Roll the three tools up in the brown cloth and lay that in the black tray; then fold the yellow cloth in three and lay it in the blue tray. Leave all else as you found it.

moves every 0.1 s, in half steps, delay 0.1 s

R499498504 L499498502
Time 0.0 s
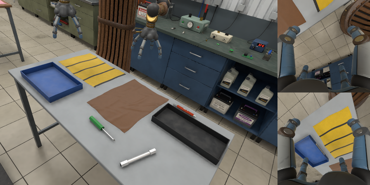C537 R397618547500600500590500456196t500390679i609500679m500609679r391500679e453553635 L534635545500600500410500544195t500610679i610500679m500390679r390500679e563570645

E490500
L499498504 E466500
E432500
E400500
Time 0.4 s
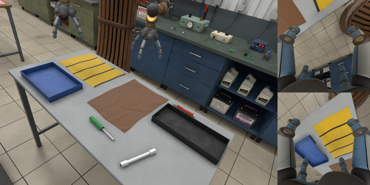C537 R397618547500600500590500456196t500390679i609500679m500609679r391500679e453553635 L534635545500600500410500544195t500610679i610500679m500390679r390500679e563571645

E380500
E376500
E389500
E418500
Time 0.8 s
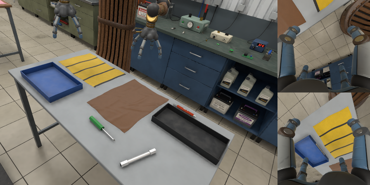C537 R397618547500600500590500456196t500390679i609500679m500609679r391500679e453553635 L534635545500600500410500544195t500610679i610500679m500390679r390500679e563571645

hold
hold
hold
hold
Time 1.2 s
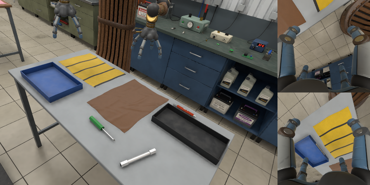C537 R397618547500600500590500456196t500390679i609500679m500609679r391500679e453553635 L534635545500600500410500544195t500610679i610500679m500390679r390500679e563571645

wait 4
L496500504
L489504505500502500500
L484506508499506503500e490506503
L476510510499508503500e485510505
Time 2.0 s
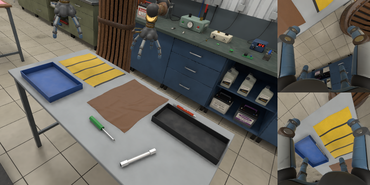C537 R397618547500600500590500456196t500390679i609500679m500609679r391500679e453553635 L533636545500600500410500544195t500610679i610500679m500390679r390500679e563571645

L470514511499508503500e480514505
L459516512497510504500e477516507
L453518513498514505500e471518510
L445518515498516505500e466520508
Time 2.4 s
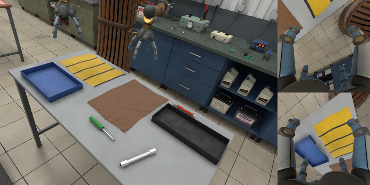C537 R397618547500600500590500456196t500390679i609500679m500609679r391500679e453553635 L527639547498600500413498550195t500610679i610500679m500390679r390500679e559573647

L436518515496518506500e462520510
L428518512496520509500e458522510
L420516509494522510500e453524508
L412514508493522508500e447526506
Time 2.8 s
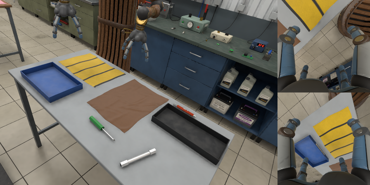C537 R397618547500600500590500456196t500390679i609500679m500609679r391500679e453553635 L512644549492600498422495563195t500610679i610500679m500390679r390500679e551578650

L404508506491524509500e443526506
L400504501489526510500e439524504
L403502499491526509500e437524500
L412500499493524508500e439522499
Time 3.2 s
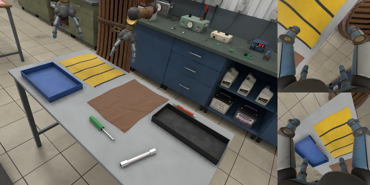C537 R397618547500600500590500456196t500390679i609500679m500609679r391500679e453553635 L491646549484599493436495576195t500610679i610500679m500390679r390500679e539583652

L427500501494522505500e442518500
L438502502496520504500e444516499
L447502502497518504500e446516496
L453502501499516503500e447514493
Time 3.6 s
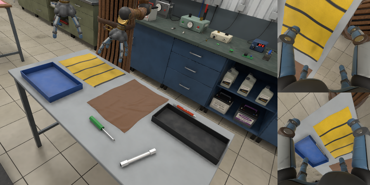C537 R397618547500600500590500456196t500390679i609500679m500609679r391500679e453553635 L474647549479597492450496587195t500610679i610500679m500390679r390500679e527587652

L460502500500516500500e448512490
L462500497500516500500e450510485
L465498493500516500500e453508481
L469498491500516500500e453508479
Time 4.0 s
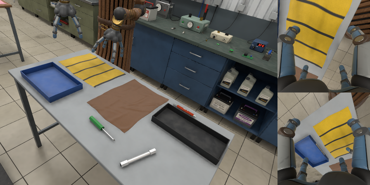C537 R397618547500600500590500456196t500390679i609500679m500609679r391500679e453553635 L465648548477597494462496592195t500610679i610500679m500390679r390500679e516589650

L471496488500516500500e454508476
L474492484500518500500e457506472
L477490480499518498500e460504469
L481490476499516498500e463504467
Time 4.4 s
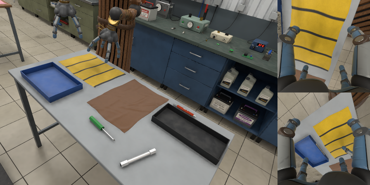C537 R397618547500600500590500456196t500390679i609500679m500609679r391500679e453553635 L459647545476597497474496597195t500610679i610500679m500390679r390500679e507591645

L486488471497516499500e467502465
L490486471496518497500e472500463
L494484470496518496500e476500461
L497482468497516495500e477500460
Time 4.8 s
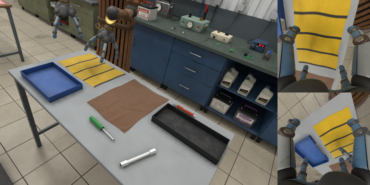C537 R397618547500600500590500456196t500390679i609500679m500609679r391500679e453553635 L456645538477597499487498599195t500610679i610500679m500390679r390500679e500591639

L503482467497516495500
L507482465497516495500
L510482466497514495500
L515482468496514493500
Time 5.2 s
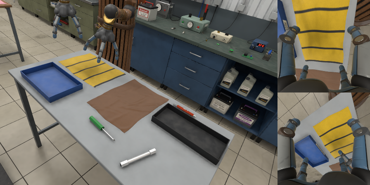C537 R397618547500600500590500456196t500390679i609500679m500609679r391500679e453553635 L457642530481598500500500600195t500610679i610500679m500390679r390500679e496591630

L518482469496514493500
L520482468496514493500e500494460
L523484470498514492500e507494461
L530482467497514490500e508494458
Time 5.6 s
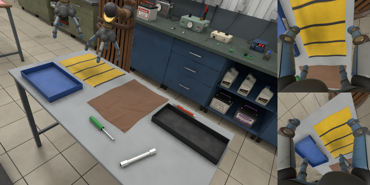C537 R397618547500600500590500456196t500390679i609500679m500609679r391500679e453553635 L460638523485599500511502599195t500610679i610500679m500390679r390500679e494590623

L534480465497514490500e508494458
L529484472498512492500e507494465
L526486480499510494500e508494471
R499498503 L527486482499508494500e508494471
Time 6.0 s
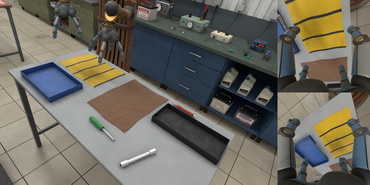C537 R397618547500600500590500456196t500390679i609500679m500609679r391500679e453553635 L467635516491600500521502598195t500610679i610500679m500390679r390500679e496589616

L523488484499506494500e509494473
L522490486499506494500e508494476
L523490488499506494500e507494479
L518490491499506494500e508494480
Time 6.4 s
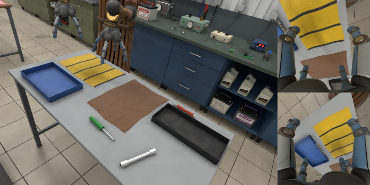C537 R397618547500600500590500456196t500390679i609500679m500609679r391500679e453553635 L473633512496600500526502596195t500610679i610500679m500390679r390500679e498588611

L516492492500504496500
L512492494501504497500
L510494497501502497500
L506496499
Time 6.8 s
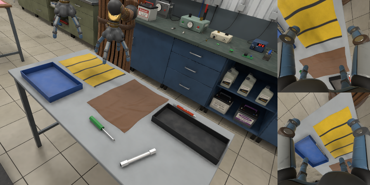C537 R398618547500600500590500456196t500390679i609500679m500609679r391500679e453553635 L477632509499600500530500595195t500610679i610500679m500390679r390500679e500587608

L503498501499502498500
hold
hold
hold
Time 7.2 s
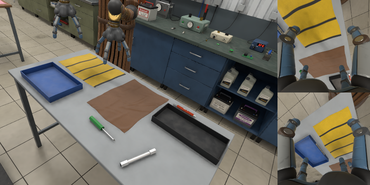C537 R397618547500600500590500456196t500390679i609500679m500609679r391500679e453553635 L478631509500600500531500595195t500610679i610500679m500390679r390500679e500587608

hold
L498496505
hold
L498496505
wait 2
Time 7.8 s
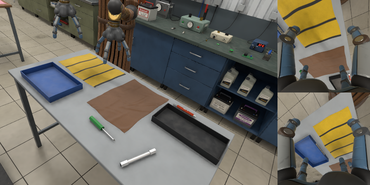C537 R397618547500600500590500456196t500390679i609500679m500609679r391500679e453553635 L478631509500600500531500595195t500610679i610500679m500390679r390500679e500587608

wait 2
R496498500
R494494496498502501500
R489490492496502502500
R486488489496502500500e486504489
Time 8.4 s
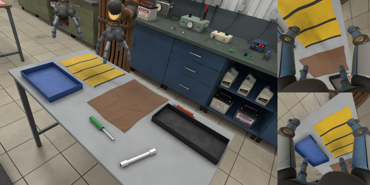C537 R397617546499600499589500455196t500390679i609500679m500609679r391500679e453553635 L478631509500600500531500595195t500610679i610500679m500390679r390500679e500587608

R483488484496502500500e478508488
R479486481495504503500e477506485
R475482477495506503500e478504482
R471480474492504502500e475506481
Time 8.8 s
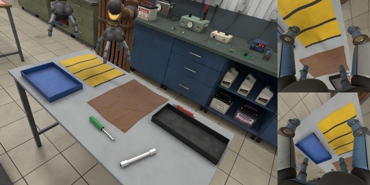C537 R393614542498600496588500453196t500390679i609500679m500609679r391500679e450554633 L478631509500600500531500595195t500610679i610500679m500390679r390500679e500587608

R469478473492504502500e470506481
R466476472493506504500e468506480
R463476472491506505500e466508481
R462474470490506503500e461510481
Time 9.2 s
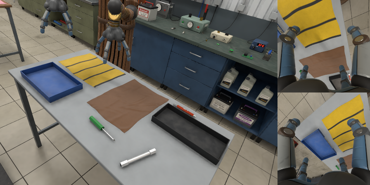C537 R386610534496600492586500449196t500390679i609500679m500609679r391500679e444555629 L478631509500600500531500595195t500610679i610500679m500390679r390500679e500587608

R461472471490506503500e459510480
R459474472491508505500e457510481
R457476472491508505500e453510483
R457478472491506505500e452512484
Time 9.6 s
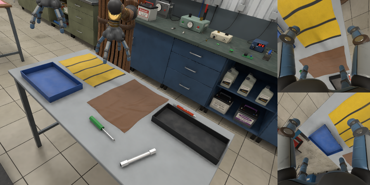C537 R377604527492599486583499445196t500390679i609500679m500609679r391500679e435558625 L478631509500600500531500595195t500610679i610500679m500390679r390500679e500587608

R454480476491506505500e448514486
R455480478491506505500e447512489
R457484481493506504500e445512489
R457488486493506504500e445514492
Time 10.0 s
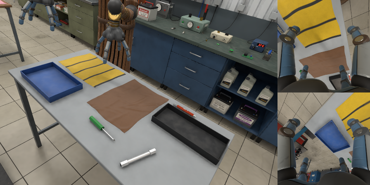C537 R367600521488598482581499441196t500390679i609500679m500609679r391500679e425560622 L478631509500600500531500595195t500610679i610500679m500390679r390500679e500587608

R456492489496506504500e444514495
R459496489496506504500e445514497
R461502493496506502500e444514499
R462508499496506502500e444516504
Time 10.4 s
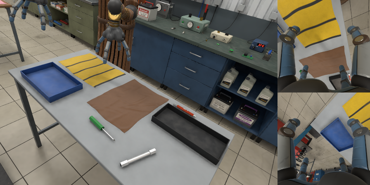C537 R358599517483597480578500437196t500390679i609500679m500609679r391500679e413564621 L478631509500600500531500595195t500610679i610500679m500390679r390500679e500587608

R464512505499506503500e445516507
R467518510501506502500e446514509
R468522512501506502500e447514511
R470528515502506499500e446514514
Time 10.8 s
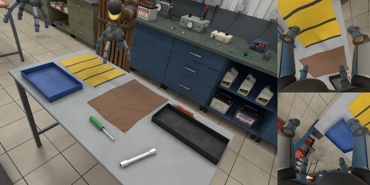C537 R350602518481596482574502433196t500390679i609500679m500609679r391500679e401567623 L478631509500600500531500595195t500610679i610500679m500390679r390500679e500587608

R471528519502508499500e449512515
R470526520501510497500e453510513
R470520520500510496500e454508512
R471516522499512494500e454506512
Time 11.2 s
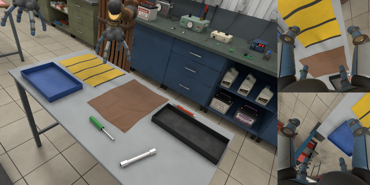C537 R345608520480597484570503429196t500390679i609500679m500609679r391500679e390571627 L478631509500600500531500595195t500610679i610500679m500390679r390500679e500587608

R471514522499514494500e456504511
R471514523499514494500e458504510
R474516524501514493500e459504512
R477518525501512493500e462504513
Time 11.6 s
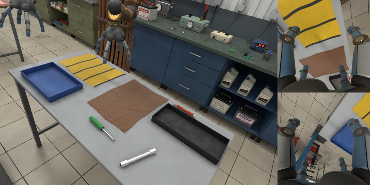C537 R339612525482597486563501422196t500390679i609500679m500609679r391500679e381573630 L478631509500600500531500595195t500610679i610500679m500390679r390500679e500587608

R478520527501512493500e464504514
R479520529503512492500e465502515
R481520530503512492500e467502514
R486520530503512492500e470504515
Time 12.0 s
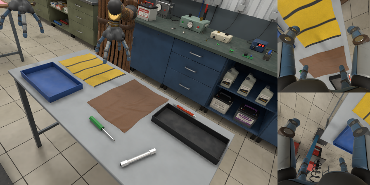C537 R334617530486598490555499416196t500390679i609500679m500609679r391500679e373574634 L478631509500600500531500595195t500610679i610500679m500390679r390500679e500587608

R488520530503512492500e472504516
R488520530503512492500e474502515
R490520530504510494500e476500514
R492520529504510494500e478502514
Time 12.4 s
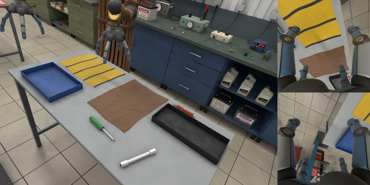C537 R331621536491599493546498411196t500390679i609500679m500609679r391500679e368576639 L478631509500600500531500595195t500610679i610500679m500390679r390500679e500587608

R494518528504510494500e481502512
R496518527504508494500e483502511
R497516524504508494500e483500511
R498514523504508494500e485500510
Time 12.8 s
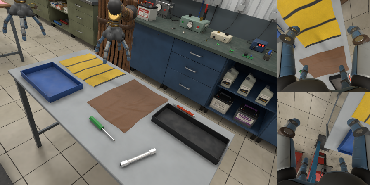C537 R330627542495600496539499408196t500390679i609500679m500609679r391500679e364577643 L478631509500600500531500595195t500610679i610500679m500390679r390500679e500587608

R499512521503506496500e487500509
R498512519503506496500e488500506
R499510516503504496500e491498505
R501508515503504496500e492498502
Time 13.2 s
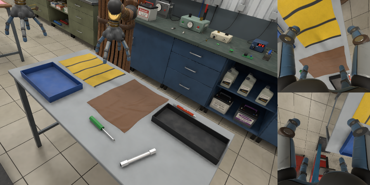C537 R330630546498600499534500406196t500390679i609500679m500609679r391500679e361578646 L478631510500600500531500595195t500610679i610500679m500390679r390500679e500587608

R500506513501504497500e492498502
R500504509501502497500e494498501
R501502506e495496498
hold
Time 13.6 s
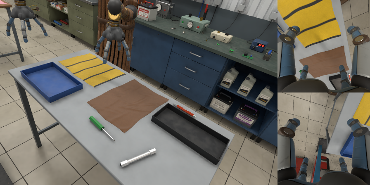C537 R330631548500600500532500405196t500390679i609500679m500609679r391500679e360578647 L478631509500600500531500595195t500610679i610500679m500390679r390500679e500587608

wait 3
R500498504
R500496504
R500496504
hold
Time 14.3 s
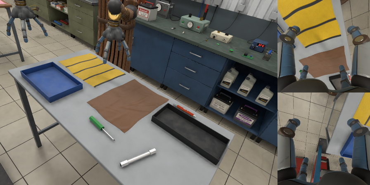C537 R330631549500600500532500405196t500390679i609500679m500609679r391500679e360578648 L478631509500600500531500595195t500610679i610500679m500390679r390500679e500587608

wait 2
B500502500
B501506499
B503511498
B504517497
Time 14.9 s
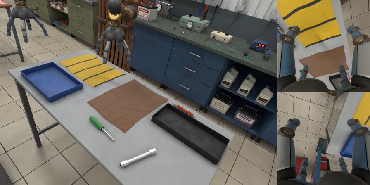C537 R330631549500600500532500405196t500390679i609500679m500609679r391500679e361578647 L478631509500600500531500595195t500610679i610500679m500390679r390500679e500587608

B505522496
B506527494
B507531494
B507535493
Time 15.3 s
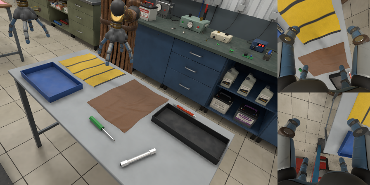C537 R335631545500600500531500405196t500390679i609500679m500609679r391500679e368578642 L482631504500600500532500595195t500610679i610500679m500390679r390500679e507587601

B508539492
B510544492
B511548491
B511551490
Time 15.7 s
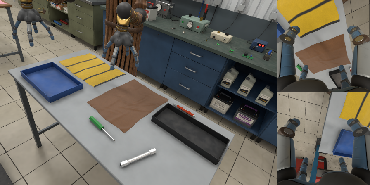C537 R345631537500600500529500404196t500390679i609500679m500609679r391500679e381578633 L491631493500600500535500594195t500610679i610500679m500390679r390500679e519587589

B512554490
B513557490
B513560488
B513562488
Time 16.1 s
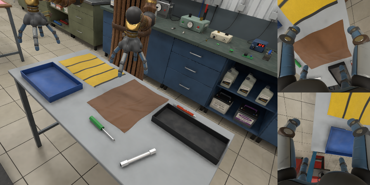C537 R361631524500600500526500403196t500390679i609500679m500609679r391500679e398578620 L506631474500600500538500593195t500610679i610500679m500390679r390500679e534587571

B514563488
B514564488
B514566487
B515566487
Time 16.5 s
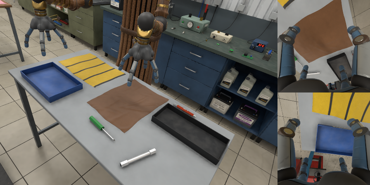C537 R377631509500600500522500403196t500390679i609500679m500609679r391500679e418578604 L520631455500600500541500591195t500610679i610500679m500390679r390500679e552587551

B515566487
B515566488
B515566488
B514564487
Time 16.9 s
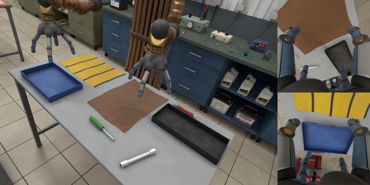C537 R394631493500600500518500402196t500390679i609500679m500609679r391500679e438578587 L534631433500600500545500589195t500610679i610500679m500390679r390500679e570587528

B514563487
B514561488
B513559489
B512556490
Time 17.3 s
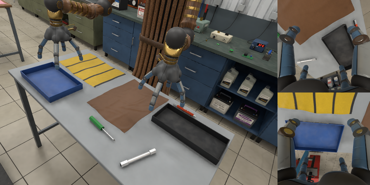C537 R409631478500600500515500401196t500390679i609500679m500609679r391500679e456578569 L547631412500600500548500588195t500610679i610500679m500390679r390500679e586587505

B512554490
B511551490
B510547491
B509542492
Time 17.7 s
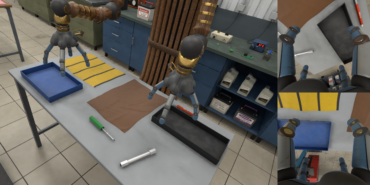C537 R421631464500600500512500401196t500390679i609500679m500609679r391500679e472578554 L557631394500600500551500586195t500610679i610500679m500390679r390500679e600587486

B509538493
B508535493
B506530494
B505525495
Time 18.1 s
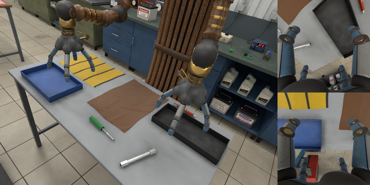C537 R430631453500600500509500400196t500390679i609500679m500609679r391500679e483578542 L564631380500600500553500585195t500610679i610500679m500390679r390500679e609587471

B504520496
B503516497
B502511498
hold
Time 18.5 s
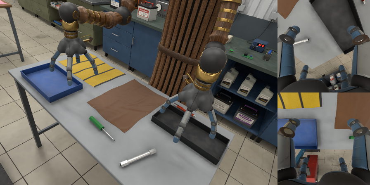C537 R434631448500600500508500400196t500390679i609500679m500609679r391500679e489578536 L568631373500600500554500584195t500610679i610500679m500390679r390500679e614587463

hold
hold
hold
hold
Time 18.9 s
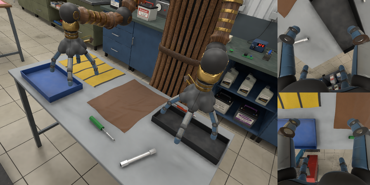C537 R435631447500600500508500400196t500390679i609500679m500609679r391500679e489578535 L568631372500600500554500584195t500610679i610500679m500390679r390500679e614587462

hold
Ri501500500r499500500
Ri507500497r493500497
Ri517500492r483500492
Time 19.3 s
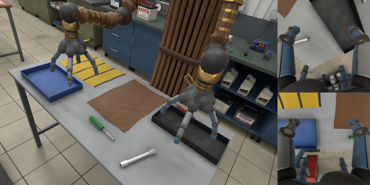C537 R435631447500600500508500400196t500390679i610500679m500609679r390500679e489578535 L568631372500600500554500584195t500610679i610500679m500390679r390500679e614587462

Ri526500486r474500486
Ri525500485r475500485
Ri519500486r481500486
hold
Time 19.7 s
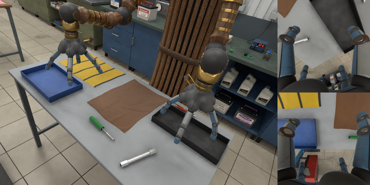C537 R435631447500600500508500400196t500390679i635500666m500609679r365500666e489578535 L568631372500600500554500584195t500610679i610500679m500390679r390500679e614587462

hold
hold
R492494509500492500500t500503500i501500499m500497500r499500499 L473498515500510500500t500497500i496500500m500503500r503500500
R485490519500486500500t500509500i501500500m500491500r499500500 L443498529500520500500t500491500i491500500m500509500r509500500
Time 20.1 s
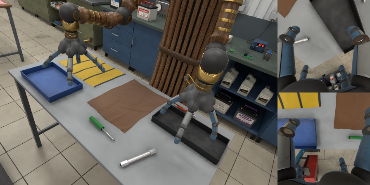C537 R435631447500600500508500400196t500390679i645500658m500609679r355500658e489578535 L568631372500600500554500584195t500610679i610500679m500390679r390500679e614587462

R479488524500480500500t500512500m500488500 L417496541500528500500t500488500i488500500m500512500r512500500
R474488525500476500500t500510500m500489500 L402496549500536500500t500490500i489500500m500511500r511500500
R468484531500472500500t500507500m500489500 L392496552500538500500t500493500i489500500m500511500r511500500
R467482535500470500500t500505500m500489500 L389496552498538501500t500495500i489500500m500511500r511500500
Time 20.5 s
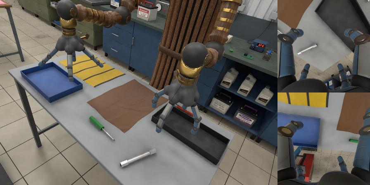C537 R431629451500600500522500403174t500403679i647500657m500597679r353500657e487578537 L551631380500600500570500571174t500597679i597500679m500403679r403500679e611587462

R465482536500468500500t500505500m500489500 L389496552498540501500t500495500i489500500m500511500r511500500
R464480537500466500500t500506500m500489500 L390496554501540502500t500494500i489500500m500511500r511500500
R464480537500464500500t500508500m500489500 L390496554501540502500t500492500i489500500m500511500r511500500
R464480534500466500500t500508500m500489500 L389496552500540503500t500492500i489500500m500511500r511500500
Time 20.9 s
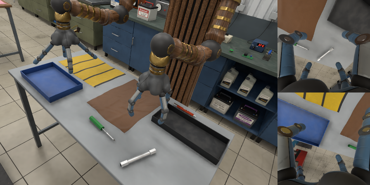C537 R423625459500600500546500411153t500410679i646500657m500583679r354500657e484577541 L526630391501600500588499547153t500590679i583500679m500417679r417500679e603584457

R467482532500470500500t500508500m500489500 L389496552500540503500t500491500i488500500m500512500r512500500
R471484531500474500500t500508500m500489500 L392496552501540502500t500491500i488500500m500512500r512500500e445468458
R477486525500476500500t500508500m500488500 L399496549503536503500t500491500i488500500m500512500r512500500e443466459
R482488521501480502500t500508500m500488500 L409494542501532504500t500491500i488500500m500512500r512500500
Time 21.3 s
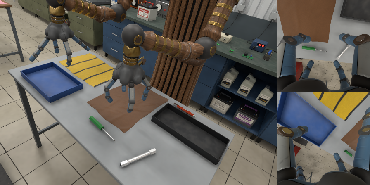C537 R415622466500600500566500425129t500421679i646500657m500569679r354500657e480576544 L501630402502600500598499518128t500578679i569500679m500431679r431500679e592579449

R486490518501484502500t500508500m500488500 L427494535501526504500t500490500i488500500m500512500r512500500
R491490514500488500500t500511500m500487500 L450496525500520503500t500488500i488500500m500512500r512500500
R495492507t500512500m500487500 L476498513t500488500i494500500m500506500r506500500
R500496503t500512500m500487500 L494498502t500488500i496500500m500505500r505500500
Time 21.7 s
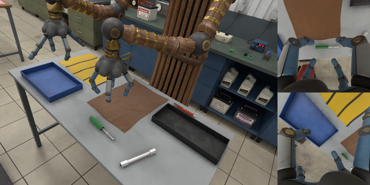C537 R411620470500600500576500435103t500432679i646500657m500554679r354500657e478576546 L484630410501600500600499497100t500565679i554500679m500446679r446500679e582573445

Rt500513500m500487500 L504498499501500502500t500499499i497500499
Rt500513499m500493499 Lt500494498i488500497m500512497r512500497
Rt500513499m500493499 Lt500497500i499500500m500501500r501500500
Rt500513500
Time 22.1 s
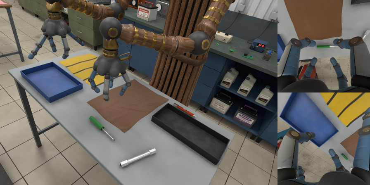C537 R410619470500600500576500435071t500449679i646500657m500540679r354500657e478576546 L484630410501600500600499496084t500556678i547500678m500453679r453500678e581573445

R503498500t500511500 Lt500497501m500495501r495500501
Rt500504498i499500501m500491497r501500501 L504500499t500497500
Rt500501500i499500500m500499500r501500500
Rt500504499m500496499 L504498499t500499500i501500500
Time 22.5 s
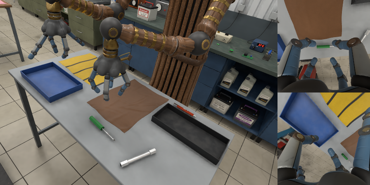C537 R410620470500600500576500435052t500463678i646500658m500534678r354500658e478576546 L484630410500600500600500496080t500551679i549500679m500451679r451500679e581573445

Rt500512497i497500502m500488495r503500502
Rt500500501i504500497m500503501r496500497
R503502500t500497502 L503502500
R503514500e495512497 L503514500e496512495
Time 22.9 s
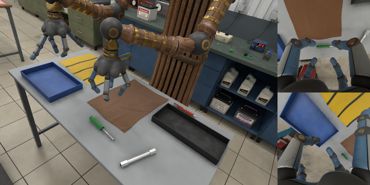C537 R410620470500600500576500435037t500470677i639500664m500526675r361500664e478576546 L484630410500600500600500496080t500550679i550500679m500451679r451500679e582573444

R506530500e495530497 L503532500e496530495
R503544500i504500497r496500497e495540497 L503546500e497540497
R502550499e497540497 L503552500e497540497
R503546500i502500498r498500498e497538497 L503546500e497540497
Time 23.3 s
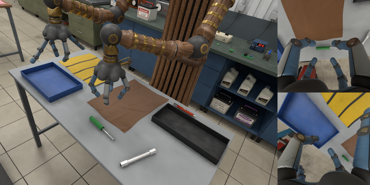C537 R411626470500600500576500435050t500465679i644500659m500535678r356500659e478582546 L484636410500600500600500496080t500550679i550500679m500450679r451500679e582579444

R504538502e496538495 L503538500e497538497
R504536502e496538495 L503536503e497538497
R503534500e493536495 L503534503e496538495
R503522500e490532495 L503524500e495532494
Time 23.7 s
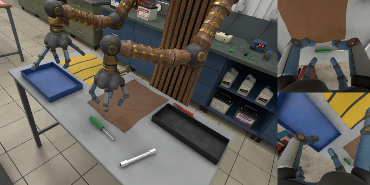C537 R411636470500600500576500435051t500465679i647500657m500535678r353500657e478591546 L484646410500600500600500496080t500550679i550500679m500450679r451500679e582588445

hold
hold
hold
R504500502
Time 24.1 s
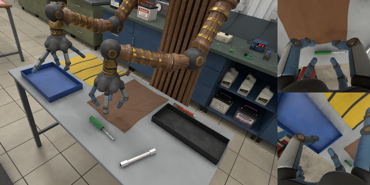C537 R410639470500600500576500435051t500465679i647500657m500535678r353500657e477595546 L484650410500600500600500496080t500550679i550500679m500450679r451500679e582593444

hold
L497502497t500496500i496500500m500504500r504500500
L483510483500498500500t500495500i495500500m500505500r505500500
L468520470500496500500t500495500i495500500m500505500r505500500
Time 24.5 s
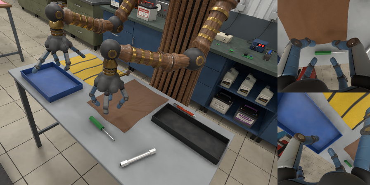C537 R411639470500600500576500435051t500465679i647500657m500535678r353500657e477595546 L483650410500600500600500496078t500549679i549500679m500451679r451500679e581593444

L459524462500494503500t500496499i494500499m500506499r506500499
L457530463500494503500t500499500i499500500m500501500r501500500
L466540471
L479548479498498501500i501500500
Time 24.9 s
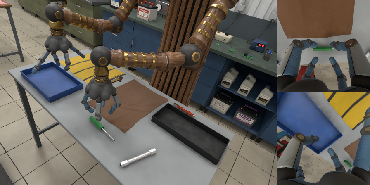C537 R411639470500600500576500435051t500465679i647500657m500535678r353500657e477595546 L475656402501600501600499500067t500544678i543500678m500457678r457500678e572586439

L494556490
L500558497
R503498500 L504548502
L504530502
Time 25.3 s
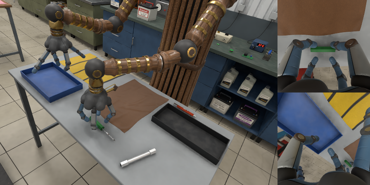C537 R411639470500600500576500435051t500465679i647500657m500535678r353500657e477595546 L471666399501600501600499501068t500544679i544500679m500456679r456500679e567582439

L503514500
hold
hold
Lt500499500m500500501r500499501
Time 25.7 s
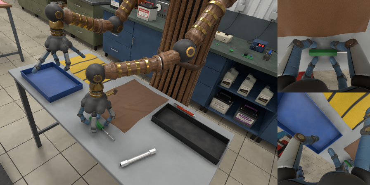C537 R411639470500600500576500435051t500465679i647500657m500535678r353500657e477595546 L471672399500600500600500501068t500544679i544500678m500457678r456501678e566582440

Lt500493500i494500500m500505500r506499500
Lt500488500i489500500m500511500r511499500
Lt500488500i489500500m499512500r512499500
L507504502t500488500i489500500m499512500r512500500
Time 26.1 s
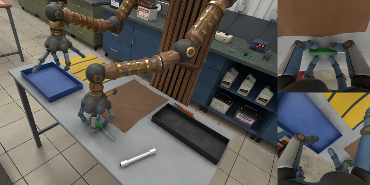C537 R410639470500600500576500435051t500465679i647500657m500535678r353500657e477595546 L471672399500600500600500501053t500535679i537500679m501462679r463500679e566582440

Lt500487500i488500500m500512500r512500500
Lt500486499i488500500m500512500r513500500
Lt500494498i498500499m500503499r503500499
Lt500492495i492499495m500510494r510501494
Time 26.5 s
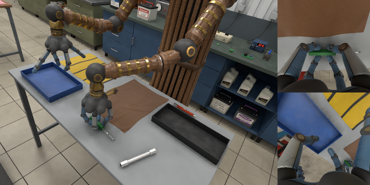C537 R411639470500600500576500435051t500465679i647500657m500535678r353500657e477595546 L472671399501600500600499501037t500529682i528501681m500472681r472500681e566582439

Lt500487491i484498490m500516490r517501489
Lt500484491i481498489m501519489r520501488
L501490502i482498490m502516491r518502490
L503468503t500486494i483498492m503515492
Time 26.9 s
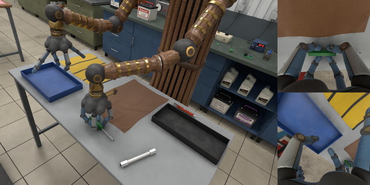C537 R410639470500600500576500435051t500465679i647500657m500535678r353500657e477595546 L472672399501600500600499501033t500527679i526501678m498475678r474498678e566582439

L509442513i484497492m503516492r517505491
L518428530
L531432553501498502500
L543448577
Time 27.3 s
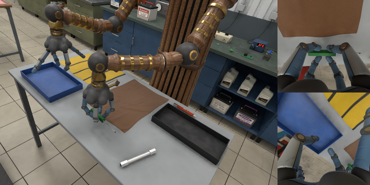C537 R410639470500600500576500435051t500465679i647500657m500535678r353500657e477595546 L473661402500600500600500501033t500527679i526502677m498474678r474497678e571586440

L553470594502498499500i484496492m504516492r517507491
L557490602500496497500
L556512600500496497500
L552532593500496497500
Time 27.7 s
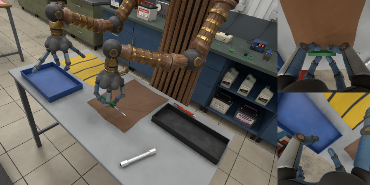C537 R411639470500600500576500435051t500465679i647500657m500535678r353500657e477595546 L485654424499600499600501504033t500527679i526502678m498474678r474498678e583597452

L542550575t500487493i484494492m505516492r517508491
L531562553
L518560530
L508546512
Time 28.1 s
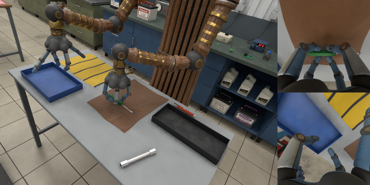C537 R411639470500600500576500435051t500465679i647500657m500535678r353500657e477595546 L492666439500600500600500505033t500527679i526501678m498474678r474498678e593604464

L503526503i484494492m506516492r517509491
hold
hold
hold
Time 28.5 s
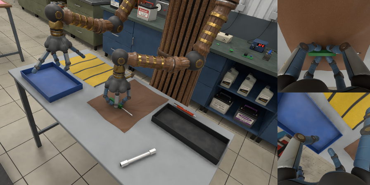C537 R410639470500600500576500435051t500465679i647500657m500535678r353500657e477595546 L492671439500600500600500505033t500527679i526501678m498474678r474498678e593605466

Li484493492m507516492r517510491
Lt500491496i489496495m504511495r512504494
L502496499t500498499i497499499m501503499r503502499
L503494500t500501500i501500500m500499500r499500500
L503494500t500501500i501500500m500499500r499501500
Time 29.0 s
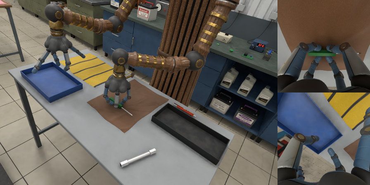C537 R410639470500600500576500435051t500465679i647500657m500535678r353500657e477595546 L492671439500600500600500505034t500527679i527502678m498474678r473497678e593605466

L503492500t500502500i502499500m501498500r499501500
L503486500t500502500i503499500m501498500r498501500e499496487
L503474500t500507499i507499500m501493500r493501499
L507456499t500512499i513499500m501487500r487501500
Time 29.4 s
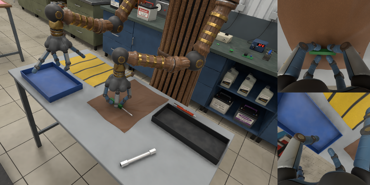C537 R410639470500600500576500435051t500465679i647500657m500535678r353500657e477595546 L492669439500600500600500505039t500530679i529501678m498472678r471498679e594605465

L517440501t500515500i517499501m501483501r483502501
L537430502t500513501i515499501m501485501r485501501
L561430505t500508500
L587448511m501495500
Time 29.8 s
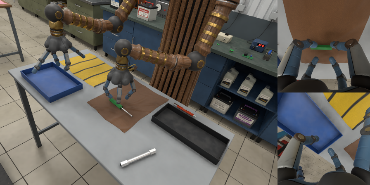C537 R410640470500600500576500435051t500465679i647500657m500535678r353500657e477595546 L496657439499600499600501505071t500546679i545500679m499455679r455499679e596605466

L605470514
L615490513r499501500
L618500513
L619502515500500497500
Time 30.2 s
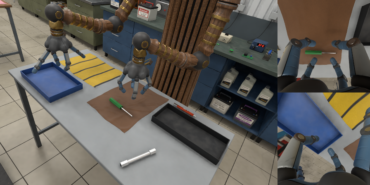C537 R411639470500600500576500435051t500465679i647500657m500535678r353500657e477595546 L517649442498600500600502505080t500550679i549500679m500450679r451500679e609610483

L621502514
L621502514
L619502515
L618502513e558486572
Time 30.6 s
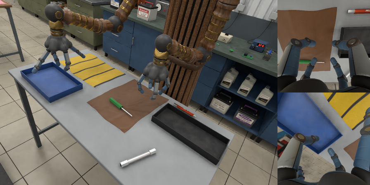C537 R411639470500600500576500435051t500465679i647500657m500535678r353500657e477595546 L539649444498600500600502505080t500550679i550500679m500450679r450500679e621610508

L617502512e569484554
L617502512e570480550
L617502512e561474558
L618502513e557470559
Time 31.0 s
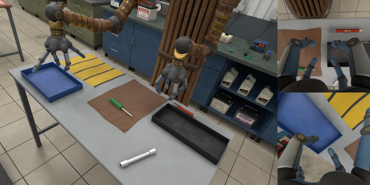C537 R410639470500600500576500435051t500465679i647500657m500535678r353500657e477595546 L564649448498600500600502505080t500550679i550500679m500450679r450500679e635606524

L617502515e557466559
L613502513e563464548
L606502511e564464537
L584500508e548470530
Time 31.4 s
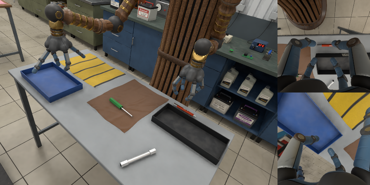C537 R411639470500600500576500435051t500465679i647500657m500535678r353500657e477595546 L592649451499600500600501505080t500550679i550500679m500450679r450500679e649598537

L562500507
L535500504
L513500502
hold
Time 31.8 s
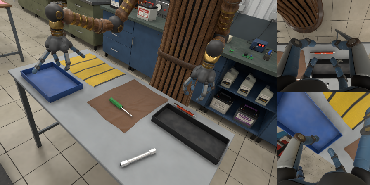C537 R411639470500600500576500435051t500465679i647500657m500535678r353500657e477595546 L606650452499600500600501505080t500550679i550500679m500450679r450500679e656592544

hold
hold
hold
L487510485t500495500i494500500m500506500r506500500
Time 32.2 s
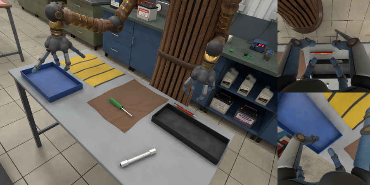C537 R411639470500600500576500435051t500465679i647500657m500535678r353500657e477595546 L606650452500600500600500505080t500550679i550500679m500450679r450500679e656592544

L471520470t500490500i489500500m500512500r512500500
L460526458t500495501i496500500m500504500r504500500
L459530456t500496499i493500498m500507498r507500498
L468540464t500498500i497500500m500503500r503500500
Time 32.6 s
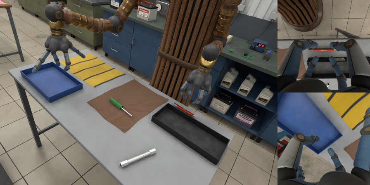C537 R411639470500600500576500435051t500465679i647500657m500535678r353500657e477595546 L600654445500600500600500505065t500542679i542500679m500458679r458500679e652597536

L479548476t500498499i498500499m500503499r503500499
L491556489t500494498i492500497m500508497r508500497
L499560498t500500501i501500500m500499500r500499500
L501550502t500497499i495500499m500505499r505500499
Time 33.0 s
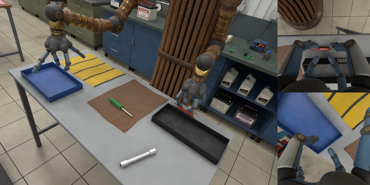C537 R411639470500600500576500435051t500465679i647500657m500535678r353500657e477595546 L595666440500600500600500505053t500537677i536500677m500464677r464500677e648601530

L501536502t500501501i503500502m500498502r498500502
L501518502t500498500i498500500m500502500r502500500
Lt500493498i492500497m500508497r508500497
Lt500492497i489500496m500510496r511500496
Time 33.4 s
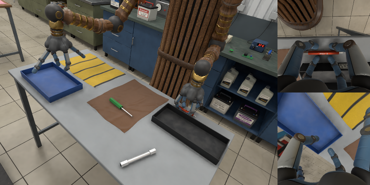C537 R411639470500600500576500435051t500465679i647500657m500535678r353500657e477595546 L595672440500600500600500505053t500537678i536500678m500465678r465500678e649601530

Lt500502501i504500502m500496502r495500502
hold
Lr491500503
Lt500498502i497500502m500503502r503500502
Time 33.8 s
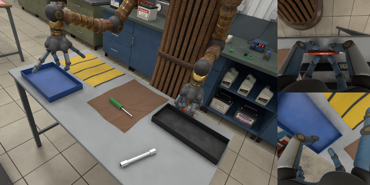C537 R411639470500600500576500435051t500465679i647500657m500535678r353500657e477595546 L595672440500600500600500505050t500535678i535500678m500466678r465500678e649601530

Lt500491501i490500501m500510501r510500501
Lt500489500i489500500m500511500r511500500
Lt500487500i486500499m500514499r514500499
Lt500489500i485500499m500511500r512500500
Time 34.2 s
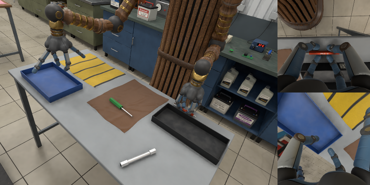C537 R411639470500600500576500435051t500465679i647500657m500535678r353500657e477595546 L595672441500600501600500505032t500526679i531500680m500474679r473500679e649601530

Lt500495500i487500499m500506500r506500500
Lt500501499m500500499r501500499
Lt500494497i497500497m499507496r506500497
Lt500491496i494500496m500511495r510500495
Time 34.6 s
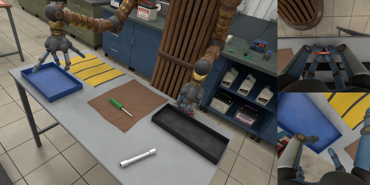C537 R411639470500600500576500435051t500465679i647500657m500535678r353500657e477595546 L595672441500600500600500505024t500522679i520500680m500478680r479500679e649601530

hold
L502494499r508502496
L500472500i496498498m502508497
L487448501r505503498
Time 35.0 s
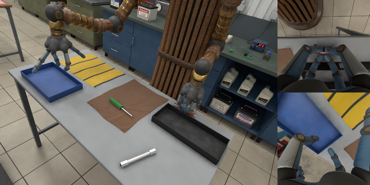C537 R411639470500600500576500435051t500465679i647500657m500535678r353500657e477595546 L595671441500600500600500505013t500517678i517501678m498484678r484498677e649601530

L467428502i497498498m502505497r506504497
L439432503t500494497i496498497m502506496r507505496
L409450503i494497497m503507496r508505496
L391470503t500493496m503508495r509505495
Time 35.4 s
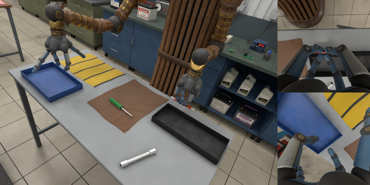C537 R411639470500600500576500435051t500465679i647500657m500535678r353500657e477595546 L588658441500600499600501505013t500517678i517501677m498484678r484498677e646603526

L381486504t499492496i492497496m503510495r510505494
L379496505i491497495m503511494r511506493
L378498506t499491495i490497495m503512494r512506493
L379498505t499490495i489497494m503513493r514507492
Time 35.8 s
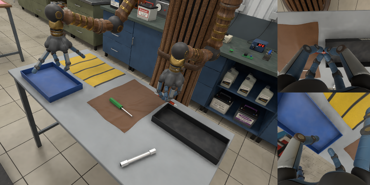C537 R411639469500600500576500435051t500465679i647500657m500535678r353500657e477595546 L558654441501600500600499505012t500516678i517501677m498485677r485498677e635609512

L379498505t499490494i488496493m503514492r515507491
L379498505t499489494i487496493m504515491r516507491
L376498505
L381506503
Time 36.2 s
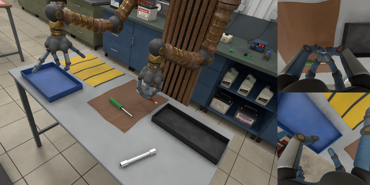C537 R411639470500600500576500435051t500465679i647500657m500535678r353500657e477595546 L531654442501600500600499505011t500516677i516501677m498485677r485498678e620611495

L388520505t499489494r516508490
L405540504
L430558503
L459562502t499490494i488495493m505515491r516509490
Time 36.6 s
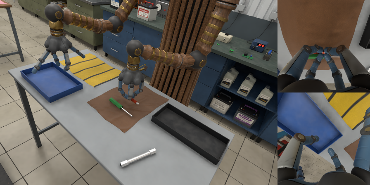C537 R410639470500600500576500435051t500465679i647500657m500535678r353500657e477595546 L510659443502600500600499505011t500515677i516501677m498485678r485498678e604610481

L486552502
L500534500
L504516502t499490494r516510489
L503502500t499492495i491494495m505512493r514510491
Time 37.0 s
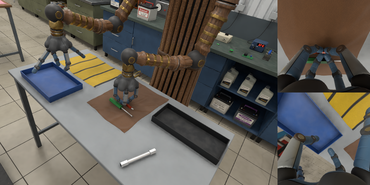C537 R411639470500600500576500435051t500465679i647500657m500535678r353500657e477595546 L504671443501600500600499505011t500515677i516501677m498485678r485498678e601609480

Lt499493497i493494496m506511494r512509493
Lt499493496i494494496m506510494r511509493
Lt499493496
Lt499495497i495496497m504507496r508504495
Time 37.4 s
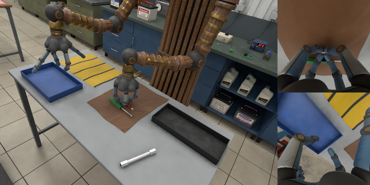C537 R410639470500600500576500435051t500465679i647500657m500535678r353500657e477595546 L504671443500600500600500505011t500516677i517501677m498485678r485498678e601609480

Lt500498499i498498499m501502498r503502498
L503496500t500501500i501500500m500499500r499500500
L503494500t500502500m500499500r499501500
L503492500t500502500i502500500m500498500r498501500
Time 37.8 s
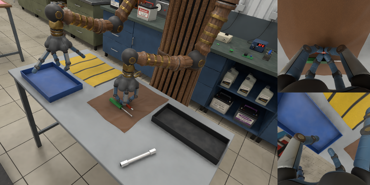C537 R410639470500600500576500435051t500465679i647500657m500535678r353500657e477595546 L504670443500600500600500505013t500517677i517501677m498484677r484498678e601609480

L503488500t500502500i503500500m500497500r498501500
L503478500t500506500i506500500m501493500r493501500
L503462497t500512501i512499501m501488501r487501501
L503446492t500516501i517499501m501483501r483501501
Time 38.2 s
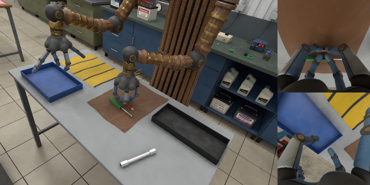C537 R410639470500600500576500435051t500465679i647500657m500535678r353500657e477595546 L504667443500600500600500505023t500522677i522501677m498479677r479499678e601609480

L508432472t500518501i519499501m501481501r481501501
L512428453500496500500t500518501i520499501m501481501r481501501
L516444433502486499500t500514501m501485501r485500501
L518462418502474499500t500508500r491500500
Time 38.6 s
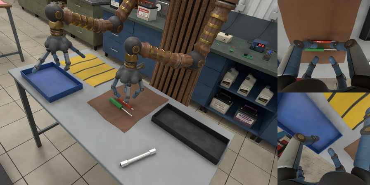C537 R410639470500600500576500435051t500465679i647500657m500535678r353500657e477595546 L505653435499600500600501508068t500545679i545500679m500457679r457500679e599608477

L520482411500462500500
L520494411500456500500
L522498409500452500500
L522498409499450498500
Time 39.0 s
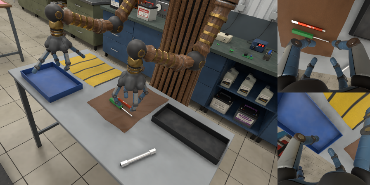C537 R410639470500600500576500435051t500465679i647500657m500535678r353500657e477595546 L509649416499600501593500537080t500550679i549500679m500451679r451500679e596606470

L523498411499450498500
L522498409498452501500
L520498411498452501500
L520498411498452501500
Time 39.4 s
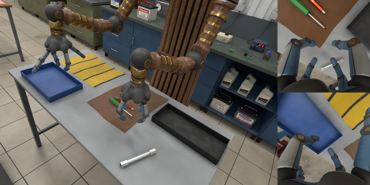C537 R411639470500600500576500435051t500465679i647500657m500535678r353500657e477595546 L514649395500600501573500569080t500550679i549500679m500451679r451500679e592604462

L520498416498456501500
L518498423499460498500
L514496437499466498500
L513496454498474501500
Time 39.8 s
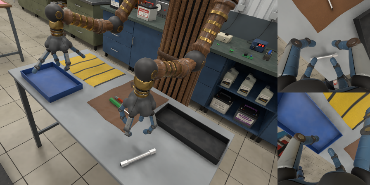C537 R411639470500600500576500435051t500465679i647500657m500535678r353500657e477595546 L517649377500600501546499589080t500550679i549500679m500451679r451500679e588599453

L509498476
L503498495497496500500
hold
hold
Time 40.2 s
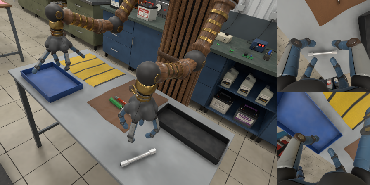C537 R411639470500600500576500435051t500465679i647500657m500535678r353500657e477596546 L519649373500600500538500592080t500550679i549500679m500451679r451500679e587598450

hold
hold
L508508479500498500500t500495500i495500500m500506500r505500500e501492480
L516518457500492500500
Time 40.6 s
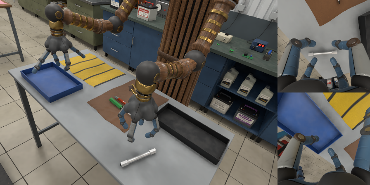C537 R411639470500600500576500435051t500465679i647500657m500535678r353500657e477595546 L518650372500600500538500592079t500550679i549500679m500451679r451500679e587598450

L519526443501490502500t500495500i495500500m500506500r505500500
L520528440500490503500t500495500i495500500m500505500r505500500
L517536450498490501500t500499500i498500500m500503499r502500500
L512546465498492501500t500494498i491500497m500509497r509500497
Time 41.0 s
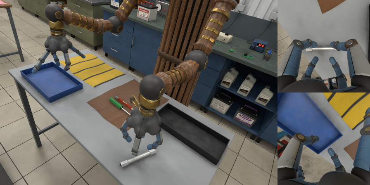C537 R411639469500600500576500435051t500465679i647500657m500535678r353500657e477596546 L522655361500600501532499595066t500543679i543500679m500457679r456500679e586594444

L508556485t500499499i498500499m500503499r502500499
L505560496t500495499i493500498m500508498r507500498
L501550502t500501502i503500502m500496502r498500502
L501536502t500499500i498500500m500501500r502500500
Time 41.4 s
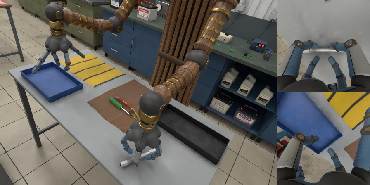C537 R411639470500600500576500435051t500465679i647500657m500535678r353500657e477596546 L523669356500600501529499596054t500539678i537500677m500465677r463500677e585593441

L503518503t500502501i504500502m500495502r496500502
hold
Lm500496501r497500501
Lm500496501r497500501
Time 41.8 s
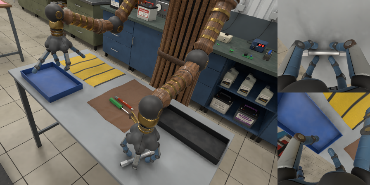C537 R411639470500600500576500435051t500465679i647500657m500535678r353500657e477596546 L523672356499600500529500596058t500540679i539500679m500462679r461500678e585593441

Lt500498500i498500500m500502500r501500500
Lt500492500i492500500m500509500r507500500
Lt500488500i488500500m500512500r511500500
Lt500488500i488500500m500512500r511500500
L503502503t500488500i487500500m500513500r512500500
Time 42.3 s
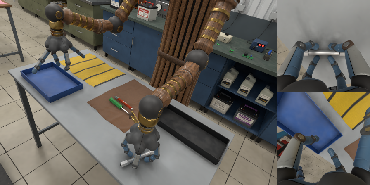C537 R411639470500600500576500435051t500465679i647500657m500535678r353500657e477596546 L523672356499600500529501596047t500533679i533500679m500466679r467500679e586593441

L504502505502500499500t500488500i487500500m500514499r512500500
Lt500499499i498500499m500505498r503500499
Lt500497497i493500495m500508495r507501496
Lt500492494i487500491m500515491r513502491
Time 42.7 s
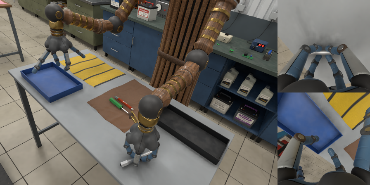C537 R411639470500600500576500435051t500465679i647500657m500535678r353500657e477596546 L523671356499600499529501596027t500522680i522500680m500475680r476499680e586593441

Lt500489493i483499490m501517490r517502490
L501496502t500490494i486498492m502515492
L500478503t500491495i489497494m503513493r514504492
L500454506i489496494m504512494
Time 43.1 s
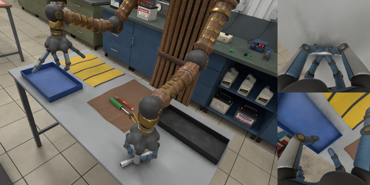C537 R411639469500600500576500435051t500465679i647500657m500535678r353500657e477596546 L523672356500600500529500596021t500520676i518502676m498480676r479497677e585593441

L492434521r514506492
L483428541500502500500i489495494
L473440561500514500500
L465458576502526499500m505511494r514507492
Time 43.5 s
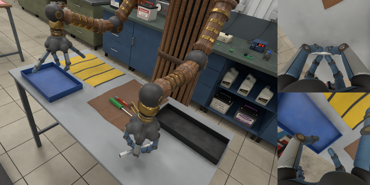C537 R411639470500600500576500435051t500465679i647500657m500535678r353500657e477596546 L521660361499600500529501596020t500520676i518502676m498480676r480498676e586595444

L464478580502538499500
L462492581502548499500i489494494r514508492
L465500581502552499500
L466500580500554500500
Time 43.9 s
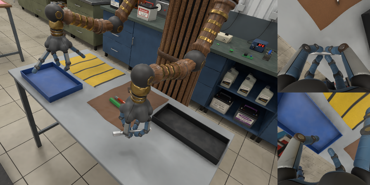C537 R411639470500600500576500435051t500465679i647500657m500535678r353500657e477596546 L513654377500600499554501584020t500520676i518502676m498480676r479498676e587598451

L465498578501552502500i489493494m506511494r514509492
L465498578503552500500
L465498578502552499500t499491495m507510495r514510492
L465500578500552500500
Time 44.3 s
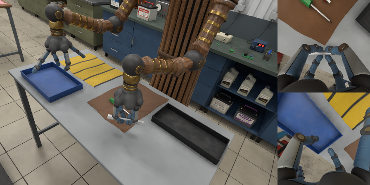C537 R411639470500600500576500435051t500465679i647500657m500535678r353500657e477596546 L505654395500600500583501556020t500520677i518502676m498480676r479498676e588601457

L467498577501552502500
L465500578501550502500t499490495i489492494r514511492
L465514578500540500500
L468532576500530500500
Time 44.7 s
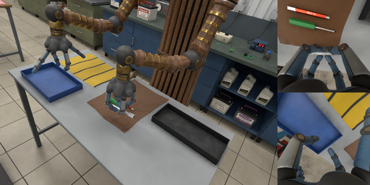C537 R411639470500600500576500435051t500465679i647500657m500535678r353500657e477596546 L496654412500600500598501519020t500520677i518502676m498480677r479498676e587602462

L473550563501516502500
L480562547t499490495m508510495
L490556525501500502500
L499540508
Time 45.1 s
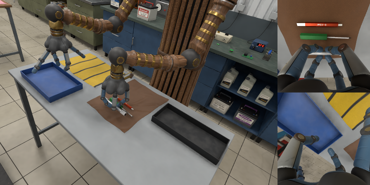C537 R410639470500600500576500435051t500465679i647500657m500535678r353500657e477596546 L490665426500600500600500505020t500520677i518502676m498480677r479498676e586603466

L503520500
Lt499490494i489491494m509510494
hold
hold
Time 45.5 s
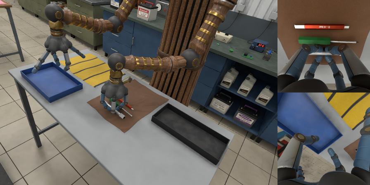C537 R411639470500600500576500435051t500465679i647500657m500535678r353500657e477596546 L489671427500600500600500505020t500520677i518502676m498480677r479498676e587603466

Lt499493496i492496496m504508496r511504494
L502494499t500498499i497498499m502503499r504503498
L503492500t500501500i501500500m500499500r499500500
L503492500t500501500m500499500r499501500
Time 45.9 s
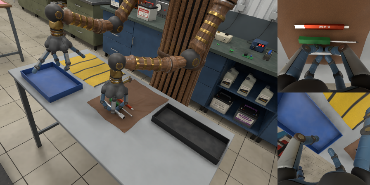C537 R410639470500600500576500435051t500465679i647500657m500535678r353500657e477596546 L489671427500600500600500505021t500520677i519502677m498479677r479497677e587603466

L503486500t500502500i502499500m501498500r498501500
L503478500t500505500i506499500m501495500r495501500
L504464499500502500500t500512501i513499501m501488501r488501501
L506450492500506500500t500517502i518499502m501483502r483501502
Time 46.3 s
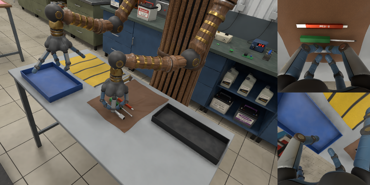C537 R411639470500600500576500435051t500465679i647500657m500535678r353500657e477596546 L489668427499600500600501505025t500522677i520502676m498478677r477498677e587603466

L514446477500516500500t500519502i521499502m501480502r480501502
L522452462500528500500t500516501i518499501m501483501r483501501
L530462447502540499500
L535470437500548497500
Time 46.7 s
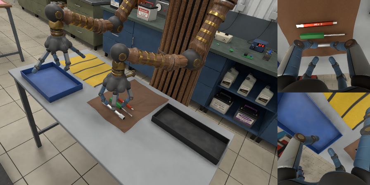C537 R410639470500600500576500435051t500465679i647500657m500535678r353500657e477596546 L492657422499600500600501493070t500545679i544500678m499456679r456499679e587603464

L537474433499550498500
L537474436500548500500t500501500
L535474440500546500500i501500500
L533476444499542498500
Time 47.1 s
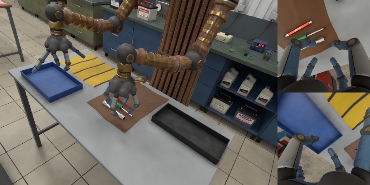C537 R410639470500600500576500435051t500465679i647500657m500535678r353500657e477596546 L498652410499600500592501461079t500549679i549500678m500451679r451500679e589602458

L527482455499534498500
L521486466500526500500
L513492481500514500500
hold
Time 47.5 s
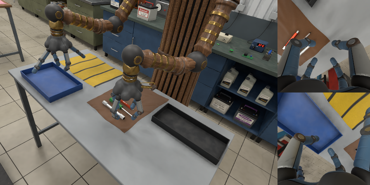C537 R411639470500600500576500435051t500465679i647500657m500535678r353500657e477596546 L505647398499600500575501434079t500550679i550500678m500451679r451500679e591600453

L501498502
hold
hold
hold
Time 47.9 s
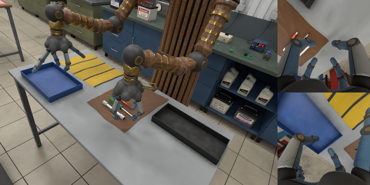C537 R411639470500600500576500435051t500465679i647500657m500535678r353500657e477596546 L505647397500600500574500433079t500550679i550500678m500451679r451500679e591600453

Lt500503501i505500502m500496501r495500502
Lt500517504i524500505m500482504r477500505
Lt500534504i557500500m500461504r443500500
Lt500549500i572500488m500452500r427500488
Lt500539496i562500480m500459496r437500479
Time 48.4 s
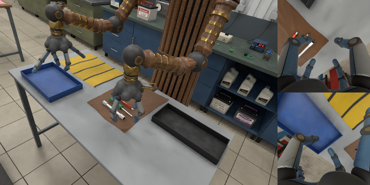C537 R411639470500600500576500435051t500465679i647500657m500535678r353500657e477596546 L505647397500600500574500433118t500569683i577500684m500431683r424500684e591600453

Lt500522495i540500479r460500479
Lt500509497i521500485r479500485
Lt500504499
hold
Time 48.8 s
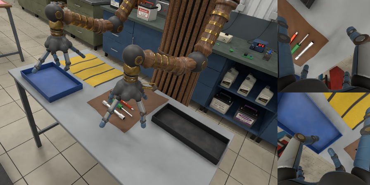C537 R411639470500600500576500435051t500465679i647500657m500535678r353500657e477596546 L505647397500600500574500433195t500607679i640500663m500392680r360500663e591600453

R503498500 Lt500497500m500500499
R518502490 L503500500t500488500m500506499
R541506474 L503502500t500487500m500511500
R564512460 L503504500t500490500m500512500
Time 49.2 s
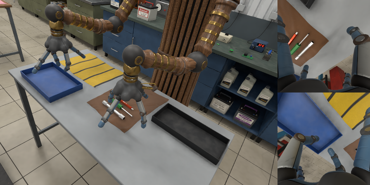C537 R412640469500600500576500435051t500465679i647500657m500535678r353500657e478596546 L505647397500600500574500433192t500605679i646500658m500393679r354500658e591600453

R580516451 L503506500t500494500m500511500
R587520448500502500500 L503506500t500495500m500511500
R587520445 L501506502t500495500m500511500
R587520445 L501504502t500494500m500511500
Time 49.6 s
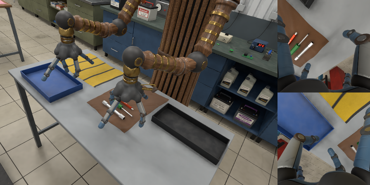C537 R428643459500600500575500434051t500465679i647500657m500535678r353500657e484598543 L506648397500600500574500433164t500593679i646500658m500409679r354500658e591600453

R586518446500500500500 L501504502t500493500m500511500
R581516447 L503504500t500492500m500511500
R578516450 L503504500t500492500m500512500
R568514459 L501502502t500492500m500512500
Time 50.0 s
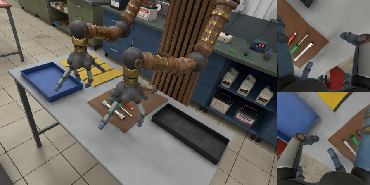C537 R446648447500600501575501434051t500465679i647500657m500535678r353500657e490599539 L506650397500600500574500433142t500584679i646500658m500423679r354500658e591600453

R553512469 L503502503t500492500m500512500
R530506482499502498500 Lt500492500m500512500
Lt500492500m500512500
R501498502 Lt500490500m500512500
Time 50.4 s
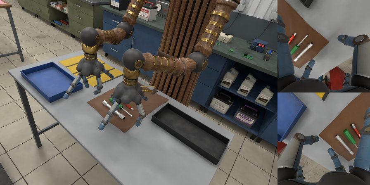C537 R458651439500600501575501433051t500465679i647500657m500535678r353500657e493599535 L506651397500600500574500433117t500573679i646500658m500437679r354500658e591601454

Lt500488500m500513500
Lt500488500m500513500
Lt500487500m500513500
Lt500487500m500512500
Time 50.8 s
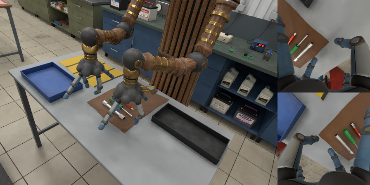C537 R458651439500600500574500433051t500465679i647500657m500535678r353500657e493600536 L506651397500600500574500433087t500559679i646500658m500453679r354500658e591601454

Lt500487500m500506500
Lt500487500m500504500
Lt500497499m500503499
Lt500496498i499500501m500509497r501500501
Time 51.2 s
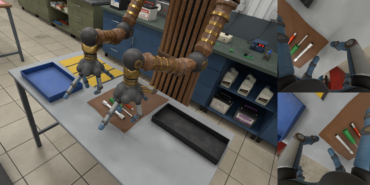C537 R458651439500600500574500433051t500465679i647500657m500535678r353500657e493600536 L506651397500600500574500433062t500544679i646500658m500463679r354500658e592601454

R501506502 L500508500t500495500i500500499m500501500r500500499
R501534502 L500534500t500496499i499500500m500504498r501500500
R500560500 L500560500t500492497i497500503m500509496r505500504
R500574500 L500574500t500498501i504500497m500497501r499500499
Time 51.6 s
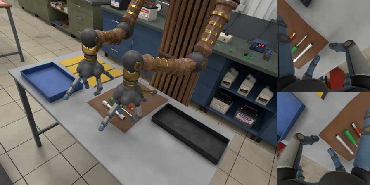C537 R458654439500600500574500433051t500465679i647500657m500535678r353500657e494600536 L506654397500600500574500433049t500537678i642500661m500468678r355500658e592601454

R500574503 L502574499t500499500i504500496m500500501r499500500
R503560503 L503558500t500502502i504500496m500493503r497500498
R501538502 L503538503i504500496r499500499
R501516502 L503518503i505500496
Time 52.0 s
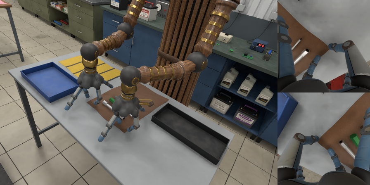C537 R457670439501600501574500433051t500465679i646500657m500535678r353500657e495600536 L505669396500600501574500433046t500534678i642500661m500469678r354500658e592601455

R500502503498500501500 Lr499500499
Lr496500496
R501500502 Li501500499m501498500
Rm500500501
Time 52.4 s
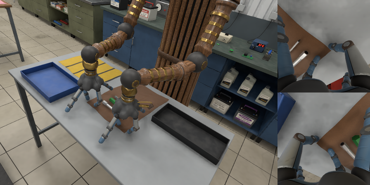C537 R457672439500600500574500433051t500465679i646500657m500535678r354500657e495601536 L506672396500600500574500433050t500535679i646500657m499466678r357500660e592601455

Rt500501500 Lt500499500m501500501r497500498
R503500500t500505500m500496501 L497498503t500495500m500503501
R504500499t500505500m500495500 L497500505m500504500
R506500498t500505500m500495500 L495500507t500495500m500505500
R506502498t500505500m500494500 L495500507t500495500m500505500
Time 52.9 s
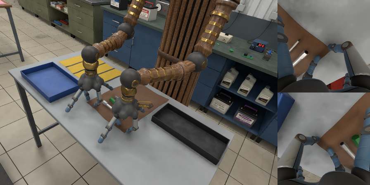C537 R458672439500600500574500433046t500468679i646500657m500533679r354500657e496601536 L505672396500600500574500433045t500532679i646500658m500468679r355500658e592601455

R507500496t500505500m500495500 L495500507t500495500
R507500496t500505500m500495500 L495500507t500495500m500504500
R506500498t500505500m500495500 L495500507t500495500m500504500
R506500498t500505500m500496500 L494500508t500494500m500504501
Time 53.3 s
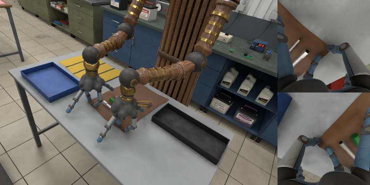C537 R459672438500600500574500433032t500475679i646500657m500526679r354500657e496600536 L504672397500600500574500433033t500526679i646500658m500474678r354500657e591601455

R507500496t500506500m500495500 L494500508t500494499m500504500
R507500496t500506499m500495500 L494502508t500494499m500505500
R507500496t500506499m500495500 L495500507t500494499m500505500
R507500496t500506499m500495500 L497500508t500495500
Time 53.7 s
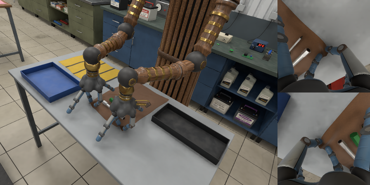C537 R460672437500600500574500433022t500480680i646500657m500521679r353500657e496600535 L503672398500600500574500433021t500520679i646500658m500479678r354500657e591601455

R507500496t500505500m500496500 L495500507t500495500m500504500
R507500496t500505500m500496500 L495500507t500495500m500504501
Rt500505500m500496501 L495500507t500494500
R504500499t500505500m500496501 L497500505t500494499m500504500
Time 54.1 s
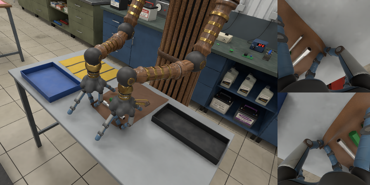C537 R462672435500600500574500433007t500487679i646500657m500514678r354500657e496600534 L501672400500600500574500433009t500514679i646500658m500486679r354500657e590601455

Rt500506500m500495500 L498500504t500494499m500505500
R503500500t500506500m500495500 L498500504t500494499m500505500
R503500500t500501499m500493501 L498498504t500494500m500505500
R503500500t500503497m500491500 Lt500498498m500507501
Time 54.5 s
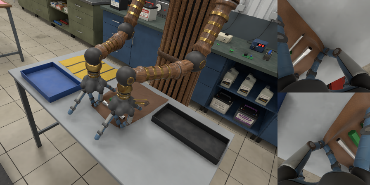C537 R462671435500600500574500433000t500491681i646500657m500511680r354500657e496600534 L501671400500600500574500433001t500510680i646500658m500490680r354500657e590601455

R503500500t500518492i496500504m500482488r504500504 L498500504m500509500
Rt500529486i493500506m500471477r507500506 Lt500487494i499500501m500512493r501500501
Rt500535480i493500506m500464468r507500506 Lt500476488i495500504m500523482r506500505
Rt500532480i492500506r508500506 L503500503t500467481i493500506m500533471r508500506
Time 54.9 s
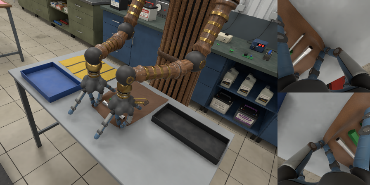C537 R462671435500600500574500433000t500492682i643500660m500511682r357500660e496600534 L500671401500600500574500433000t500513682i646500658m500494682r354500658e590601455

Ri492500506r508500506 Lt500469480i492500506m500538469r508500506
Ri492500506m500459469r508500506 Lt500470480i492500506r508500506
R504500502t500530481i492500505r508500505 Li492500506r508500505
R508486503i492500505r508500505 L502486506i492500505r508500505
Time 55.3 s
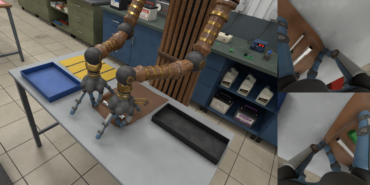C537 R462671435500600500574500433000t500494681i634500668m500513682r366500668e496600534 L501671401500600500574500433000t500508681i637500665m500490681r364500665e590601456

R511468506i492500505r508500505 L506466510i492500505r508500505
R516452515i492500504r508500505 L515452517i492500505r507500504
R524448524r506500503 L522448526i492500505r507500504
R531456532i496500502r503500501 L529454533i491500505r507500504
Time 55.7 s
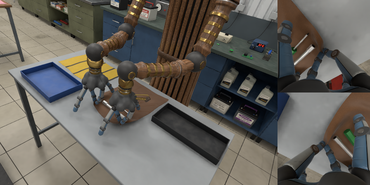C537 R464665436500600500574500433000t500495681i623500674m500513682r376500674e497601536 L502665403499600500574500433000t500508681i627500671m500489681r374500671e592602457

R534466539i495500502r502500500 L536466538i494500503r506500503
R538478544r503500501 L540480542r506500503
R544490547r504500502 L542490545i497500501r505500503
R544502547 L542502548i497500501
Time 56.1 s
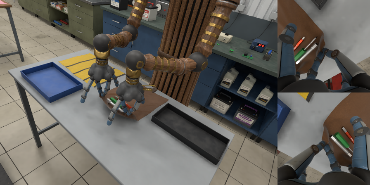C537 R471657444500600499574500433000t500495681i617500676m500513682r381500676e504605543 L509657411499600500574501433000t500508681i619500676m500489681r381500675e598606465

R542512545 L541512547
R538522541 L538522541
R532526536 L533526535
R520518523 L520520523
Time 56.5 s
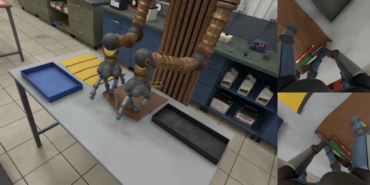C537 R480660454500600500574500433000t500495681i616500677m500513682r384500677e513609551 L518660420499600500574501433000t500508681i616500677m500489681r384500677e605609475

R508508509 L508508509
L501500502
hold
hold
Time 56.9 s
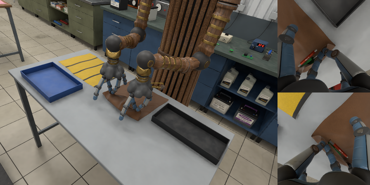C537 R483662457500600500574500433000t500495681i616500677m500513682r384500677e517609554 L520662423499600500574500433000t500508681i616500677m500489681r385500677e607610479

hold
hold
R501498504 L500498503
L500498503
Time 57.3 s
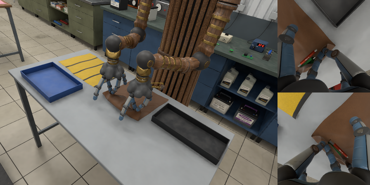C537 R483662457500600500574500433000t500495681i616500677m500513682r384500677e517609554 L520662423500600500574500433000t500508681i616500677m500489681r385500677e607610479

hold
hold
hold
R502500506t500527483i501500500m500461471r499500499 L507498505t500473483i501500499m500537472r498500499
R505500512t500510492i511500494m500480484r489500494 L511498506t500492492i512500494m500517486r488500494
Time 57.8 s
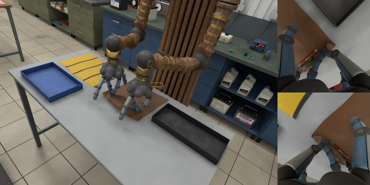C537 R483662457500600500574500433000t500495681i616500677m500513682r384500677e517609554 L520662423500600500574500433000t500508681i616500677m500489681r385500677e607610479

R503498519t500485498i517500491m500510497r476500485 L518500505t500515497i523500487m500490495r476500486
R501498523t500471498i522500486m500521497r478500486 L522500504t500525499i521500487m500475500r478500486
R502498527t500469499i519500487m500525499r484500489 L525498504t500525501i516500489m500472501r482500486
R504498529t500482499i513500490m500517500r491500493 L528498505t500516501i510500491m500482502
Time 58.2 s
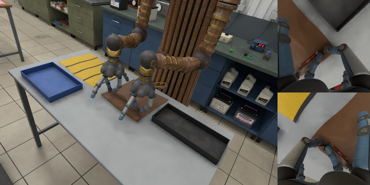C537 R483662461500600500574500433031t500474679i636500665m500525678r362500664e519610556 L524662424499600500574501433031t500526679i637500665m500475679r362500664e609610482

R508500533t500495500m500506501r494500495 L533500511t500506500m500494500
R512498538i502500498 L539498517t500501500
R525490544 L540490531i502500499m500501500
R539480548 L543480542
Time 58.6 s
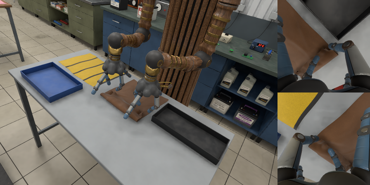C537 R485662469500600500574500433052t500464679i644500659m500536679r355500658e526611561 L532662427499600500574501433052t500536679i645500658m500464679r354500657e613611488

R549464553i503500497 L548464551
R554452556 L551452559
R556456560 L557456562
R558470563e567490543 L561470564e535490570
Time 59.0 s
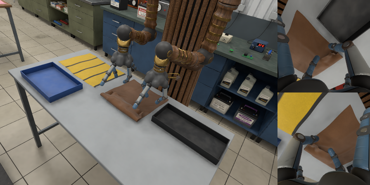C537 R494655479500600499574500433052t500464679i644500660m500536679r354500658e538611570 L541655437499600500574501433051t500535679i646500657m500465679r354500657e620611500

R561484569e576486550 L564484567
R562494571e570482561 L565494568
R563500569e552480571 L565500568
R561500566e540478576 L562500565e566474560
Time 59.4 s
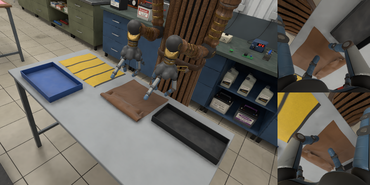C537 R509650495500600499574499433052t500464679i643500660m500536679r354500658e554608583 L556650453499600500574501433051t500535679i646500658m500465679r354500657e630608518

R550500557 L553500555e564476542
R540500545 L544500541
R524500527 L527500524
hold
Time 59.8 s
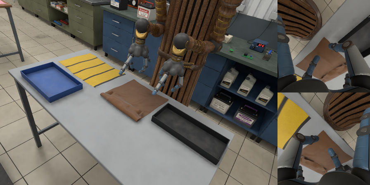C537 R519650507500600500574500433052t500464679i643500660m500536679r354500658e563603597 L567650464499600500574500433051t500535679i646500658m500465679r354500657e643602530

hold
hold
hold
R501500502 L501500502
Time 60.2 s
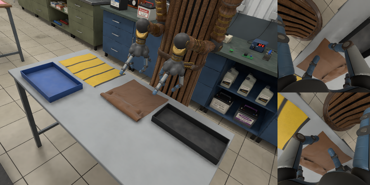C537 R519650507500600500574500433052t500464679i643500660m500536679r354500658e564602598 L567650465500600500574500433050t500535679i646500658m500465679r354500657e644601531

hold
R501502502 L501502502
hold
hold
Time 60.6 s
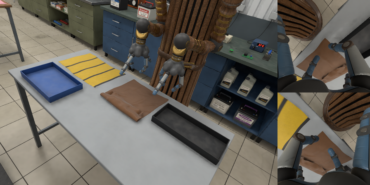C537 R519651507500600500574500433052t500464679i643500660m500536679r354500658e564602598 L567651465500600500574500433050t500535679i646500658m500465679r354500657e644601531

R500500500
hold
R500510500 L500510500
R497536497 L497538497
R496562495 L497562497
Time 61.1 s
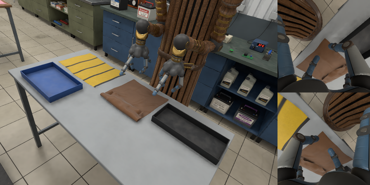C537 R519653507500600500574500433052t500464679i643500660m500536679r354500658e564602598 L567653464500600500574500433050t500535679i646500658m500465679r354500657e644601531

R496576495 L499576496
R497574497 L499574496
R500558500 L499558498
R501536502 L500536500
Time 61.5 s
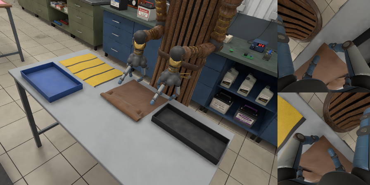C537 R518667506500600501574500433052t500464679i643500660m500536679r354500658e563602599 L566667464500600501574500433050t500535679i646500658m500465679r354500657e645601531

R501516502 L501516502
hold
R500502503 Lm500499500
hold
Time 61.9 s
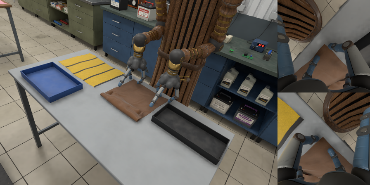C537 R518672506500600500574500433052t500464679i643500660m500535679r354500658e563602599 L566672464499600500574501433050t500535679i646500658m500465679r354500657e645601531

Rt500505500i503500497m500496500 Lt500495500m500504501
R502502499m500495500 L498502504t500495500m500504501
R505502496t500505500 L495502507t500494499m500505500
R505502496t500505500i503500497m500501500 L495502504t500494500m500505500
R506502498t500505500 L495502504t500495500m501505500
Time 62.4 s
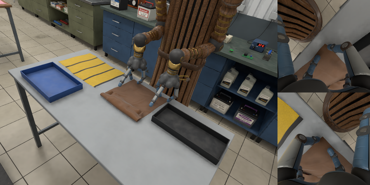C537 R519672505500600500574499433044t500469679i643500660m500532679r354500658e563602599 L566672464499600500574501433041t500530679i646500658m499469679r354500657e645601531

R507502496t500506499 L495502504t500495500m500504500
R509502495t500506499 L494502505t500495500m500504500
R508502493t500506500 L495500507t500495500m500504501
R508500493t500505500 L495500507t500494500m500503501
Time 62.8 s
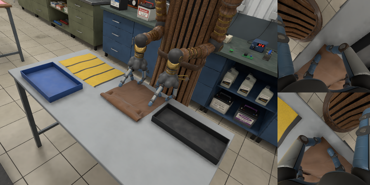C537 R519672505500600500574500433039t500474679i642500661m500532678r354500658e563602599 L565672465499600500574501433031t500524679i646500658m500474678r354500657e645601531

R508502493t500505500 L494502505t500500499m500504500
R509502495t500506500 L494502505m500504500e494500505
R509502495t500506500 L495502507m500504501
R509502495t500507499e491502502 L495500507t500501500m500503501
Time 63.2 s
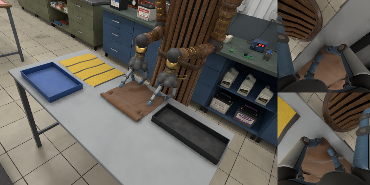C537 R520672504500600500574501433035t500479680i642500661m500533678r354500658e563603598 L563672466500600500574500433022t500521679i646500658m500480678r354500657e645601531

R510504494t500508499 L494500505m500503501
R509502495t500507499 L494500505m500504501
R507502496t500506499 Lm500503501
Rt500506499 L500500503m500503501
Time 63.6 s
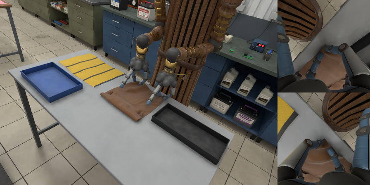C537 R522672502500600500574501433027t500487680i642500661m500534678r354500658e561603598 L562672467500600500574500433016t500523679i646500658m500488678r354500657e644602531

R504500499t500506500 L500500503m500504500
R504500499t500506500 L500500503m500505500
R504500499t500506501 L498498501m500506502
R504500499t500510496i503500497m500490497r502500501 Lm500506501
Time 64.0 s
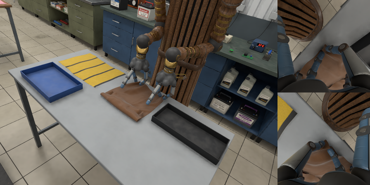C537 R522672502500600500574500433021t500493680i642500661m500534678r354500658e561603598 L562672468500600500574500433012t500523679i646500658m500492679r354500657e644601531

R504500499t500517488i499500500m500477490r506500505 L500500500t500497499m500507498
Rt500522481i496500503m500467481r508500506 Lt500488494i497500502m500517487r505500504
Rt500517487i494500505m500473484r508500506 L501500502t500480489i493500506m500528477r507500506
R501498502i495500504r508500506 Lt500479487i492500506m500530474r508500506
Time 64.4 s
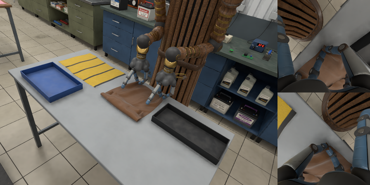C537 R523672502500600500574500433000t500504675i637500665m499524675r360500662e561603598 L561671468500600500574500433000t500520677i645500659m500500678r355500658e644602531

R501498502i496500502m501475486r508500505 Li492500506m500531475r508500506
Ri497500502r508500505 Li492500506r508500506
Ri497500502r508500505 Li492500505r508500505
Rt500518488i494500503r507500504 Li492500505r508500505
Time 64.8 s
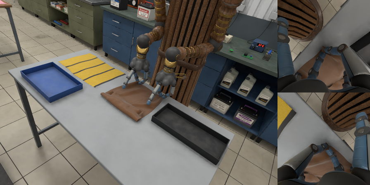C537 R523671502500600500574500433000t500504675i630500670m499524675r370500668e561603598 L561671468500600500574500433000t500518676i635500666m500499678r365500666e644602531

R500498500i496500502r507500504 Li492500505r508500505
Ri497500502r506500504 Li492500505r508500505
R500500500t500518488i495500503m501473484r505500503 Li491500505r508500504
Ri495500502r506500503 Li493500504r509500504
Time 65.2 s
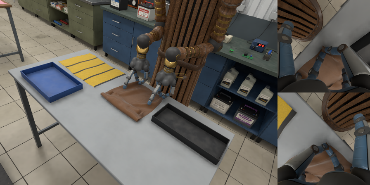C537 R523671502500600500574500433000t500505676i626500672m499524676r378500674e561603598 L561671468500600500574500433000t500518676i625500673m500499678r375500672e644602531

Rt500518488i498500501 Li495500502r507500503
Rt500518488i498500501r503500502 Li497500501
Ri497500501r502500501 Li497500501
Rt500518487i498500501m501472483 Lr501500501e508502488
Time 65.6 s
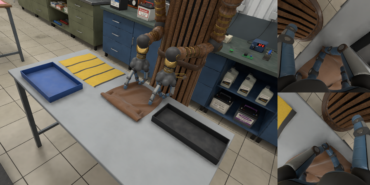C537 R523671502500600500574500433000t500505676i622500675m499525676r383500676e561603598 L561671468500600500574500433000t500518676i617500676m500499678r384500676e644602531

Ri498500501 Le519504476
Ri497500501 Le522506470
Rt500518488i498500501 Le520506469
Ri498500500 Le519504470
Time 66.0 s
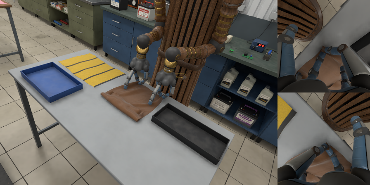C537 R523671502500600500574500433000t500506676i618500677m499525676r385500677e561603598 L561671468500600500574500433000t500518676i616500677m500499678r384500677e647602527

Ri499500500 Le518504469
Rt500519487 Le518504469
Le516504470
Rm501471482 Le516502470
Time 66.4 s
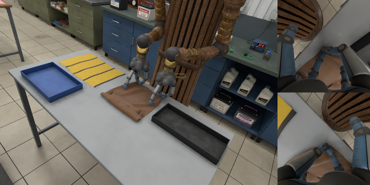C537 R523671502500600500574500433000t500506676i616500677m499525677r385500677e561603598 L561671468500600500574500433000t500518676i616500677m500499678r384500677e651603520

Le516502470
Le515502468
Le513502470
Le513500470
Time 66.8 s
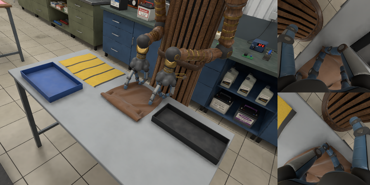C537 R523671502500600500574500433000t500506676i616500677m499525677r385500677e561603598 L561671468500600500574500433000t500518676i616500677m500499678r384500677e655604513

Le513500470
Le512500468
Le512500468
Le512500468
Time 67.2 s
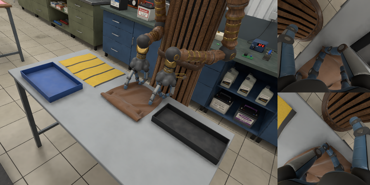C537 R523671502500600500574500433000t500506676i616500677m499525677r385500677e561603598 L561671468500600500574500433000t500518676i616500677m500499678r384500677e658604507

Le511500470
Le511500470
Le511498467
Le511498467
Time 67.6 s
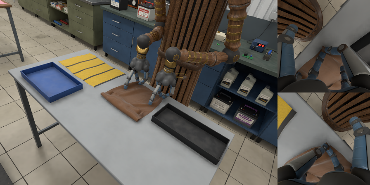C537 R523671502500600500574500433000t500506676i616500677m499525677r385500677e561603598 L561671468500600500574500433000t500518676i616500677m500499678r384500677e660604500

Le509498468
Le508496467
Le509496465
Le508496467
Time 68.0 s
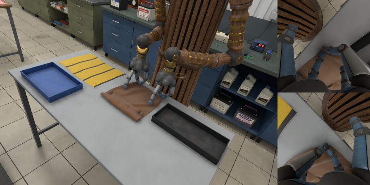C537 R523671502500600500574500433000t500506676i616500677m499525677r385500677e561603598 L561671468500600500574500433000t500518676i616500677m500499678r384500677e662603492

L501500502e507496465
Le507494465
Le505494463
Le505494463
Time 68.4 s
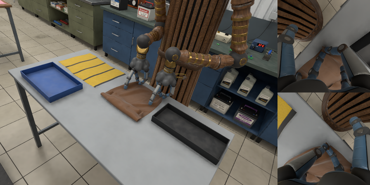C537 R523671502500600500574500433000t500506676i616500677m499525677r385500677e561603598 L561671468500600500574500433000t500518676i616500677m500499678r384500677e664602485

Le504494462
Le504494462
Le503492460
Le503492460
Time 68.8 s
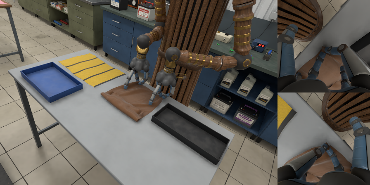C537 R523671501500600500574500433000t500506676i616500677m499525677r385500677e561603598 L561671468500600500574500433000t500518676i616500677m500499678r384500677e665601476

Le501492459
Le501490459
Le500488457
L500498500e499488456
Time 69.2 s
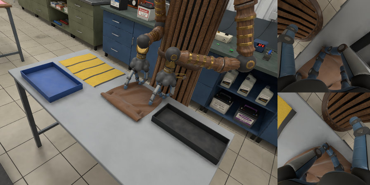C537 R523671501500600500574500433000t500506676i616500677m499525677r385500677e561603598 L561671468500600500574500433000t500518676i616500677m500499678r384500677e665599467

Le497488457
Le497488457
Le496486456
Le495486454
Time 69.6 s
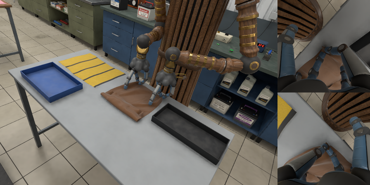C537 R523671501500600500574500433000t500506676i616500677m499525677r385500677e561603598 L561671468500600500574500433000t500518676i616500677m500499678r384500677e665596458

Le493486458
Re484504506
Re470506511
Re467506511
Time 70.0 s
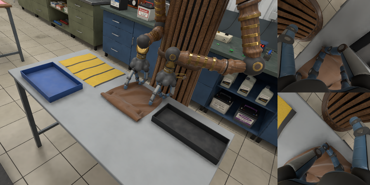C537 R523671501500600500574500433000t500506676i616500677m499525677r385500677e560603599 L561671468500600500574500433000t500518676i616500677m500499678r384500677e664594450

Re467504511
Re468504509
Re468504509
Re468504509
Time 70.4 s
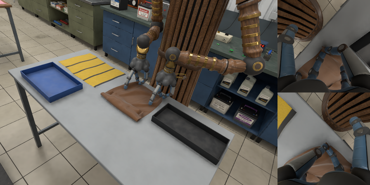C537 R523671501500600500574500433000t500506676i616500677m499525677r385500677e553604601 L561671468500600500574500433000t500518676i616500677m500499678r384500677e664594450

Re468504506
Re468504506
Re470504505
Re470502505
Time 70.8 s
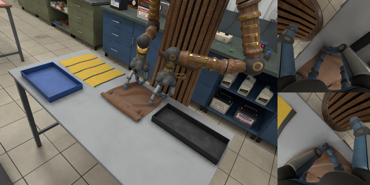C537 R523671501500600500574500433000t500506676i616500677m499525677r385500677e546605603 L561671468500600500574500433000t500518676i616500677m500499678r384500677e664594450

Re470502505
Re470502505
Re471502504
Re471500504
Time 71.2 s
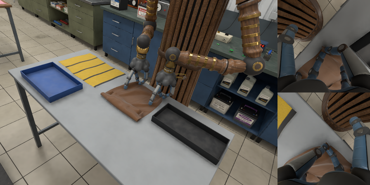C537 R523671501500600500574500433000t500506676i616500677m499525677r385500677e539606604 L561671468500600500574500433000t500518676i616500677m500499678r384500677e664594450

Re470500502
Re470500502
Re470500502
Re470500502
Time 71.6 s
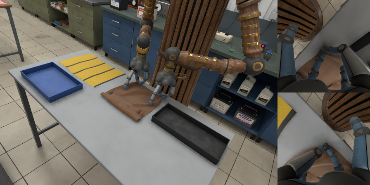C537 R523671501500600500574500433000t500506676i616500677m499525677r385500677e532606605 L561671468500600500574500433000t500518676i616500677m500499678r384500677e664594450

Re472500501
Re472500501
Re469498501
Re469498501
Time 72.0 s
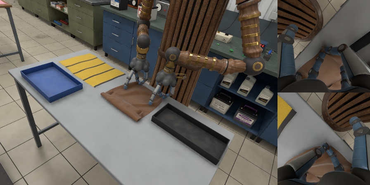C537 R523671501500600500574500433000t500506676i616500677m499525677r385500677e526606605 L561671468500600500574500433000t500518676i616500677m500499678r384500677e664594450

Re470498499
Re470498499
Re469498498
Re469498498
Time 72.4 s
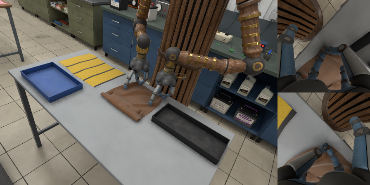C537 R523671502500600500574500433000t500506676i616500677m499525677r385500677e519605605 L561671468500600500574500433000t500518676i616500677m500499678r384500677e664594450

Re469496498
Re468496496
Re468496496
Re468496496
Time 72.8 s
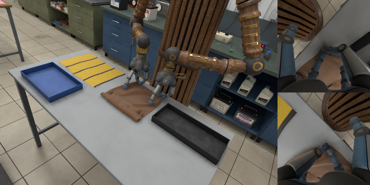C537 R523671502500600500574500433000t500506676i616500677m499525677r385500677e512605605 L561671468500600500574500433000t500518676i616500677m500499678r384500677e664594450

Re466494495
Re465494493
Re465494493
Re465494493
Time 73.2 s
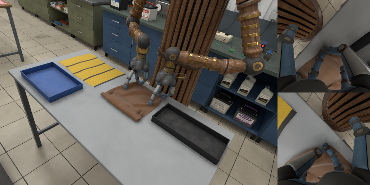C537 R523671502500600500574500433000t500506676i616500677m499525677r385500677e505603604 L561671468500600500574500433000t500518676i616500677m500499678r384500677e664594450

Re464492492
Re464492492
Re462490490
Re461490489
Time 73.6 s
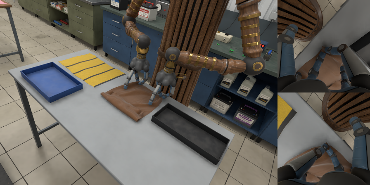C537 R523671502500600500574500433000t500506676i616500677m499525677r385500677e497602602 L561671468500600500574500433000t500518676i616500677m500499678r384500677e664594450

Re461490489
Re463490488
R499490498e463488485 L500492500
R495470494e469490482 L493472495
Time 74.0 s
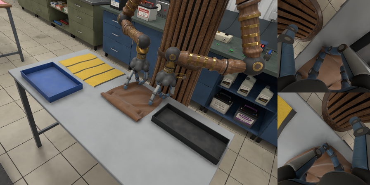C537 R523671501500600500574500433000t500506676i616500677m499525677r385500677e488600599 L561671468500600500574500433000t500518676i616500677m500499678r384500677e664594450

R487448485e487498482 L485448486
R479428473e506508476 L475426477
R470418463e518516466 L467418465
R462418456e526520456 L460418458
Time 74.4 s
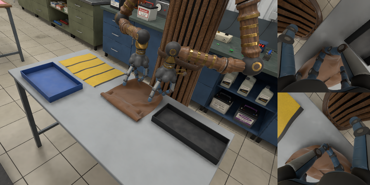C537 R520661498500600500574500433000t500506676i616500677m499525677r385500677e485599595 L558661465499600500574501433000t500518676i616500677m500499678r384500677e661595450

R459424456 L459424456e445516492
R464442462 L466440464e450512488
R474458470 L472456471e458512497
R479464476e510508462 L475464474
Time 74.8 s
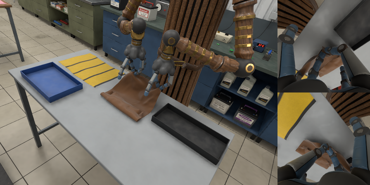C537 R511645488501600500574499433000t500506676i616500677m499525677r385500677e491603586 L550645455500600501574501433000t500518676i616500677m500499678r384500677e651598449

R477466477e476494463 L475464474
R481476482e469492474 L466468464
R489490491498500501500 L456476453e446506486
L468486464498500501500
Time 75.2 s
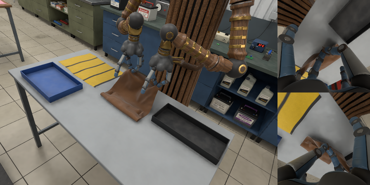C537 R507638483500600500575500433000t500506676i616500677m499525677r385500677e488603579 L543637448500600501574501433000t500518676i616500677m500499678r385500677e641601451

L488494486
L500498500
hold
hold
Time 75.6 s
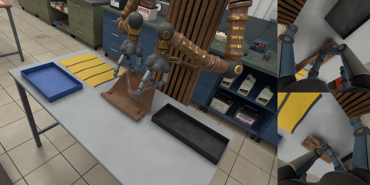C537 R506638483500600500575500433000t500506676i616500677m499525677r385500677e488603579 L539635443499600501574501433000t500518676i616500677m500499678r385500677e637601449

hold
R494500500t500517488m501471483r499500500 L499500496t500482489m500530476
R490500498t500501498i508500496m501484490r492500496 L499500490t500494494i508500496m500512488r492500496
R487498501t500475505i520500489m501510499r480500489 L500500484t500519501i517500491m500475502r480500489e495502504
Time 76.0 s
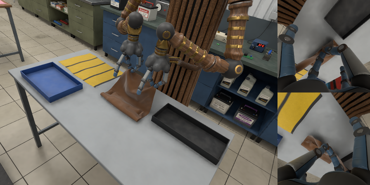C537 R506638483500600500575500433000t500506676i616500677m499525677r384500677e488603579 L539635443499600500574501433000t500518676i616500677m500499678r385500677e637601449

R483498502t500449505i522500487m501528502r478500487 L500498479t500536503i522500487m500452502r480500488e495504507
R477500501t500446502i519500487m501534505r484500489 L499498474i519500487m500449504r484500489e494504505
R475500498t500467498i513500490m500523503r487500490 L500500476498500501500t500519501i514500489m500468500r486500489e494504505
R471498494t500485498m500509501e507504496 L500500484t500507500m500484499
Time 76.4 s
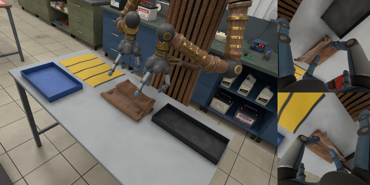C537 R502638482500600500575500433068t500459681i638500664m500547678r362500665e487603579 L538635438499600501574501433070t500549679i637500665m500460679r364500665e636602449

R472500492m500502500e515506492
R482500495498500501500e509504495
Li501500499
hold
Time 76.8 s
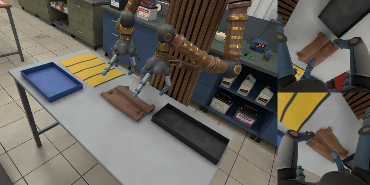C537 R496638480500600500575500433092t500445679i646500658m500556679r355500658e489603578 L538636436499600500574501433092t500556679i645500658m500444678r354500658e636602450

hold
hold
hold
R503498503
hold
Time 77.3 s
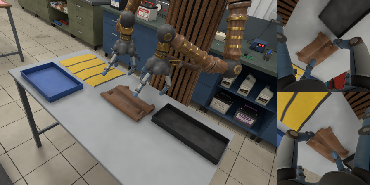C537 R496638480500600499575500433092t500445679i646500658m500556679r355500658e489603578 L538636436499600500574501433092t500556679i646500657m500444678r354500658e636602450

hold
hold
B496500500
B484500500
B469500500
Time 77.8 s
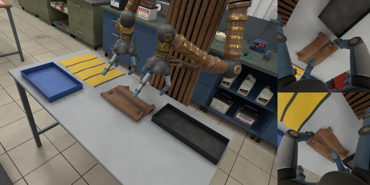C537 R496638481500600499575500433092t500445679i646500658m500556679r355500658e489603579 L538636436499600500574501433092t500556679i646500657m500444678r354500657e636602450

B456500499
B449500499
B448500500
B454500500
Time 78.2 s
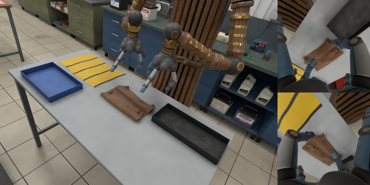C537 R506638492500600500574500433092t500445679i646500658m500556679r355500658e500603593 L548636447499600500574501433092t500556679i646500657m500444678r354500657e648602463

B467500500
B483500500
hold
hold
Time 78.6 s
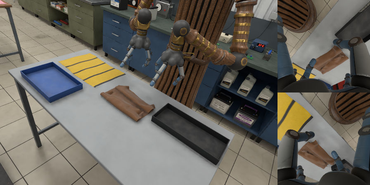C537 R519638507499600499575500433092t500445679i646500658m500556679r355500659e510603603 L560635462498600499574501433092t500556679i646500657m500444678r354500657e657602475

hold
hold
hold
hold
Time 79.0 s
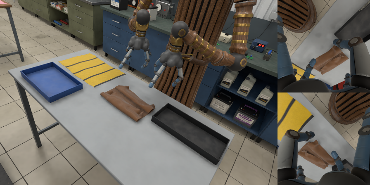C537 R517639505500600500574500433092t500445679i646500658m500556679r355500659e510603603 L559636460499600500574501433092t500556679i646500657m500444678r354500657e657602474

hold
hold
hold
hold
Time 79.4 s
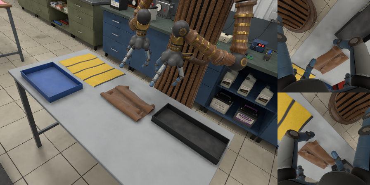C537 R518638506500600499574500433092t500445679i646500658m500556679r355500659e510603603 L560636461499600500574501433092t500556679i646500657m500444678r354500657e657602475

hold
hold
L503500503
L505504503
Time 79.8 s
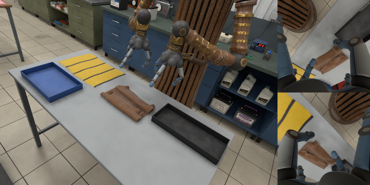C537 R518638506500600499574500433092t500445679i646500658m500556679r355500659e510603603 L560636461499600500574501433092t500556679i646500657m500444678r354500657e657602475

L505506503502500499500
L507506505
L508506506502500499500e499504511
L508506506502498499500e500506516
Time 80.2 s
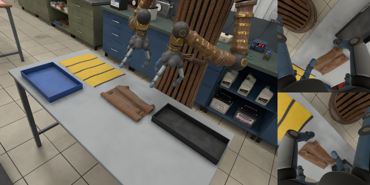C537 R518638505500600499574500433092t500445679i646500658m500556679r355500659e510603603 L560637461499600501574501433092t500556679i646500657m500444678r354500657e658602475

L509508508502498499500e501504513
L511512509503500497500e502504511
L512512508e503504513
L512512508503500497500e503504513
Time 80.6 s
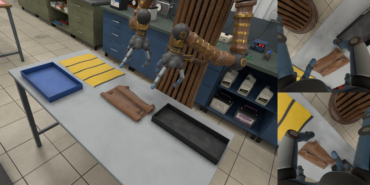C537 R518638506500600499574500433092t500445679i646500658m500556679r355500659e510603603 L562639463500600502575501434092t500556679i646500657m500444678r354500657e659603478

L512514511503498497500e503506516
L512514514503498497500e503506519
L513514512503498497500e502506520
L513516512503500497500e502506520
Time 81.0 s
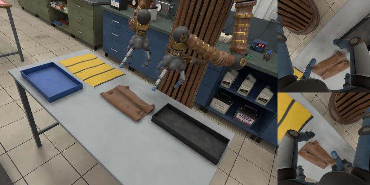C537 R518638505500600499574500433092t500445679i646500658m500556679r355500659e510603603 L565642465502600504575502434092t500556679i646500657m500444678r354500657e661604481

L512516514503500497500e500506521
L512516516505500496500e500506524
L512516516506498498500e500508524
L509516516504498499500e500508524
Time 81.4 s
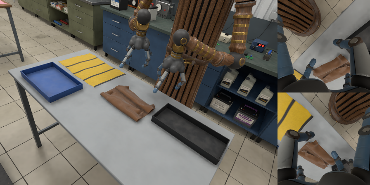C537 R518638505500600499574500433092t500445679i646500658m500556679r355500659e510603603 L567646468504600507576502434092t500556679i646500657m500444678r354500657e662605486

L510514518504500499500e497508527
L509514519506500498500e495506528
L507516517e495506528
L506516519504498499500e494508529
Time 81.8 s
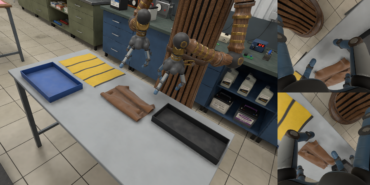C537 R518638505500600499574500433092t500445679i646500658m500556679r355500659e510603603 L569650471505599511576504435092t500556679i646500657m500444678r354500657e662607492

L504514520504498499500e491508529
L502512520504500499500e490506528
L500510518504500499500e488506529
L499510520506500500500e487506528
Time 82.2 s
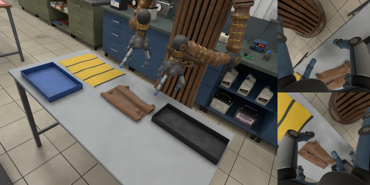C537 R518638506500600499574500433092t500445679i646500658m500556679r355500659e510603603 L570653475505599514577505436092t500556679i646500657m500444678r354500657e662608498

L497510518506500500500e487506528
L496510517504498499500e484506527
L493508517503498500500e483506526
L489506515504500502500e481506524
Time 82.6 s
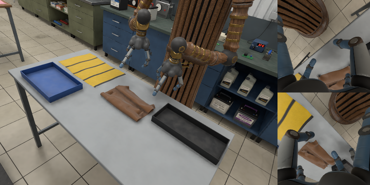C537 R518638506500600499574500433092t500445679i646500658m500556679r355500659e510603603 L569655479505598518577508436092t500556679i646500657m500444678r354500657e660609504

L488504513504500502500e480506523
L486504512504500502500e479504524
L485504510503500503500e479504521
L485502508503500503500e479504518
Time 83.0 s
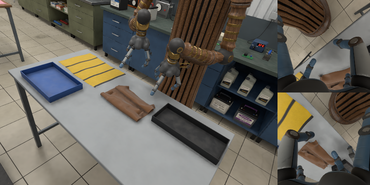C537 R518638506500600499574500433092t500445679i646500658m500556679r355500659e510603603 L566657482504598521577510437092t500556679i646500657m500444678r354500657e656610509

L484500506503500503500e476504518
L481498503e475502517
L480498502500500503500e474502512
L480496499501500504500e475502511
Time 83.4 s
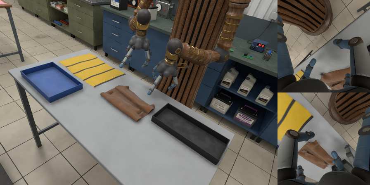C537 R518638506500600499574500433092t500445679i646500658m500556679r355500659e510603603 L562657483502597523577513437092t500556679i646500657m500444678r354500657e651611513

L480496496501500504500e475502508
L479494492e473502505
L479494489498500504500e474502504
L481494487498502504500e476500503
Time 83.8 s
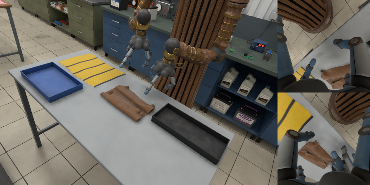C537 R518638506500600499574500433092t500445679i646500658m500556679r355500659e510603603 L557657482500597524576516438092t500556679i646500657m500444678r354500657e646611514

L480492486498502504500e476500500
L480490483497500503500e475500498
L483492480497500503500e476500497
L485490476497500503500
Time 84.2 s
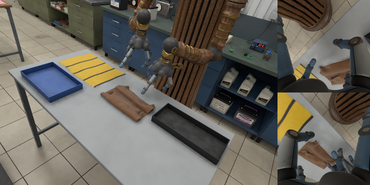C537 R517638506500600499574500433092t500445679i646500658m500556679r355500659e510603603 L552655478497597523576517437092t500556679i646500657m500444678r354500657e641611515

L485490476495500504500
L486492475
L489490472496500501500
L491490471494500502500
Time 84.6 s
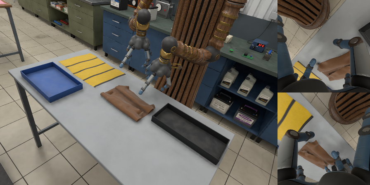C537 R517638506500600499574500433092t500445679i646500658m500556679r355500659e510603603 L548654473495598520575517436092t500556679i646500657m500444678r354500657e636611513

L491490471494500502500
L492490470496500501500
L494490468496500501500
L497492466493502501500e487498482
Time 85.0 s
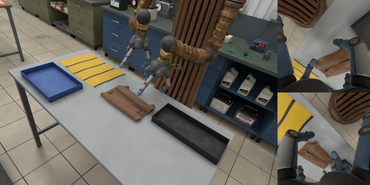C537 R517638506500600499574500433092t500445679i646500658m500556679r355500659e510603603 L546652467495598517575515435092t500556679i646500657m500444678r354500657e632611510

L498492467e490498480
L501490459492500499500e490498477
L502490453492500499500e489496472
L503490455492500499500
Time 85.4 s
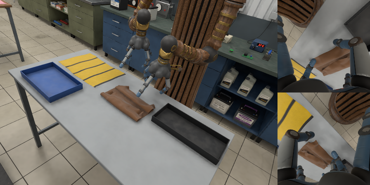C537 R517638506500600499574500433092t500445679i646500658m500556679r355500659e510603603 L545650460494599514574513435092t500556679i646500657m500444678r354500657e630610508

L504492459
L503494468496500498500
L506494471494500500500
L507494472494500500500e500498482
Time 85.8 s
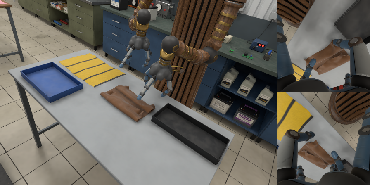C537 R517638506500600499574500433092t500445679i646500658m500556679r355500659e510603603 L545649451495599510575510434092t500556679i646500657m500444678r354500657e629610503

L509494474496500498500e500498479
L510494472495500497500e498496480
L507496475e498496483
L509496476496500498500e500498484
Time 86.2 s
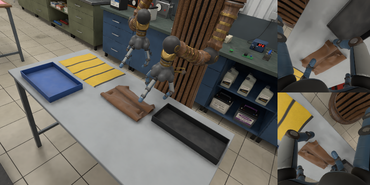C537 R518638506500600499574500433092t500445679i646500658m500556679r355500659e510603603 L547648444497600506574506434092t500556679i646500657m500444678r354500657e629609500

L510496478496500498500e500498484
L510496481496500498500e501498486
L508496482496500498500
L510496484
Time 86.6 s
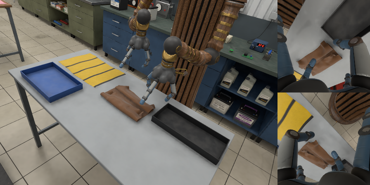C537 R517638506500600499574500433092t500445679i646500658m500556679r355500659e510603603 L549647439498600503574504433092t500556679i646500657m500444678r354500657e629609497

L508498485497500500500
L508498488
L508498488499500498500
L508498491497500497500e502498485
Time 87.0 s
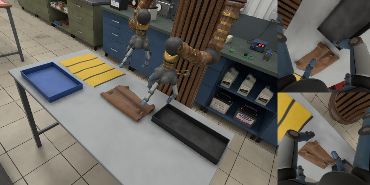C537 R518638506500600499574500433092t500445679i646500658m500556679r355500659e510603603 L550647435499600501574502433092t500556679i646500657m500444678r354500657e629609496

L505498493
L505498493
hold
L503498500
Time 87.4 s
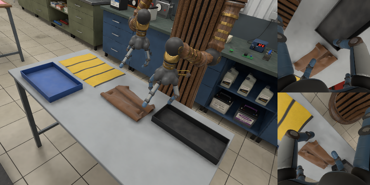C537 R518638506500600499574500433092t500445679i646500658m500556679r355500659e510603603 L551647433500600500574500433092t500556679i646500657m500444678r354500657e629608494

hold
L503498500
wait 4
L501498502
hold
hold
L501498502
hold
R503500503
R504502505
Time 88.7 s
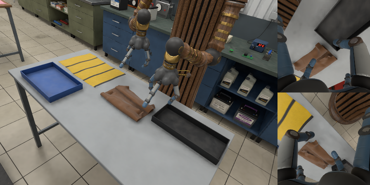C537 R518638506500600499574500433092t500445679i646500658m500556679r355500659e510603603 L551647433500600500574500433092t500556679i646500657m500444678r354500657e629608494

R502504506502500499500
R504506507e511502501
R505508509502500499500e513504502
R507508508502502499500e511504504
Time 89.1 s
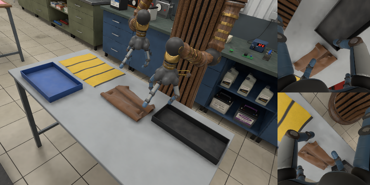C537 R518639506500600500575500433092t500444679i646500658m500556679r355500659e511604604 L551647433500600500574500433092t500556679i646500657m500444678r354500657e629608494

R508508509502502499500e513504502
R508510512503500497500e514504504
R508512512503500497500e514506504
R509512511e515506502
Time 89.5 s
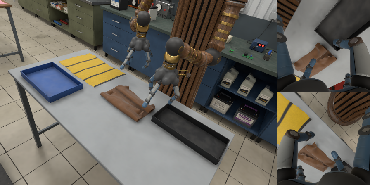C537 R519641508502600501574500433092t500445679i646500658m500556679r355500659e513604606 L551647433500600500574500433092t500556679i646500657m500444678r354500657e629608494

R509512511503502497500e517506504
R511512512e520504504
R513514512503500497500e521506503
R513514512503500497500e523506501
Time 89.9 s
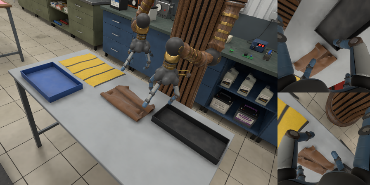C537 R521644511504600503573499432092t500445679i646500658m500556679r355500659e517605608 L551647433500600500574500433092t500556679i646500657m500444678r354500657e629608494

R513514512505502496500e524506503
R515514511503502495500e525506502
R516514510e525508502
R516514510503500497500e527508500
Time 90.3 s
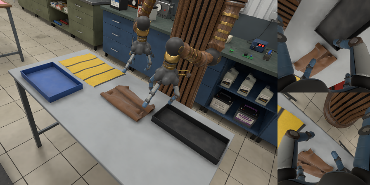C537 R524648513507600506573499431092t500444679i646500658m500556679r355500659e521606609 L551647433500600500574500433092t500556679i646500657m500444678r354500657e629608494

R518514508503500495500e530506498
R518514505e530506498
R518512505502502496500e529508496
R520510504502502496500e529508493
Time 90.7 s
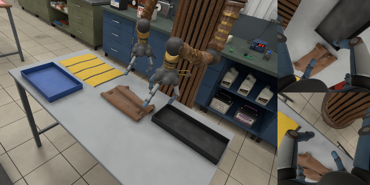C537 R527651514510599507573498431092t500444679i646500658m500556679r355500659e527608610 L551647433500600500574500433092t500556679i646500657m500444678r354500657e629608494

R520510501502500496500e530506492
R518510500502500496500e529504491
R519510497500500494500e529506491
R517508495500500494500e529506488
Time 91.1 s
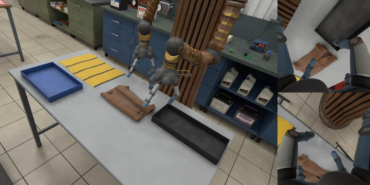C537 R532654515513599508572496431092t500444679i646500658m500556679r355500659e533609610 L551647433500600500574500433092t500556679i646500657m500444678r354500657e629608494

R516506494e528506486
R516504491500500497500e528504486
R516504488499500496500e526504485
R514502488e525504483
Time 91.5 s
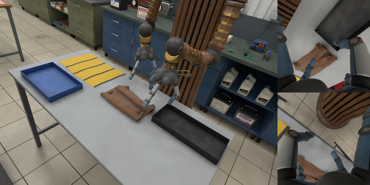C537 R535655513517598508572494431092t500444679i646500658m500556679r355500659e539610607 L551647433500600500574500433092t500556679i646500657m500444678r354500657e629608494

R511500485497500497500e524504482
R510500484497500497500e523504480
R508500482497500497500e518504479 L501498502
R506498479e517502477
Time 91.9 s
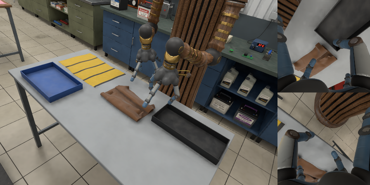C537 R538656509519598507572491431092t500444679i646500658m500556679r355500659e544611604 L551647433500600500574500433092t500556679i646500657m500444678r354500657e629608494

R503496479497500500500e516502476
R500496479497500500500e514502477
R499494477497500500500e511502477
R496494477497500500500e509500476
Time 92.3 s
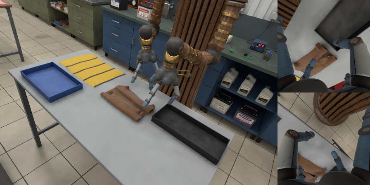C537 R538656505520598506572489431092t500444679i646500658m500556679r355500659e547611599 L552647433500600500574500433092t500556679i646500657m500444678r354500657e629608494

R493494477496500501500e507500475
R489492478496500501500e506500476
R487492479496500501500e503500476
R486490478
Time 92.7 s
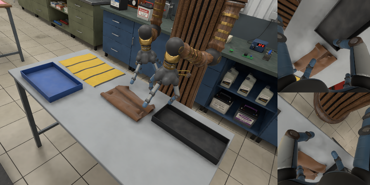C537 R537654499520598503572487431092t500444679i646500658m500556679r355500659e549611594 L552647433500600500574500433092t500556679i646500657m500444678r354500657e629608494

R483490478497500503500
R482492479495498504500
R477492480
R474490483498500504500
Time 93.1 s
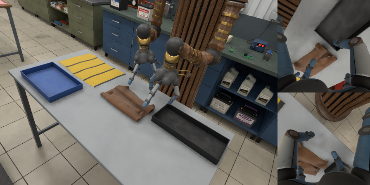C537 R533653493519598501572487432092t500444679i646500658m500556679r355500659e549611589 L552647433500600500574500433092t500556679i646500657m500444678r354500657e629608494

R474490483497500505500
R474490486497500505500
R472492487498500504500
R471492488498500504500e485498483
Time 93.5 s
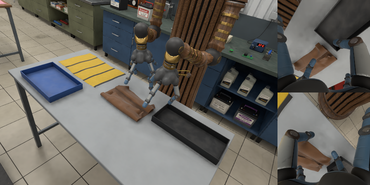C537 R527651489516599499573488433092t500444679i646500658m500556679r355500659e547611585 L552647433500600500574500433092t500556679i646500657m500444678r354500657e629608494

R471492488498500507500
R462490490498500507500
R458490489498500507500
R464492492500500506500
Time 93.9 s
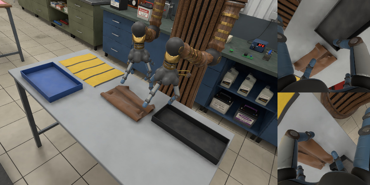C537 R521650487513599498573489433092t500444679i646500658m500556679r355500659e545610582 L552647433500600500574500433092t500556679i646500657m500444678r354500657e629608494

R471494494500500506500e479496489
R470494497500500506500e479496492
R467494499500500506500e479498492
R470494500500500506500e482498492
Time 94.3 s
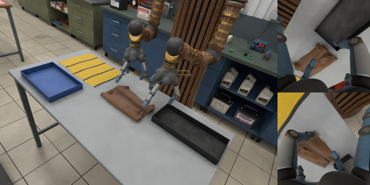C537 R513648485509600498574492433092t500444679i646500658m500556679r355500659e542610579 L552647433500600500574500433092t500556679i646500657m500444678r354500657e629608494

R473494500500500506500e485498492
R476494500501500504500e485496492
R477496501501500504500e485496495
R479496503501500504500e486498496
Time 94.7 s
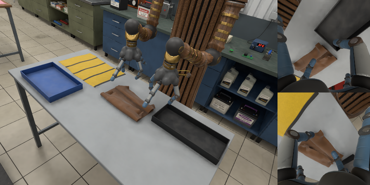C537 R508647484506600498574495433092t500444679i646500658m500556679r355500659e538609578 L552647433500600500574500433092t500556679i646500657m500444678r354500657e629608494

R479496503501500504500e486498496
R481496503e486498496
R484498503500500503500e489498496
R486498505500500503500e490498498
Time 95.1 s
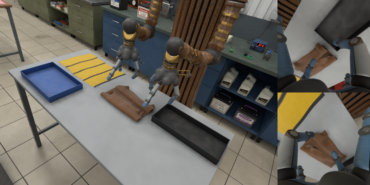C537 R502647484503600499574498433092t500444679i646500658m500556679r355500659e536609577 L552647433500600500574500433092t500556679i646500657m500444678r354500657e629608494

R487496503500500503500
R490498504
R491498502501500502500
R494498502
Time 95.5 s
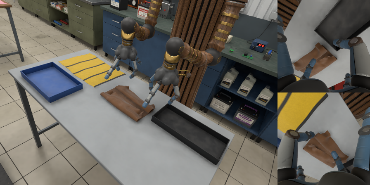C537 R499647485501600499574499433092t500444679i646500658m500556679r355500659e535609578 L552647433500600500574500433092t500556679i646500657m500444678r354500657e629608494

R497498503
R497498503
hold
hold
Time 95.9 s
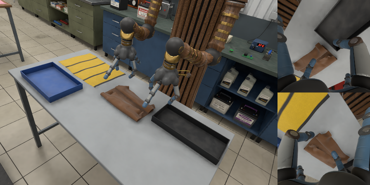C537 R498646485501600500574500433092t500444679i646500658m500556679r355500659e534608577 L552647433500600500574500433092t500556679i646500657m500444678r354500657e629608494

hold
R511512498500508503500t500507500m500494500 L491510514500494500500t500495500m500505500
R522526494500516503500t500512500m500488500 L479520524500490500500t500489500m500510500
R526534493498518501500t500513500m500488500 L474526531497488500500t500488500m500511500
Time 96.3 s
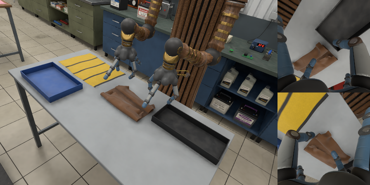C537 R499649484500600500571500430085t500449679i646500658m500553679r355500659e535609577 L550648435500600501576500435087t500553679i646500657m500446678r354500657e629608495

R526534493500518500500t500513500m500487500 L472528532497488500500t500488500m500511500
R522536494500514500500t500506500m500489500 L475530530498488501500t500489500m500511500
R513538497498510501500t500505500m500494500 L479532524500490500500t500495500m500510500
R507540499t500504499m500497499 L488540516t500497500m500504500
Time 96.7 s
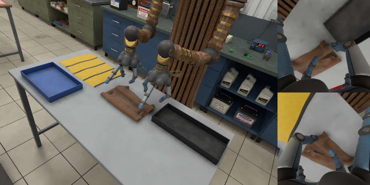C537 R504656483500600501563501422058t500462679i646500658m500539679r355500659e538609578 L545654440500600499581499442060t500539679i646500657m500459679r354500657e628609497

R503542500t500508498i498500502m500492497r501500501 L497544508500498503500t500498499m500502499
R501542502t500500499i500500499m500499500r499500499 L498546504t500493498i496500503m500507497r504500503
R503542503i500500499 L500546503t500499500i500500501m500502500r500501500
R501538502t500497501i502500498 L501542502t500496499i497500503m500507498r503500503
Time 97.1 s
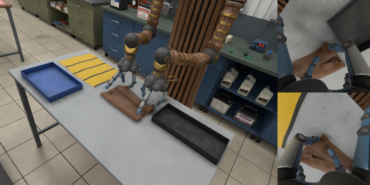C537 R504666482499600500562501421048t500467678i644500660m500534678r355500659e539609580 L542665442500600500583500444046t500532678i644500659m500467677r356500659e629609499

R501530502i505500496r498500498 L503536500t500503501i502500498m500498502r498500498
R501516502i505500496 L501520502
Lm500496502
hold
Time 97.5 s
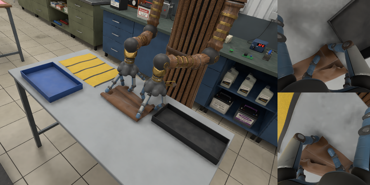C537 R504672482499600500562501421051t500465679i646500658m500535679r356500659e540610580 L543672442500600500583500444047t500534678i644500658m500468678r356500658e629609500

Lm500496501
hold
Rt500505500i501500499m500496500r498500498 Lt500496500m500503501
R503500497 L498500504
R506500495t500505500m500495500 L494500505t500496500m500504500
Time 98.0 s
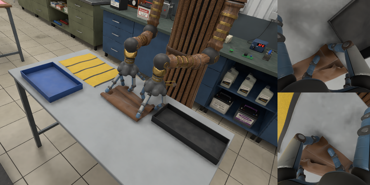C537 R504672482499600500562500421047t500468679i645500659m500534679r356500660e540610580 L542671442499600500583500444046t500533679i646500657m500467679r354500657e629609500

R506500495t500505500m500495500 L494502505t500496500m500505500
R505500496t500505500m500496500 L494500505t500496500m500504500
R505500496t500505500m499496500 L495500507t500496500m500504500
R505500496t500505500m499496501 L495500507t500496500m500504500
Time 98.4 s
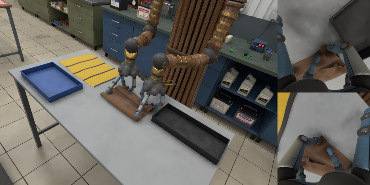C537 R505672481499600500562500421036t500473679i644500659m501528678r357500660e540610580 L541672443499600500583500444036t500528679i646500657m500473678r354500657e629609500

R507500496t500505500m499496501 L495500504t500496500m500503501
R507500496t500506500m499496501 L495500504t500495500m500503501
R505500496t500506499m500496500 L494500505t500495500m500503501
R505500496t500506499m500496500 L495500507t500495500m500503501
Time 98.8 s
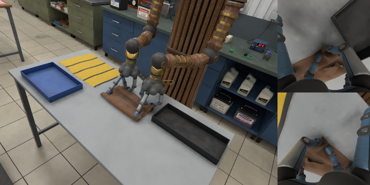C537 R507672480499600500562500421021t500480679i644500659m500521679r357500660e539609579 L540672444500600500583500444023t500522679i646500657m500480678r354500657e628609499

R506500495t500505500m500496500 L495500507t500495500m500503501
R506500495t500504500m500496500 L494500505t500495500m500503501
R505498496t500505500m500497501 L494498505t500495500m500503501
R505498496t500505500m500497501 L497498505t500495500m500502501
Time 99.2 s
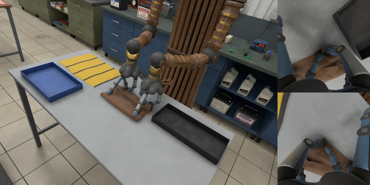C537 R508672478499600500562501421009t500487679i644500659m500515678r357500660e539609578 L538672445500600500583500444010t500516679i646500657m500486678r354500657e628609499

R503498497t500505500m500496501 L498500504t500495500m500503501
R503498497t500505500m500496501 L498498504t500495500m500503501
Rt500506499m500495500 Lt500494500m500503501
R503498500t500508500m500494500 L498498501t500494499m500504500
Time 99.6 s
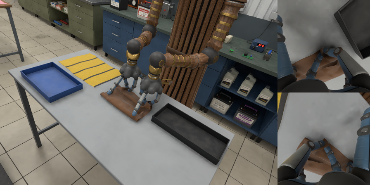C537 R508672478499600500562501421001t500491680i644500659m500511679r357500660e538609577 L538671445500600500583500444002t500511680i646500657m500490679r354500657e628609499

Rt500503498m499493501 L498498501t500495499m500506502
R503500500t500514491i500500499m500483490r499500499 Lt500496498m500507501
R503502500t500526485i497500503m500470478r502500502 L500500503t500484492i498500502m500515490r502500502
Rt500535480i493500505m500462468r506500505 Lt500473484i496500504m500527478r504500504
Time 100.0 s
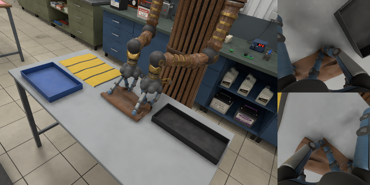C537 R508671477499600500562500421000t500489682i643500660m500509682r357500660e538609577 L537671446499600500583500444001t500513683i646500657m500493682r354500657e627609498

Ri493500506m500461469r508500506 Lt500466478i493500506m500536468r507500506
R503500500i492500506r508500506 L501500502i492500506m500538469r508500506
Ri492500505r506500504 Lt500470480i492500506r508500506
R501502502i493500505r502500501 Li492500506r508500506
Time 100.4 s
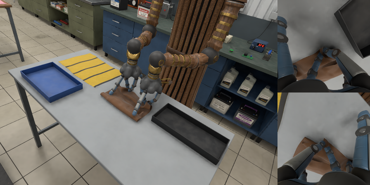C537 R508671477499600500562501421000t500494682i633500668m500512682r369500670e538609577 L537671446500600500583500444000t500509681i638500664m500490681r362500664e627609498

R500500503i493500504 L501498502i492500505r508500505
R498482501i494500504r497500498 L500482500i492500505r508500505
R499462498i497500502 L497460497i492500505r508500505
R495444494i497500501r496500497 L495442494i492500505m500539470r508500505
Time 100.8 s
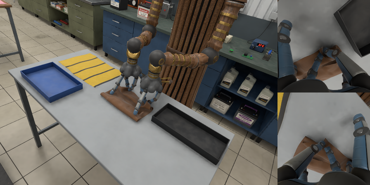C537 R508668477499600500562500421000t500494682i625500673m500512682r375500673e538609577 L537668446500600500583500444000t500509681i628500670m500490681r372500670e627609498

R491436489i499500500 L492434491i491500505r509500505
R487436485i499500500 L488436489i492500504r508500504
R485442483i496500502 L488444489i494500503r506500503
R491466489 L492466494
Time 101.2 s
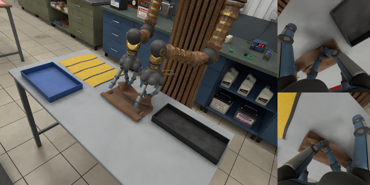C537 R506657475499600499562500421000t500494682i623500674m500512682r377500674e534608573 L535656444499600499583500444000t500509681i619500676m500490681r381500676e625608494

R497488497i496500502 L499488498
R503498503
Ri498500501
hold
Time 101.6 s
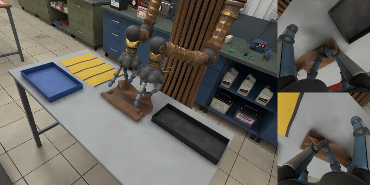C537 R505652473499600500562500421000t500494682i619500676m500512682r377500675e532607571 L534652442500600500583500444000t500509681i616500677m500490681r384500677e624607491

hold
Ri499500500
hold
R501500502i499500500
Ri499500500
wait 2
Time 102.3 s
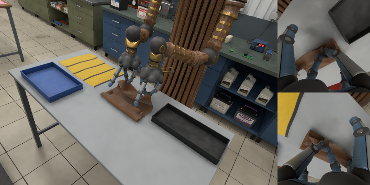C537 R505652473499600500562500421000t500494682i616500677m500512682r377500675e532607571 L534652443500600500583500444000t500509681i616500677m500490681r384500677e624607491

hold
R493474495e477494489 L496474495
R488452489 L491452492
R484452485r494500496 L488452489
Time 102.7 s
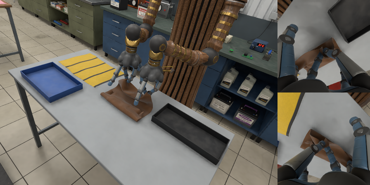C537 R504649472499600500562501421000t500494682i616500677m500512682r377500675e530607571 L533648442499600499583500444000t500509681i616500677m500490681r384500677e623606490

R488462484502498499500 L489462488500502497500e484486461
R487464485500496500500 L489464488502504499500
R487462485500496500500e465484478 L487464488500504500500e489482457
R483462480500494500500e439474479 L484464485500506500500e496474432
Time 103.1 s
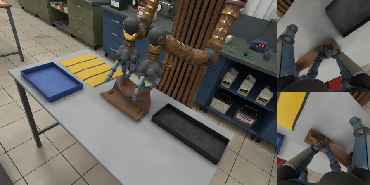C537 R501640468499600500563500422000t500494682i616500677m500512682r376500674e524604565 L531640439500600500582500443000t500509681i616500677m500490681r384500677e620604483

R464458462500484500500e416460465 L468460464500512500500e486458408
R444462443500476497500 L453462443500518500500e466450407
R435488432500482497500 L442488434501514502500
R435516432499490498500 L439518434501508502500
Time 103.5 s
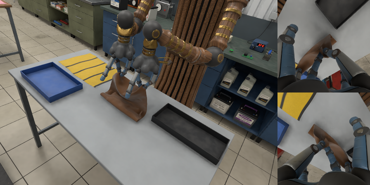C537 R492633458499600501572501431000t500494682i616500677m500512682r376500674e509596558 L522633430501600499576499435000t500509681i616500677m500490681r384500677e616596466

R438534432 L440536435
R439546434 L442546437
R443556438 L447558443
R445564444 L451566447
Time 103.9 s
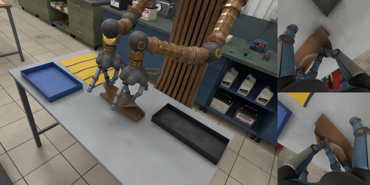C537 R478642443500600502574501433000t500494682i616500677m500512682r376500674e501586545 L509642415502600500574499433000t500509681i616500677m500490681r384500677e605586456

R456574453 L460572455
R465576464 L468572464
R475562474 L478560474
R484544482 L485540483
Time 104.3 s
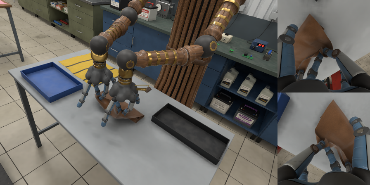C537 R469658433501600502574501433000t500494682i616500677m500512682r376500674e498576533 L500658405501600501574499433000t500509681i616500677m500490681r384500677e594578452

R495522494497498503500 L495520494
hold
hold
hold
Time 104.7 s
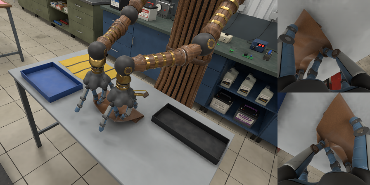C537 R467662431500600501575501434000t500494682i616500677m500512682r376500674e499573529 L499662403500600500575500433000t500509681i616500677m500490681r384500677e591575452

hold
R500500500
R496498498t500522486i504500498m500467475 L497498497t500479485i504500498m500530476r496500498
R493496498t500496496i515500492m500498492r486500490 L498498491t500506496i516500491m500499493r484500491
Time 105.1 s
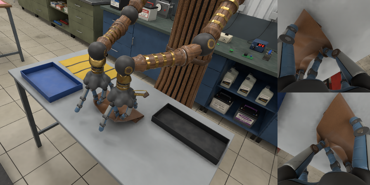C537 R467662431499600500575501434000t500494682i616500677m500513682r376500674e499574529 L499662403500600499575500433000t500509681i616500677m500490681r384500677e591576452

R486498499t500468499i523500487m500532497r479500484 L499498487t500536500i517500490m500465498r483500490
R480498502t500454500i521500486m500537500 L503498482t500543502i520500487m500461501r480500487
R476496500t500462499i515500488m500532501 L503496476t500531500i518500487m500467502r482500487
R473496497t500479498i509500492m500522500 L502496475t500517498i512500491m500478500r488500491
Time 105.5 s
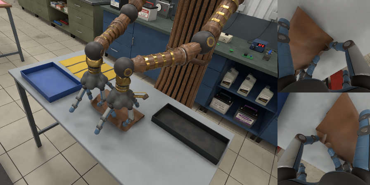C537 R463662430500600500575501434064t500457681i639500663m500541680r362500664e498571527 L498662399500600500575500433066t500545681i637500665m500460679r363500665e589573451

R471498494m500511500r493500494 L496496471t500507499
R469492490m500507500 L491494468i501500499m500493500r499500499
R475470487r495500496 L489480475
R484446488498502501500r497500497 L490462485
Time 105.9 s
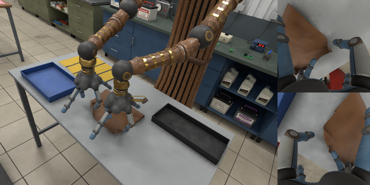C537 R456661427500600500575500434091t500445679i646500657m500555679r356500659e497563521 L497662392500600500575500433091t500555679i645500658m500445679r355500658e583566448

R496428498498508501500 L495444494
R506426513500516500500 L501436502500496500500
R518450527500534500500 L511444512500488500500
R523476536500550500500 L520458520500478500500
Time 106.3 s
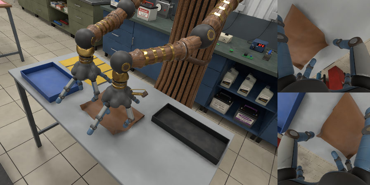C537 R455647427499600499568500426092t500444679i646500657m500556679r354500657e494564524 L495650391500600499576500435091t500556679i646500658m500445679r354500658e584564446

R529494542502558499500 L531476526500466500500
R528500544502564499500 L539490532502458499500
R530502543502564499500 L540498537502454499500
R530502543500564500500 L541500538502452499500
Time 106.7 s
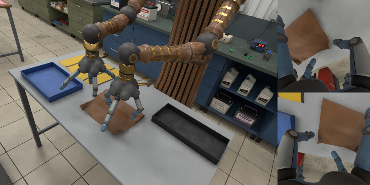C537 R461646436499600499528500404092t500444679i646500657m500556679r354500657e496576534 L502645396500600499591500458091t500556679i646500658m500445679r354500658e593573448

R531502545500564500500 L541502538502452499500
R530502546502564499500 L541502538500452500500
R528500544502564499500 L540502539500454500500
R529500542502564499500 L541502538502454499500
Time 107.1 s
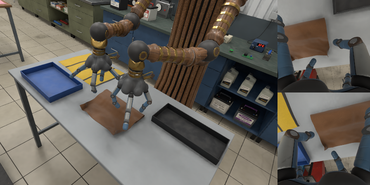C537 R466646444499600499486499401092t500444679i646500657m500556679r354500657e503586542 L510645403499600499599501489091t500556679i646500658m500445679r354500658e601584456

R530500543502564499500 L543500537502452499500
R530500543500562500500 L540500537502452499500
R529500542500560500500 L537500536500456497500
R526500539502558499500 L533500532500462497500
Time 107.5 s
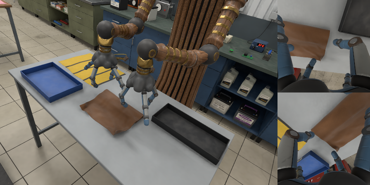C537 R472646453499600499440499420092t500444679i646500657m500556679r354500657e512594549 L518645411499600499597501525091t500556679i646500658m500445679r354500658e608593465

R521502532503548500500 L528500526502468499500
R517502525503536500500 L521500518502476499500
R510498515500520500500 L512500511500488500500
L504498505500496500500
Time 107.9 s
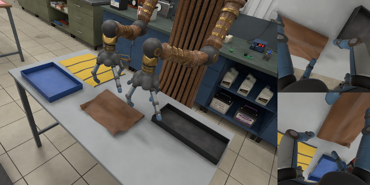C537 R477646460499600500414499449092t500444679i646500657m500556679r354500657e518598554 L525646417500600500587500550091t500556679i646500658m500445679r354500658e611597471

hold
hold
R497524500 L498524501
R493550501 L496550501
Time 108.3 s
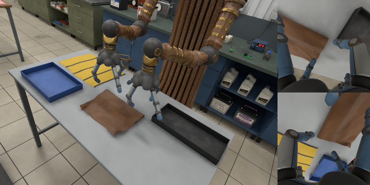C537 R477646460499600500414499450092t500444679i646500657m500556679r354500657e518598554 L525646417500600500586500550091t500556679i646500658m500445679r354500658e612598472

R491566502500498500500 L494566502
R490570501 L493570504498498501500
R493570501 L495570504
R496564501 L497566503
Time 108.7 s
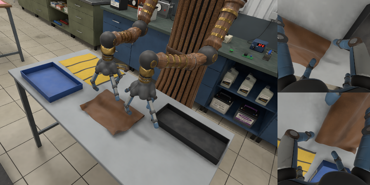C537 R475662460500600501414500449092t500444679i646500657m500556679r354500657e519599555 L523661417500600500586500551091t500556679i646500658m500445679r354500658e611598473

R498550501 L500552503
R501536502 L501534502
R501518502 L501516502
hold
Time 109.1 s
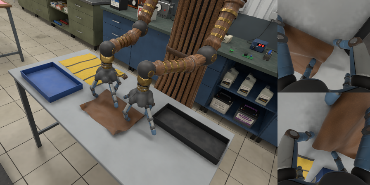C537 R474672460500600500414500449092t500444679i646500657m500556679r354500657e519599555 L523672417500600500586500551091t500556679i646500658m500445679r354500658e611598474

L503500503500500500500
hold
Rt500503500m500498500 Lt500497500m500502501
Rt500505500m500495500 Lt500494500m500504501
Lm500505500
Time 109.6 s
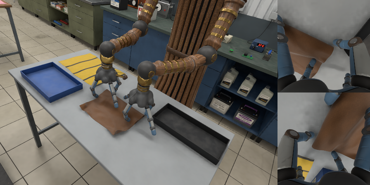C537 R474672460499600500414500449092t500445679i646500657m500556679r354500657e519599555 L523672417500600500586501551091t500555679i646500658m500444679r354500658e611599475

Rt500505500m500495500 L501500502t500494500m500506500
Rt500505500m500495500 Lt500494500
Rt500505500m500495500 Lt500494500m500506500
Rt500506500m500495500 Lt500494500m500506500
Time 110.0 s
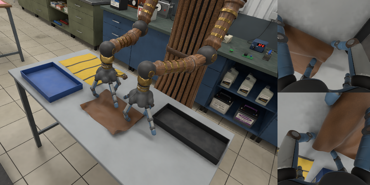C537 R474672460500600500414500449083t500449679i646500657m500552679r354500657e519599555 L523672417499600499586501551082t500548679i646500658m500446679r354500658e611599475

Rt500506500m500495500 Lt500494500m500507499
Rt500506500m500495500 Lt500494500m500502499
Rt500506500m500494500 Lt500494500
Rt500506500m500494500 Lt500494500
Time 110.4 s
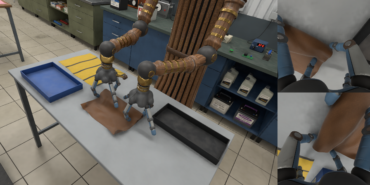C537 R474672460500600500414500449073t500455679i646500657m500547679r354500657e519599555 L523672417499600499586501551071t500540679i646500658m500449680r354500658e611599475

Rt500507500m500494500 Lt500494500
Rt500507499m500494499 Lt500494500m500501500
Rt500508499m500494500 Lt500494500
Rt500507499m500494500 Lt500494500
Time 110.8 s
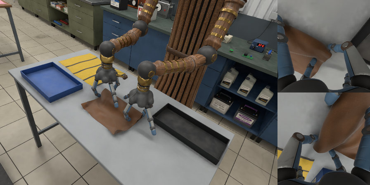C537 R475672460500600500414500449060t500461680i646500657m500540679r354500657e519599555 L523672417500600500586501551064t500532679i646500658m500448679r354500658e611598474

Rt500506500m500494500 Lt500494499
Rt500505500m500493500 Lt500493499
Rt500505500m500493499 Lt500494500
Rt500506500m500492499 Lt500495500
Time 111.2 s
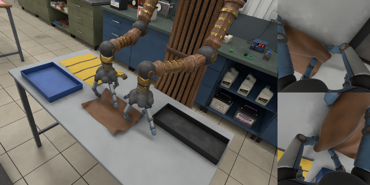C537 R474672460499600500414499449048t500469679i646500657m500537680r354500657e519599555 L523672417500600500586500551057t500525679i646500658m500448679r354500658e611598474

Rt500506500m500492499 Lt500494500
Rt500506499m500493499 Lt500494499
Rt500507499m500493499 Lt500494500
Rt500506499m500493499 Lt500494500m500501500
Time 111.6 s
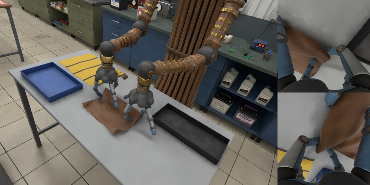C537 R475672460499600500414499449035t500475680i646500657m500530680r354500657e519599555 L523672417500600500586501551050t500518679i646500658m500448679r354500658e611598474

Rt500505500 Lt500494500
Rt500505500m500499499 Lt500493499
Rt500505500 Lt500493499
Rt500506500 Lt500494499
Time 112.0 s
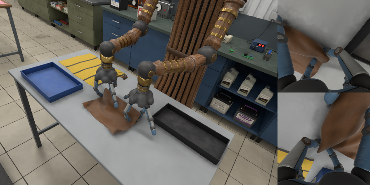C537 R474672460499600500414499449025t500482679i646500657m500526679r354500657e519599555 L523672417500600500586500551043t500511680i646500658m500448679r354500658e611598474

Rt500506500 Lt500494501
Rt500507499 Lt500494501m500501500
Rt500507499 Lt500490494i497500502m500516496r503500502
Rt500507499 Lt500482486i494500505m500530490r506500505
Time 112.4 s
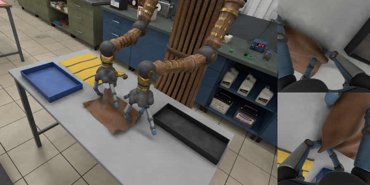C537 R475672460499600500414500449020t500488680i646500657m500527679r354500657e519599555 L523671418500600500586500551036t500504681i646500658m500448679r354500658e611598474

Rt500506499 Lt500478482i492500506m500536485r508500506
Rt500508500 Lt500483491i492500506m499526488r508500506
Rt500508498i499500501m500493497r501500501 Lt500487495i492500506m499520491r508500506
Rt500515490i496500504m500479490r506500505 Li492500505m499522490r508500505
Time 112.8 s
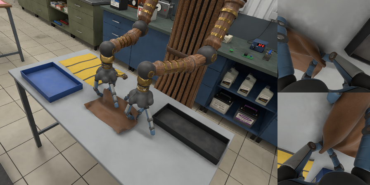C537 R475672460500600500414500449014t500494681i646500657m500527679r354500657e519599555 L523672417500600500586500551002t500489671i637500664m501468674r363500664e611598474

Rt500523482i493500506m500468482r507500506 Lt500489492i492500505m499524488r508500505
Rt500521483i492500506m499468480r508500506 Li492500505r508500505
Ri492500506r508500506 Li492500505m499525487r508500505
Ri492500506r508500506 Li491500505r509500505
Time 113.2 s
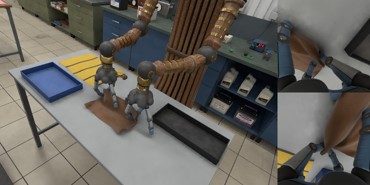C537 R474672460499600500414499449003t500498678i639500663m501521676r361500663e519599555 L523672417500600500586500551001t500488672i628500671m501466676r372500671e611598474

Ri492500505r508500505 Li491500504r509500504
Ri492500505r508500505 Li493500503r507500503
Ri492500505r508500505
Ri492500505r508500505
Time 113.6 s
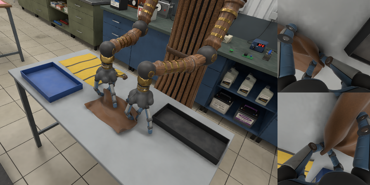C537 R474672460499600500414499449003t500498678i630500669m501520676r371500670e519599555 L523672417500600500586500551001t500488672i618500676m501466676r383500676e611598474

Ri492500505r509500505
Ri491500505 Li499500501
Ri492499504r505500502
Rr504500501
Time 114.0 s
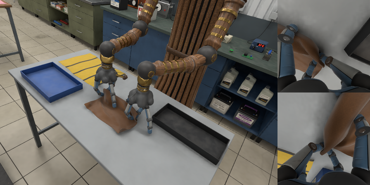C537 R474672460499600500414499449003t500498678i625501673m501520676r380500675e519599555 L523672417500600500586500551001t500488672i616500676m501466676r384500677e611598474

R501490504i494499503 L501488502
R501472504i494499503 L501470502
R501448502 L501448502
R504426499 L504426502
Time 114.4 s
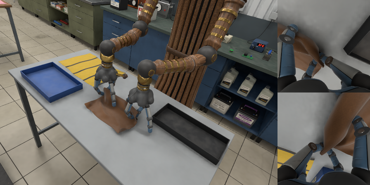C537 R474669460499600500414499449003t500498678i619501676m501520676r385500677e519599555 L523669418500600500586500551002t500488672i616500677m500467676r384500677e611599474

R514412498 L514414498
R526410496 L527412495
R543418491 L543418491
R562428486 L559426485
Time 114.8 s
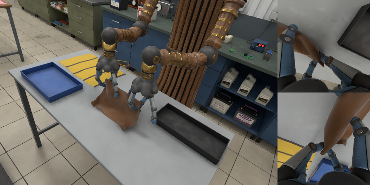C537 R476654459499600499414499449003t500498678i616500677m501520676r385500677e520599555 L525654417499600499586501551002t500488672i616500677m500467676r384500677e613599474

R559446485 L559444485
R542468490 L543468491
R524482494 L526484496
R519486497 L520486496
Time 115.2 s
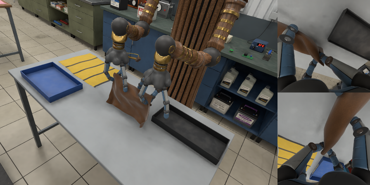C537 R489640457499600500414499449003t500498678i616500677m501520676r385500677e522599552 L537640414499600499586501551002t500488672i616500677m500467676r384500677e617600475

R517486498 L519486497
R520486498 L519486497
R521484497 L521486497e509496489
R521484497 L520482496e520492474
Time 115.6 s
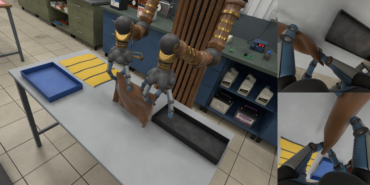C537 R493638455499600500414499449003t500498678i616500677m501520676r385500677e523598551 L541638413500600500586500551002t500488672i616500677m500467676r384500677e619601475

R520486498 L517482495e532488458
R523486496 L524486494e544486450
R530484495e495494491 L534486494e551486452
R536482492e488494492 L537482494e551484455
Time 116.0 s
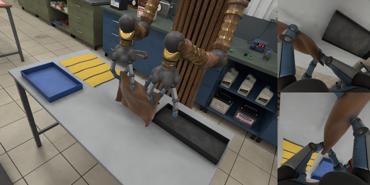C537 R497635454499600500414499449003t500498678i616500677m501520676r385500677e524598550 L545635412500600499586500551002t500488672i616500677m500467676r384500677e626599469

R536482492e469488495 L537482494e549482459
R537482494e456484499 L539482493e546482462
R544484493e459484496 L549482489e552484468
R565486489e475486487 L568484486e564484473
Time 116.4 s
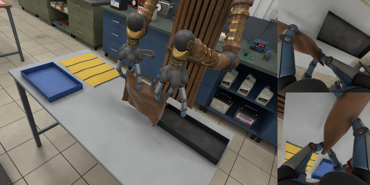C537 R505632452499600500414499449003t500498678i616500677m501520676r385500677e518596550 L552632410500600499586501551002t500488672i616500677m500467676r384500677e638597462

R583488483e491486478 L585486481e574486481
R596492479e510490472 L598490478e576490492
R602496477e522492467 L602494477e572494503
R602498477 L604496475e573492505
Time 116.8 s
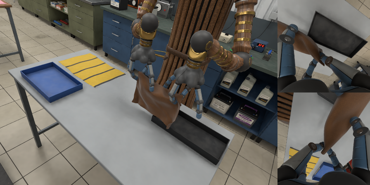C537 R520630449499600500414499449003t500498678i616500677m501520676r385500677e517594546 L568629407500600499586501551002t500488672i616500677m500467676r384500677e654595460

R602498477 L601496475e588476492
R603498478 L601496475e605456480
R602498477 L604498475e615442473
R602498477 L606496476e618432474
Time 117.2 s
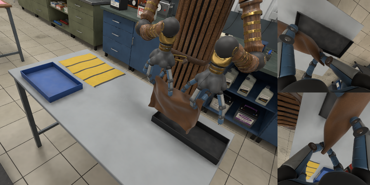C537 R546630443499600500414499449003t500498678i616500677m501520676r385500677e524592539 L593629400500600499586501551002t500488672i616500677m500467676r384500677e673591460

R601498478 L604496475e616422475
R596498479 L599496477e609412479
R588498482 L589496480e586430491
R569498487 L570494486e553462506
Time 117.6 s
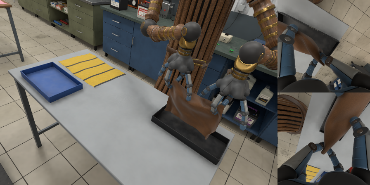C537 R568630437499600501414499449003t500498678i616500677m501520676r385500677e532589531 L615629395500600499586500551002t500488672i616500677m500467676r384500677e699575456

R546496492 L547494490
R521496497 L523496496
hold
hold
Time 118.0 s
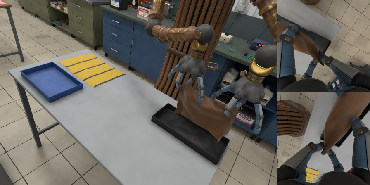C537 R579630435499600500414499449003t500498678i616500677m501520676r385500677e536586526 L627629393500600500586500551002t500488672i616500677m500467676r384500677e707570458

hold
hold
hold
R500496506 L500496503
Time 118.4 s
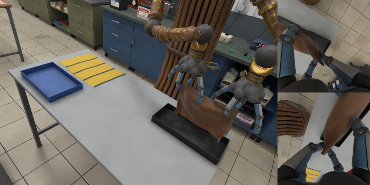C537 R578630435499600500414499449003t500498678i616500677m501520676r385500677e536586527 L626629393500600500586500551002t500488672i616500677m500467676r384500677e707569458

R500496506
hold
hold
hold
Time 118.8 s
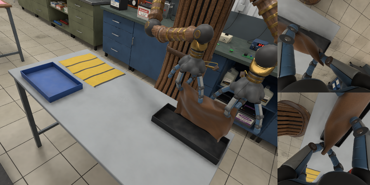C537 R579630435499600500414499449003t500498678i616500677m501520676r385500677e536587527 L626629393500600500586500551002t500488672i616500677m500467676r384500677e707569458

hold
hold
hold
hold
R497520503 L498520501
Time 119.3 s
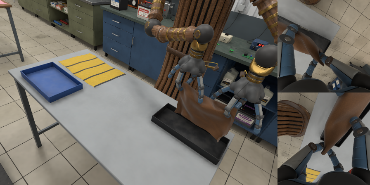C537 R579630435499600500414499449003t500498678i616500677m501520676r385500677e536587527 L626629393500600500586500551002t500488672i616500677m500467676r384500677e707569458

R494544500 L496544498
R492562494 L492560494
R488568489 L488564489
R481568485 L483566483
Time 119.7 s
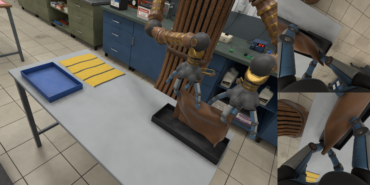C537 R577640434499600501414500449003t500498678i616500677m501520676r385500677e537588528 L625640391500600500586500551002t500488672i616500677m500467676r384500677e705572459

R474564480 L477562477
R472562474 L475560474e465510478
R469560471 L475558471e462508475
R469558471 L472558471e458510476
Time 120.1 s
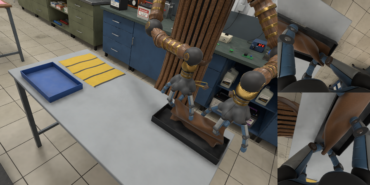C537 R573653429499600501414500449003t500498678i616500677m501520676r385500677e537587527 L621653386500600501586499551002t500488672i616500677m500467676r384500677e698576456

R469556471 L472554471e456508477
R473546476 L476544476
R479530482 L481530482
R489514494 L491512492m500525487
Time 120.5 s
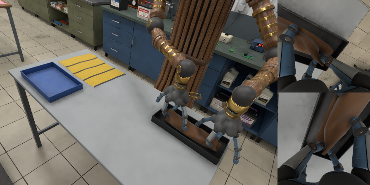C537 R566667421499600501414500449003t500498678i616500677m501520676r385500677e538582521 L615666379500600501586499551002t500488672i616500677m500467676r384500677e689577451

L497500500
hold
hold
R498500501
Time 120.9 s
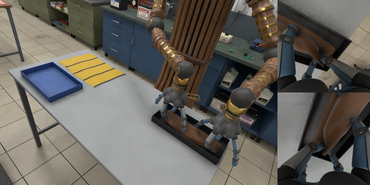C537 R566668421499600500414499449003t500498678i616500677m501520676r385500677e538582521 L614667378500600500586500551002t500488672i616500677m500467676r384500677e687578451

hold
hold
L497498503
hold
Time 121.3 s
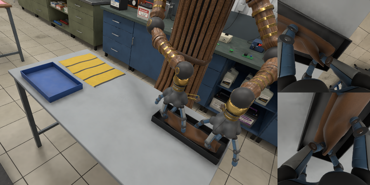C537 R566668420499600500414499449003t500498678i616500677m501520676r385500677e538582521 L614667378500600500586500551002t500488672i616500677m500467676r384500677e687578451

L500496503
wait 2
Rt500521485m499472482 L500498503t500489492m500524487
Rt500508492i507500496m499482489r492500497 Lt500503500i508500496m500518492r492500497
Rt500483499i517500491m499503498r484500491 Lt500527507i519500490m500504499r479500489
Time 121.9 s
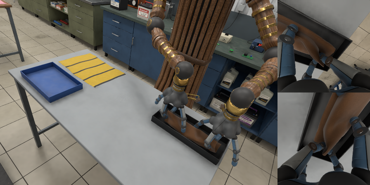C537 R566668421499600500414499449003t500498678i616500677m501520676r384500677e538582521 L614667378500600500586500551002t500488673i616500677m500467676r384500677e687578451

Rt500465502i522500486m499519503r478500487 Lt500546507i522500486m500493503r478500487
Rt500466502i516500489m499525505 Lt500545503i520500486m499486505r485500489
Rt500478501i514500489m500518504r487500491 Lt500526500m500489504r492500494
Rm500507501r491500493 Lt500510499i510500492r495500496
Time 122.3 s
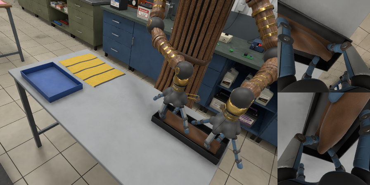C537 R566668421499600500414499449055t500463679i638500664m500537678r362500664e538582521 L613667378500600500586500551055t500536679i639500664m500461678r362500665e687578451

Rt500498500 L500498503i505500496m500499500
R500496503i502500498 L500494503i503500497r495500496
R500484503r499500499 L500476503r496500496
R498468504 L498454504i502500498
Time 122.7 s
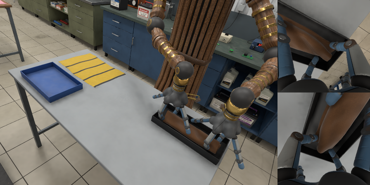C537 R566668421499600500414499449063t500459679i645500658m500541679r354500658e539582521 L613667378500600500586500551062t500541679i644500659m500459679r357500661e687578451

R498452510 L489432512r496500496
R496440517 L476418524r497500497
R490432528e477508513 L456420538e498486483
R480430544 L443434550e486492481
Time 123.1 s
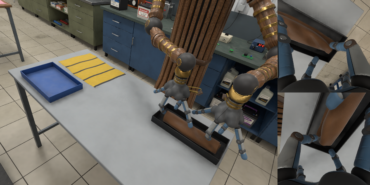C537 R565658422499600499414499449063t500459679i646500657m500541679r355500659e536584523 L611654380500600499586501551062t500541679i644500659m500459679r358500661e689576450

R459438571503498500500 L446460542502498499500r497500497
R440448598 L460482524502494499500
R431456622503496500500 L461496516500494500500r497500497
R430460639503494500500 L452500515500494500500r497500497
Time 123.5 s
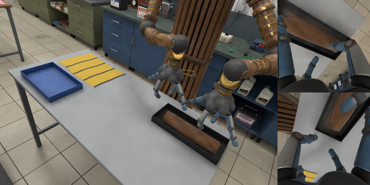C537 R555643439500600499415499448063t500459679i646500657m500541679r356500659e529592536 L599644388500600499584500554062t500541679i644500659m500459679r360500663e686575447

R446470620504494502500 L457500511r494500494
R470484575e495518549 L471500507500498500500
R486492544e472500519 L481502503
R489492533504498502500e450492512 L483500502
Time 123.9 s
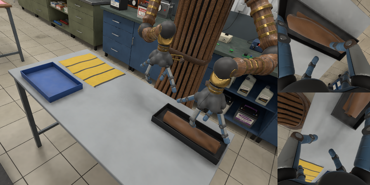C537 R545638460500600498417499445063t500459679i646500657m500541679r356500659e529602558 L591645390501600500583500556062t500541679i644500659m500459679r360500663e680577445

R486492536e438490514 L481498503498498501500
R486492542503498500500e441488517 L481498506
R486492542e449488518 L481498509500498500500
R487492540e454488517 L483498507
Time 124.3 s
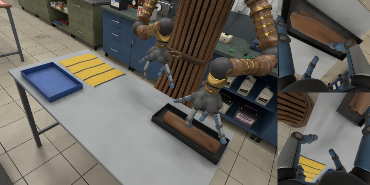C537 R543636467499600499417499444063t500459679i646500657m500541679r356500659e518601563 L588645390500600499582500557062t500541679i644500659m500459679r360500663e677577444

R487492540502498499500e452488518 L481500506
R487488552502496499500e446488529 L470500505500498500500
R487486564e444486539 L457498509
R487486573503496500500e442482543 L451498511498496501500
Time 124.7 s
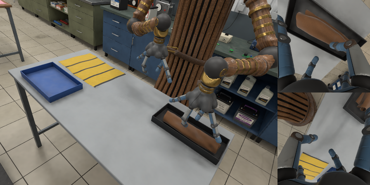C537 R540634478499600499419498442063t500459679i646500657m500541679r356500659e508600569 L582645391501600500582500558062t500541679i644500659m500459679r360500663e673577442

R487486576e436476546 L450500512
R490488589502496499500e420464552 L432500517500496500500
R493492604503494497500e400448562 L411500523500496500500
R496496613504494499500e391430561 L393502533498496501500
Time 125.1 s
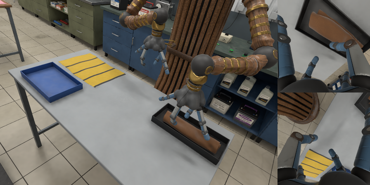C537 R538631495498600498420498440063t500459679i646500657m500541679r356500659e494595582 L568646393501600500580499561062t500541679i644500659m500459679r360500663e663577439

R501498616504494499500e392416553 L377500545498494501500
R508500612503494497500e397406540 L366502559498494501500
R509502601503494497500e417416533 L361502572498494501500e383492494
R508504588503492497500e451446538 L361500585498494501500e382490502
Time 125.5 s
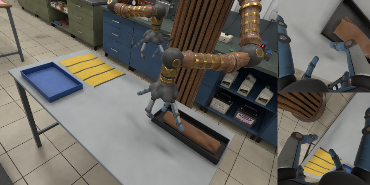C537 R538631519498600498423497436063t500459679i646500657m500541679r356500659e470577594 L540647403501600500577499564062t500541679i644500659m500459679r360500663e642576435

R508504576503492497500e475468544 L365500598497494503500e383492512
R503506561503494497500 L371502611497494503500e385492524
R498512547503494497500 L377502621500494503500e389492534
R489522536503494500500 L387502629500494503500e392494541
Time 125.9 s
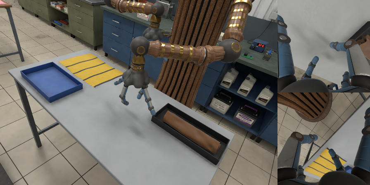C537 R538633534499600499427499432063t500459679i646500657m500541679r356500659e463568603 L510647425501600500573499568062t500541679i644500659m500459679r360500663e616574438

R481532524503494500500 L395502635e398494547
R471536518502494499500 L406502641498496504500e406494553
R461538513500494500500e496482546 L418502646500494503500e413494558
R451538508500494500500e497482548 L430502647500494503500e419496563
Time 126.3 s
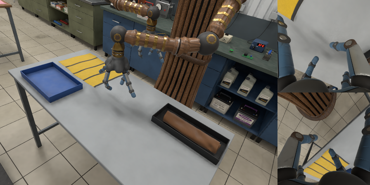C537 R533640539499600500430500428063t500459679i646500657m500541679r356500659e460563610 L487648455501600500570499571062t500541679i644500659m500459679r360500663e593573448

R446536502500494500500 L442500647500494503500e428496563
R439530495500496500500 L462500635500494503500e445500559
R436524485500498500500 L484502618e466506549
R447516482500498500500 L500502588500498503500
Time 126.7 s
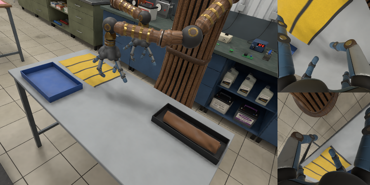C537 R520648539499600500433500426063t500459679i646500657m500541679r356500659e458558618 L475649486501600499567500574062t500541679i644500659m500459679r360500663e577572461

R477506489 L504498541
L505498509
R503498500498500501500
hold
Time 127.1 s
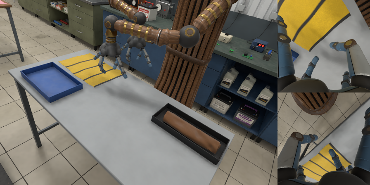C537 R514649537500600500433500425063t500459679i646500657m500541679r356500659e456555618 L475649494500600499566501575062t500541679i644500659m500459679r360500663e576574466

hold
hold
hold
R506498498 L504496499
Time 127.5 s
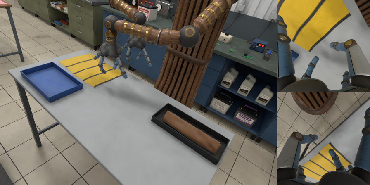C537 R514649537499600500433500425063t500459679i646500657m500541679r356500659e456555619 L475650494500600499567501575062t500541679i644500659m500459679r360500663e576574466

L506496498
R504500499
hold
hold
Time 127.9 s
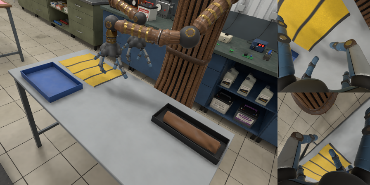C537 R515650537499600500433500425063t500459679i646500657m500541679r356500659e456555619 L476649494500600499567501575062t500541679i644500659m500459679r360500663e576574465

R503498500
B500497500
B501491500
B503484500
B505478500
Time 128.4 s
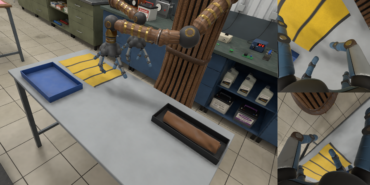C537 R514649537499600500433500425063t500459679i646500657m500541679r356500659e455555620 L475649494500600499567501575062t500541679i644500659m500459679r360500663e575574466

B506471500
B507465500
B508460500
B509456500
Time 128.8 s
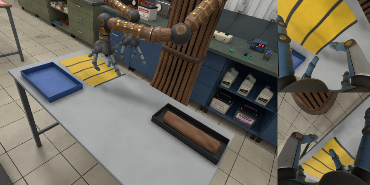C537 R502649543499600500433500425063t500459679i646500657m500541679r356500659e444555626 L463649501500600499567501575062t500541679i644500659m500459679r360500663e564574472

B509452500
B510448500
B511445500
B511444500
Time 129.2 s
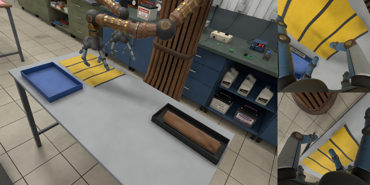C537 R484649554499600500433500425063t500459679i646500657m500541679r356500659e426555636 L445649511500600499567501575062t500541679i644500659m500459679r360500663e545574483

B511443500
B511443500
B511443500
B511445500
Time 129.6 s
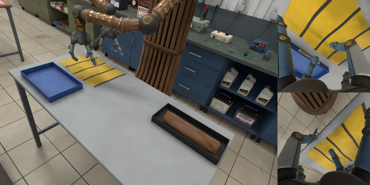C537 R462650567499600500433500425063t500459679i646500657m500541679r356500659e403555649 L423649524500600499567501575062t500541679i644500659m500459679r360500663e523574496

L503498500 B511447500
B510450500
B509454500
B508459500
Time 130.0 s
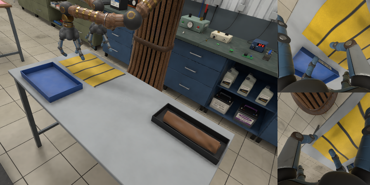C537 R441650579499600500433500425063t500459679i646500657m500541679r356500659e383555660 L402649536500600499567501575062t500541679i644500659m500459679r360500663e502574507

B507464500
B506469500
B505475500
B504482500
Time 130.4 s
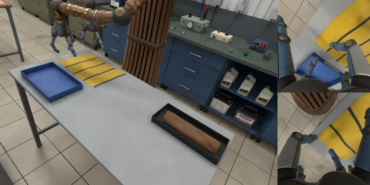C537 R426649587500600500433500425063t500459679i646500657m500541679r356500659e368555669 L387649544500600499566501575062t500541679i644500659m500459679r360500663e488574516

B502488500
hold
hold
hold
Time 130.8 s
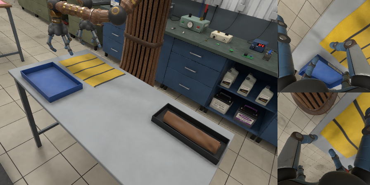C537 R421650590500600500433500425063t500459679i646500657m500541679r356500659e363555672 L382649547500600499566501575062t500541679i644500659m500459679r360500663e483574518

hold
hold
hold
hold
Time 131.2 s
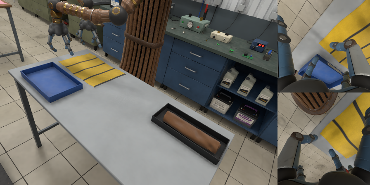C537 R422649590499600500433500425063t500459679i646500657m500541679r356500659e363555672 L383649547500600499566501575062t500541679i644500659m500459679r360500663e483574519

hold
hold
R506528498t500502500m500498500 L506528498t500498500i502500498m500502500
R508560493t500504500m500495500 L505560496t500495500m500505500
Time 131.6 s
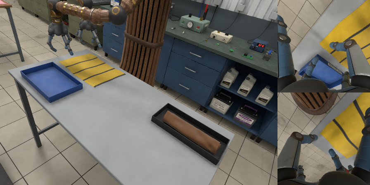C537 R421649590499600500433500425063t500459679i646500657m500541679r356500659e363555672 L382649547500600499567501575062t500541679i644500659m500459679r360500663e483574519

R508578491t500504500 L505578496
R506578492t500501500m500499500 L505578496501500502500t500498499i502500498m500504499r494500495
R506564498t500505498i498500502m500491497r501500500 L506566498t500492497i499500500m500513495r497500497
R506546500t500502500i501500500m500499500r498500498 L506546500t500498500i502500498m500504499r495500496e492502512
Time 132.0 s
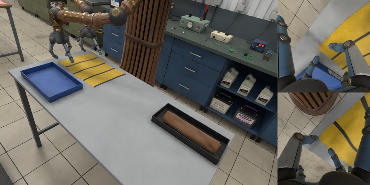C537 R422663588499600500433500425055t500463679i646500657m500537679r356500659e367563669 L383663546501600499567500575053t500536679i643500660m500463679r360500663e483577523

R503522500t500503499i499500501m500495498r498500498 L504522502t500494498i501500499m500508497r500500499
Rt500507498i493500506m500490496r500500499 Lt500503502i505500496m500494503r497500498
R501498502t500499501i501500500m500502501r495500496 L503498500
Rr497500497 Li505500496
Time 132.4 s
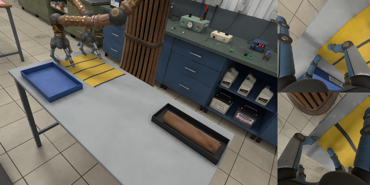C537 R423672588499600500433500425043t500468677i643500660m500530676r359500662e369565669 L383671546500600500566500575041t500531677i641500662m500471676r356500659e483577525

Rt500498502m500504503r494500495 Lt500498501i504500497m500501501
R500500497t500504500m500497501 L505500503t500495500m500505500
R499500496t500505500 L507500505t500495500
R498498494t500505500m500495500 L507500505t500494500m500506500
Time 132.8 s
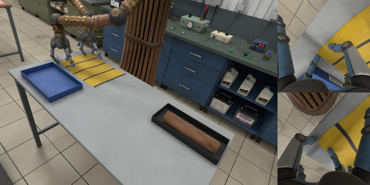C537 R423672588499600500433500425048t500466679i646500657m500533679r357500661e369565669 L383671546500600500566500575047t500533679i645500658m500467679r354500657e483578525

R498498494t500504500m500495500 L507500505t500494500m500505500
R498498494t500505500m500495500 L508500506t500494500m500505500
R498498494t500505500m500495500 L508500506t500494500m500506500
R498498494t500505500m500495500 L508500506t500494500m500506500
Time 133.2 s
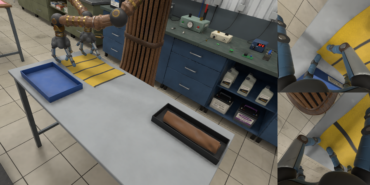C537 R422672587499600500433500425034t500473679i646500657m500526679r355500658e369565668 L384671547500600500566500575032t500526680i645500659m500474679r354500657e484578525

R498500494t500505500m500495500 L507500505t500494499m500506499
R498500494t500505500m500494500 L507502505t500493499m500506499
R496498495t500505500m500494500 L507500505t500494499m500506499
R496498495t500506500m500494500 L507500505t500500499m500505500
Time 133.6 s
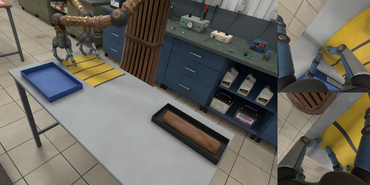C537 R421672585499600500433500425022t500479679i646500657m500520679r355500658e369565667 L385672549500600500567500575019t500519679i645500659m500480679r354500657e485579525

R498500494t500506499m500494499 L508500506t500502500m500505500
R498500494500500500500t500507499m500493499 L508500506m500505500
R496500495t500501499m500493499 L508498506m500505500
R496502495m500494499 L507498505m500506500
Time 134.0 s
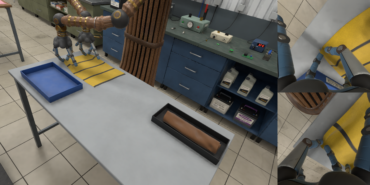C537 R420671584500600500433500425011t500484680i646500657m500514679r355500658e368565667 L386672550500600500566500575011t500517678i645500659m500486679r354500657e486580525

R496504495m500494500 L505498503m500506499
R497502497m500494501 L504498502m500507501
Rm500493501 L504498502m500507501
R499502498t500508497i499500501m500490494 L504498502t500498500m500507500
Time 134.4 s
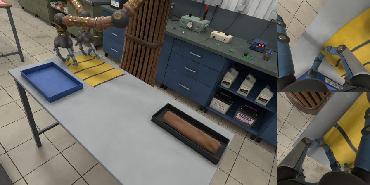C537 R419671583500600500433500425009t500481680i646500657m500510681r355500658e368564666 L387672551500600500566500575007t500519679i645500659m500492680r354500657e486581525

R499502498t500517491i495500505m499476482r503500503 L504500502t500488494i499500501m500515489r503500503
R497502500t500524485i492500506m498467472r507500506 L504498502t500477488i496500504m500529479r507500506
Rt500521486i492500506m499472476r509500508 Lt500472482i492500507m500536471r507500506
Ri492500506r508500506 Lt500475484i491500507m500534474r508500506
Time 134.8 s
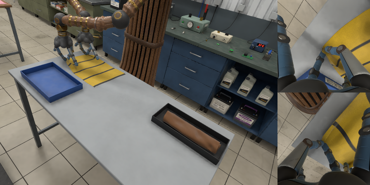C537 R418671583500600500433500425000t500488677i642500661m501501676r357500661e368564666 L387671551500600500566500575001t500518679i643500660m500498679r357500660e487581525

Ri492500506r509500506 Li492500506r508500506
Ri492500505r506500504 Li492500506r508500506
R503498500i492500505 Li492500505r508500505
Ri492500505 Lr508500505
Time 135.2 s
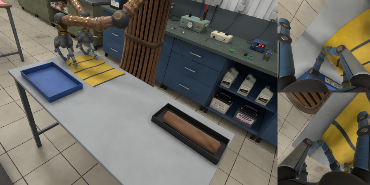C537 R418671583500600500433500425000t500488677i631500669m501501676r373500672e368564666 L387671551500600500566500575000t500518679i633500668m500498679r367500668e487581525

Ri492500505 Lr507500504
Ri491500505r496500498 Li495500503r508500504
Li494500503
Ri495500502 Li494500503r506500503
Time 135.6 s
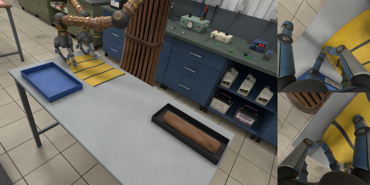C537 R418671583500600500433500425000t500488677i621500675m501501676r374500673e368564666 L387671551500600500566500575000t500518679i626500672m500498679r376500673e487581525

Ri497500501 Li496500502r506500503
Ri498500501r501500500 Li496500502
hold
Rr503500502
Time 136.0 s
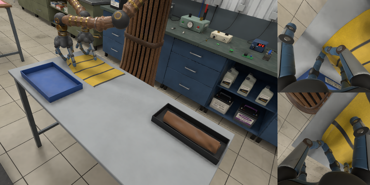C537 R418671583500600500433500425000t500488677i616500677m501501676r372500671e368564666 L387671551500600500566500575000t500518679i620500676m500498679r383500677e487581525

Ri499500500r505500503 Li498500501
hold
Rr502500501
Rr501500500 Li499500500
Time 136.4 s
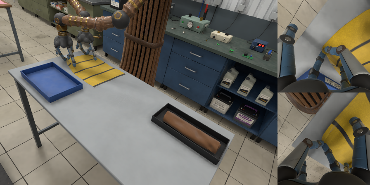C537 R418671583500600500433500425000t500488677i615500677m501501676r377500674e368564666 L387671551500600500566500575000t500518679i617500677m500498679r384500677e487581525

R503490500t500518488i502500499m499474479r500500499e493492495
R503468500t500505494i512500494m499494492r491500495e487482498 Li499500500
R504452502t500487500i521500489m499520501r484500489
R508448506t500481502i523500486m499531503r480500485
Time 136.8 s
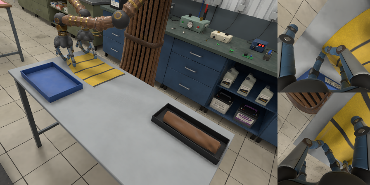C537 R418666583500600500433500425000t500488676i623500674m501503675r371500671e367563666 L387671551500600500566500575000t500518679i615500677m500498679r384500677e487581525

R511450509t500479504i516500489m499529505
R512452511i510500491m499519503r488500490
R515454514i505500495
R519458518i504500496r495500496
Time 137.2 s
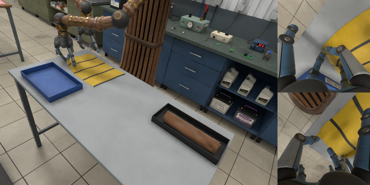C537 R420656585500600500433499425048t500466679i643500660m500533679r357500661e365559668 L387671551500600500566500575000t500518679i615500677m500498679r384500677e487581525

R519468518i502500498r498500498
R512484511
hold
hold
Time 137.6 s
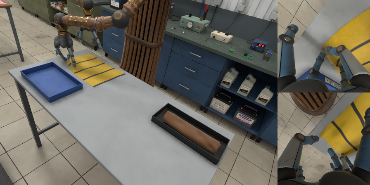C537 R423650588500600500433499425050t500465679i646500657m500535679r354500658e364557670 L387671551500600500566500575000t500518679i615500677m499498679r384500677e487581525

hold
hold
R505528496
R505558490
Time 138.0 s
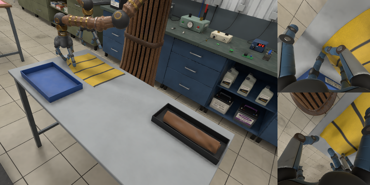C537 R423650588500600500433500425050t500465679i646500657m500535679r354500657e364557670 L387671551500600500566500575000t500518679i615500677m499498679r384500677e487581525

R506574489e514528482
R505576490
R503562495
R503542500
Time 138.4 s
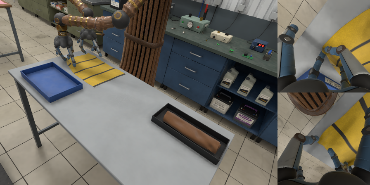C537 R423667586500600500433500425050t500465679i646500657m500535679r354500657e367563667 L387671551500600500566500575000t500518679i615500677m499498679r384500677e487581525

R503520503
R503506500
hold
hold
hold
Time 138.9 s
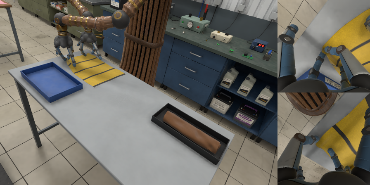C537 R423672586500600500433500425050t500465679i646500657m500535679r354500657e369566667 L387671551500600500566500575000t500518679i615500677m500498679r384500677e487581525

hold
R500498497t500502500m500498500
R499498496t500505500m500495500
R498500494t500505500
R498500494t500505500m500495500
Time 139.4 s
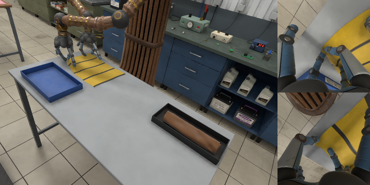C537 R423672585500600500433500425044t500469679i646500657m500532679r354500657e369566666 L387671551500600500566500575000t500518679i615500677m500498679r384500677e487581525

R496498495t500505500m500495500
R496498495t500505500m500495500
R498498494t500505500m500495500
R499500496t500505500m500495500
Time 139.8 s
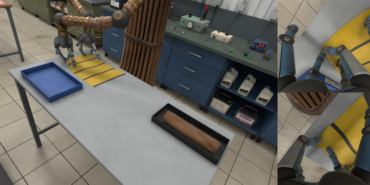C537 R421672584500600500433500425032t500475679i646500657m500526679r354500657e369565666 L387671551500600500566500575000t500518679i615500677m500498679r384500677e487581525

R497500497t500505500m500495500
R496500495t500506500m500495500
R495500494t500505500m500494500
R496498493t500506500m500494500
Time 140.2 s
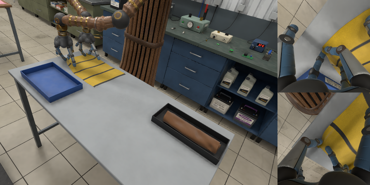C537 R421672583500600500433500425022t500480679i646500657m500521679r354500657e369565665 L387671551500600500566500575000t500518679i615500677m500498679r384500677e487581525

R498498494t500506500m500495500
R499500496t500506500m500494500
R499498496t500506499m500494499
R500498497t500506499m500494499
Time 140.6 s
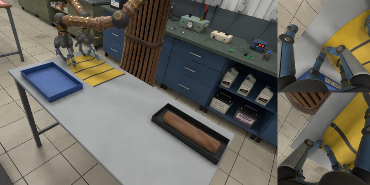C537 R419672582500600500433500425006t500488680i646500657m499514679r354500657e369565664 L387671551500600500566500575000t500518679i615500677m500498679r384500677e487581525

Rt500506500m501494500
R502498499
Rt500501499m500491501
R499500498t500510495i499500501m500488494r501500501
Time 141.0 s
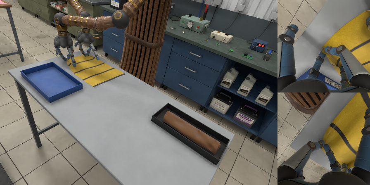C537 R419671581500600500433500425001t500490681i646500657m500511681r354500657e368565664 L387671551500600500566500575000t500518679i615500677m500498679r384500677e487581525

R500500500t500520489i496500504m500476483r506500505
Rt500528483i493500506m499465471r507500506
R503498500t500526482i492500506m499466471r508500506
Ri492500506r508500506
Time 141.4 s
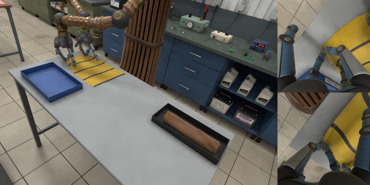C537 R419671581500600500433500425000t500496679i641500662m501507680r359500662e368565664 L387671551500600500566500575000t500518679i615500677m500498679r384500677e487581525

Ri492500506r508500506
Ri492500505r508500505
Ri492500505r508500505
Ri492500505m499463471r508500505
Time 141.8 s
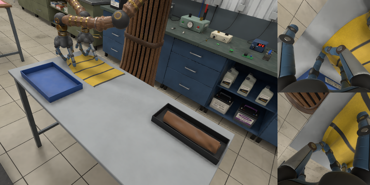C537 R419671581500600500433500425000t500496679i630500669m501508680r370500669e368565664 L387671551500600500566500575000t500518679i615500677m500498679r384500677e487581525

Ri492500505r508500505
Ri491500505r509500505
Ri492500504
Rr504500502
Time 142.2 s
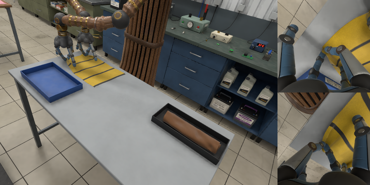C537 R419671581500600500433500425000t500496679i620500675m501508680r380500675e368565664 L387671551500600500566500575000t500518679i615500677m500498679r384500677e487581525

Ri496500502r503500501
hold
Rr502500501
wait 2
R503488500t500523483i501500499m499464472
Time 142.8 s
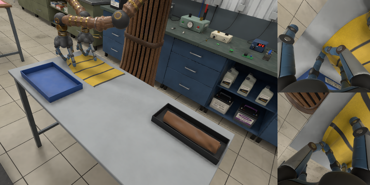C537 R419671581500600500433500425000t500496679i615500677m501508680r384500677e368565664 L387671551500600500566500575000t500518679i615500677m500498679r384500677e487581525

R503478500t500507493i509500495m499481485r491500495
R503474503t500486498i523500487m499507496r483500491
R505476506t500474501i522500487m499525500r473500482
R508478509t500474502i516500489m499523502r479500484
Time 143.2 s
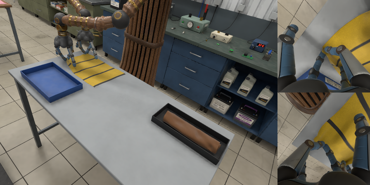C537 R419667581500600500433500425002t500488677i632500669m500510676r371500671e367564665 L387671551500600500566500575000t500518679i615500677m500498679r384500677e487581525

R509480511t500482502i510500492m500521503r487500490
R511482512t500493500i507500494e493488504
R513484515i504500496m500505500
R515484517
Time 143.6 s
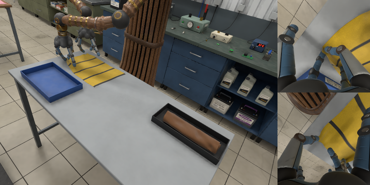C537 R421663584499600500433499425050t500465679i644500659m500534679r354500657e366562666 L387671551500600500566500575000t500518679i615500677m500498679r384500677e487581525

R512486516i503500497
R509490511i503500497
R505496503i503500497
Ri503500497
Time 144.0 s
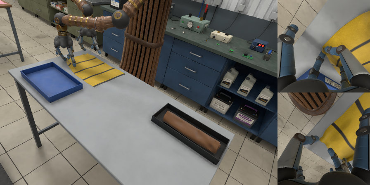C537 R423660586500600500433500425051t500465679i642500661m500535679r354500658e366561668 L387671551500600500566500575000t500518679i615500677m500498679r384500677e487581525

Ri503500497
Ri503500497
hold
R503500500i503500497
R502514496i503500497
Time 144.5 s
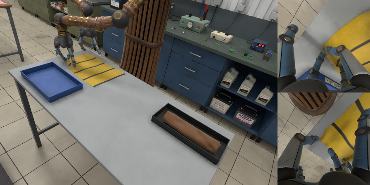C537 R422660586500600500433500425051t500465679i639500663m500535679r354500658e366561668 L387671551500600500566500575000t500518679i615500677m500498679r384500677e487581525

R498528491i503500497
R499534490
R501536492i505500496
R502534496
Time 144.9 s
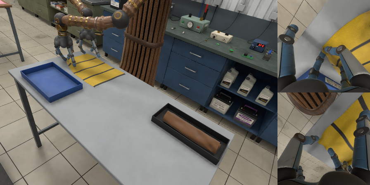C537 R422666585500600500433500425051t500465679i637500665m500535679r354500658e367563667 L387671551500600500566500575000t500518679i615500677m500498679r384500677e487581525

R502528499i506500495
R503516500i505500496
Ri505500496
hold
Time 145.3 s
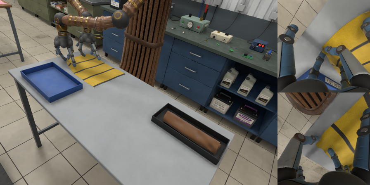C537 R422672584500600500433500425051t500465679i643500660m500535679r354500658e369566666 L387671551500600500566500575000t500518679i615500677m500498679r384500677e487581525

hold
Ri502500498
hold
hold
R501502502
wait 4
R503502500
hold
Rt500499500
hold
Rm499501501
hold
R504504502
hold
hold
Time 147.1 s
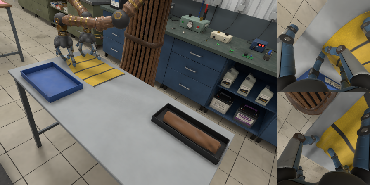C537 R422672584499600500433499425051t500465679i644500659m500535679r354500658e369566666 L387671551500600500566500575000t500518679i615500677m500498679r384500677e487581525

Rt500500501
hold
hold
R499504498t500504500i502500498m500496500
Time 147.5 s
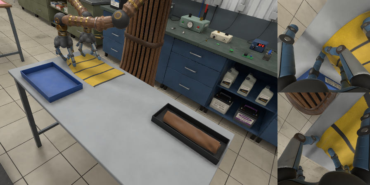C537 R422672584499600500433499425051t500465679i644500659m500535679r354500658e369566666 L387671551500600500566500575000t500518679i615500677m500498679r384500677e487581525

R497502497t500505500m500495500
R495504494t500506500m500495500
R498504494t500506500m500495500
R498502494t500506499m500495500
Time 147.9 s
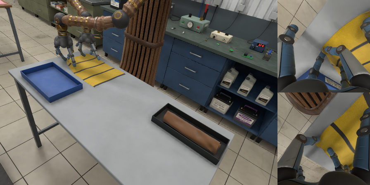C537 R421672583500600500433500425043t500469680i643500660m500531679r354500658e369565665 L387671551500600500566500575000t500518679i615500677m500498679r384500677e487581525

R496504493t500507499m500494500
R496504493t500506499m500495500
R498502494t500505500m500496500
R496502495t500505500m500496500
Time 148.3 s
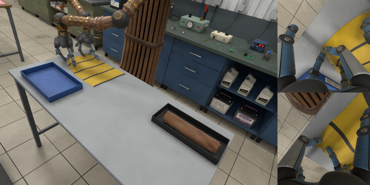C537 R420672582500600500433500425029t500476679i643500660m500524678r354500658e369565665 L387671551500600500566500575000t500518679i615500677m500498679r384500677e487581525

R498502494t500505500m500496501
R496502493t500506499m500496500
R495504491t500506499m500495500
R495502494t500505500m500496501
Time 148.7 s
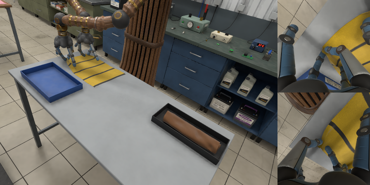C537 R419672581500600500433500425017t500482679i643500660m500519678r354500658e369565664 L387671551500600500566500575000t500518679i615500677m500498679r384500677e487581525

R495502494t500505500m500497501
R498502494t500505500m500496501
R498502494t500506499m500495500
Rt500506499m500495500
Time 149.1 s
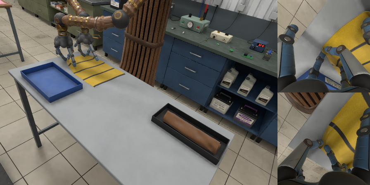C537 R418672580500600500433500425007t500487679i643500660m500513679r354500658e368565663 L387671551500600500566500575000t500518679i615500677m500498679r384500677e487581525

R500502497t500506499m500495500
R499500498t500506499m500495500
Rt500507496i502500498m500493496
R500500497t500517490i499500500m500479487r504500503
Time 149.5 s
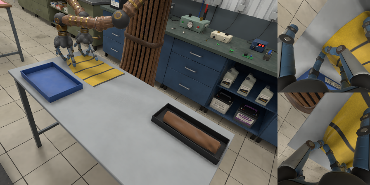C537 R418671580500600500433500425002t500489681i643500660m500510680r354500658e368565663 L387671551500600500566500575000t500518679i615500677m500498679r384500677e487581525

Rt500526483i496500504m500467476r507500506
Rt500528482i493500505m500464473r508500506
Ri493500505r508500506
Rt500528481i492500506r508500506
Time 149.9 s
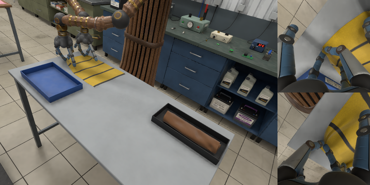C537 R418672579500600500433500425000t500490680i637500665m500509679r360500663e368565663 L387671551500600500566500575000t500518679i615500677m500498679r384500677e487581525

R500500500i492500505r508500505
Ri493500504r508500505
Rr508500505
Ri494500503r508500505
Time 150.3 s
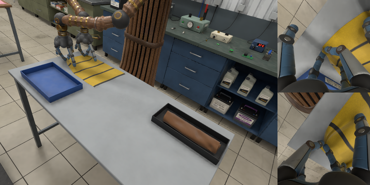C537 R417671579500600500433500425000t500490680i627500672m500509679r371500670e368565663 L387671551500600500566500575000t500518679i615500677m500498679r384500677e487581525

R502496499i493500504r509500505 L504494499
R505480496i493500503r507500504e491492492 L509478498
R511462491i495500502r505500502 L515462492
R523444480i497500501r503500501 L525446480
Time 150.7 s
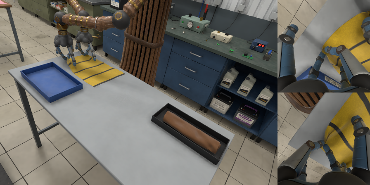C537 R418669579500600500433500426000t500490680i619500676m500509679r381500676e367564663 L388668551500600500567501575000t500518679i615500677m500498679r384500677e488581524

R535436470i497500501r502500501 L539438469e534500462
R548446458r502500501 L552450457e545504460
R559464449 L561466449e553510464
R566480445r501500500 L566480442e560514468
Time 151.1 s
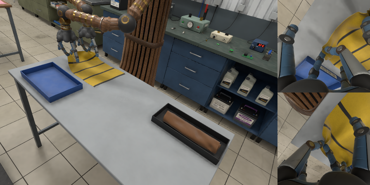C537 R424658573500600500433500425000t500490680i616500677m500509679r384500677e367565656 L395658544499600500567501575000t500518679i615500677m500498679r384500677e497583516

R566490442 L568490441e564516473
R568504441 L568506441e565518480
R567520443 L567520443e563518487
R561532449 L563534447e560516493
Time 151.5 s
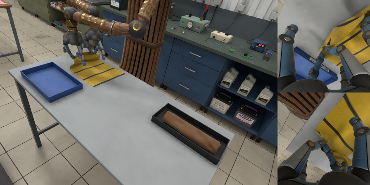C537 R440656558500600501433500425000t500490680i615500677m500509679r385500677e374573640 L411656530499600500566501575000t500518679i615500677m500498679r384500677e513587511

R555540454 L556542451
R542540466 L542542463
R528536478 L528534478
R512520489 L513520491
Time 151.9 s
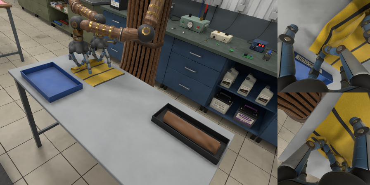C537 R450664550499600501433500425000t500490680i615500677m500509679r385500677e383580628 L421664521499600500567500575000t500518679i615500677m500498679r384500677e525591511

L504506499
hold
hold
hold
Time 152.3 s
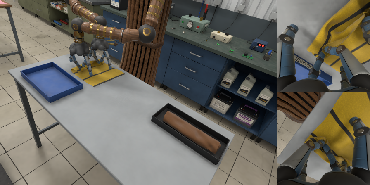C537 R451666549500600500433500425000t500490680i615500677m500509679r385500677e385582627 L423667520500600500566500575000t500518679i615500677m500498679r384500677e527592511

R503500500
hold
R502500499
hold
hold
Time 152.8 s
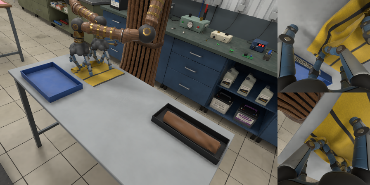C537 R451667548500600500433500425000t500490680i615500677m500509679r385500677e385582627 L423667520500600500566500575000t500518679i615500677m500498679r384500677e527592511

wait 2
R506500500t500525483i502500499m500467475r498500499 L505498496t500477485i502500499m500531476r499500499
R511500498t500509491i512500494m500486487r488500494 L506498492t500490492i512500494m500510490r488500494
R518498500t500487498i523500487m500513497r479500489e504500486 L505498485t500508498i521500488m500480501r476500486
R524498500t500481499i521500487m500524500r477500486 L504500480t500517500i519500489m500468500r478500486
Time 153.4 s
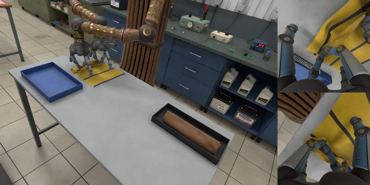C537 R452667548500600500433500425000t500490680i619500675m500509679r381500675e386582626 L423666519500600500566500575001t500518679i619500676m500497679r381500676e527592511

R527500500t500475501i516500489m500529503r485500489 L504500475t500520502i516500489m500467501r482500486
R530500498t500485501i511500491m500519503r493500494 L506498473t500511502i512500490m500480501
R534498494m500507501r495500496 L509498471t500503501m500492501
R540498488i503500497r492500493 L516496467e511492485
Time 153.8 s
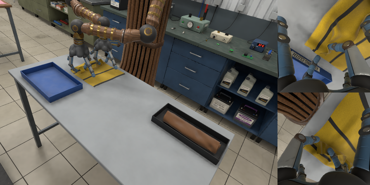C537 R457667548500600500433500425046t500467678i641500661m500532678r360500663e388584623 L424667514500600500566500575047t500535678i640500663m500468678r357500660e528591509

R543488476r495500496 L531488462t500499500e525494480
R546476465r496500497 L542476460e538496483
R549456459 L548454458e542494481
R551438458 L552436457e544488477
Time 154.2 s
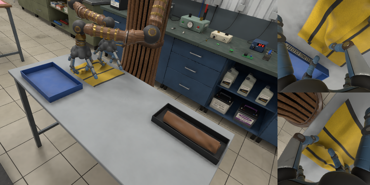C537 R467664542500600500433500425052t500464679i646500657m500536679r355500658e395586616 L430664505499600500567501575052t500536679i646500657m500464679r354500657e535590506

R557438458 L555438454
R564450460e538494434 L560450450
R572472461e547494432 L564472446
R579488463e554496437 L567490443
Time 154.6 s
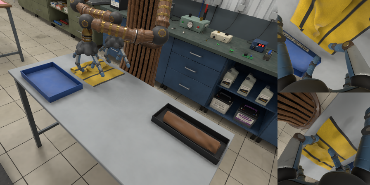C537 R479652533499600501433500425052t500464679i646500657m500536679r355500658e403586603 L442652495499600499567501575051t500535679i646500657m500464679r354500657e547589503

R570498471 L560496450
R552498478 L546496465
R528498489 L524498485
hold
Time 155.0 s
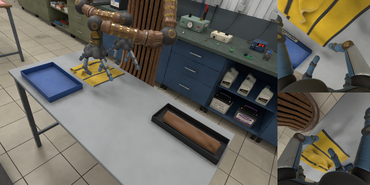C537 R495651526499600501433500425052t500464679i646500657m500536679r355500659e415585591 L455650484499600500567501575051t500535679i646500657m500464679r354500657e558588502

R497500503
hold
hold
L503498500
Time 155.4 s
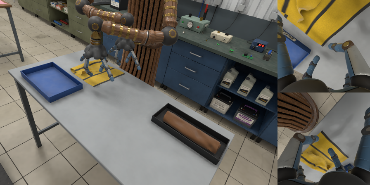C537 R495651525499600500433500425052t500464679i646500657m500536679r355500659e415585591 L456650484500600500567500575051t500535679i646500657m500464679r354500657e558588502

R501498504
R498498504
hold
hold
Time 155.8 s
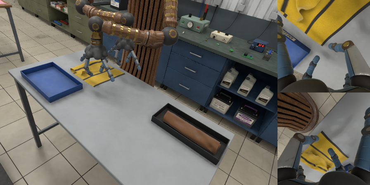C537 R495651525499600500433500425052t500464679i646500657m500536679r355500659e415585591 L456650483500600500566500575051t500535679i646500657m500464679r354500657e559588502

hold
hold
L483500520t500494500m500506500
L466502540t500488500m500511500e467502499
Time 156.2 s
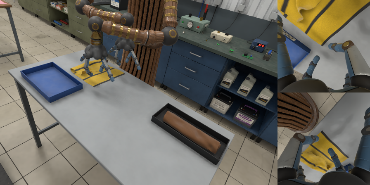C537 R495651525499600500433500425052t500464679i646500657m500536679r355500659e415585591 L456650483500600500566500575051t500535679i646500657m500464679r354500657e558588502

L456504552t500487500m500512500e459502502
L454502554t500497499m500503499e456504504
L453502555t500493496i497500503m500511495r503500503
L454504554t500497500i500500501m500503500r500500501
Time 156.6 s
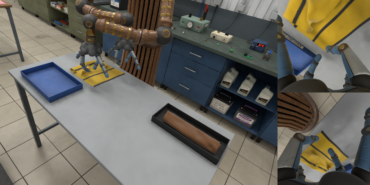C537 R495651525499600500433500425052t500464679i646500657m500536679r355500659e415585591 L446651494500600500566500575029t500524678i646500657m500475678r354500657e550589503

L454504554i501500500m500502501
L457504554m500501502
L462502547t500494497i499500501m500510496r501500501e460498503
L471502536t500499500i500500499m500501500r499500499
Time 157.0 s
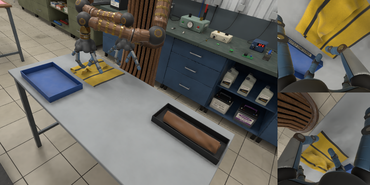C537 R495651525499600500433500425052t500464679i646500657m500536679r355500659e415585591 L437652504500600500566500575022t500520679i646500658m500478679r355500659e540590505

L483500520t500501501m500499501
Li501500499
Li505500496r498500498
Li505500496
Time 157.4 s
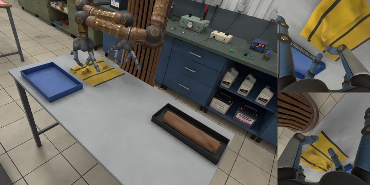C537 R495651525499600500433500425052t500464679i646500657m500536679r355500659e415585591 L433653509500600500566500575019t500519679i643500661m500481679r356500659e536590505

Li502500498
hold
L498498504i501500499r497500497
hold
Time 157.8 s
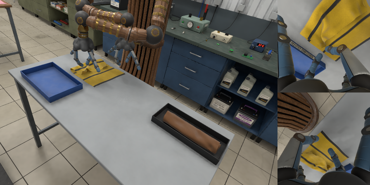C537 R495651525499600500433500425052t500464679i646500657m500536679r355500659e415585591 L433653509500600500566500575019t500519679i644500660m500481679r356500660e537590506

L498500504
hold
hold
hold
L489512509t500495500i501500499m500505500r498500498
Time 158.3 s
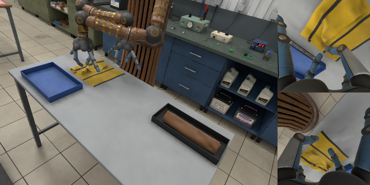C537 R495651525499600500433500425052t500464679i646500657m500536679r355500659e415585591 L432653509500600500566500575019t500519679i645500659m500481679r356500660e536590506

L478528514
L473538518t500497500m500503500e469490492
L473540518t500494497i501500499m500508496r498500498e470480481
L484546512t500499500i502500498m500502500r497500497e479490492
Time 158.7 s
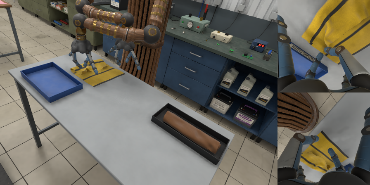C537 R495651525499600500433500425052t500464679i646500657m500536679r355500659e415585591 L428658511500600500566500575011t500515679i644500660m500484679r357500661e532589506

L494550508t500497498i502500498m500505497r497500498e490502506
L498542504t500494497i498500501m500508495r501500501
L498530501t500501501i504500496m500498501r497500497
L492516497i505500496
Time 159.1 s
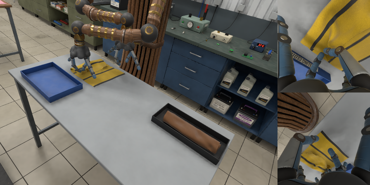C537 R495650525499600500433500425052t500464679i646500657m500536679r355500659e415585591 L426669512500600500566500575000t500510676i641500662m500491675r357500660e529589506

L484504490t500504502i505500496r497500497
L480498486i505500496r496500496
L481496485i502500498
L497488481r495500496
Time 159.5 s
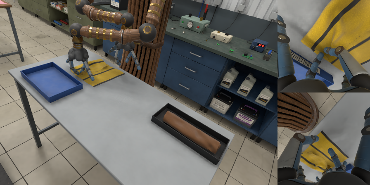C537 R495651525499600500433500425052t500464679i646500657m500536679r355500659e415585591 L423671510500600500566500575007t500514679i645500659m500487678r357500661e526588506

L514478477i502500498r497500497
L530482468e528494483
L538492461e532496482
L539490463
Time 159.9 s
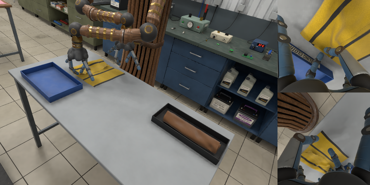C537 R495650525500600500433500425052t500464679i646500657m500536679r355500659e415585591 L425668504500600500566501575008t500514679i644500660m500486678r355500658e529587503

L536482471
L531464486
L528452499
L525450504
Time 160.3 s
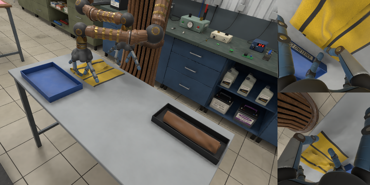C537 R495651525500600500433500425052t500464679i646500657m500536679r355500659e415585591 L433664498499600500566501575008t500514679i644500660m500486678r354500658e537587501

L520458504e512490487
L511476504
L504492502
hold
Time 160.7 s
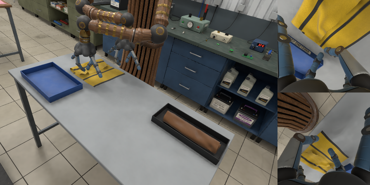C537 R495650525499600500433500425052t500464679i646500657m500536679r355500659e415585591 L437655498499600500566501575008t500514679i644500660m500486678r354500658e542586499

hold
L516496488t500503500m500496500
L534494475t500509500m500491500
L542496469t500514500m500486500
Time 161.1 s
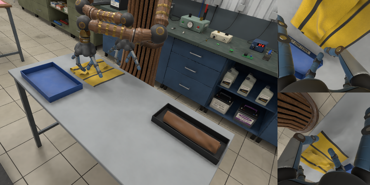C537 R495651525500600500433500425052t500464679i646500657m500536679r355500659e415585591 L438655497500600500566500575009t500515679i644500660m500486678r354500658e543586499

L543496467t500516500m500483501
L545496466t500513500m500486501e536492490
L543496467t500507500e535490488
L537496473
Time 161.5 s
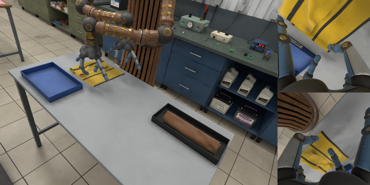C537 R495651525500600500433500425052t500464679i646500657m500536679r355500659e415585591 L448655489499600500566501575044t500532679i644500660m500469679r354500658e552586499

L530496479
L516496491
L504498499
hold
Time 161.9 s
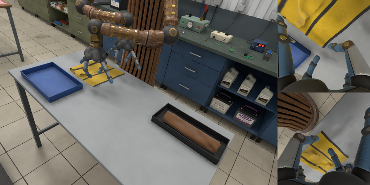C537 R495651525500600500433500425052t500464679i646500657m500536679r355500659e415585591 L454654484499600500566501575050t500535679i644500660m500465679r354500658e558585498

hold
R498530504 L500522503
R498560507e505510514 L501548504
R497576508e506512516 L500562506
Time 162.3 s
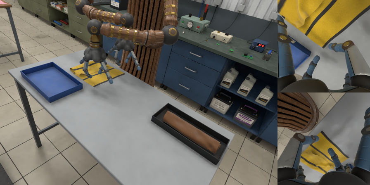C537 R495653525499600500433500425052t500464679i646500657m500536679r355500659e415586592 L454656484500600500566500575050t500535679i644500660m500465679r354500658e558585499

R495576507e509514516 L498564504
R497564505e509514513 L498554504
R500544503e508508509 L500534503
R500522503e504502505 L501516502
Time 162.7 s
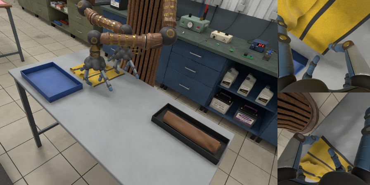C537 R494669526499600501433500425052t500464679i646500657m500536679r355500659e418589595 L454670484500600500567500575050t500535679i644500660m500465679r354500658e556588502

R500506503
hold
hold
R498500501t500504500m500496501 L503500503t500496501i502500498m500505500
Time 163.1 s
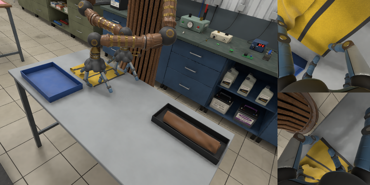C537 R494672526499600500433499425052t500464679i646500657m500536678r355500659e418589595 L454672485500600500566500575050t500535678i644500660m500465679r354500658e556588502

R496500498 L505500506
R495500497t500505500m500496500 L507500508t500496500m500505500
R496500498t500504500m500496500 L505502509t500495500m500505500
R495500497t500505500m500496500 L504500507t500495500m500505500
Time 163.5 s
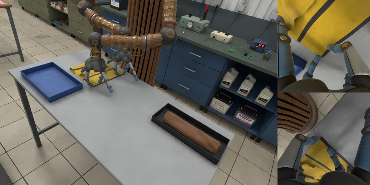C537 R494672525499600500433499425043t500469679i646500657m500531678r355500659e418589595 L455672485500600500566500575041t500530679i643500660m500469679r354500658e557588503

R495500497t500505500 L507500508m500506500
R493500495t500505500m500496501 L507500508t500495500m501506499
R493500495t500505500m500496501 L507500508t500496500m500506499
R493500495t500506500m500496501 L507500508t500496500m500506499
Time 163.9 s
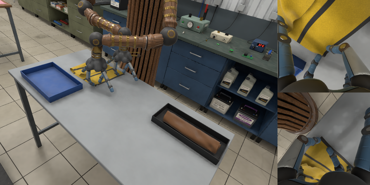C537 R493672524500600500433500425034t500473679i646500657m500526678r355500659e418589595 L456672487499600500566501575030t500524679i643500660m500474679r354500658e558589504

R493500495t500506499m500496500 L507500508t500496500m500505500
R493500495t500506499m500496500 L505500509t500496500m500504500
R493500495t500506500m501496501 L507500508t500497501m500505500
R495500497t500505500m501497501 L507500508t500497501m500505500
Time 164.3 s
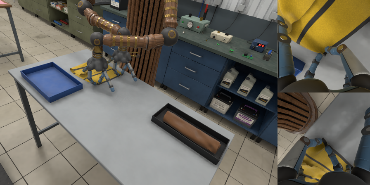C537 R492672523500600500433500425020t500480679i646500657m499519678r355500659e417588594 L457672488500600500566501575018t500518678i643500660m500480679r354500658e560589505

R493500498t500506500m501496501 L507500508t500497501m500505500
R493502498t500507499m500495500 Lt500496501m500506500
R496500498t500507499m500496500 L502500506t500496500m500507499
Rt500507499m500495500 Lt500494500m500508499
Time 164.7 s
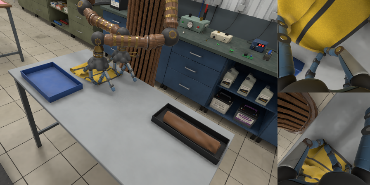C537 R491672522500600500433500425011t500485680i646500657m500515679r355500659e417588594 L458672489499600499566501575011t500513679i643500660m500483680r354500658e561590505

R497500500t500506499m500496500 L504502507t500494499m500509498
R497498500t500501499m500495500 L504500507t500494500m500508499
Rm500493501 L504500507t500494501m500510500
R497500500m500492501 Lt500492499m500510495
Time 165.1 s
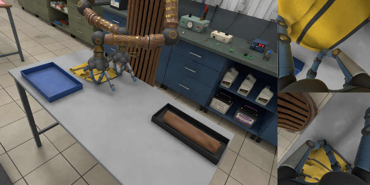C537 R490671522500600500433500425003t500488680i646500657m500511680r355500659e417588594 L458671489499600499566501575000t500507679i643500660m500489681r354500658e561590506

R498500501t500507497m500490497 L504502505t500485490i499500500m500526485r505500505
Rt500517491i496500504m500481485r502500502 Lt500475483i496500503m500539474r508500506
Rt500526484i493500506m500470473r506500505 Lt500474481i493500505m500544470
Rt500530481i492500506m500465469r509500508 Lt500474482i494500504r510500507
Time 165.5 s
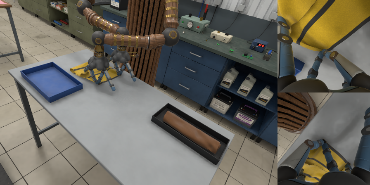C537 R490671521500600500433500425000t500487681i645500658m500504681r355500659e417588594 L458671489499600499566501575000t500503680i638500664m501491682r358500661e562590505

Ri492500506m500468473r509500507 L501502504i497500502r505500504
Rt500527482i492500506m500471476r508500506 Li499500500r502500501
Ri492500505r506500504 Lm499543469r499500500
Ri492500505 Li503500498
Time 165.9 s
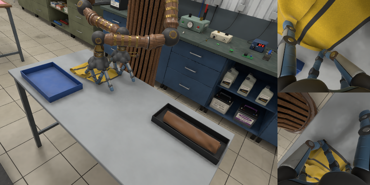C537 R490671521500600500433500425000t500489680i635500666m500501677r368500669e417588594 L458671489499600499566501575000t500504680i627500672m501491683r371500671e561590505

Ri492500505
Ri492500505r498500498 Li505500497r502500501
Ri491500505 Lr504500502
Ri492500504 Lr505500503
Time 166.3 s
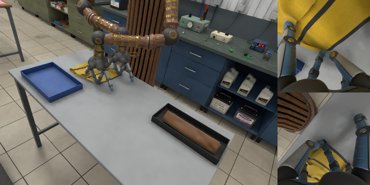C537 R490671521500600500433500425000t500489680i626500672m500502677r375500673e417588594 L458671489499600499566501575000t500504680i626500673m500491683r371500671e561590505

Ri494500503 Li501500499r505500502
Ri496500502 Lr504500502
Lr504500502
Li497500501r505500502
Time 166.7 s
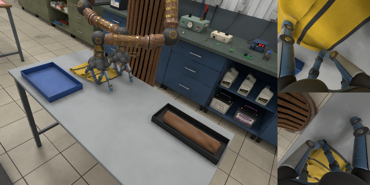C537 R490671521500600500433500425000t500489680i617500676m500502677r377500675e417588594 L458671489499600499566501575000t500504680i628500671m500491683r377500674e561590505

Li496500502
Li495500503r503500501
Li494500503r502500501
hold
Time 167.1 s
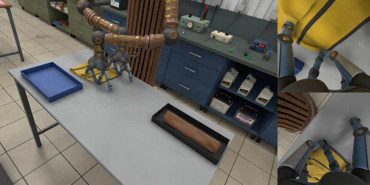C537 R490671521500600500433500425000t500489680i616500677m500502677r377500675e417588594 L458671489499600499566501575000t500504680i625500673m500491683r383500676e561590505

hold
Li497500501
Li497500501
Li496500501
Li498500501
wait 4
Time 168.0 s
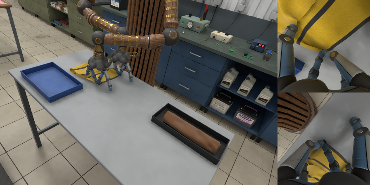C537 R490671521500600500433500425000t500489680i616500677m500502677r377500675e417588594 L458671489499600499566501575000t500504680i616500677m500491683r384500677e561590505

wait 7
R500488503t500524484i502500499m500474479r490500494 L502490506t500477485i502500499m500539473r498500499
R500476503t500504495i513500493m500494491r492500495 L501480504t500498495i513500493m500517487r487500493
R501474504t500487498i517500491m500520502r485500490e491492492 L500474500t500520500i525500485m500486498r476500485e497490484
R505474509t500477501i521500487m500531503r482500486 L497472497t500529499i522500486m499474497r478500486
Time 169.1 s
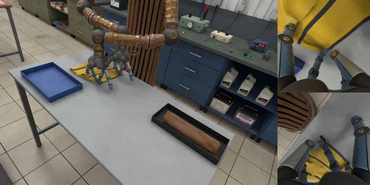C537 R490668521500600500433500425000t500488679i623500673m500503675r371500671e416588594 L459668489499600500566501575000t500507680i624500673m501493681r377500673e562590505

R506476510t500482500i516500489m500528504 L493474495i516500488m499475501r485500489
R508476512t500488500i512500491m500519502 L490478495t500514500i509500493m500482500r491500493
R510478515i507500494r496500496 L489478491r494500495
R512480516 L487480488m500496499
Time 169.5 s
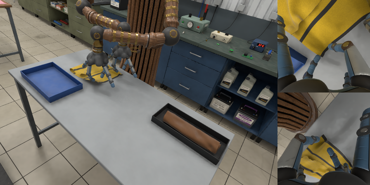C537 R492663523500600500433500425047t500467678i643500661m500533679r356500659e415587593 L457663488500600500567500575047t500535679i645500659m500468679r356500659e561588502

R515482517i503500497r497500497 L487480488
R513484515 L488482489
R508488512 L493488492
Ri503500497
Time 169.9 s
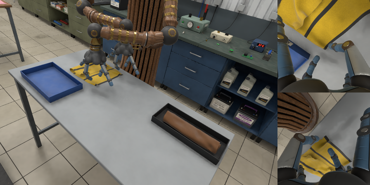C537 R494659526499600500433500425051t500465679i644500660m500535679r357500660e416587594 L454659484500600500566500575051t500536679i646500658m500465679r354500657e558586500

hold
hold
R493512498t500504500i503500497m500495499r498500498 L502510506
R488524495t500505498i502500499m500491496r499500499e494498500 L504524507
R485530495t500501500i503500497m500498500r498500498e494498500 L505530509
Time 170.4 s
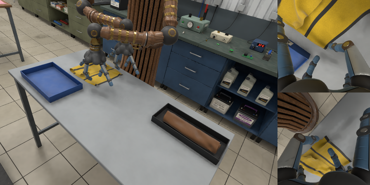C537 R494660526499600500433500425049t500466679i643500660m500535679r356500660e416588594 L455660485500600500566500575051t500536679i646500658m500465679r354500657e558586500

R485530495t500503499i502500498m500496499 L505532506
R489532496t500510496i496500503m500487494r500500499 L504532505
R494532500t500499500i501500499m501500500r496500497 L501530504
R498530501t500503499i497500502m500494498r498500498 L501528504
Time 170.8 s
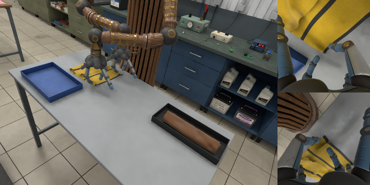C537 R491667524499600500433500425034t500473677i644500659m500526676r359500662e415588595 L455667485500600500567500575051t500536679i646500658m500465679r354500657e558588502

R500524503t500495503i503500498m500508504r494500495 L501522504
R500514503t500501500i500499500m500499500r497500497 L500512503
Rt500497502i502500498m500506503r495500496
R498502501t500496502i501500499m500506503r496500496
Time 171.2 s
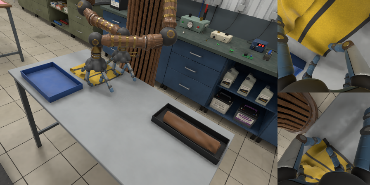C537 R491672524499600500433500425033t500473677i645500659m500525676r358500661e417589596 L456672486500600500566500575050t500535679i646500658m500465679r354500657e557589504

Rt500495503m500507504
Rt500498502m500504503r499500498 Lt500498500m500503500
R497502500t500501502m500500502 L501504504t500495500m500505500
R495502497t500502501m500499502 L502504506t500500501e504498499
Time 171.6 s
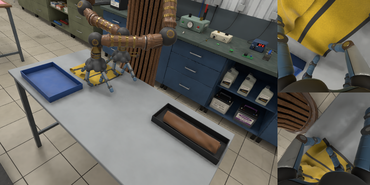C537 R491672524500600500433500425033t500473677i646500657m500525677r354500658e417589596 L456672486500600500566499575050t500535679i646500658m500465679r354500657e557589504

R493504495t500503501m500498502r499500500 L504504507t500501500m500505500
R492506494t500505500m500497501 L505504506m500505500
R491506492m500496501 L507504508m500505500
R491508492t500508499m500496501 L506504510m500506500
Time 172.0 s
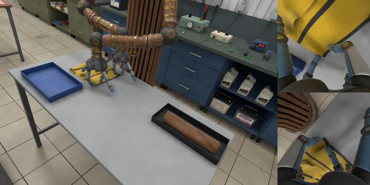C537 R491672524500600501434501425031t500472680i646500657m500522679r353500657e417589595 L456672487500600500567500575043t500532678i646500658m500470679r354500657e558589504

R491508492t500508498m500496500 L508504512
R489508494t500508499m501495500 L508506512m500508499
R489508494t500508498m501495500 L508506512m500509498
R489506494t500507499m501496501 L508506512m500509498
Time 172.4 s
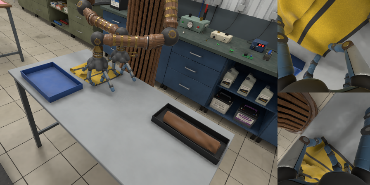C537 R490672522501600501434501425020t500477680i646500657m499516678r354500657e416588595 L457672488498600499566502575045t500534679i646500658m500470681r354500657e560589505

R488508492t500509498m501495500e495494494 L508506512m500510498
R491506492t500507499m501496500 L506506510m500508499
Rt500508498m500495500 L506504510m500507499
R492506497t500508499m500495502 L509504511m500507499
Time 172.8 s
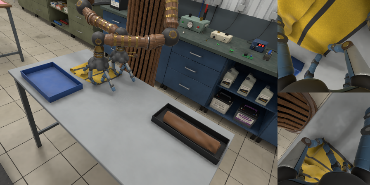C537 R489672521501600501434501425011t500480680i646500657m500510679r354500657e416587594 L458672489499600499566502575036t500532678i646500658m500477680r354500657e561590505

Rm500494502 L509506511m500508499
R493506498t500504498m500495500 Lm500507499
Rt500515492i497500503m500484492r502500502 L504504507m499507499
R493506498t500524486i492500506m500471482r506500505 Lm499509498
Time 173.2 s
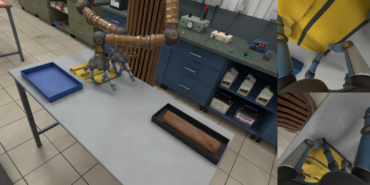C537 R488671521500600501434501425002t500483682i646500657m500504681r354500657e415587594 L459672490499600499566502575034t500534678i646500658m501480680r354500657e562590506

Rt500531481i492500506m500463473r509500507 L504504507m500509498
Ri492500506r508500506 Lm500509498
Ri492500506r508500506 L502502506m500508498
Rt500530480i492500505r508500505 L502500506m500507499
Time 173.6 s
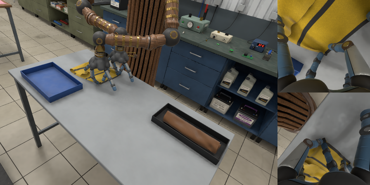C537 R488671520500600501434501425000t500483682i637500664m500501680r362500664e415587594 L460672490499600499566501575027t500534678i646500658m500487680r354500657e563590506

Ri492500505r508500505 Lm500508501
Ri492500505r508500505 Lm500507501
R496504498i492500505r508500505 Lt500496499m500511496
Ri491500505r509500505 Lt500486495i496500503m500521485r506500505
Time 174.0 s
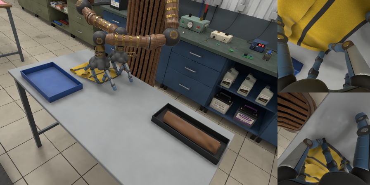C537 R488671520500600501434501425000t500483681i629500670m500501680r371500670e415587594 L460671490499600499566501575022t500534679i646500658m500493682r354500657e563590506

Ri491500504r508500504 Lt500478490i493500506m500533475r508500506
Rr506500503 Lt500479489i492500506m500529477r508500506
Rr505500502 Li492500506m499519487r508500506
Rr503500501 L500498503i492500506r508500506
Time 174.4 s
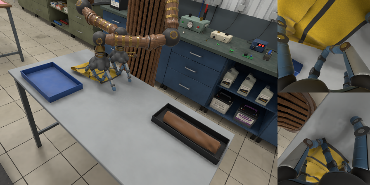C537 R488671520500600501434500425000t500483681i617500676m500501680r382500676e415587594 L460672491500600500566500575000t500524675i640500663m501513670r361500663e563590506

Ri499500501 Li492500505r508500505
Lt500482490i492500505m499518486r508500505
Li492500505r508500505
Lt500500502i516500488m499484509r483500488
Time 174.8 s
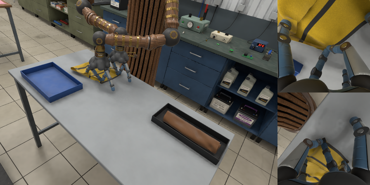C537 R488671520500600501434500425000t500483681i616500677m500501680r385500677e415587594 L460672491500600500566500575000t500526677i631500669m501515671r370500669e563590506

Lt500499502
Lt500497501
R500498503500500500500 Lt500495500
Lt500495500
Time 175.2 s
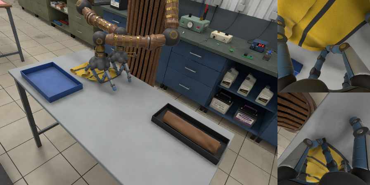C537 R488671520500600501434500425000t500483681i615500677m500501680r385500677e415587594 L460672491500600500566500575003t500525679i644500659m500503677r355500659e563590506

Lt500494500i501500499
Lt500494500
Lt500493499
Lt500493497m500501500
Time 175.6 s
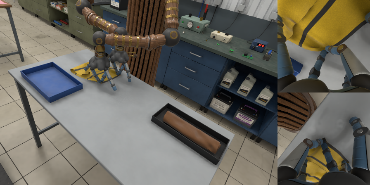C537 R488671520500600501434501425000t500483681i615500677m500501680r385500677e415587594 L460671491500600500566500575000t500521680i646500658m500501678r354500658e563590506

L500500500t500485491i496500504m500517490r503500502
Lt500477485i493500506m500530479r507500506
Lt500477485i492500506m500532476r508500506
L500498503i492500506r508500506
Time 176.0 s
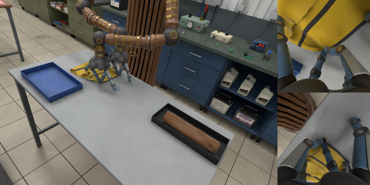C537 R488671520500600501434501425000t500483681i615500677m500501680r385500677e415587594 L460671491500600500566500575000t500516678i644500659m500503678r357500660e563590506

Li492500506r508500506
Li492500505r508500505
Li492500505r508500505
Li492500505r508500505
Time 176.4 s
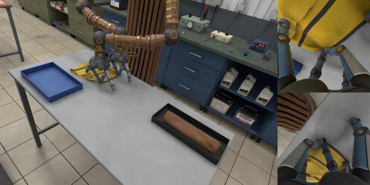C537 R488671520500600501434501425000t500483681i615500677m500501680r385500677e415587594 L460671491500600500566500575000t500516679i632500668m500503678r368500668e563590506

Li492500505r508500505
Li491500505r509500505
Li491500504
Lr504500502
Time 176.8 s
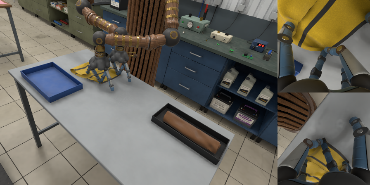C537 R488671520500600501434501425000t500483681i615500677m500501680r385500677e415587594 L460671491500600500566500575000t500516679i624500673m500503678r377500674e563590506

Li496500502r503500501
L498494501t500480487i501500500m500526480r499500499
L497486500t500494494i513500494m500505494r487500493
L496478498t500510499i521500488m500476501r476500485
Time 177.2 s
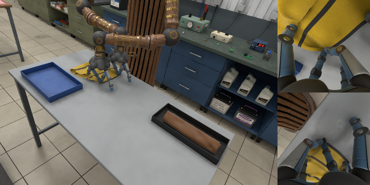C537 R488671520500600501434501425000t500483681i615500677m500501680r385500677e415587594 L460671491500600500566500575000t500516678i617500677m500503678r382500676e563590506

L496476498t500514500m500468502r477500484
L496478498t500515503i515500489m500472504r485500489
L496480498t500508502i511500491m500481502r492500494
L493478498i508500493m500491500
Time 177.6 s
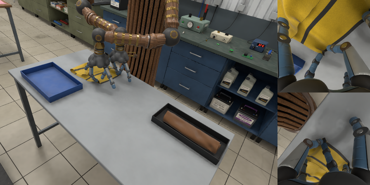C537 R488671520500600501434501425000t500483681i615500677m500501680r385500677e415587594 L459667490500600500566501575026t500527677i636500666m500481678r359500662e562589505

L492478497
L490480498r499500499
L490480498
L492484497
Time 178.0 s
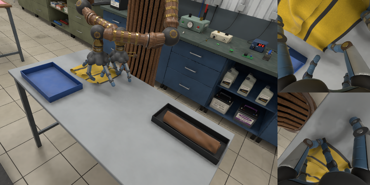C537 R488671520500600501434501425000t500483681i615500677m500501680r385500677e415587594 L457662489500600500566500575044t500532679i646500658m500468679r356500659e561588503

hold
L500498503
hold
hold
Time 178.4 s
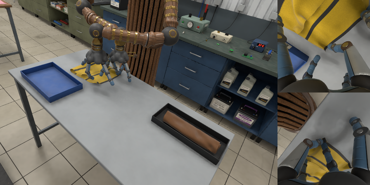C537 R488671520500600501434501425000t500483681i615500677m500501680r385500677e415587594 L456660488500600500566500575045t500532679i646500657m500468679r355500659e560588502

L497514500t500495500m500505500r499500498
L495528497
L495534497t500495500m500506500
L496536498t500499499m500502499e490502501
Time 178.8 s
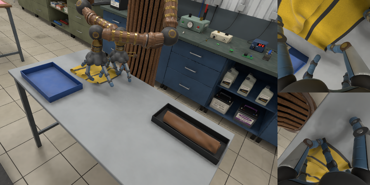C537 R488671520500600501434501425000t500483681i615500677m500501680r385500677e415587594 L456664487500600500566500575038t500528679i646500657m500471679r358500661e559588503

L498534501t500493497i497500503m500510496r497500497e493502501
L500526503t500498500i500500501m500503500r495500495
L500514503t500497499i499500501m500506498r495500496
Lt500491496i496500503m500514493r498500498
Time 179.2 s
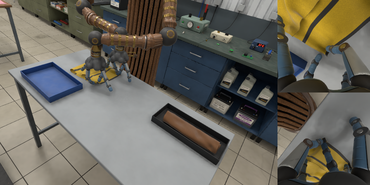C537 R488671520500600501434501425000t500483681i615500677m500501680r385500677e415587594 L455671487500600500567500575025t500523677i645500658m500478677r360500663e557589504

L501498502t500499500i501500499m500501500r495500495
Lt500498499i500500499m500503499r499500499
Lt500506503i505500496m500490505r497500497
Li505500496
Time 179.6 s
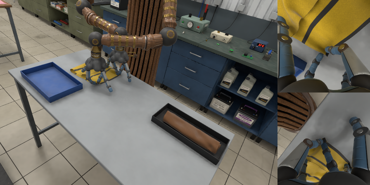C537 R488671520500600501434501425000t500483681i615500677m500501680r385500677e415587594 L455672487500600500566500575017t500520676i641500662m500484675r360500663e558589504

L500500503t500499502m500499503r493500494
L501502504
L502502506t500498500i502500498m500505500
L504502507t500502500m500506500
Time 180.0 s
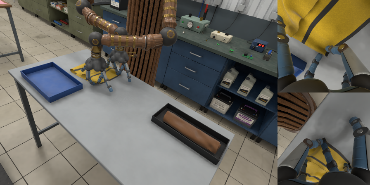C537 R488671520500600501434501425000t500483681i615500677m500501680r385500677e415587594 L455672487500600500566500575024t500522679i645500659m500479679r359500662e558589504

L504502507m500506500
L505502509m500506500
L506502510m500507499
L506504510m500508498
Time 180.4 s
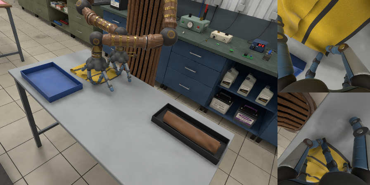C537 R488671520500600501434501425000t500483681i615500677m500501680r385500677e415587594 L456671488499600499566501575020t500523679i646500657m500483681r354500658e559590505

L504502507m500508499
L502500506m500507499
L502500506m500507501
L502500506m500507500
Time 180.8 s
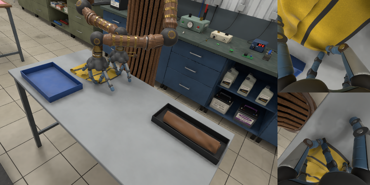C537 R488671520500600501434501425000t500483681i615500677m500501680r385500677e415587594 L457672489499600500566501575012t500523679i646500657m500491680r354500658e560590505

Lt500491496i497500503m500513491r502500501
Lt500482491i493500506m500526479r505500504
Lt500477487i493500506m500530473r508500506
Lt500480488i492500506m500530475r508500506
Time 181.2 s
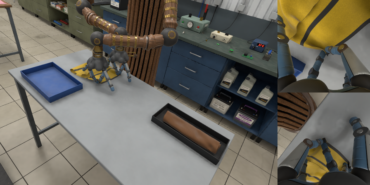C537 R488671520500600501434501425000t500483681i615500677m500501680r385500677e415587594 L457672489500600500566501575000t500518677i643500660m500499677r357500660e560590505

Li492500506r508500506
Li492500506m500531476r508500505
Li492500505r508500505
Li492500505r508500505
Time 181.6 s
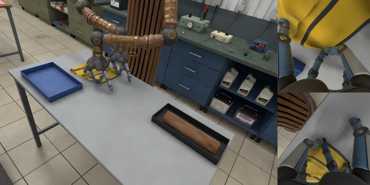C537 R488671520500600501434501425000t500483681i615500677m500501680r385500677e415587594 L457672489500600500566500575000t500517677i634500668m500498677r367500667e560590505

Li492500505m500531475r508500505
Li492500505r508500505
Li494500503r509500504
Li497500501r508500504
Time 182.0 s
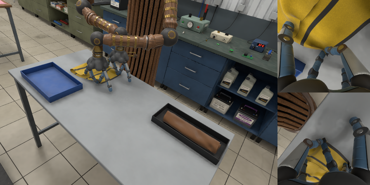C537 R488671520500600501434501425000t500483681i615500677m500501680r385500677e415587594 L457672489500600500566500575000t500518677i625500673m500498678r375500673e560590505

Li498500501
Li497500501
R495490504 L498486504
R491472508 L495468510i497500501
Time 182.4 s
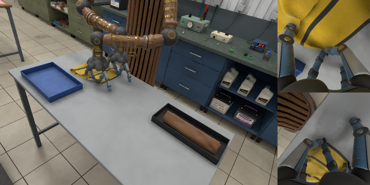C537 R488671520500600501434501425000t500483681i615500677m500501680r385500677e415587594 L457672489500600500566500575000t500518677i619500676m500498678r384500677e560590505

R480456517 L485452519i498500501
R470444526e462490520 L473442529
R458448540e454490530 L461446540
R447460549e450496544 L450458549e450496491
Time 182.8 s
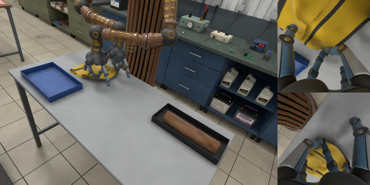C537 R484662523500600500434500425000t500483681i615500677m500501680r385500677e410586597 L454662492499600500566501575000t500518677i616500677m500498678r385500677e558589504

R443476556e450498552 L441474557e439498495
R437486558e450496558 L438484560e435500501
R437498558e451494562 L438496560e433502508
R438510560e453492562 L438508560e434502513
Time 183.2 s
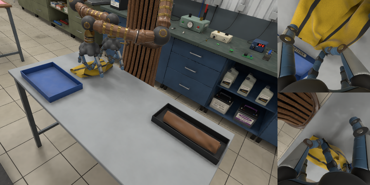C537 R471656534500600500434500425000t500483681i615500677m500501680r385500677e398586609 L441656504500600500566500575000t500518677i616500677m500498678r385500677e545589503

R441522557e458490561 L441522557e438504514
R444530552e464490556 L447532552e444504518
R456534541e473492545 L456534541e454504517
R470532529e482494531 L470532529e468502515
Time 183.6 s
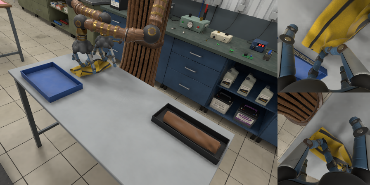C537 R458661546500600500434500425000t500483681i615500677m500501680r385500677e389584623 L428660516501600500566500575000t500518677i616500677m500498678r385500677e531590506

R485522519 L485522516
R494510508
L503500500
R503498500
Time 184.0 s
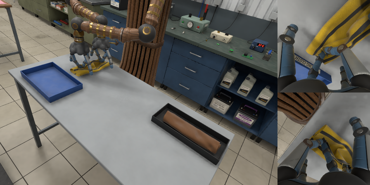C537 R453666550500600500434500425000t500483681i615500677m500501680r385500677e386583628 L423665520500600500566500575000t500518677i616500677m500498678r385500677e527590509

hold
hold
hold
hold
hold
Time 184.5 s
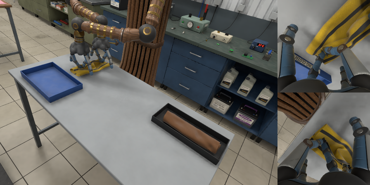C537 R453666550500600501434501425000t500483681i615500677m500501680r385500677e386583628 L423665520500600500566500575000t500518677i616500677m500498678r385500677e527590509

R500500506t500529481i501500499m500466474r499500500 L497498503m500530476r499500500
R496500511t500517487i509500495m500483486r491500496 L493498504t500490493i509500495m500515487r491500495
R497498518t500497495i520500489m500511498r480500489 L484500503t500506499i522500487m500483501r480500488
R499498523t500485498i522500487m500529501r476500485 L479500503t500515502i522500486m500473503r478500486
R498500525t500481500i516500489m500533500r481500486 L476498503t500518504i516500489m500468502r483500489
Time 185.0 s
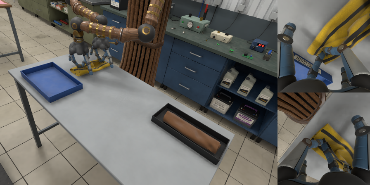C537 R453666552500600501434500425000t500483680i621500674m500502679r379500675e385583630 L422665520500600500566500575000t500517676i621500675m500497677r379500675e525590509

R498500528t500486502i513500490r488500490 L473498503t500511503i512500491m500479502r489500492
R494500532t500496501m500512500 L468498506t500503501m500490500r493500494
R488496535m500503500 L467496513
R475486535m500500501 L464490523r497500498
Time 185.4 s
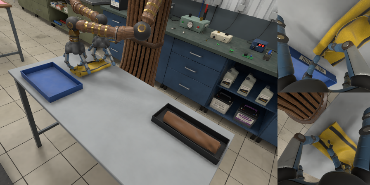C537 R452666558500600500434500425049t500465679i645500658m500534678r355500658e383582635 L415666521500600500566500575048t500534679i645500658m500467679r357500660e518588509

R466472538 L467480529e460484500
R475448530500498500500 L473462524e465480493
R492432518500492500500 L479446513500502500500
R508442506501476502500 L491442502501510502500
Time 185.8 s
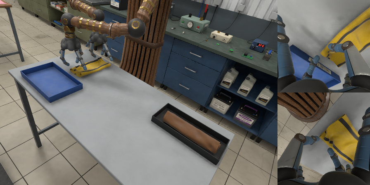C537 R446661565500600500434500425049t500466679i646500657m500534679r354500657e377577642 L408663525500600500566500575048t500534679i646500658m500466679r354500657e510585509

R520464496503458500500e476468449 L505448493501518502500
R525482486503446500500e476464433 L517466483500530500500
R527492485501438502500e482464431 L521484479500542500500
R525498486500436500500e484462434 L524494479500548500500
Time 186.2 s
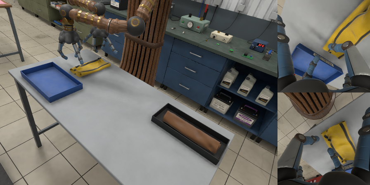C537 R448650565500600500458500409048t500466679i646500657m500534679r354500657e372570634 L407651525500600499576501565048t500534679i646500658m500466679r354500657e510581504

R523500487500436500500e486460435 L527496482502550499500
R522500486500436500500e490460434 L530498482502552499500
R521498484500438500500e493458434 L530498482500552500500
R520498483500438500500 L530498482500550500500
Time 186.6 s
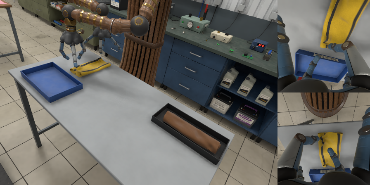C537 R453650562499600500507500400048t500466679i646500657m500534679r354500657e369561619 L412650520500600500595500531048t500534679i646500658m500466679r354500657e515578498

R521498482499436498500 L531498484500550497500
R518498481500436497500 L532498482499550498500e516474467
R515498481500438500500 L531498486500550500500e519474467
R517498480500440500500 L531498486502548499500e519478473
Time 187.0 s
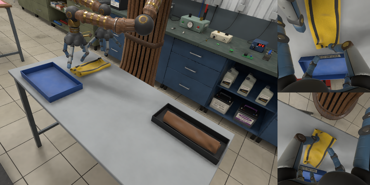C537 R457650558500600500553500415048t500466679i646500657m500534679r354500657e369552605 L419650516500600499600500492048t500534679i646500658m500466679r354500657e520573491

R517498480500442500500 L529498491502544499500e517480477
R511498482500450500500 L526498493500534500500e514482480
R507500486500462500500 L521500497500526500500
R503498495499480498500 L511498501502514499500
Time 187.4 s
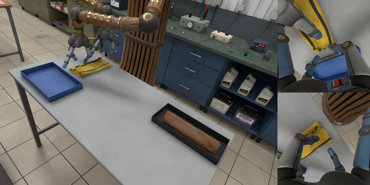C537 R460650553499600500584500446048t500466679i646500657m500534679r354500657e372543592 L425650514499600500591500459048t500534679i646500658m500466679r354500657e525569486

L504498502
L500498503499500498500
hold
R503504500 L503502500
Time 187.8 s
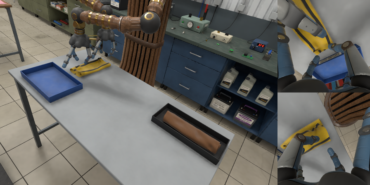C537 R461650552500600499589500454048t500466679i646500657m500534679r354500657e372542590 L426650513500600500589500453048t500534679i646500658m500466679r354500657e526568485

R508520493 L506518492
R511538485 L510538484
R513550478 L514552480
R514556477e530528482 L516558478
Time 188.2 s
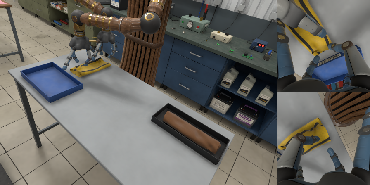C537 R462655550500600499589500454048t500466679i646500657m500534679r354500657e374545589 L427654511500600500589499454048t500534679i646500658m500466679r354500657e527569485

R512558484500500500500e528528486 L512556484
R506554492e522528494 L509552489
R503544497 L503544497
R500530500 L501530502
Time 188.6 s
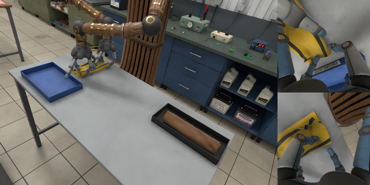C537 R464666547500600500589500454048t500466679i646500657m500534679r354500657e380551586 L430666508500600500589500454048t500534679i646500658m500466679r354500657e529573488

R500514503 L500512503
L501502502
Lm500500501
R501500502
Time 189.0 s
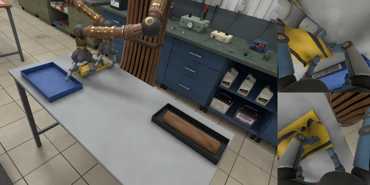C537 R464672546500600500589500454048t500467679i646500657m500534679r354500657e381553587 L430671507500600500589500454048t500534679i646500658m500466678r354500657e529574489

hold
R500500503t500505500m500494500 L500500503t500494500m500504501
R498500504 L497502503m500505500
R494500505t500505500m500494500 L495502504t500494500m500505500
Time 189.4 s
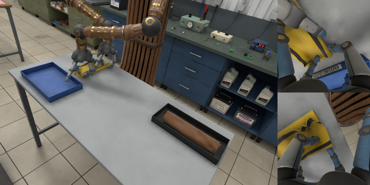C537 R464672546500600500589500454046t500468679i646500657m500533679r354500657e381553587 L430671508500600500589500454046t500532679i646500658m500467679r354500657e529574489

R494500505t500505500m500494500 L494502505t500494500m500506500
R494500505t500505500m500494499 L494502505t500494500
R494500505t500505500m500493499 L494500505t500494499m500505500
R494500505t500505500m500493499 L495502507t500494499m499505500
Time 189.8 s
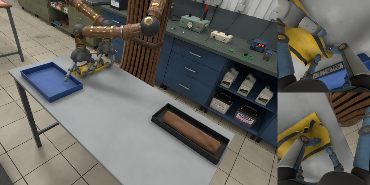C537 R462672547500600500589500454030t500476679i646500657m500525679r354500657e380553588 L428671508500600500589500454030t500523679i646500658m501474679r354500657e528574490

R494500505t500505500 L495502507t500494500m499505500
R494500505t500505500m500494500 L495500507m499504500
R494500505t500505500m500494500 L494502505t500495500m500504500
R494502505t500505500m500494499 L494502505t500494499m500504500
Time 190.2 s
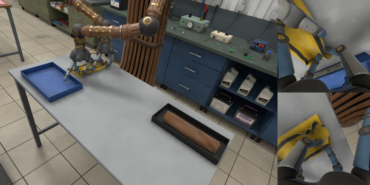C537 R461672548500600500589500454018t500482679i646500657m499519680r354500657e379553589 L427671509500600500589500454017t500517679i646500658m500480678r354500657e526575490

R494502505t500505500m501493499 L494500505t500494500m500503501
R494500505t500505500m501493499 L494500505t500494500m500503501
Rt500505500m500494500 Lt500494500m500504501
R497500503t500505500m500493499 L498500504t500492499m499504501
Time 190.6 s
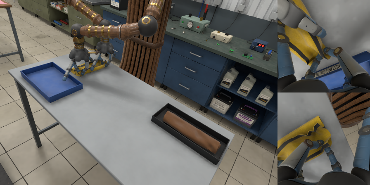C537 R460671549500600500589500454005t500488679i646500657m500513680r354500657e378552590 L425671510500600500589500454007t500512680i646500658m501486678r354500657e524575491

Rt500506500m500492500 L498500504t500495498m499504500
R498500504t500506497m501490495r500500501 L498500504t500497498
Rt500517490i497500503m501475484r505500505 L498500504t500486493i498500501m500513493r503500502
R497502503t500526483i493500506m501462474r507500506 L498498504t500477487i495500504m500525484r506500505
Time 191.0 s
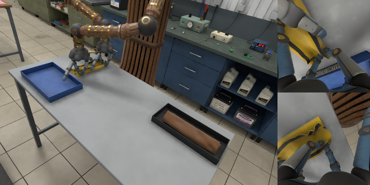C537 R459671549500600500589500454002t500490680i646500658m499511682r354500657e378552590 L425671510500600500589500454003t500511681i646500658m500488679r354500658e524574491

R497498503t500528481i491500508m501459470r509500508 Lt500470480i492500506m500533474r508500506
Ri492500506r508500506 Li492500506m500534474r508500506
Ri492500506m501459470r508500506 L500498503i492500506r508500506
Ri493500505r508500506 Li492500505r508500505
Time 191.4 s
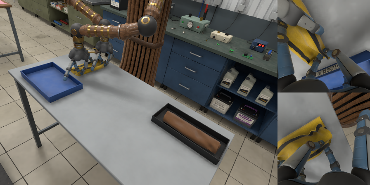C537 R459671549500600500589500454000t500491680i634500667m499510681r364500666e377552591 L425671510500600500589500454000t500509681i637500665m501489678r363500665e524575491

Rr508500505 Li492500505r508500505
Rr505500503 Li492500505r508500505
Ri501500499 Li492500505r508500505
Rr504500502 Li492500505r508500505
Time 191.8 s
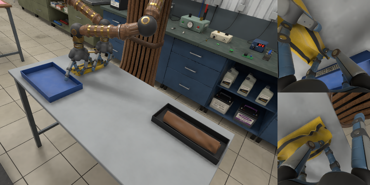C537 R459671549500600500589500454000t500490680i627500672m499510681r373500672e377552591 L425671510500600500589500454000t500509681i627500671m501489678r373500671e524574491

R500490503r505500503 L498488501i491500504r509500504e495490494
R500472506r505500503 L498470504i492500504r508500504e495484488
R494448508r504500502 L494448508
R488428513r502500501e470454505 L486426515
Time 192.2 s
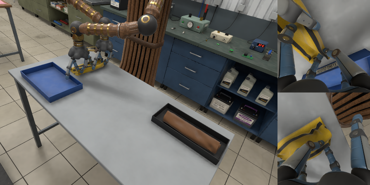C537 R458667549500600500589500454000t500490680i624500674m499510681r377500674e376550591 L424667511500600500589500454000t500509681i617500676m501489678r383500676e524573489

R480416523r502500500e462442512 L479414521
R471414528r502500501 L473412527
R464416526500496500500r503500501 L467416521500496500500
R451422519501490502500r504500502 L464424508500490500500
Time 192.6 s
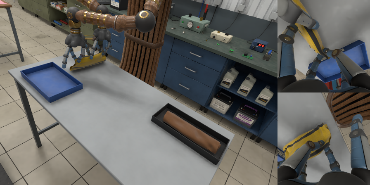C537 R454651553500600499589500454000t500490680i624500674m499510681r380500675e368539594 L420650514500600499589500454000t500509681i616500677m501489678r385500677e520568486

R437432507503482500500r503500501 L463430488502482499500e461470492
R424442492503472500500r502500501 L464440462502472499500e468470491
R411452477503464500500 L467452441500464500500e475476493
R406462463500460500500r501500500 L471464427500460500500e482480495
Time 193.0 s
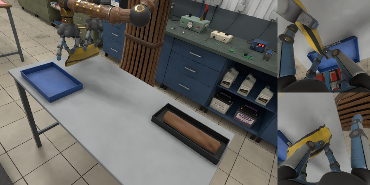C537 R440636555500600499594500466000t500490680i624500674m499510681r384500677e359521601 L412635511500600500594499466000t500509681i616500677m501489678r385500677e512562484

R404474451500456500500 L477474422500456500500e486484496
R402484443501454502500 L481484415498454501500m499533475e490488495
R402492434501454502500 L487492413498454501500e492490497
R404496427500454500500 L490498413498452501500e492492499
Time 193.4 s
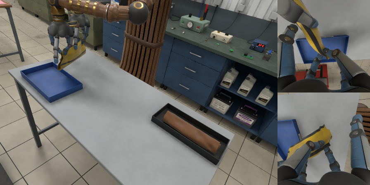C537 R416630542500600500600500504000t500491680i624500674m498510681r385500677e355504604 L406629492501600500600499504000t500508681i616500677m502489678r385500677e510558483

R403498423500452500500 L491500417498452501500e487490501
R403500420498452501500 L491500423498454501500e483490502
R404500414498452501500 L491500426498454501500e479488503
R404500412498452501500 L490500431498452501500e476486503
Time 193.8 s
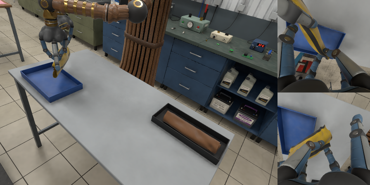C537 R394630524500600500592499539000t500491680i624500674m497510681r385500677e356499602 L403630473501600501592499539000t500508680i616500677m502489678r385500677e508556483

R405500407498452501500 L489498435496452501500
R408500405498452501500e527546452 L487498440496452501500
R413500406497454503500e533548447 L487498442498454501500
R425498412497458503500e541546440 L487500452498460501500
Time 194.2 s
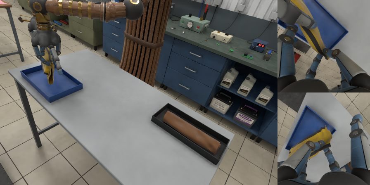C537 R373630503501600501572499569000t500491680i624500674m496510681r385500677e360506594 L400630458501600500571499570000t500508680i616500677m503489678r385500677e503553483

R434500419498462504500e548548439 L487498461498464501500
R445500431498468504500e552546435 L488496468498470501500
R458500446498476504500 L492498475497476500500
R478500469497486503500 L495498488497486500500
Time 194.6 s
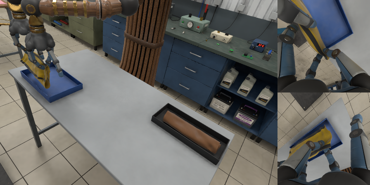C537 R359630485501600500551499586000t500491680i624500674m495510681r385500677e369515582 L397630450500600501551499586000t500508680i616500677m504489678r385500677e496550485

hold
R503500503500498503500 L503496503498500501500
hold
hold
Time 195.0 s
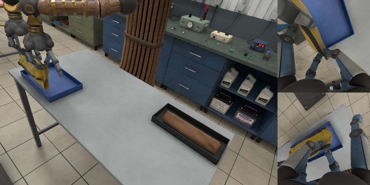C537 R357630483500600500547500588000t500491680i624500674m495510681r385500677e372517578 L396630448500600500547500588000t500508680i616500677m504489678r385500677e494549486

R503498503498500501500
hold
hold
hold
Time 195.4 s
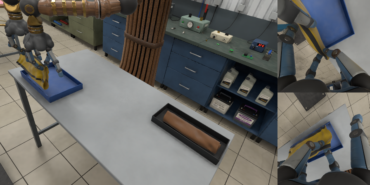C537 R357630483500600500547501588000t500491680i624500674m495510681r385500677e372517578 L396630448500600500547500588000t500508680i616500677m504489678r385500677e494549486

hold
hold
hold
hold
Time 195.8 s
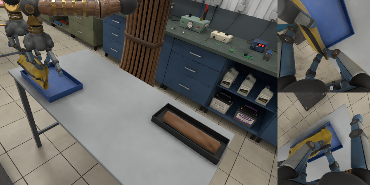C537 R357630483500600499547501588000t500491680i624500674m495510681r385500677e372517578 L396630448500600500547500588000t500508680i616500677m504489678r385500677e494549486

R503498503
hold
hold
hold
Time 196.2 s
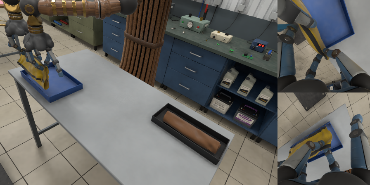C537 R357630483500600500547501588000t500491680i624500674m495510681r385500677e372517579 L396630448500600500547500588000t500508680i616500677m504489678r385500677e494549486

hold
hold
hold
hold
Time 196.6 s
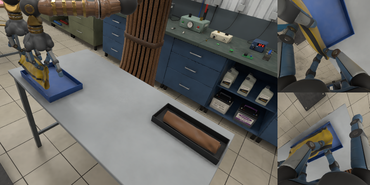C537 R357631483500600500547500588000t500491680i624500674m495510681r385500677e372517578 L396630448500600500547500588000t500508680i616500677m504489678r385500677e494549486

hold
hold
hold
hold
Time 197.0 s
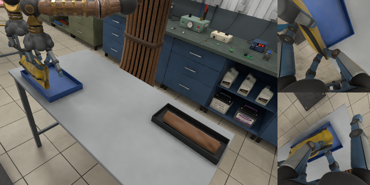C537 R357630483500600500547500588000t500492680i624500674m494510682r385500677e372517578 L396630448500600500547500588000t500508680i616500677m504489678r385500677e494549486

hold
hold
hold
hold
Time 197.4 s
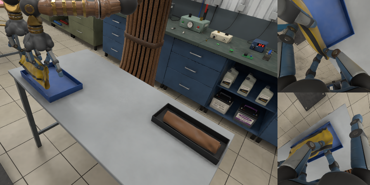C537 R357631483500600500547500588000t500492679i624500674m494510682r385500677e372517578 L396630448500600500547500588000t500508680i616500677m504489678r385500677e494549486

hold
hold
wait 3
R503500503 L503500503
R508516506 L508516506
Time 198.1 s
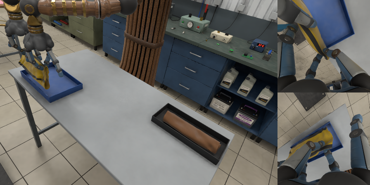C537 R357630483500600500547501588000t500492679i624500674m494510682r385500677e372517579 L396630448500600500547500588000t500508680i616500677m504489678r385500677e494549486

R514532509 L514532509
R515544511 L515544511
R513546512t500526482e519534486 L515546511
R519544518 L519544518
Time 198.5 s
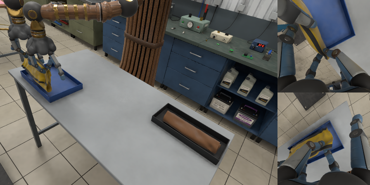C537 R359637484500600500547500588000t500492679i624500674m494510682r385500677e373521579 L398637450500600500547500588000t500508680i616500677m504489678r385500677e495552487

R521536524 L524538524
R526532533 L531532532
R535530536 L533530538
R535528536e494512511 L533530538e529528506
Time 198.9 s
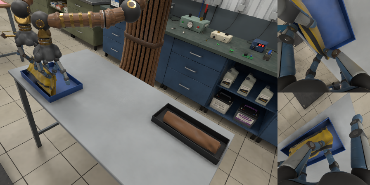C537 R363646489500600500547500588000t500492679i624500674m494510682r385500677e372525581 L402646454500600500547500588000t500508680i616500677m504489678r385500677e501559488

R532530536e497512508 L533530535e525524504
R530532535e499518508 L532534533e524526509
R530536535e501524507 L529536533e521526511
R528538532e504526505 L528538532
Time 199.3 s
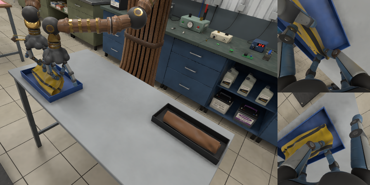C537 R370654496499600500547501588000t500492679i624500674m494510682r385500677e369526585 L409654462500600499547500588000t500508680i616500677m504489678r385500677e510567490

R526538530e505526503 L526538530
R521536524e508528501 L522536526
R516530518e510526499 L516530518
R509516511 L509516508
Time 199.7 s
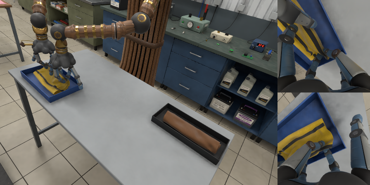C537 R375662502500600499547501588000t500492679i624500674m494510682r385500677e369529587 L414662468500600500547500588000t500508680i616500677m504489678r385500677e515573492

hold
hold
hold
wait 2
R501496502
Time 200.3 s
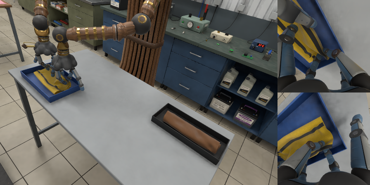C537 R376665503500600500547501588000t500492679i624500674m494510682r385500677e369531587 L415665469500600500547500588000t500508680i616500677m504489678r385500677e516574493

hold
hold
hold
R503498503t500521485i507500496m506465474r497500499 L504498505t500477484i503500499m496528479r497500498
R504498505t500498495i509500494m506491489r486500493 Lt500501495i514500492m496504492r485500492
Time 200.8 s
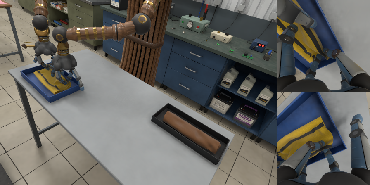C537 R376665503500600500547501588000t500492679i624500674m494510682r385500677e369531587 L415665469500600500547500588000t500508680i616500677m504489678r385500677e516574493

R505496506t500473499i516500489m506525499r481500489 L505496506t500526499i524500485m496475501r478500488
R505494506t500468501m506527498r479500487 L505494506t500534500i521500486m497467502r481500488
R505492506t500475501m503534501r482500487 L505494506t500530502i514500490m499467504r485500489
R504490505t500485500m501520500 L505492503t500515500i508500493m500483501r495500496
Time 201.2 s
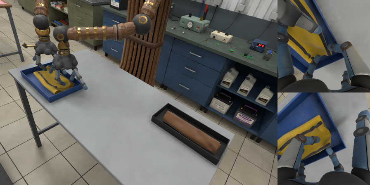C537 R377664504500600499547501588046t500465679i637500666m500530678r362500664e369530588 L416664470500600500547500588051t500536679i639500663m500465678r363500665e517574493

R504488505t500493500i505500496r495500496 L504488505i506500495m500494500r495500495
R505484506i505500496m500503501r496500496 L504482505i504500497r495500495
R505478506i505500496r497500497 L505476506i502500499
R505470506i505500495 L505470506r495500496
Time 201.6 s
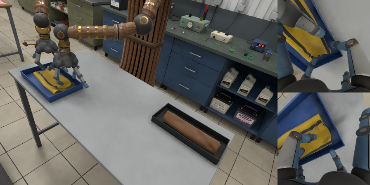C537 R378661505500600499547501588070t500455678i642500662m500545679r355500658e367528589 L417661471500600500547500588071t500545679i647500657m500455678r360500663e518574493

R507456508e492474499 L507458508t500499500
R505444512i504500496e485462508 L511446506r495500496
R504434526e478454517 L525436507r496500496
R503432546e469450538 L545432506r498500498
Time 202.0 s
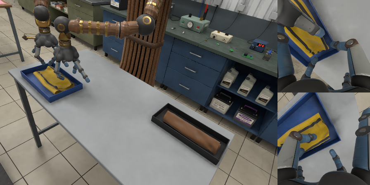C537 R378651507499600499547501588070t500455679i642500661m500545679r354500657e364521591 L419651472500600500547500588070t500544679i646500657m500455678r356500659e521574491

R496438568e464452553 L569438503
R489450584e463456564 L586450501
R484458597e464458574 L597458498
R482462601e468460576 L600462492
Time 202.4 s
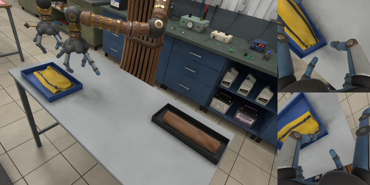C537 R377639522499600499547502588070t500455679i642500661m500545679r354500657e356508603 L434639472499600499547501588070t500544679i646500657m500455678r354500658e536576489

R482464598e472462578 L600466492
R483468590i505500496e480466571 L593468493e571504502
R487474573e485472556 L575474495e555496497
R492480552i503500497 L554482495e540484488
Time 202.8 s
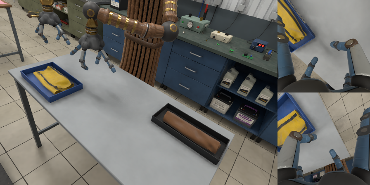C537 R373632541499600499547502588070t500455679i643500660m500545679r354500657e349498621 L452632471499600499547501588070t500544679i646500657m500455678r354500658e555578491

R495490528 L530492498e518484487
L510496499
hold
hold
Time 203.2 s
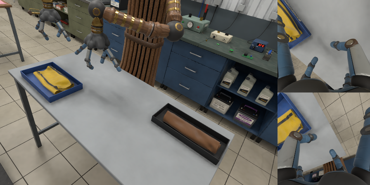C537 R371630547500600499547501588070t500455679i646500657m500545679r354500657e348494627 L460629471500600500547500588070t500544679i646500657m500455678r354500658e561576490

hold
hold
hold
hold
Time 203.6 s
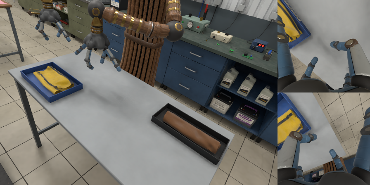C537 R371630547500600499547501588070t500455679i646500657m500545679r354500657e348494627 L460629471500600500547500588070t500544679i646500657m500455678r354500658e561576490

hold
hold
hold
hold
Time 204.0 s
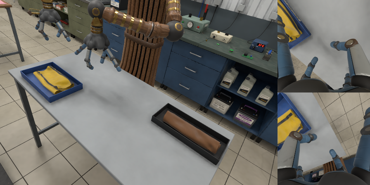C537 R371630547500600500547500588070t500455679i646500657m500545679r354500657e348494626 L460629471500600500547500588070t500544679i646500657m500455678r354500658e561576490

hold
hold
hold
hold
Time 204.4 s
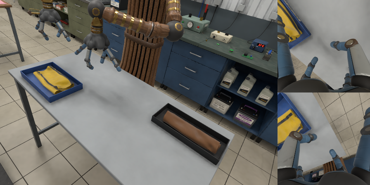C537 R371630547500600500547501588070t500455679i646500657m500545679r354500657e348494626 L460629471500600500547500588070t500544679i646500657m500455678r354500658e561576490

done
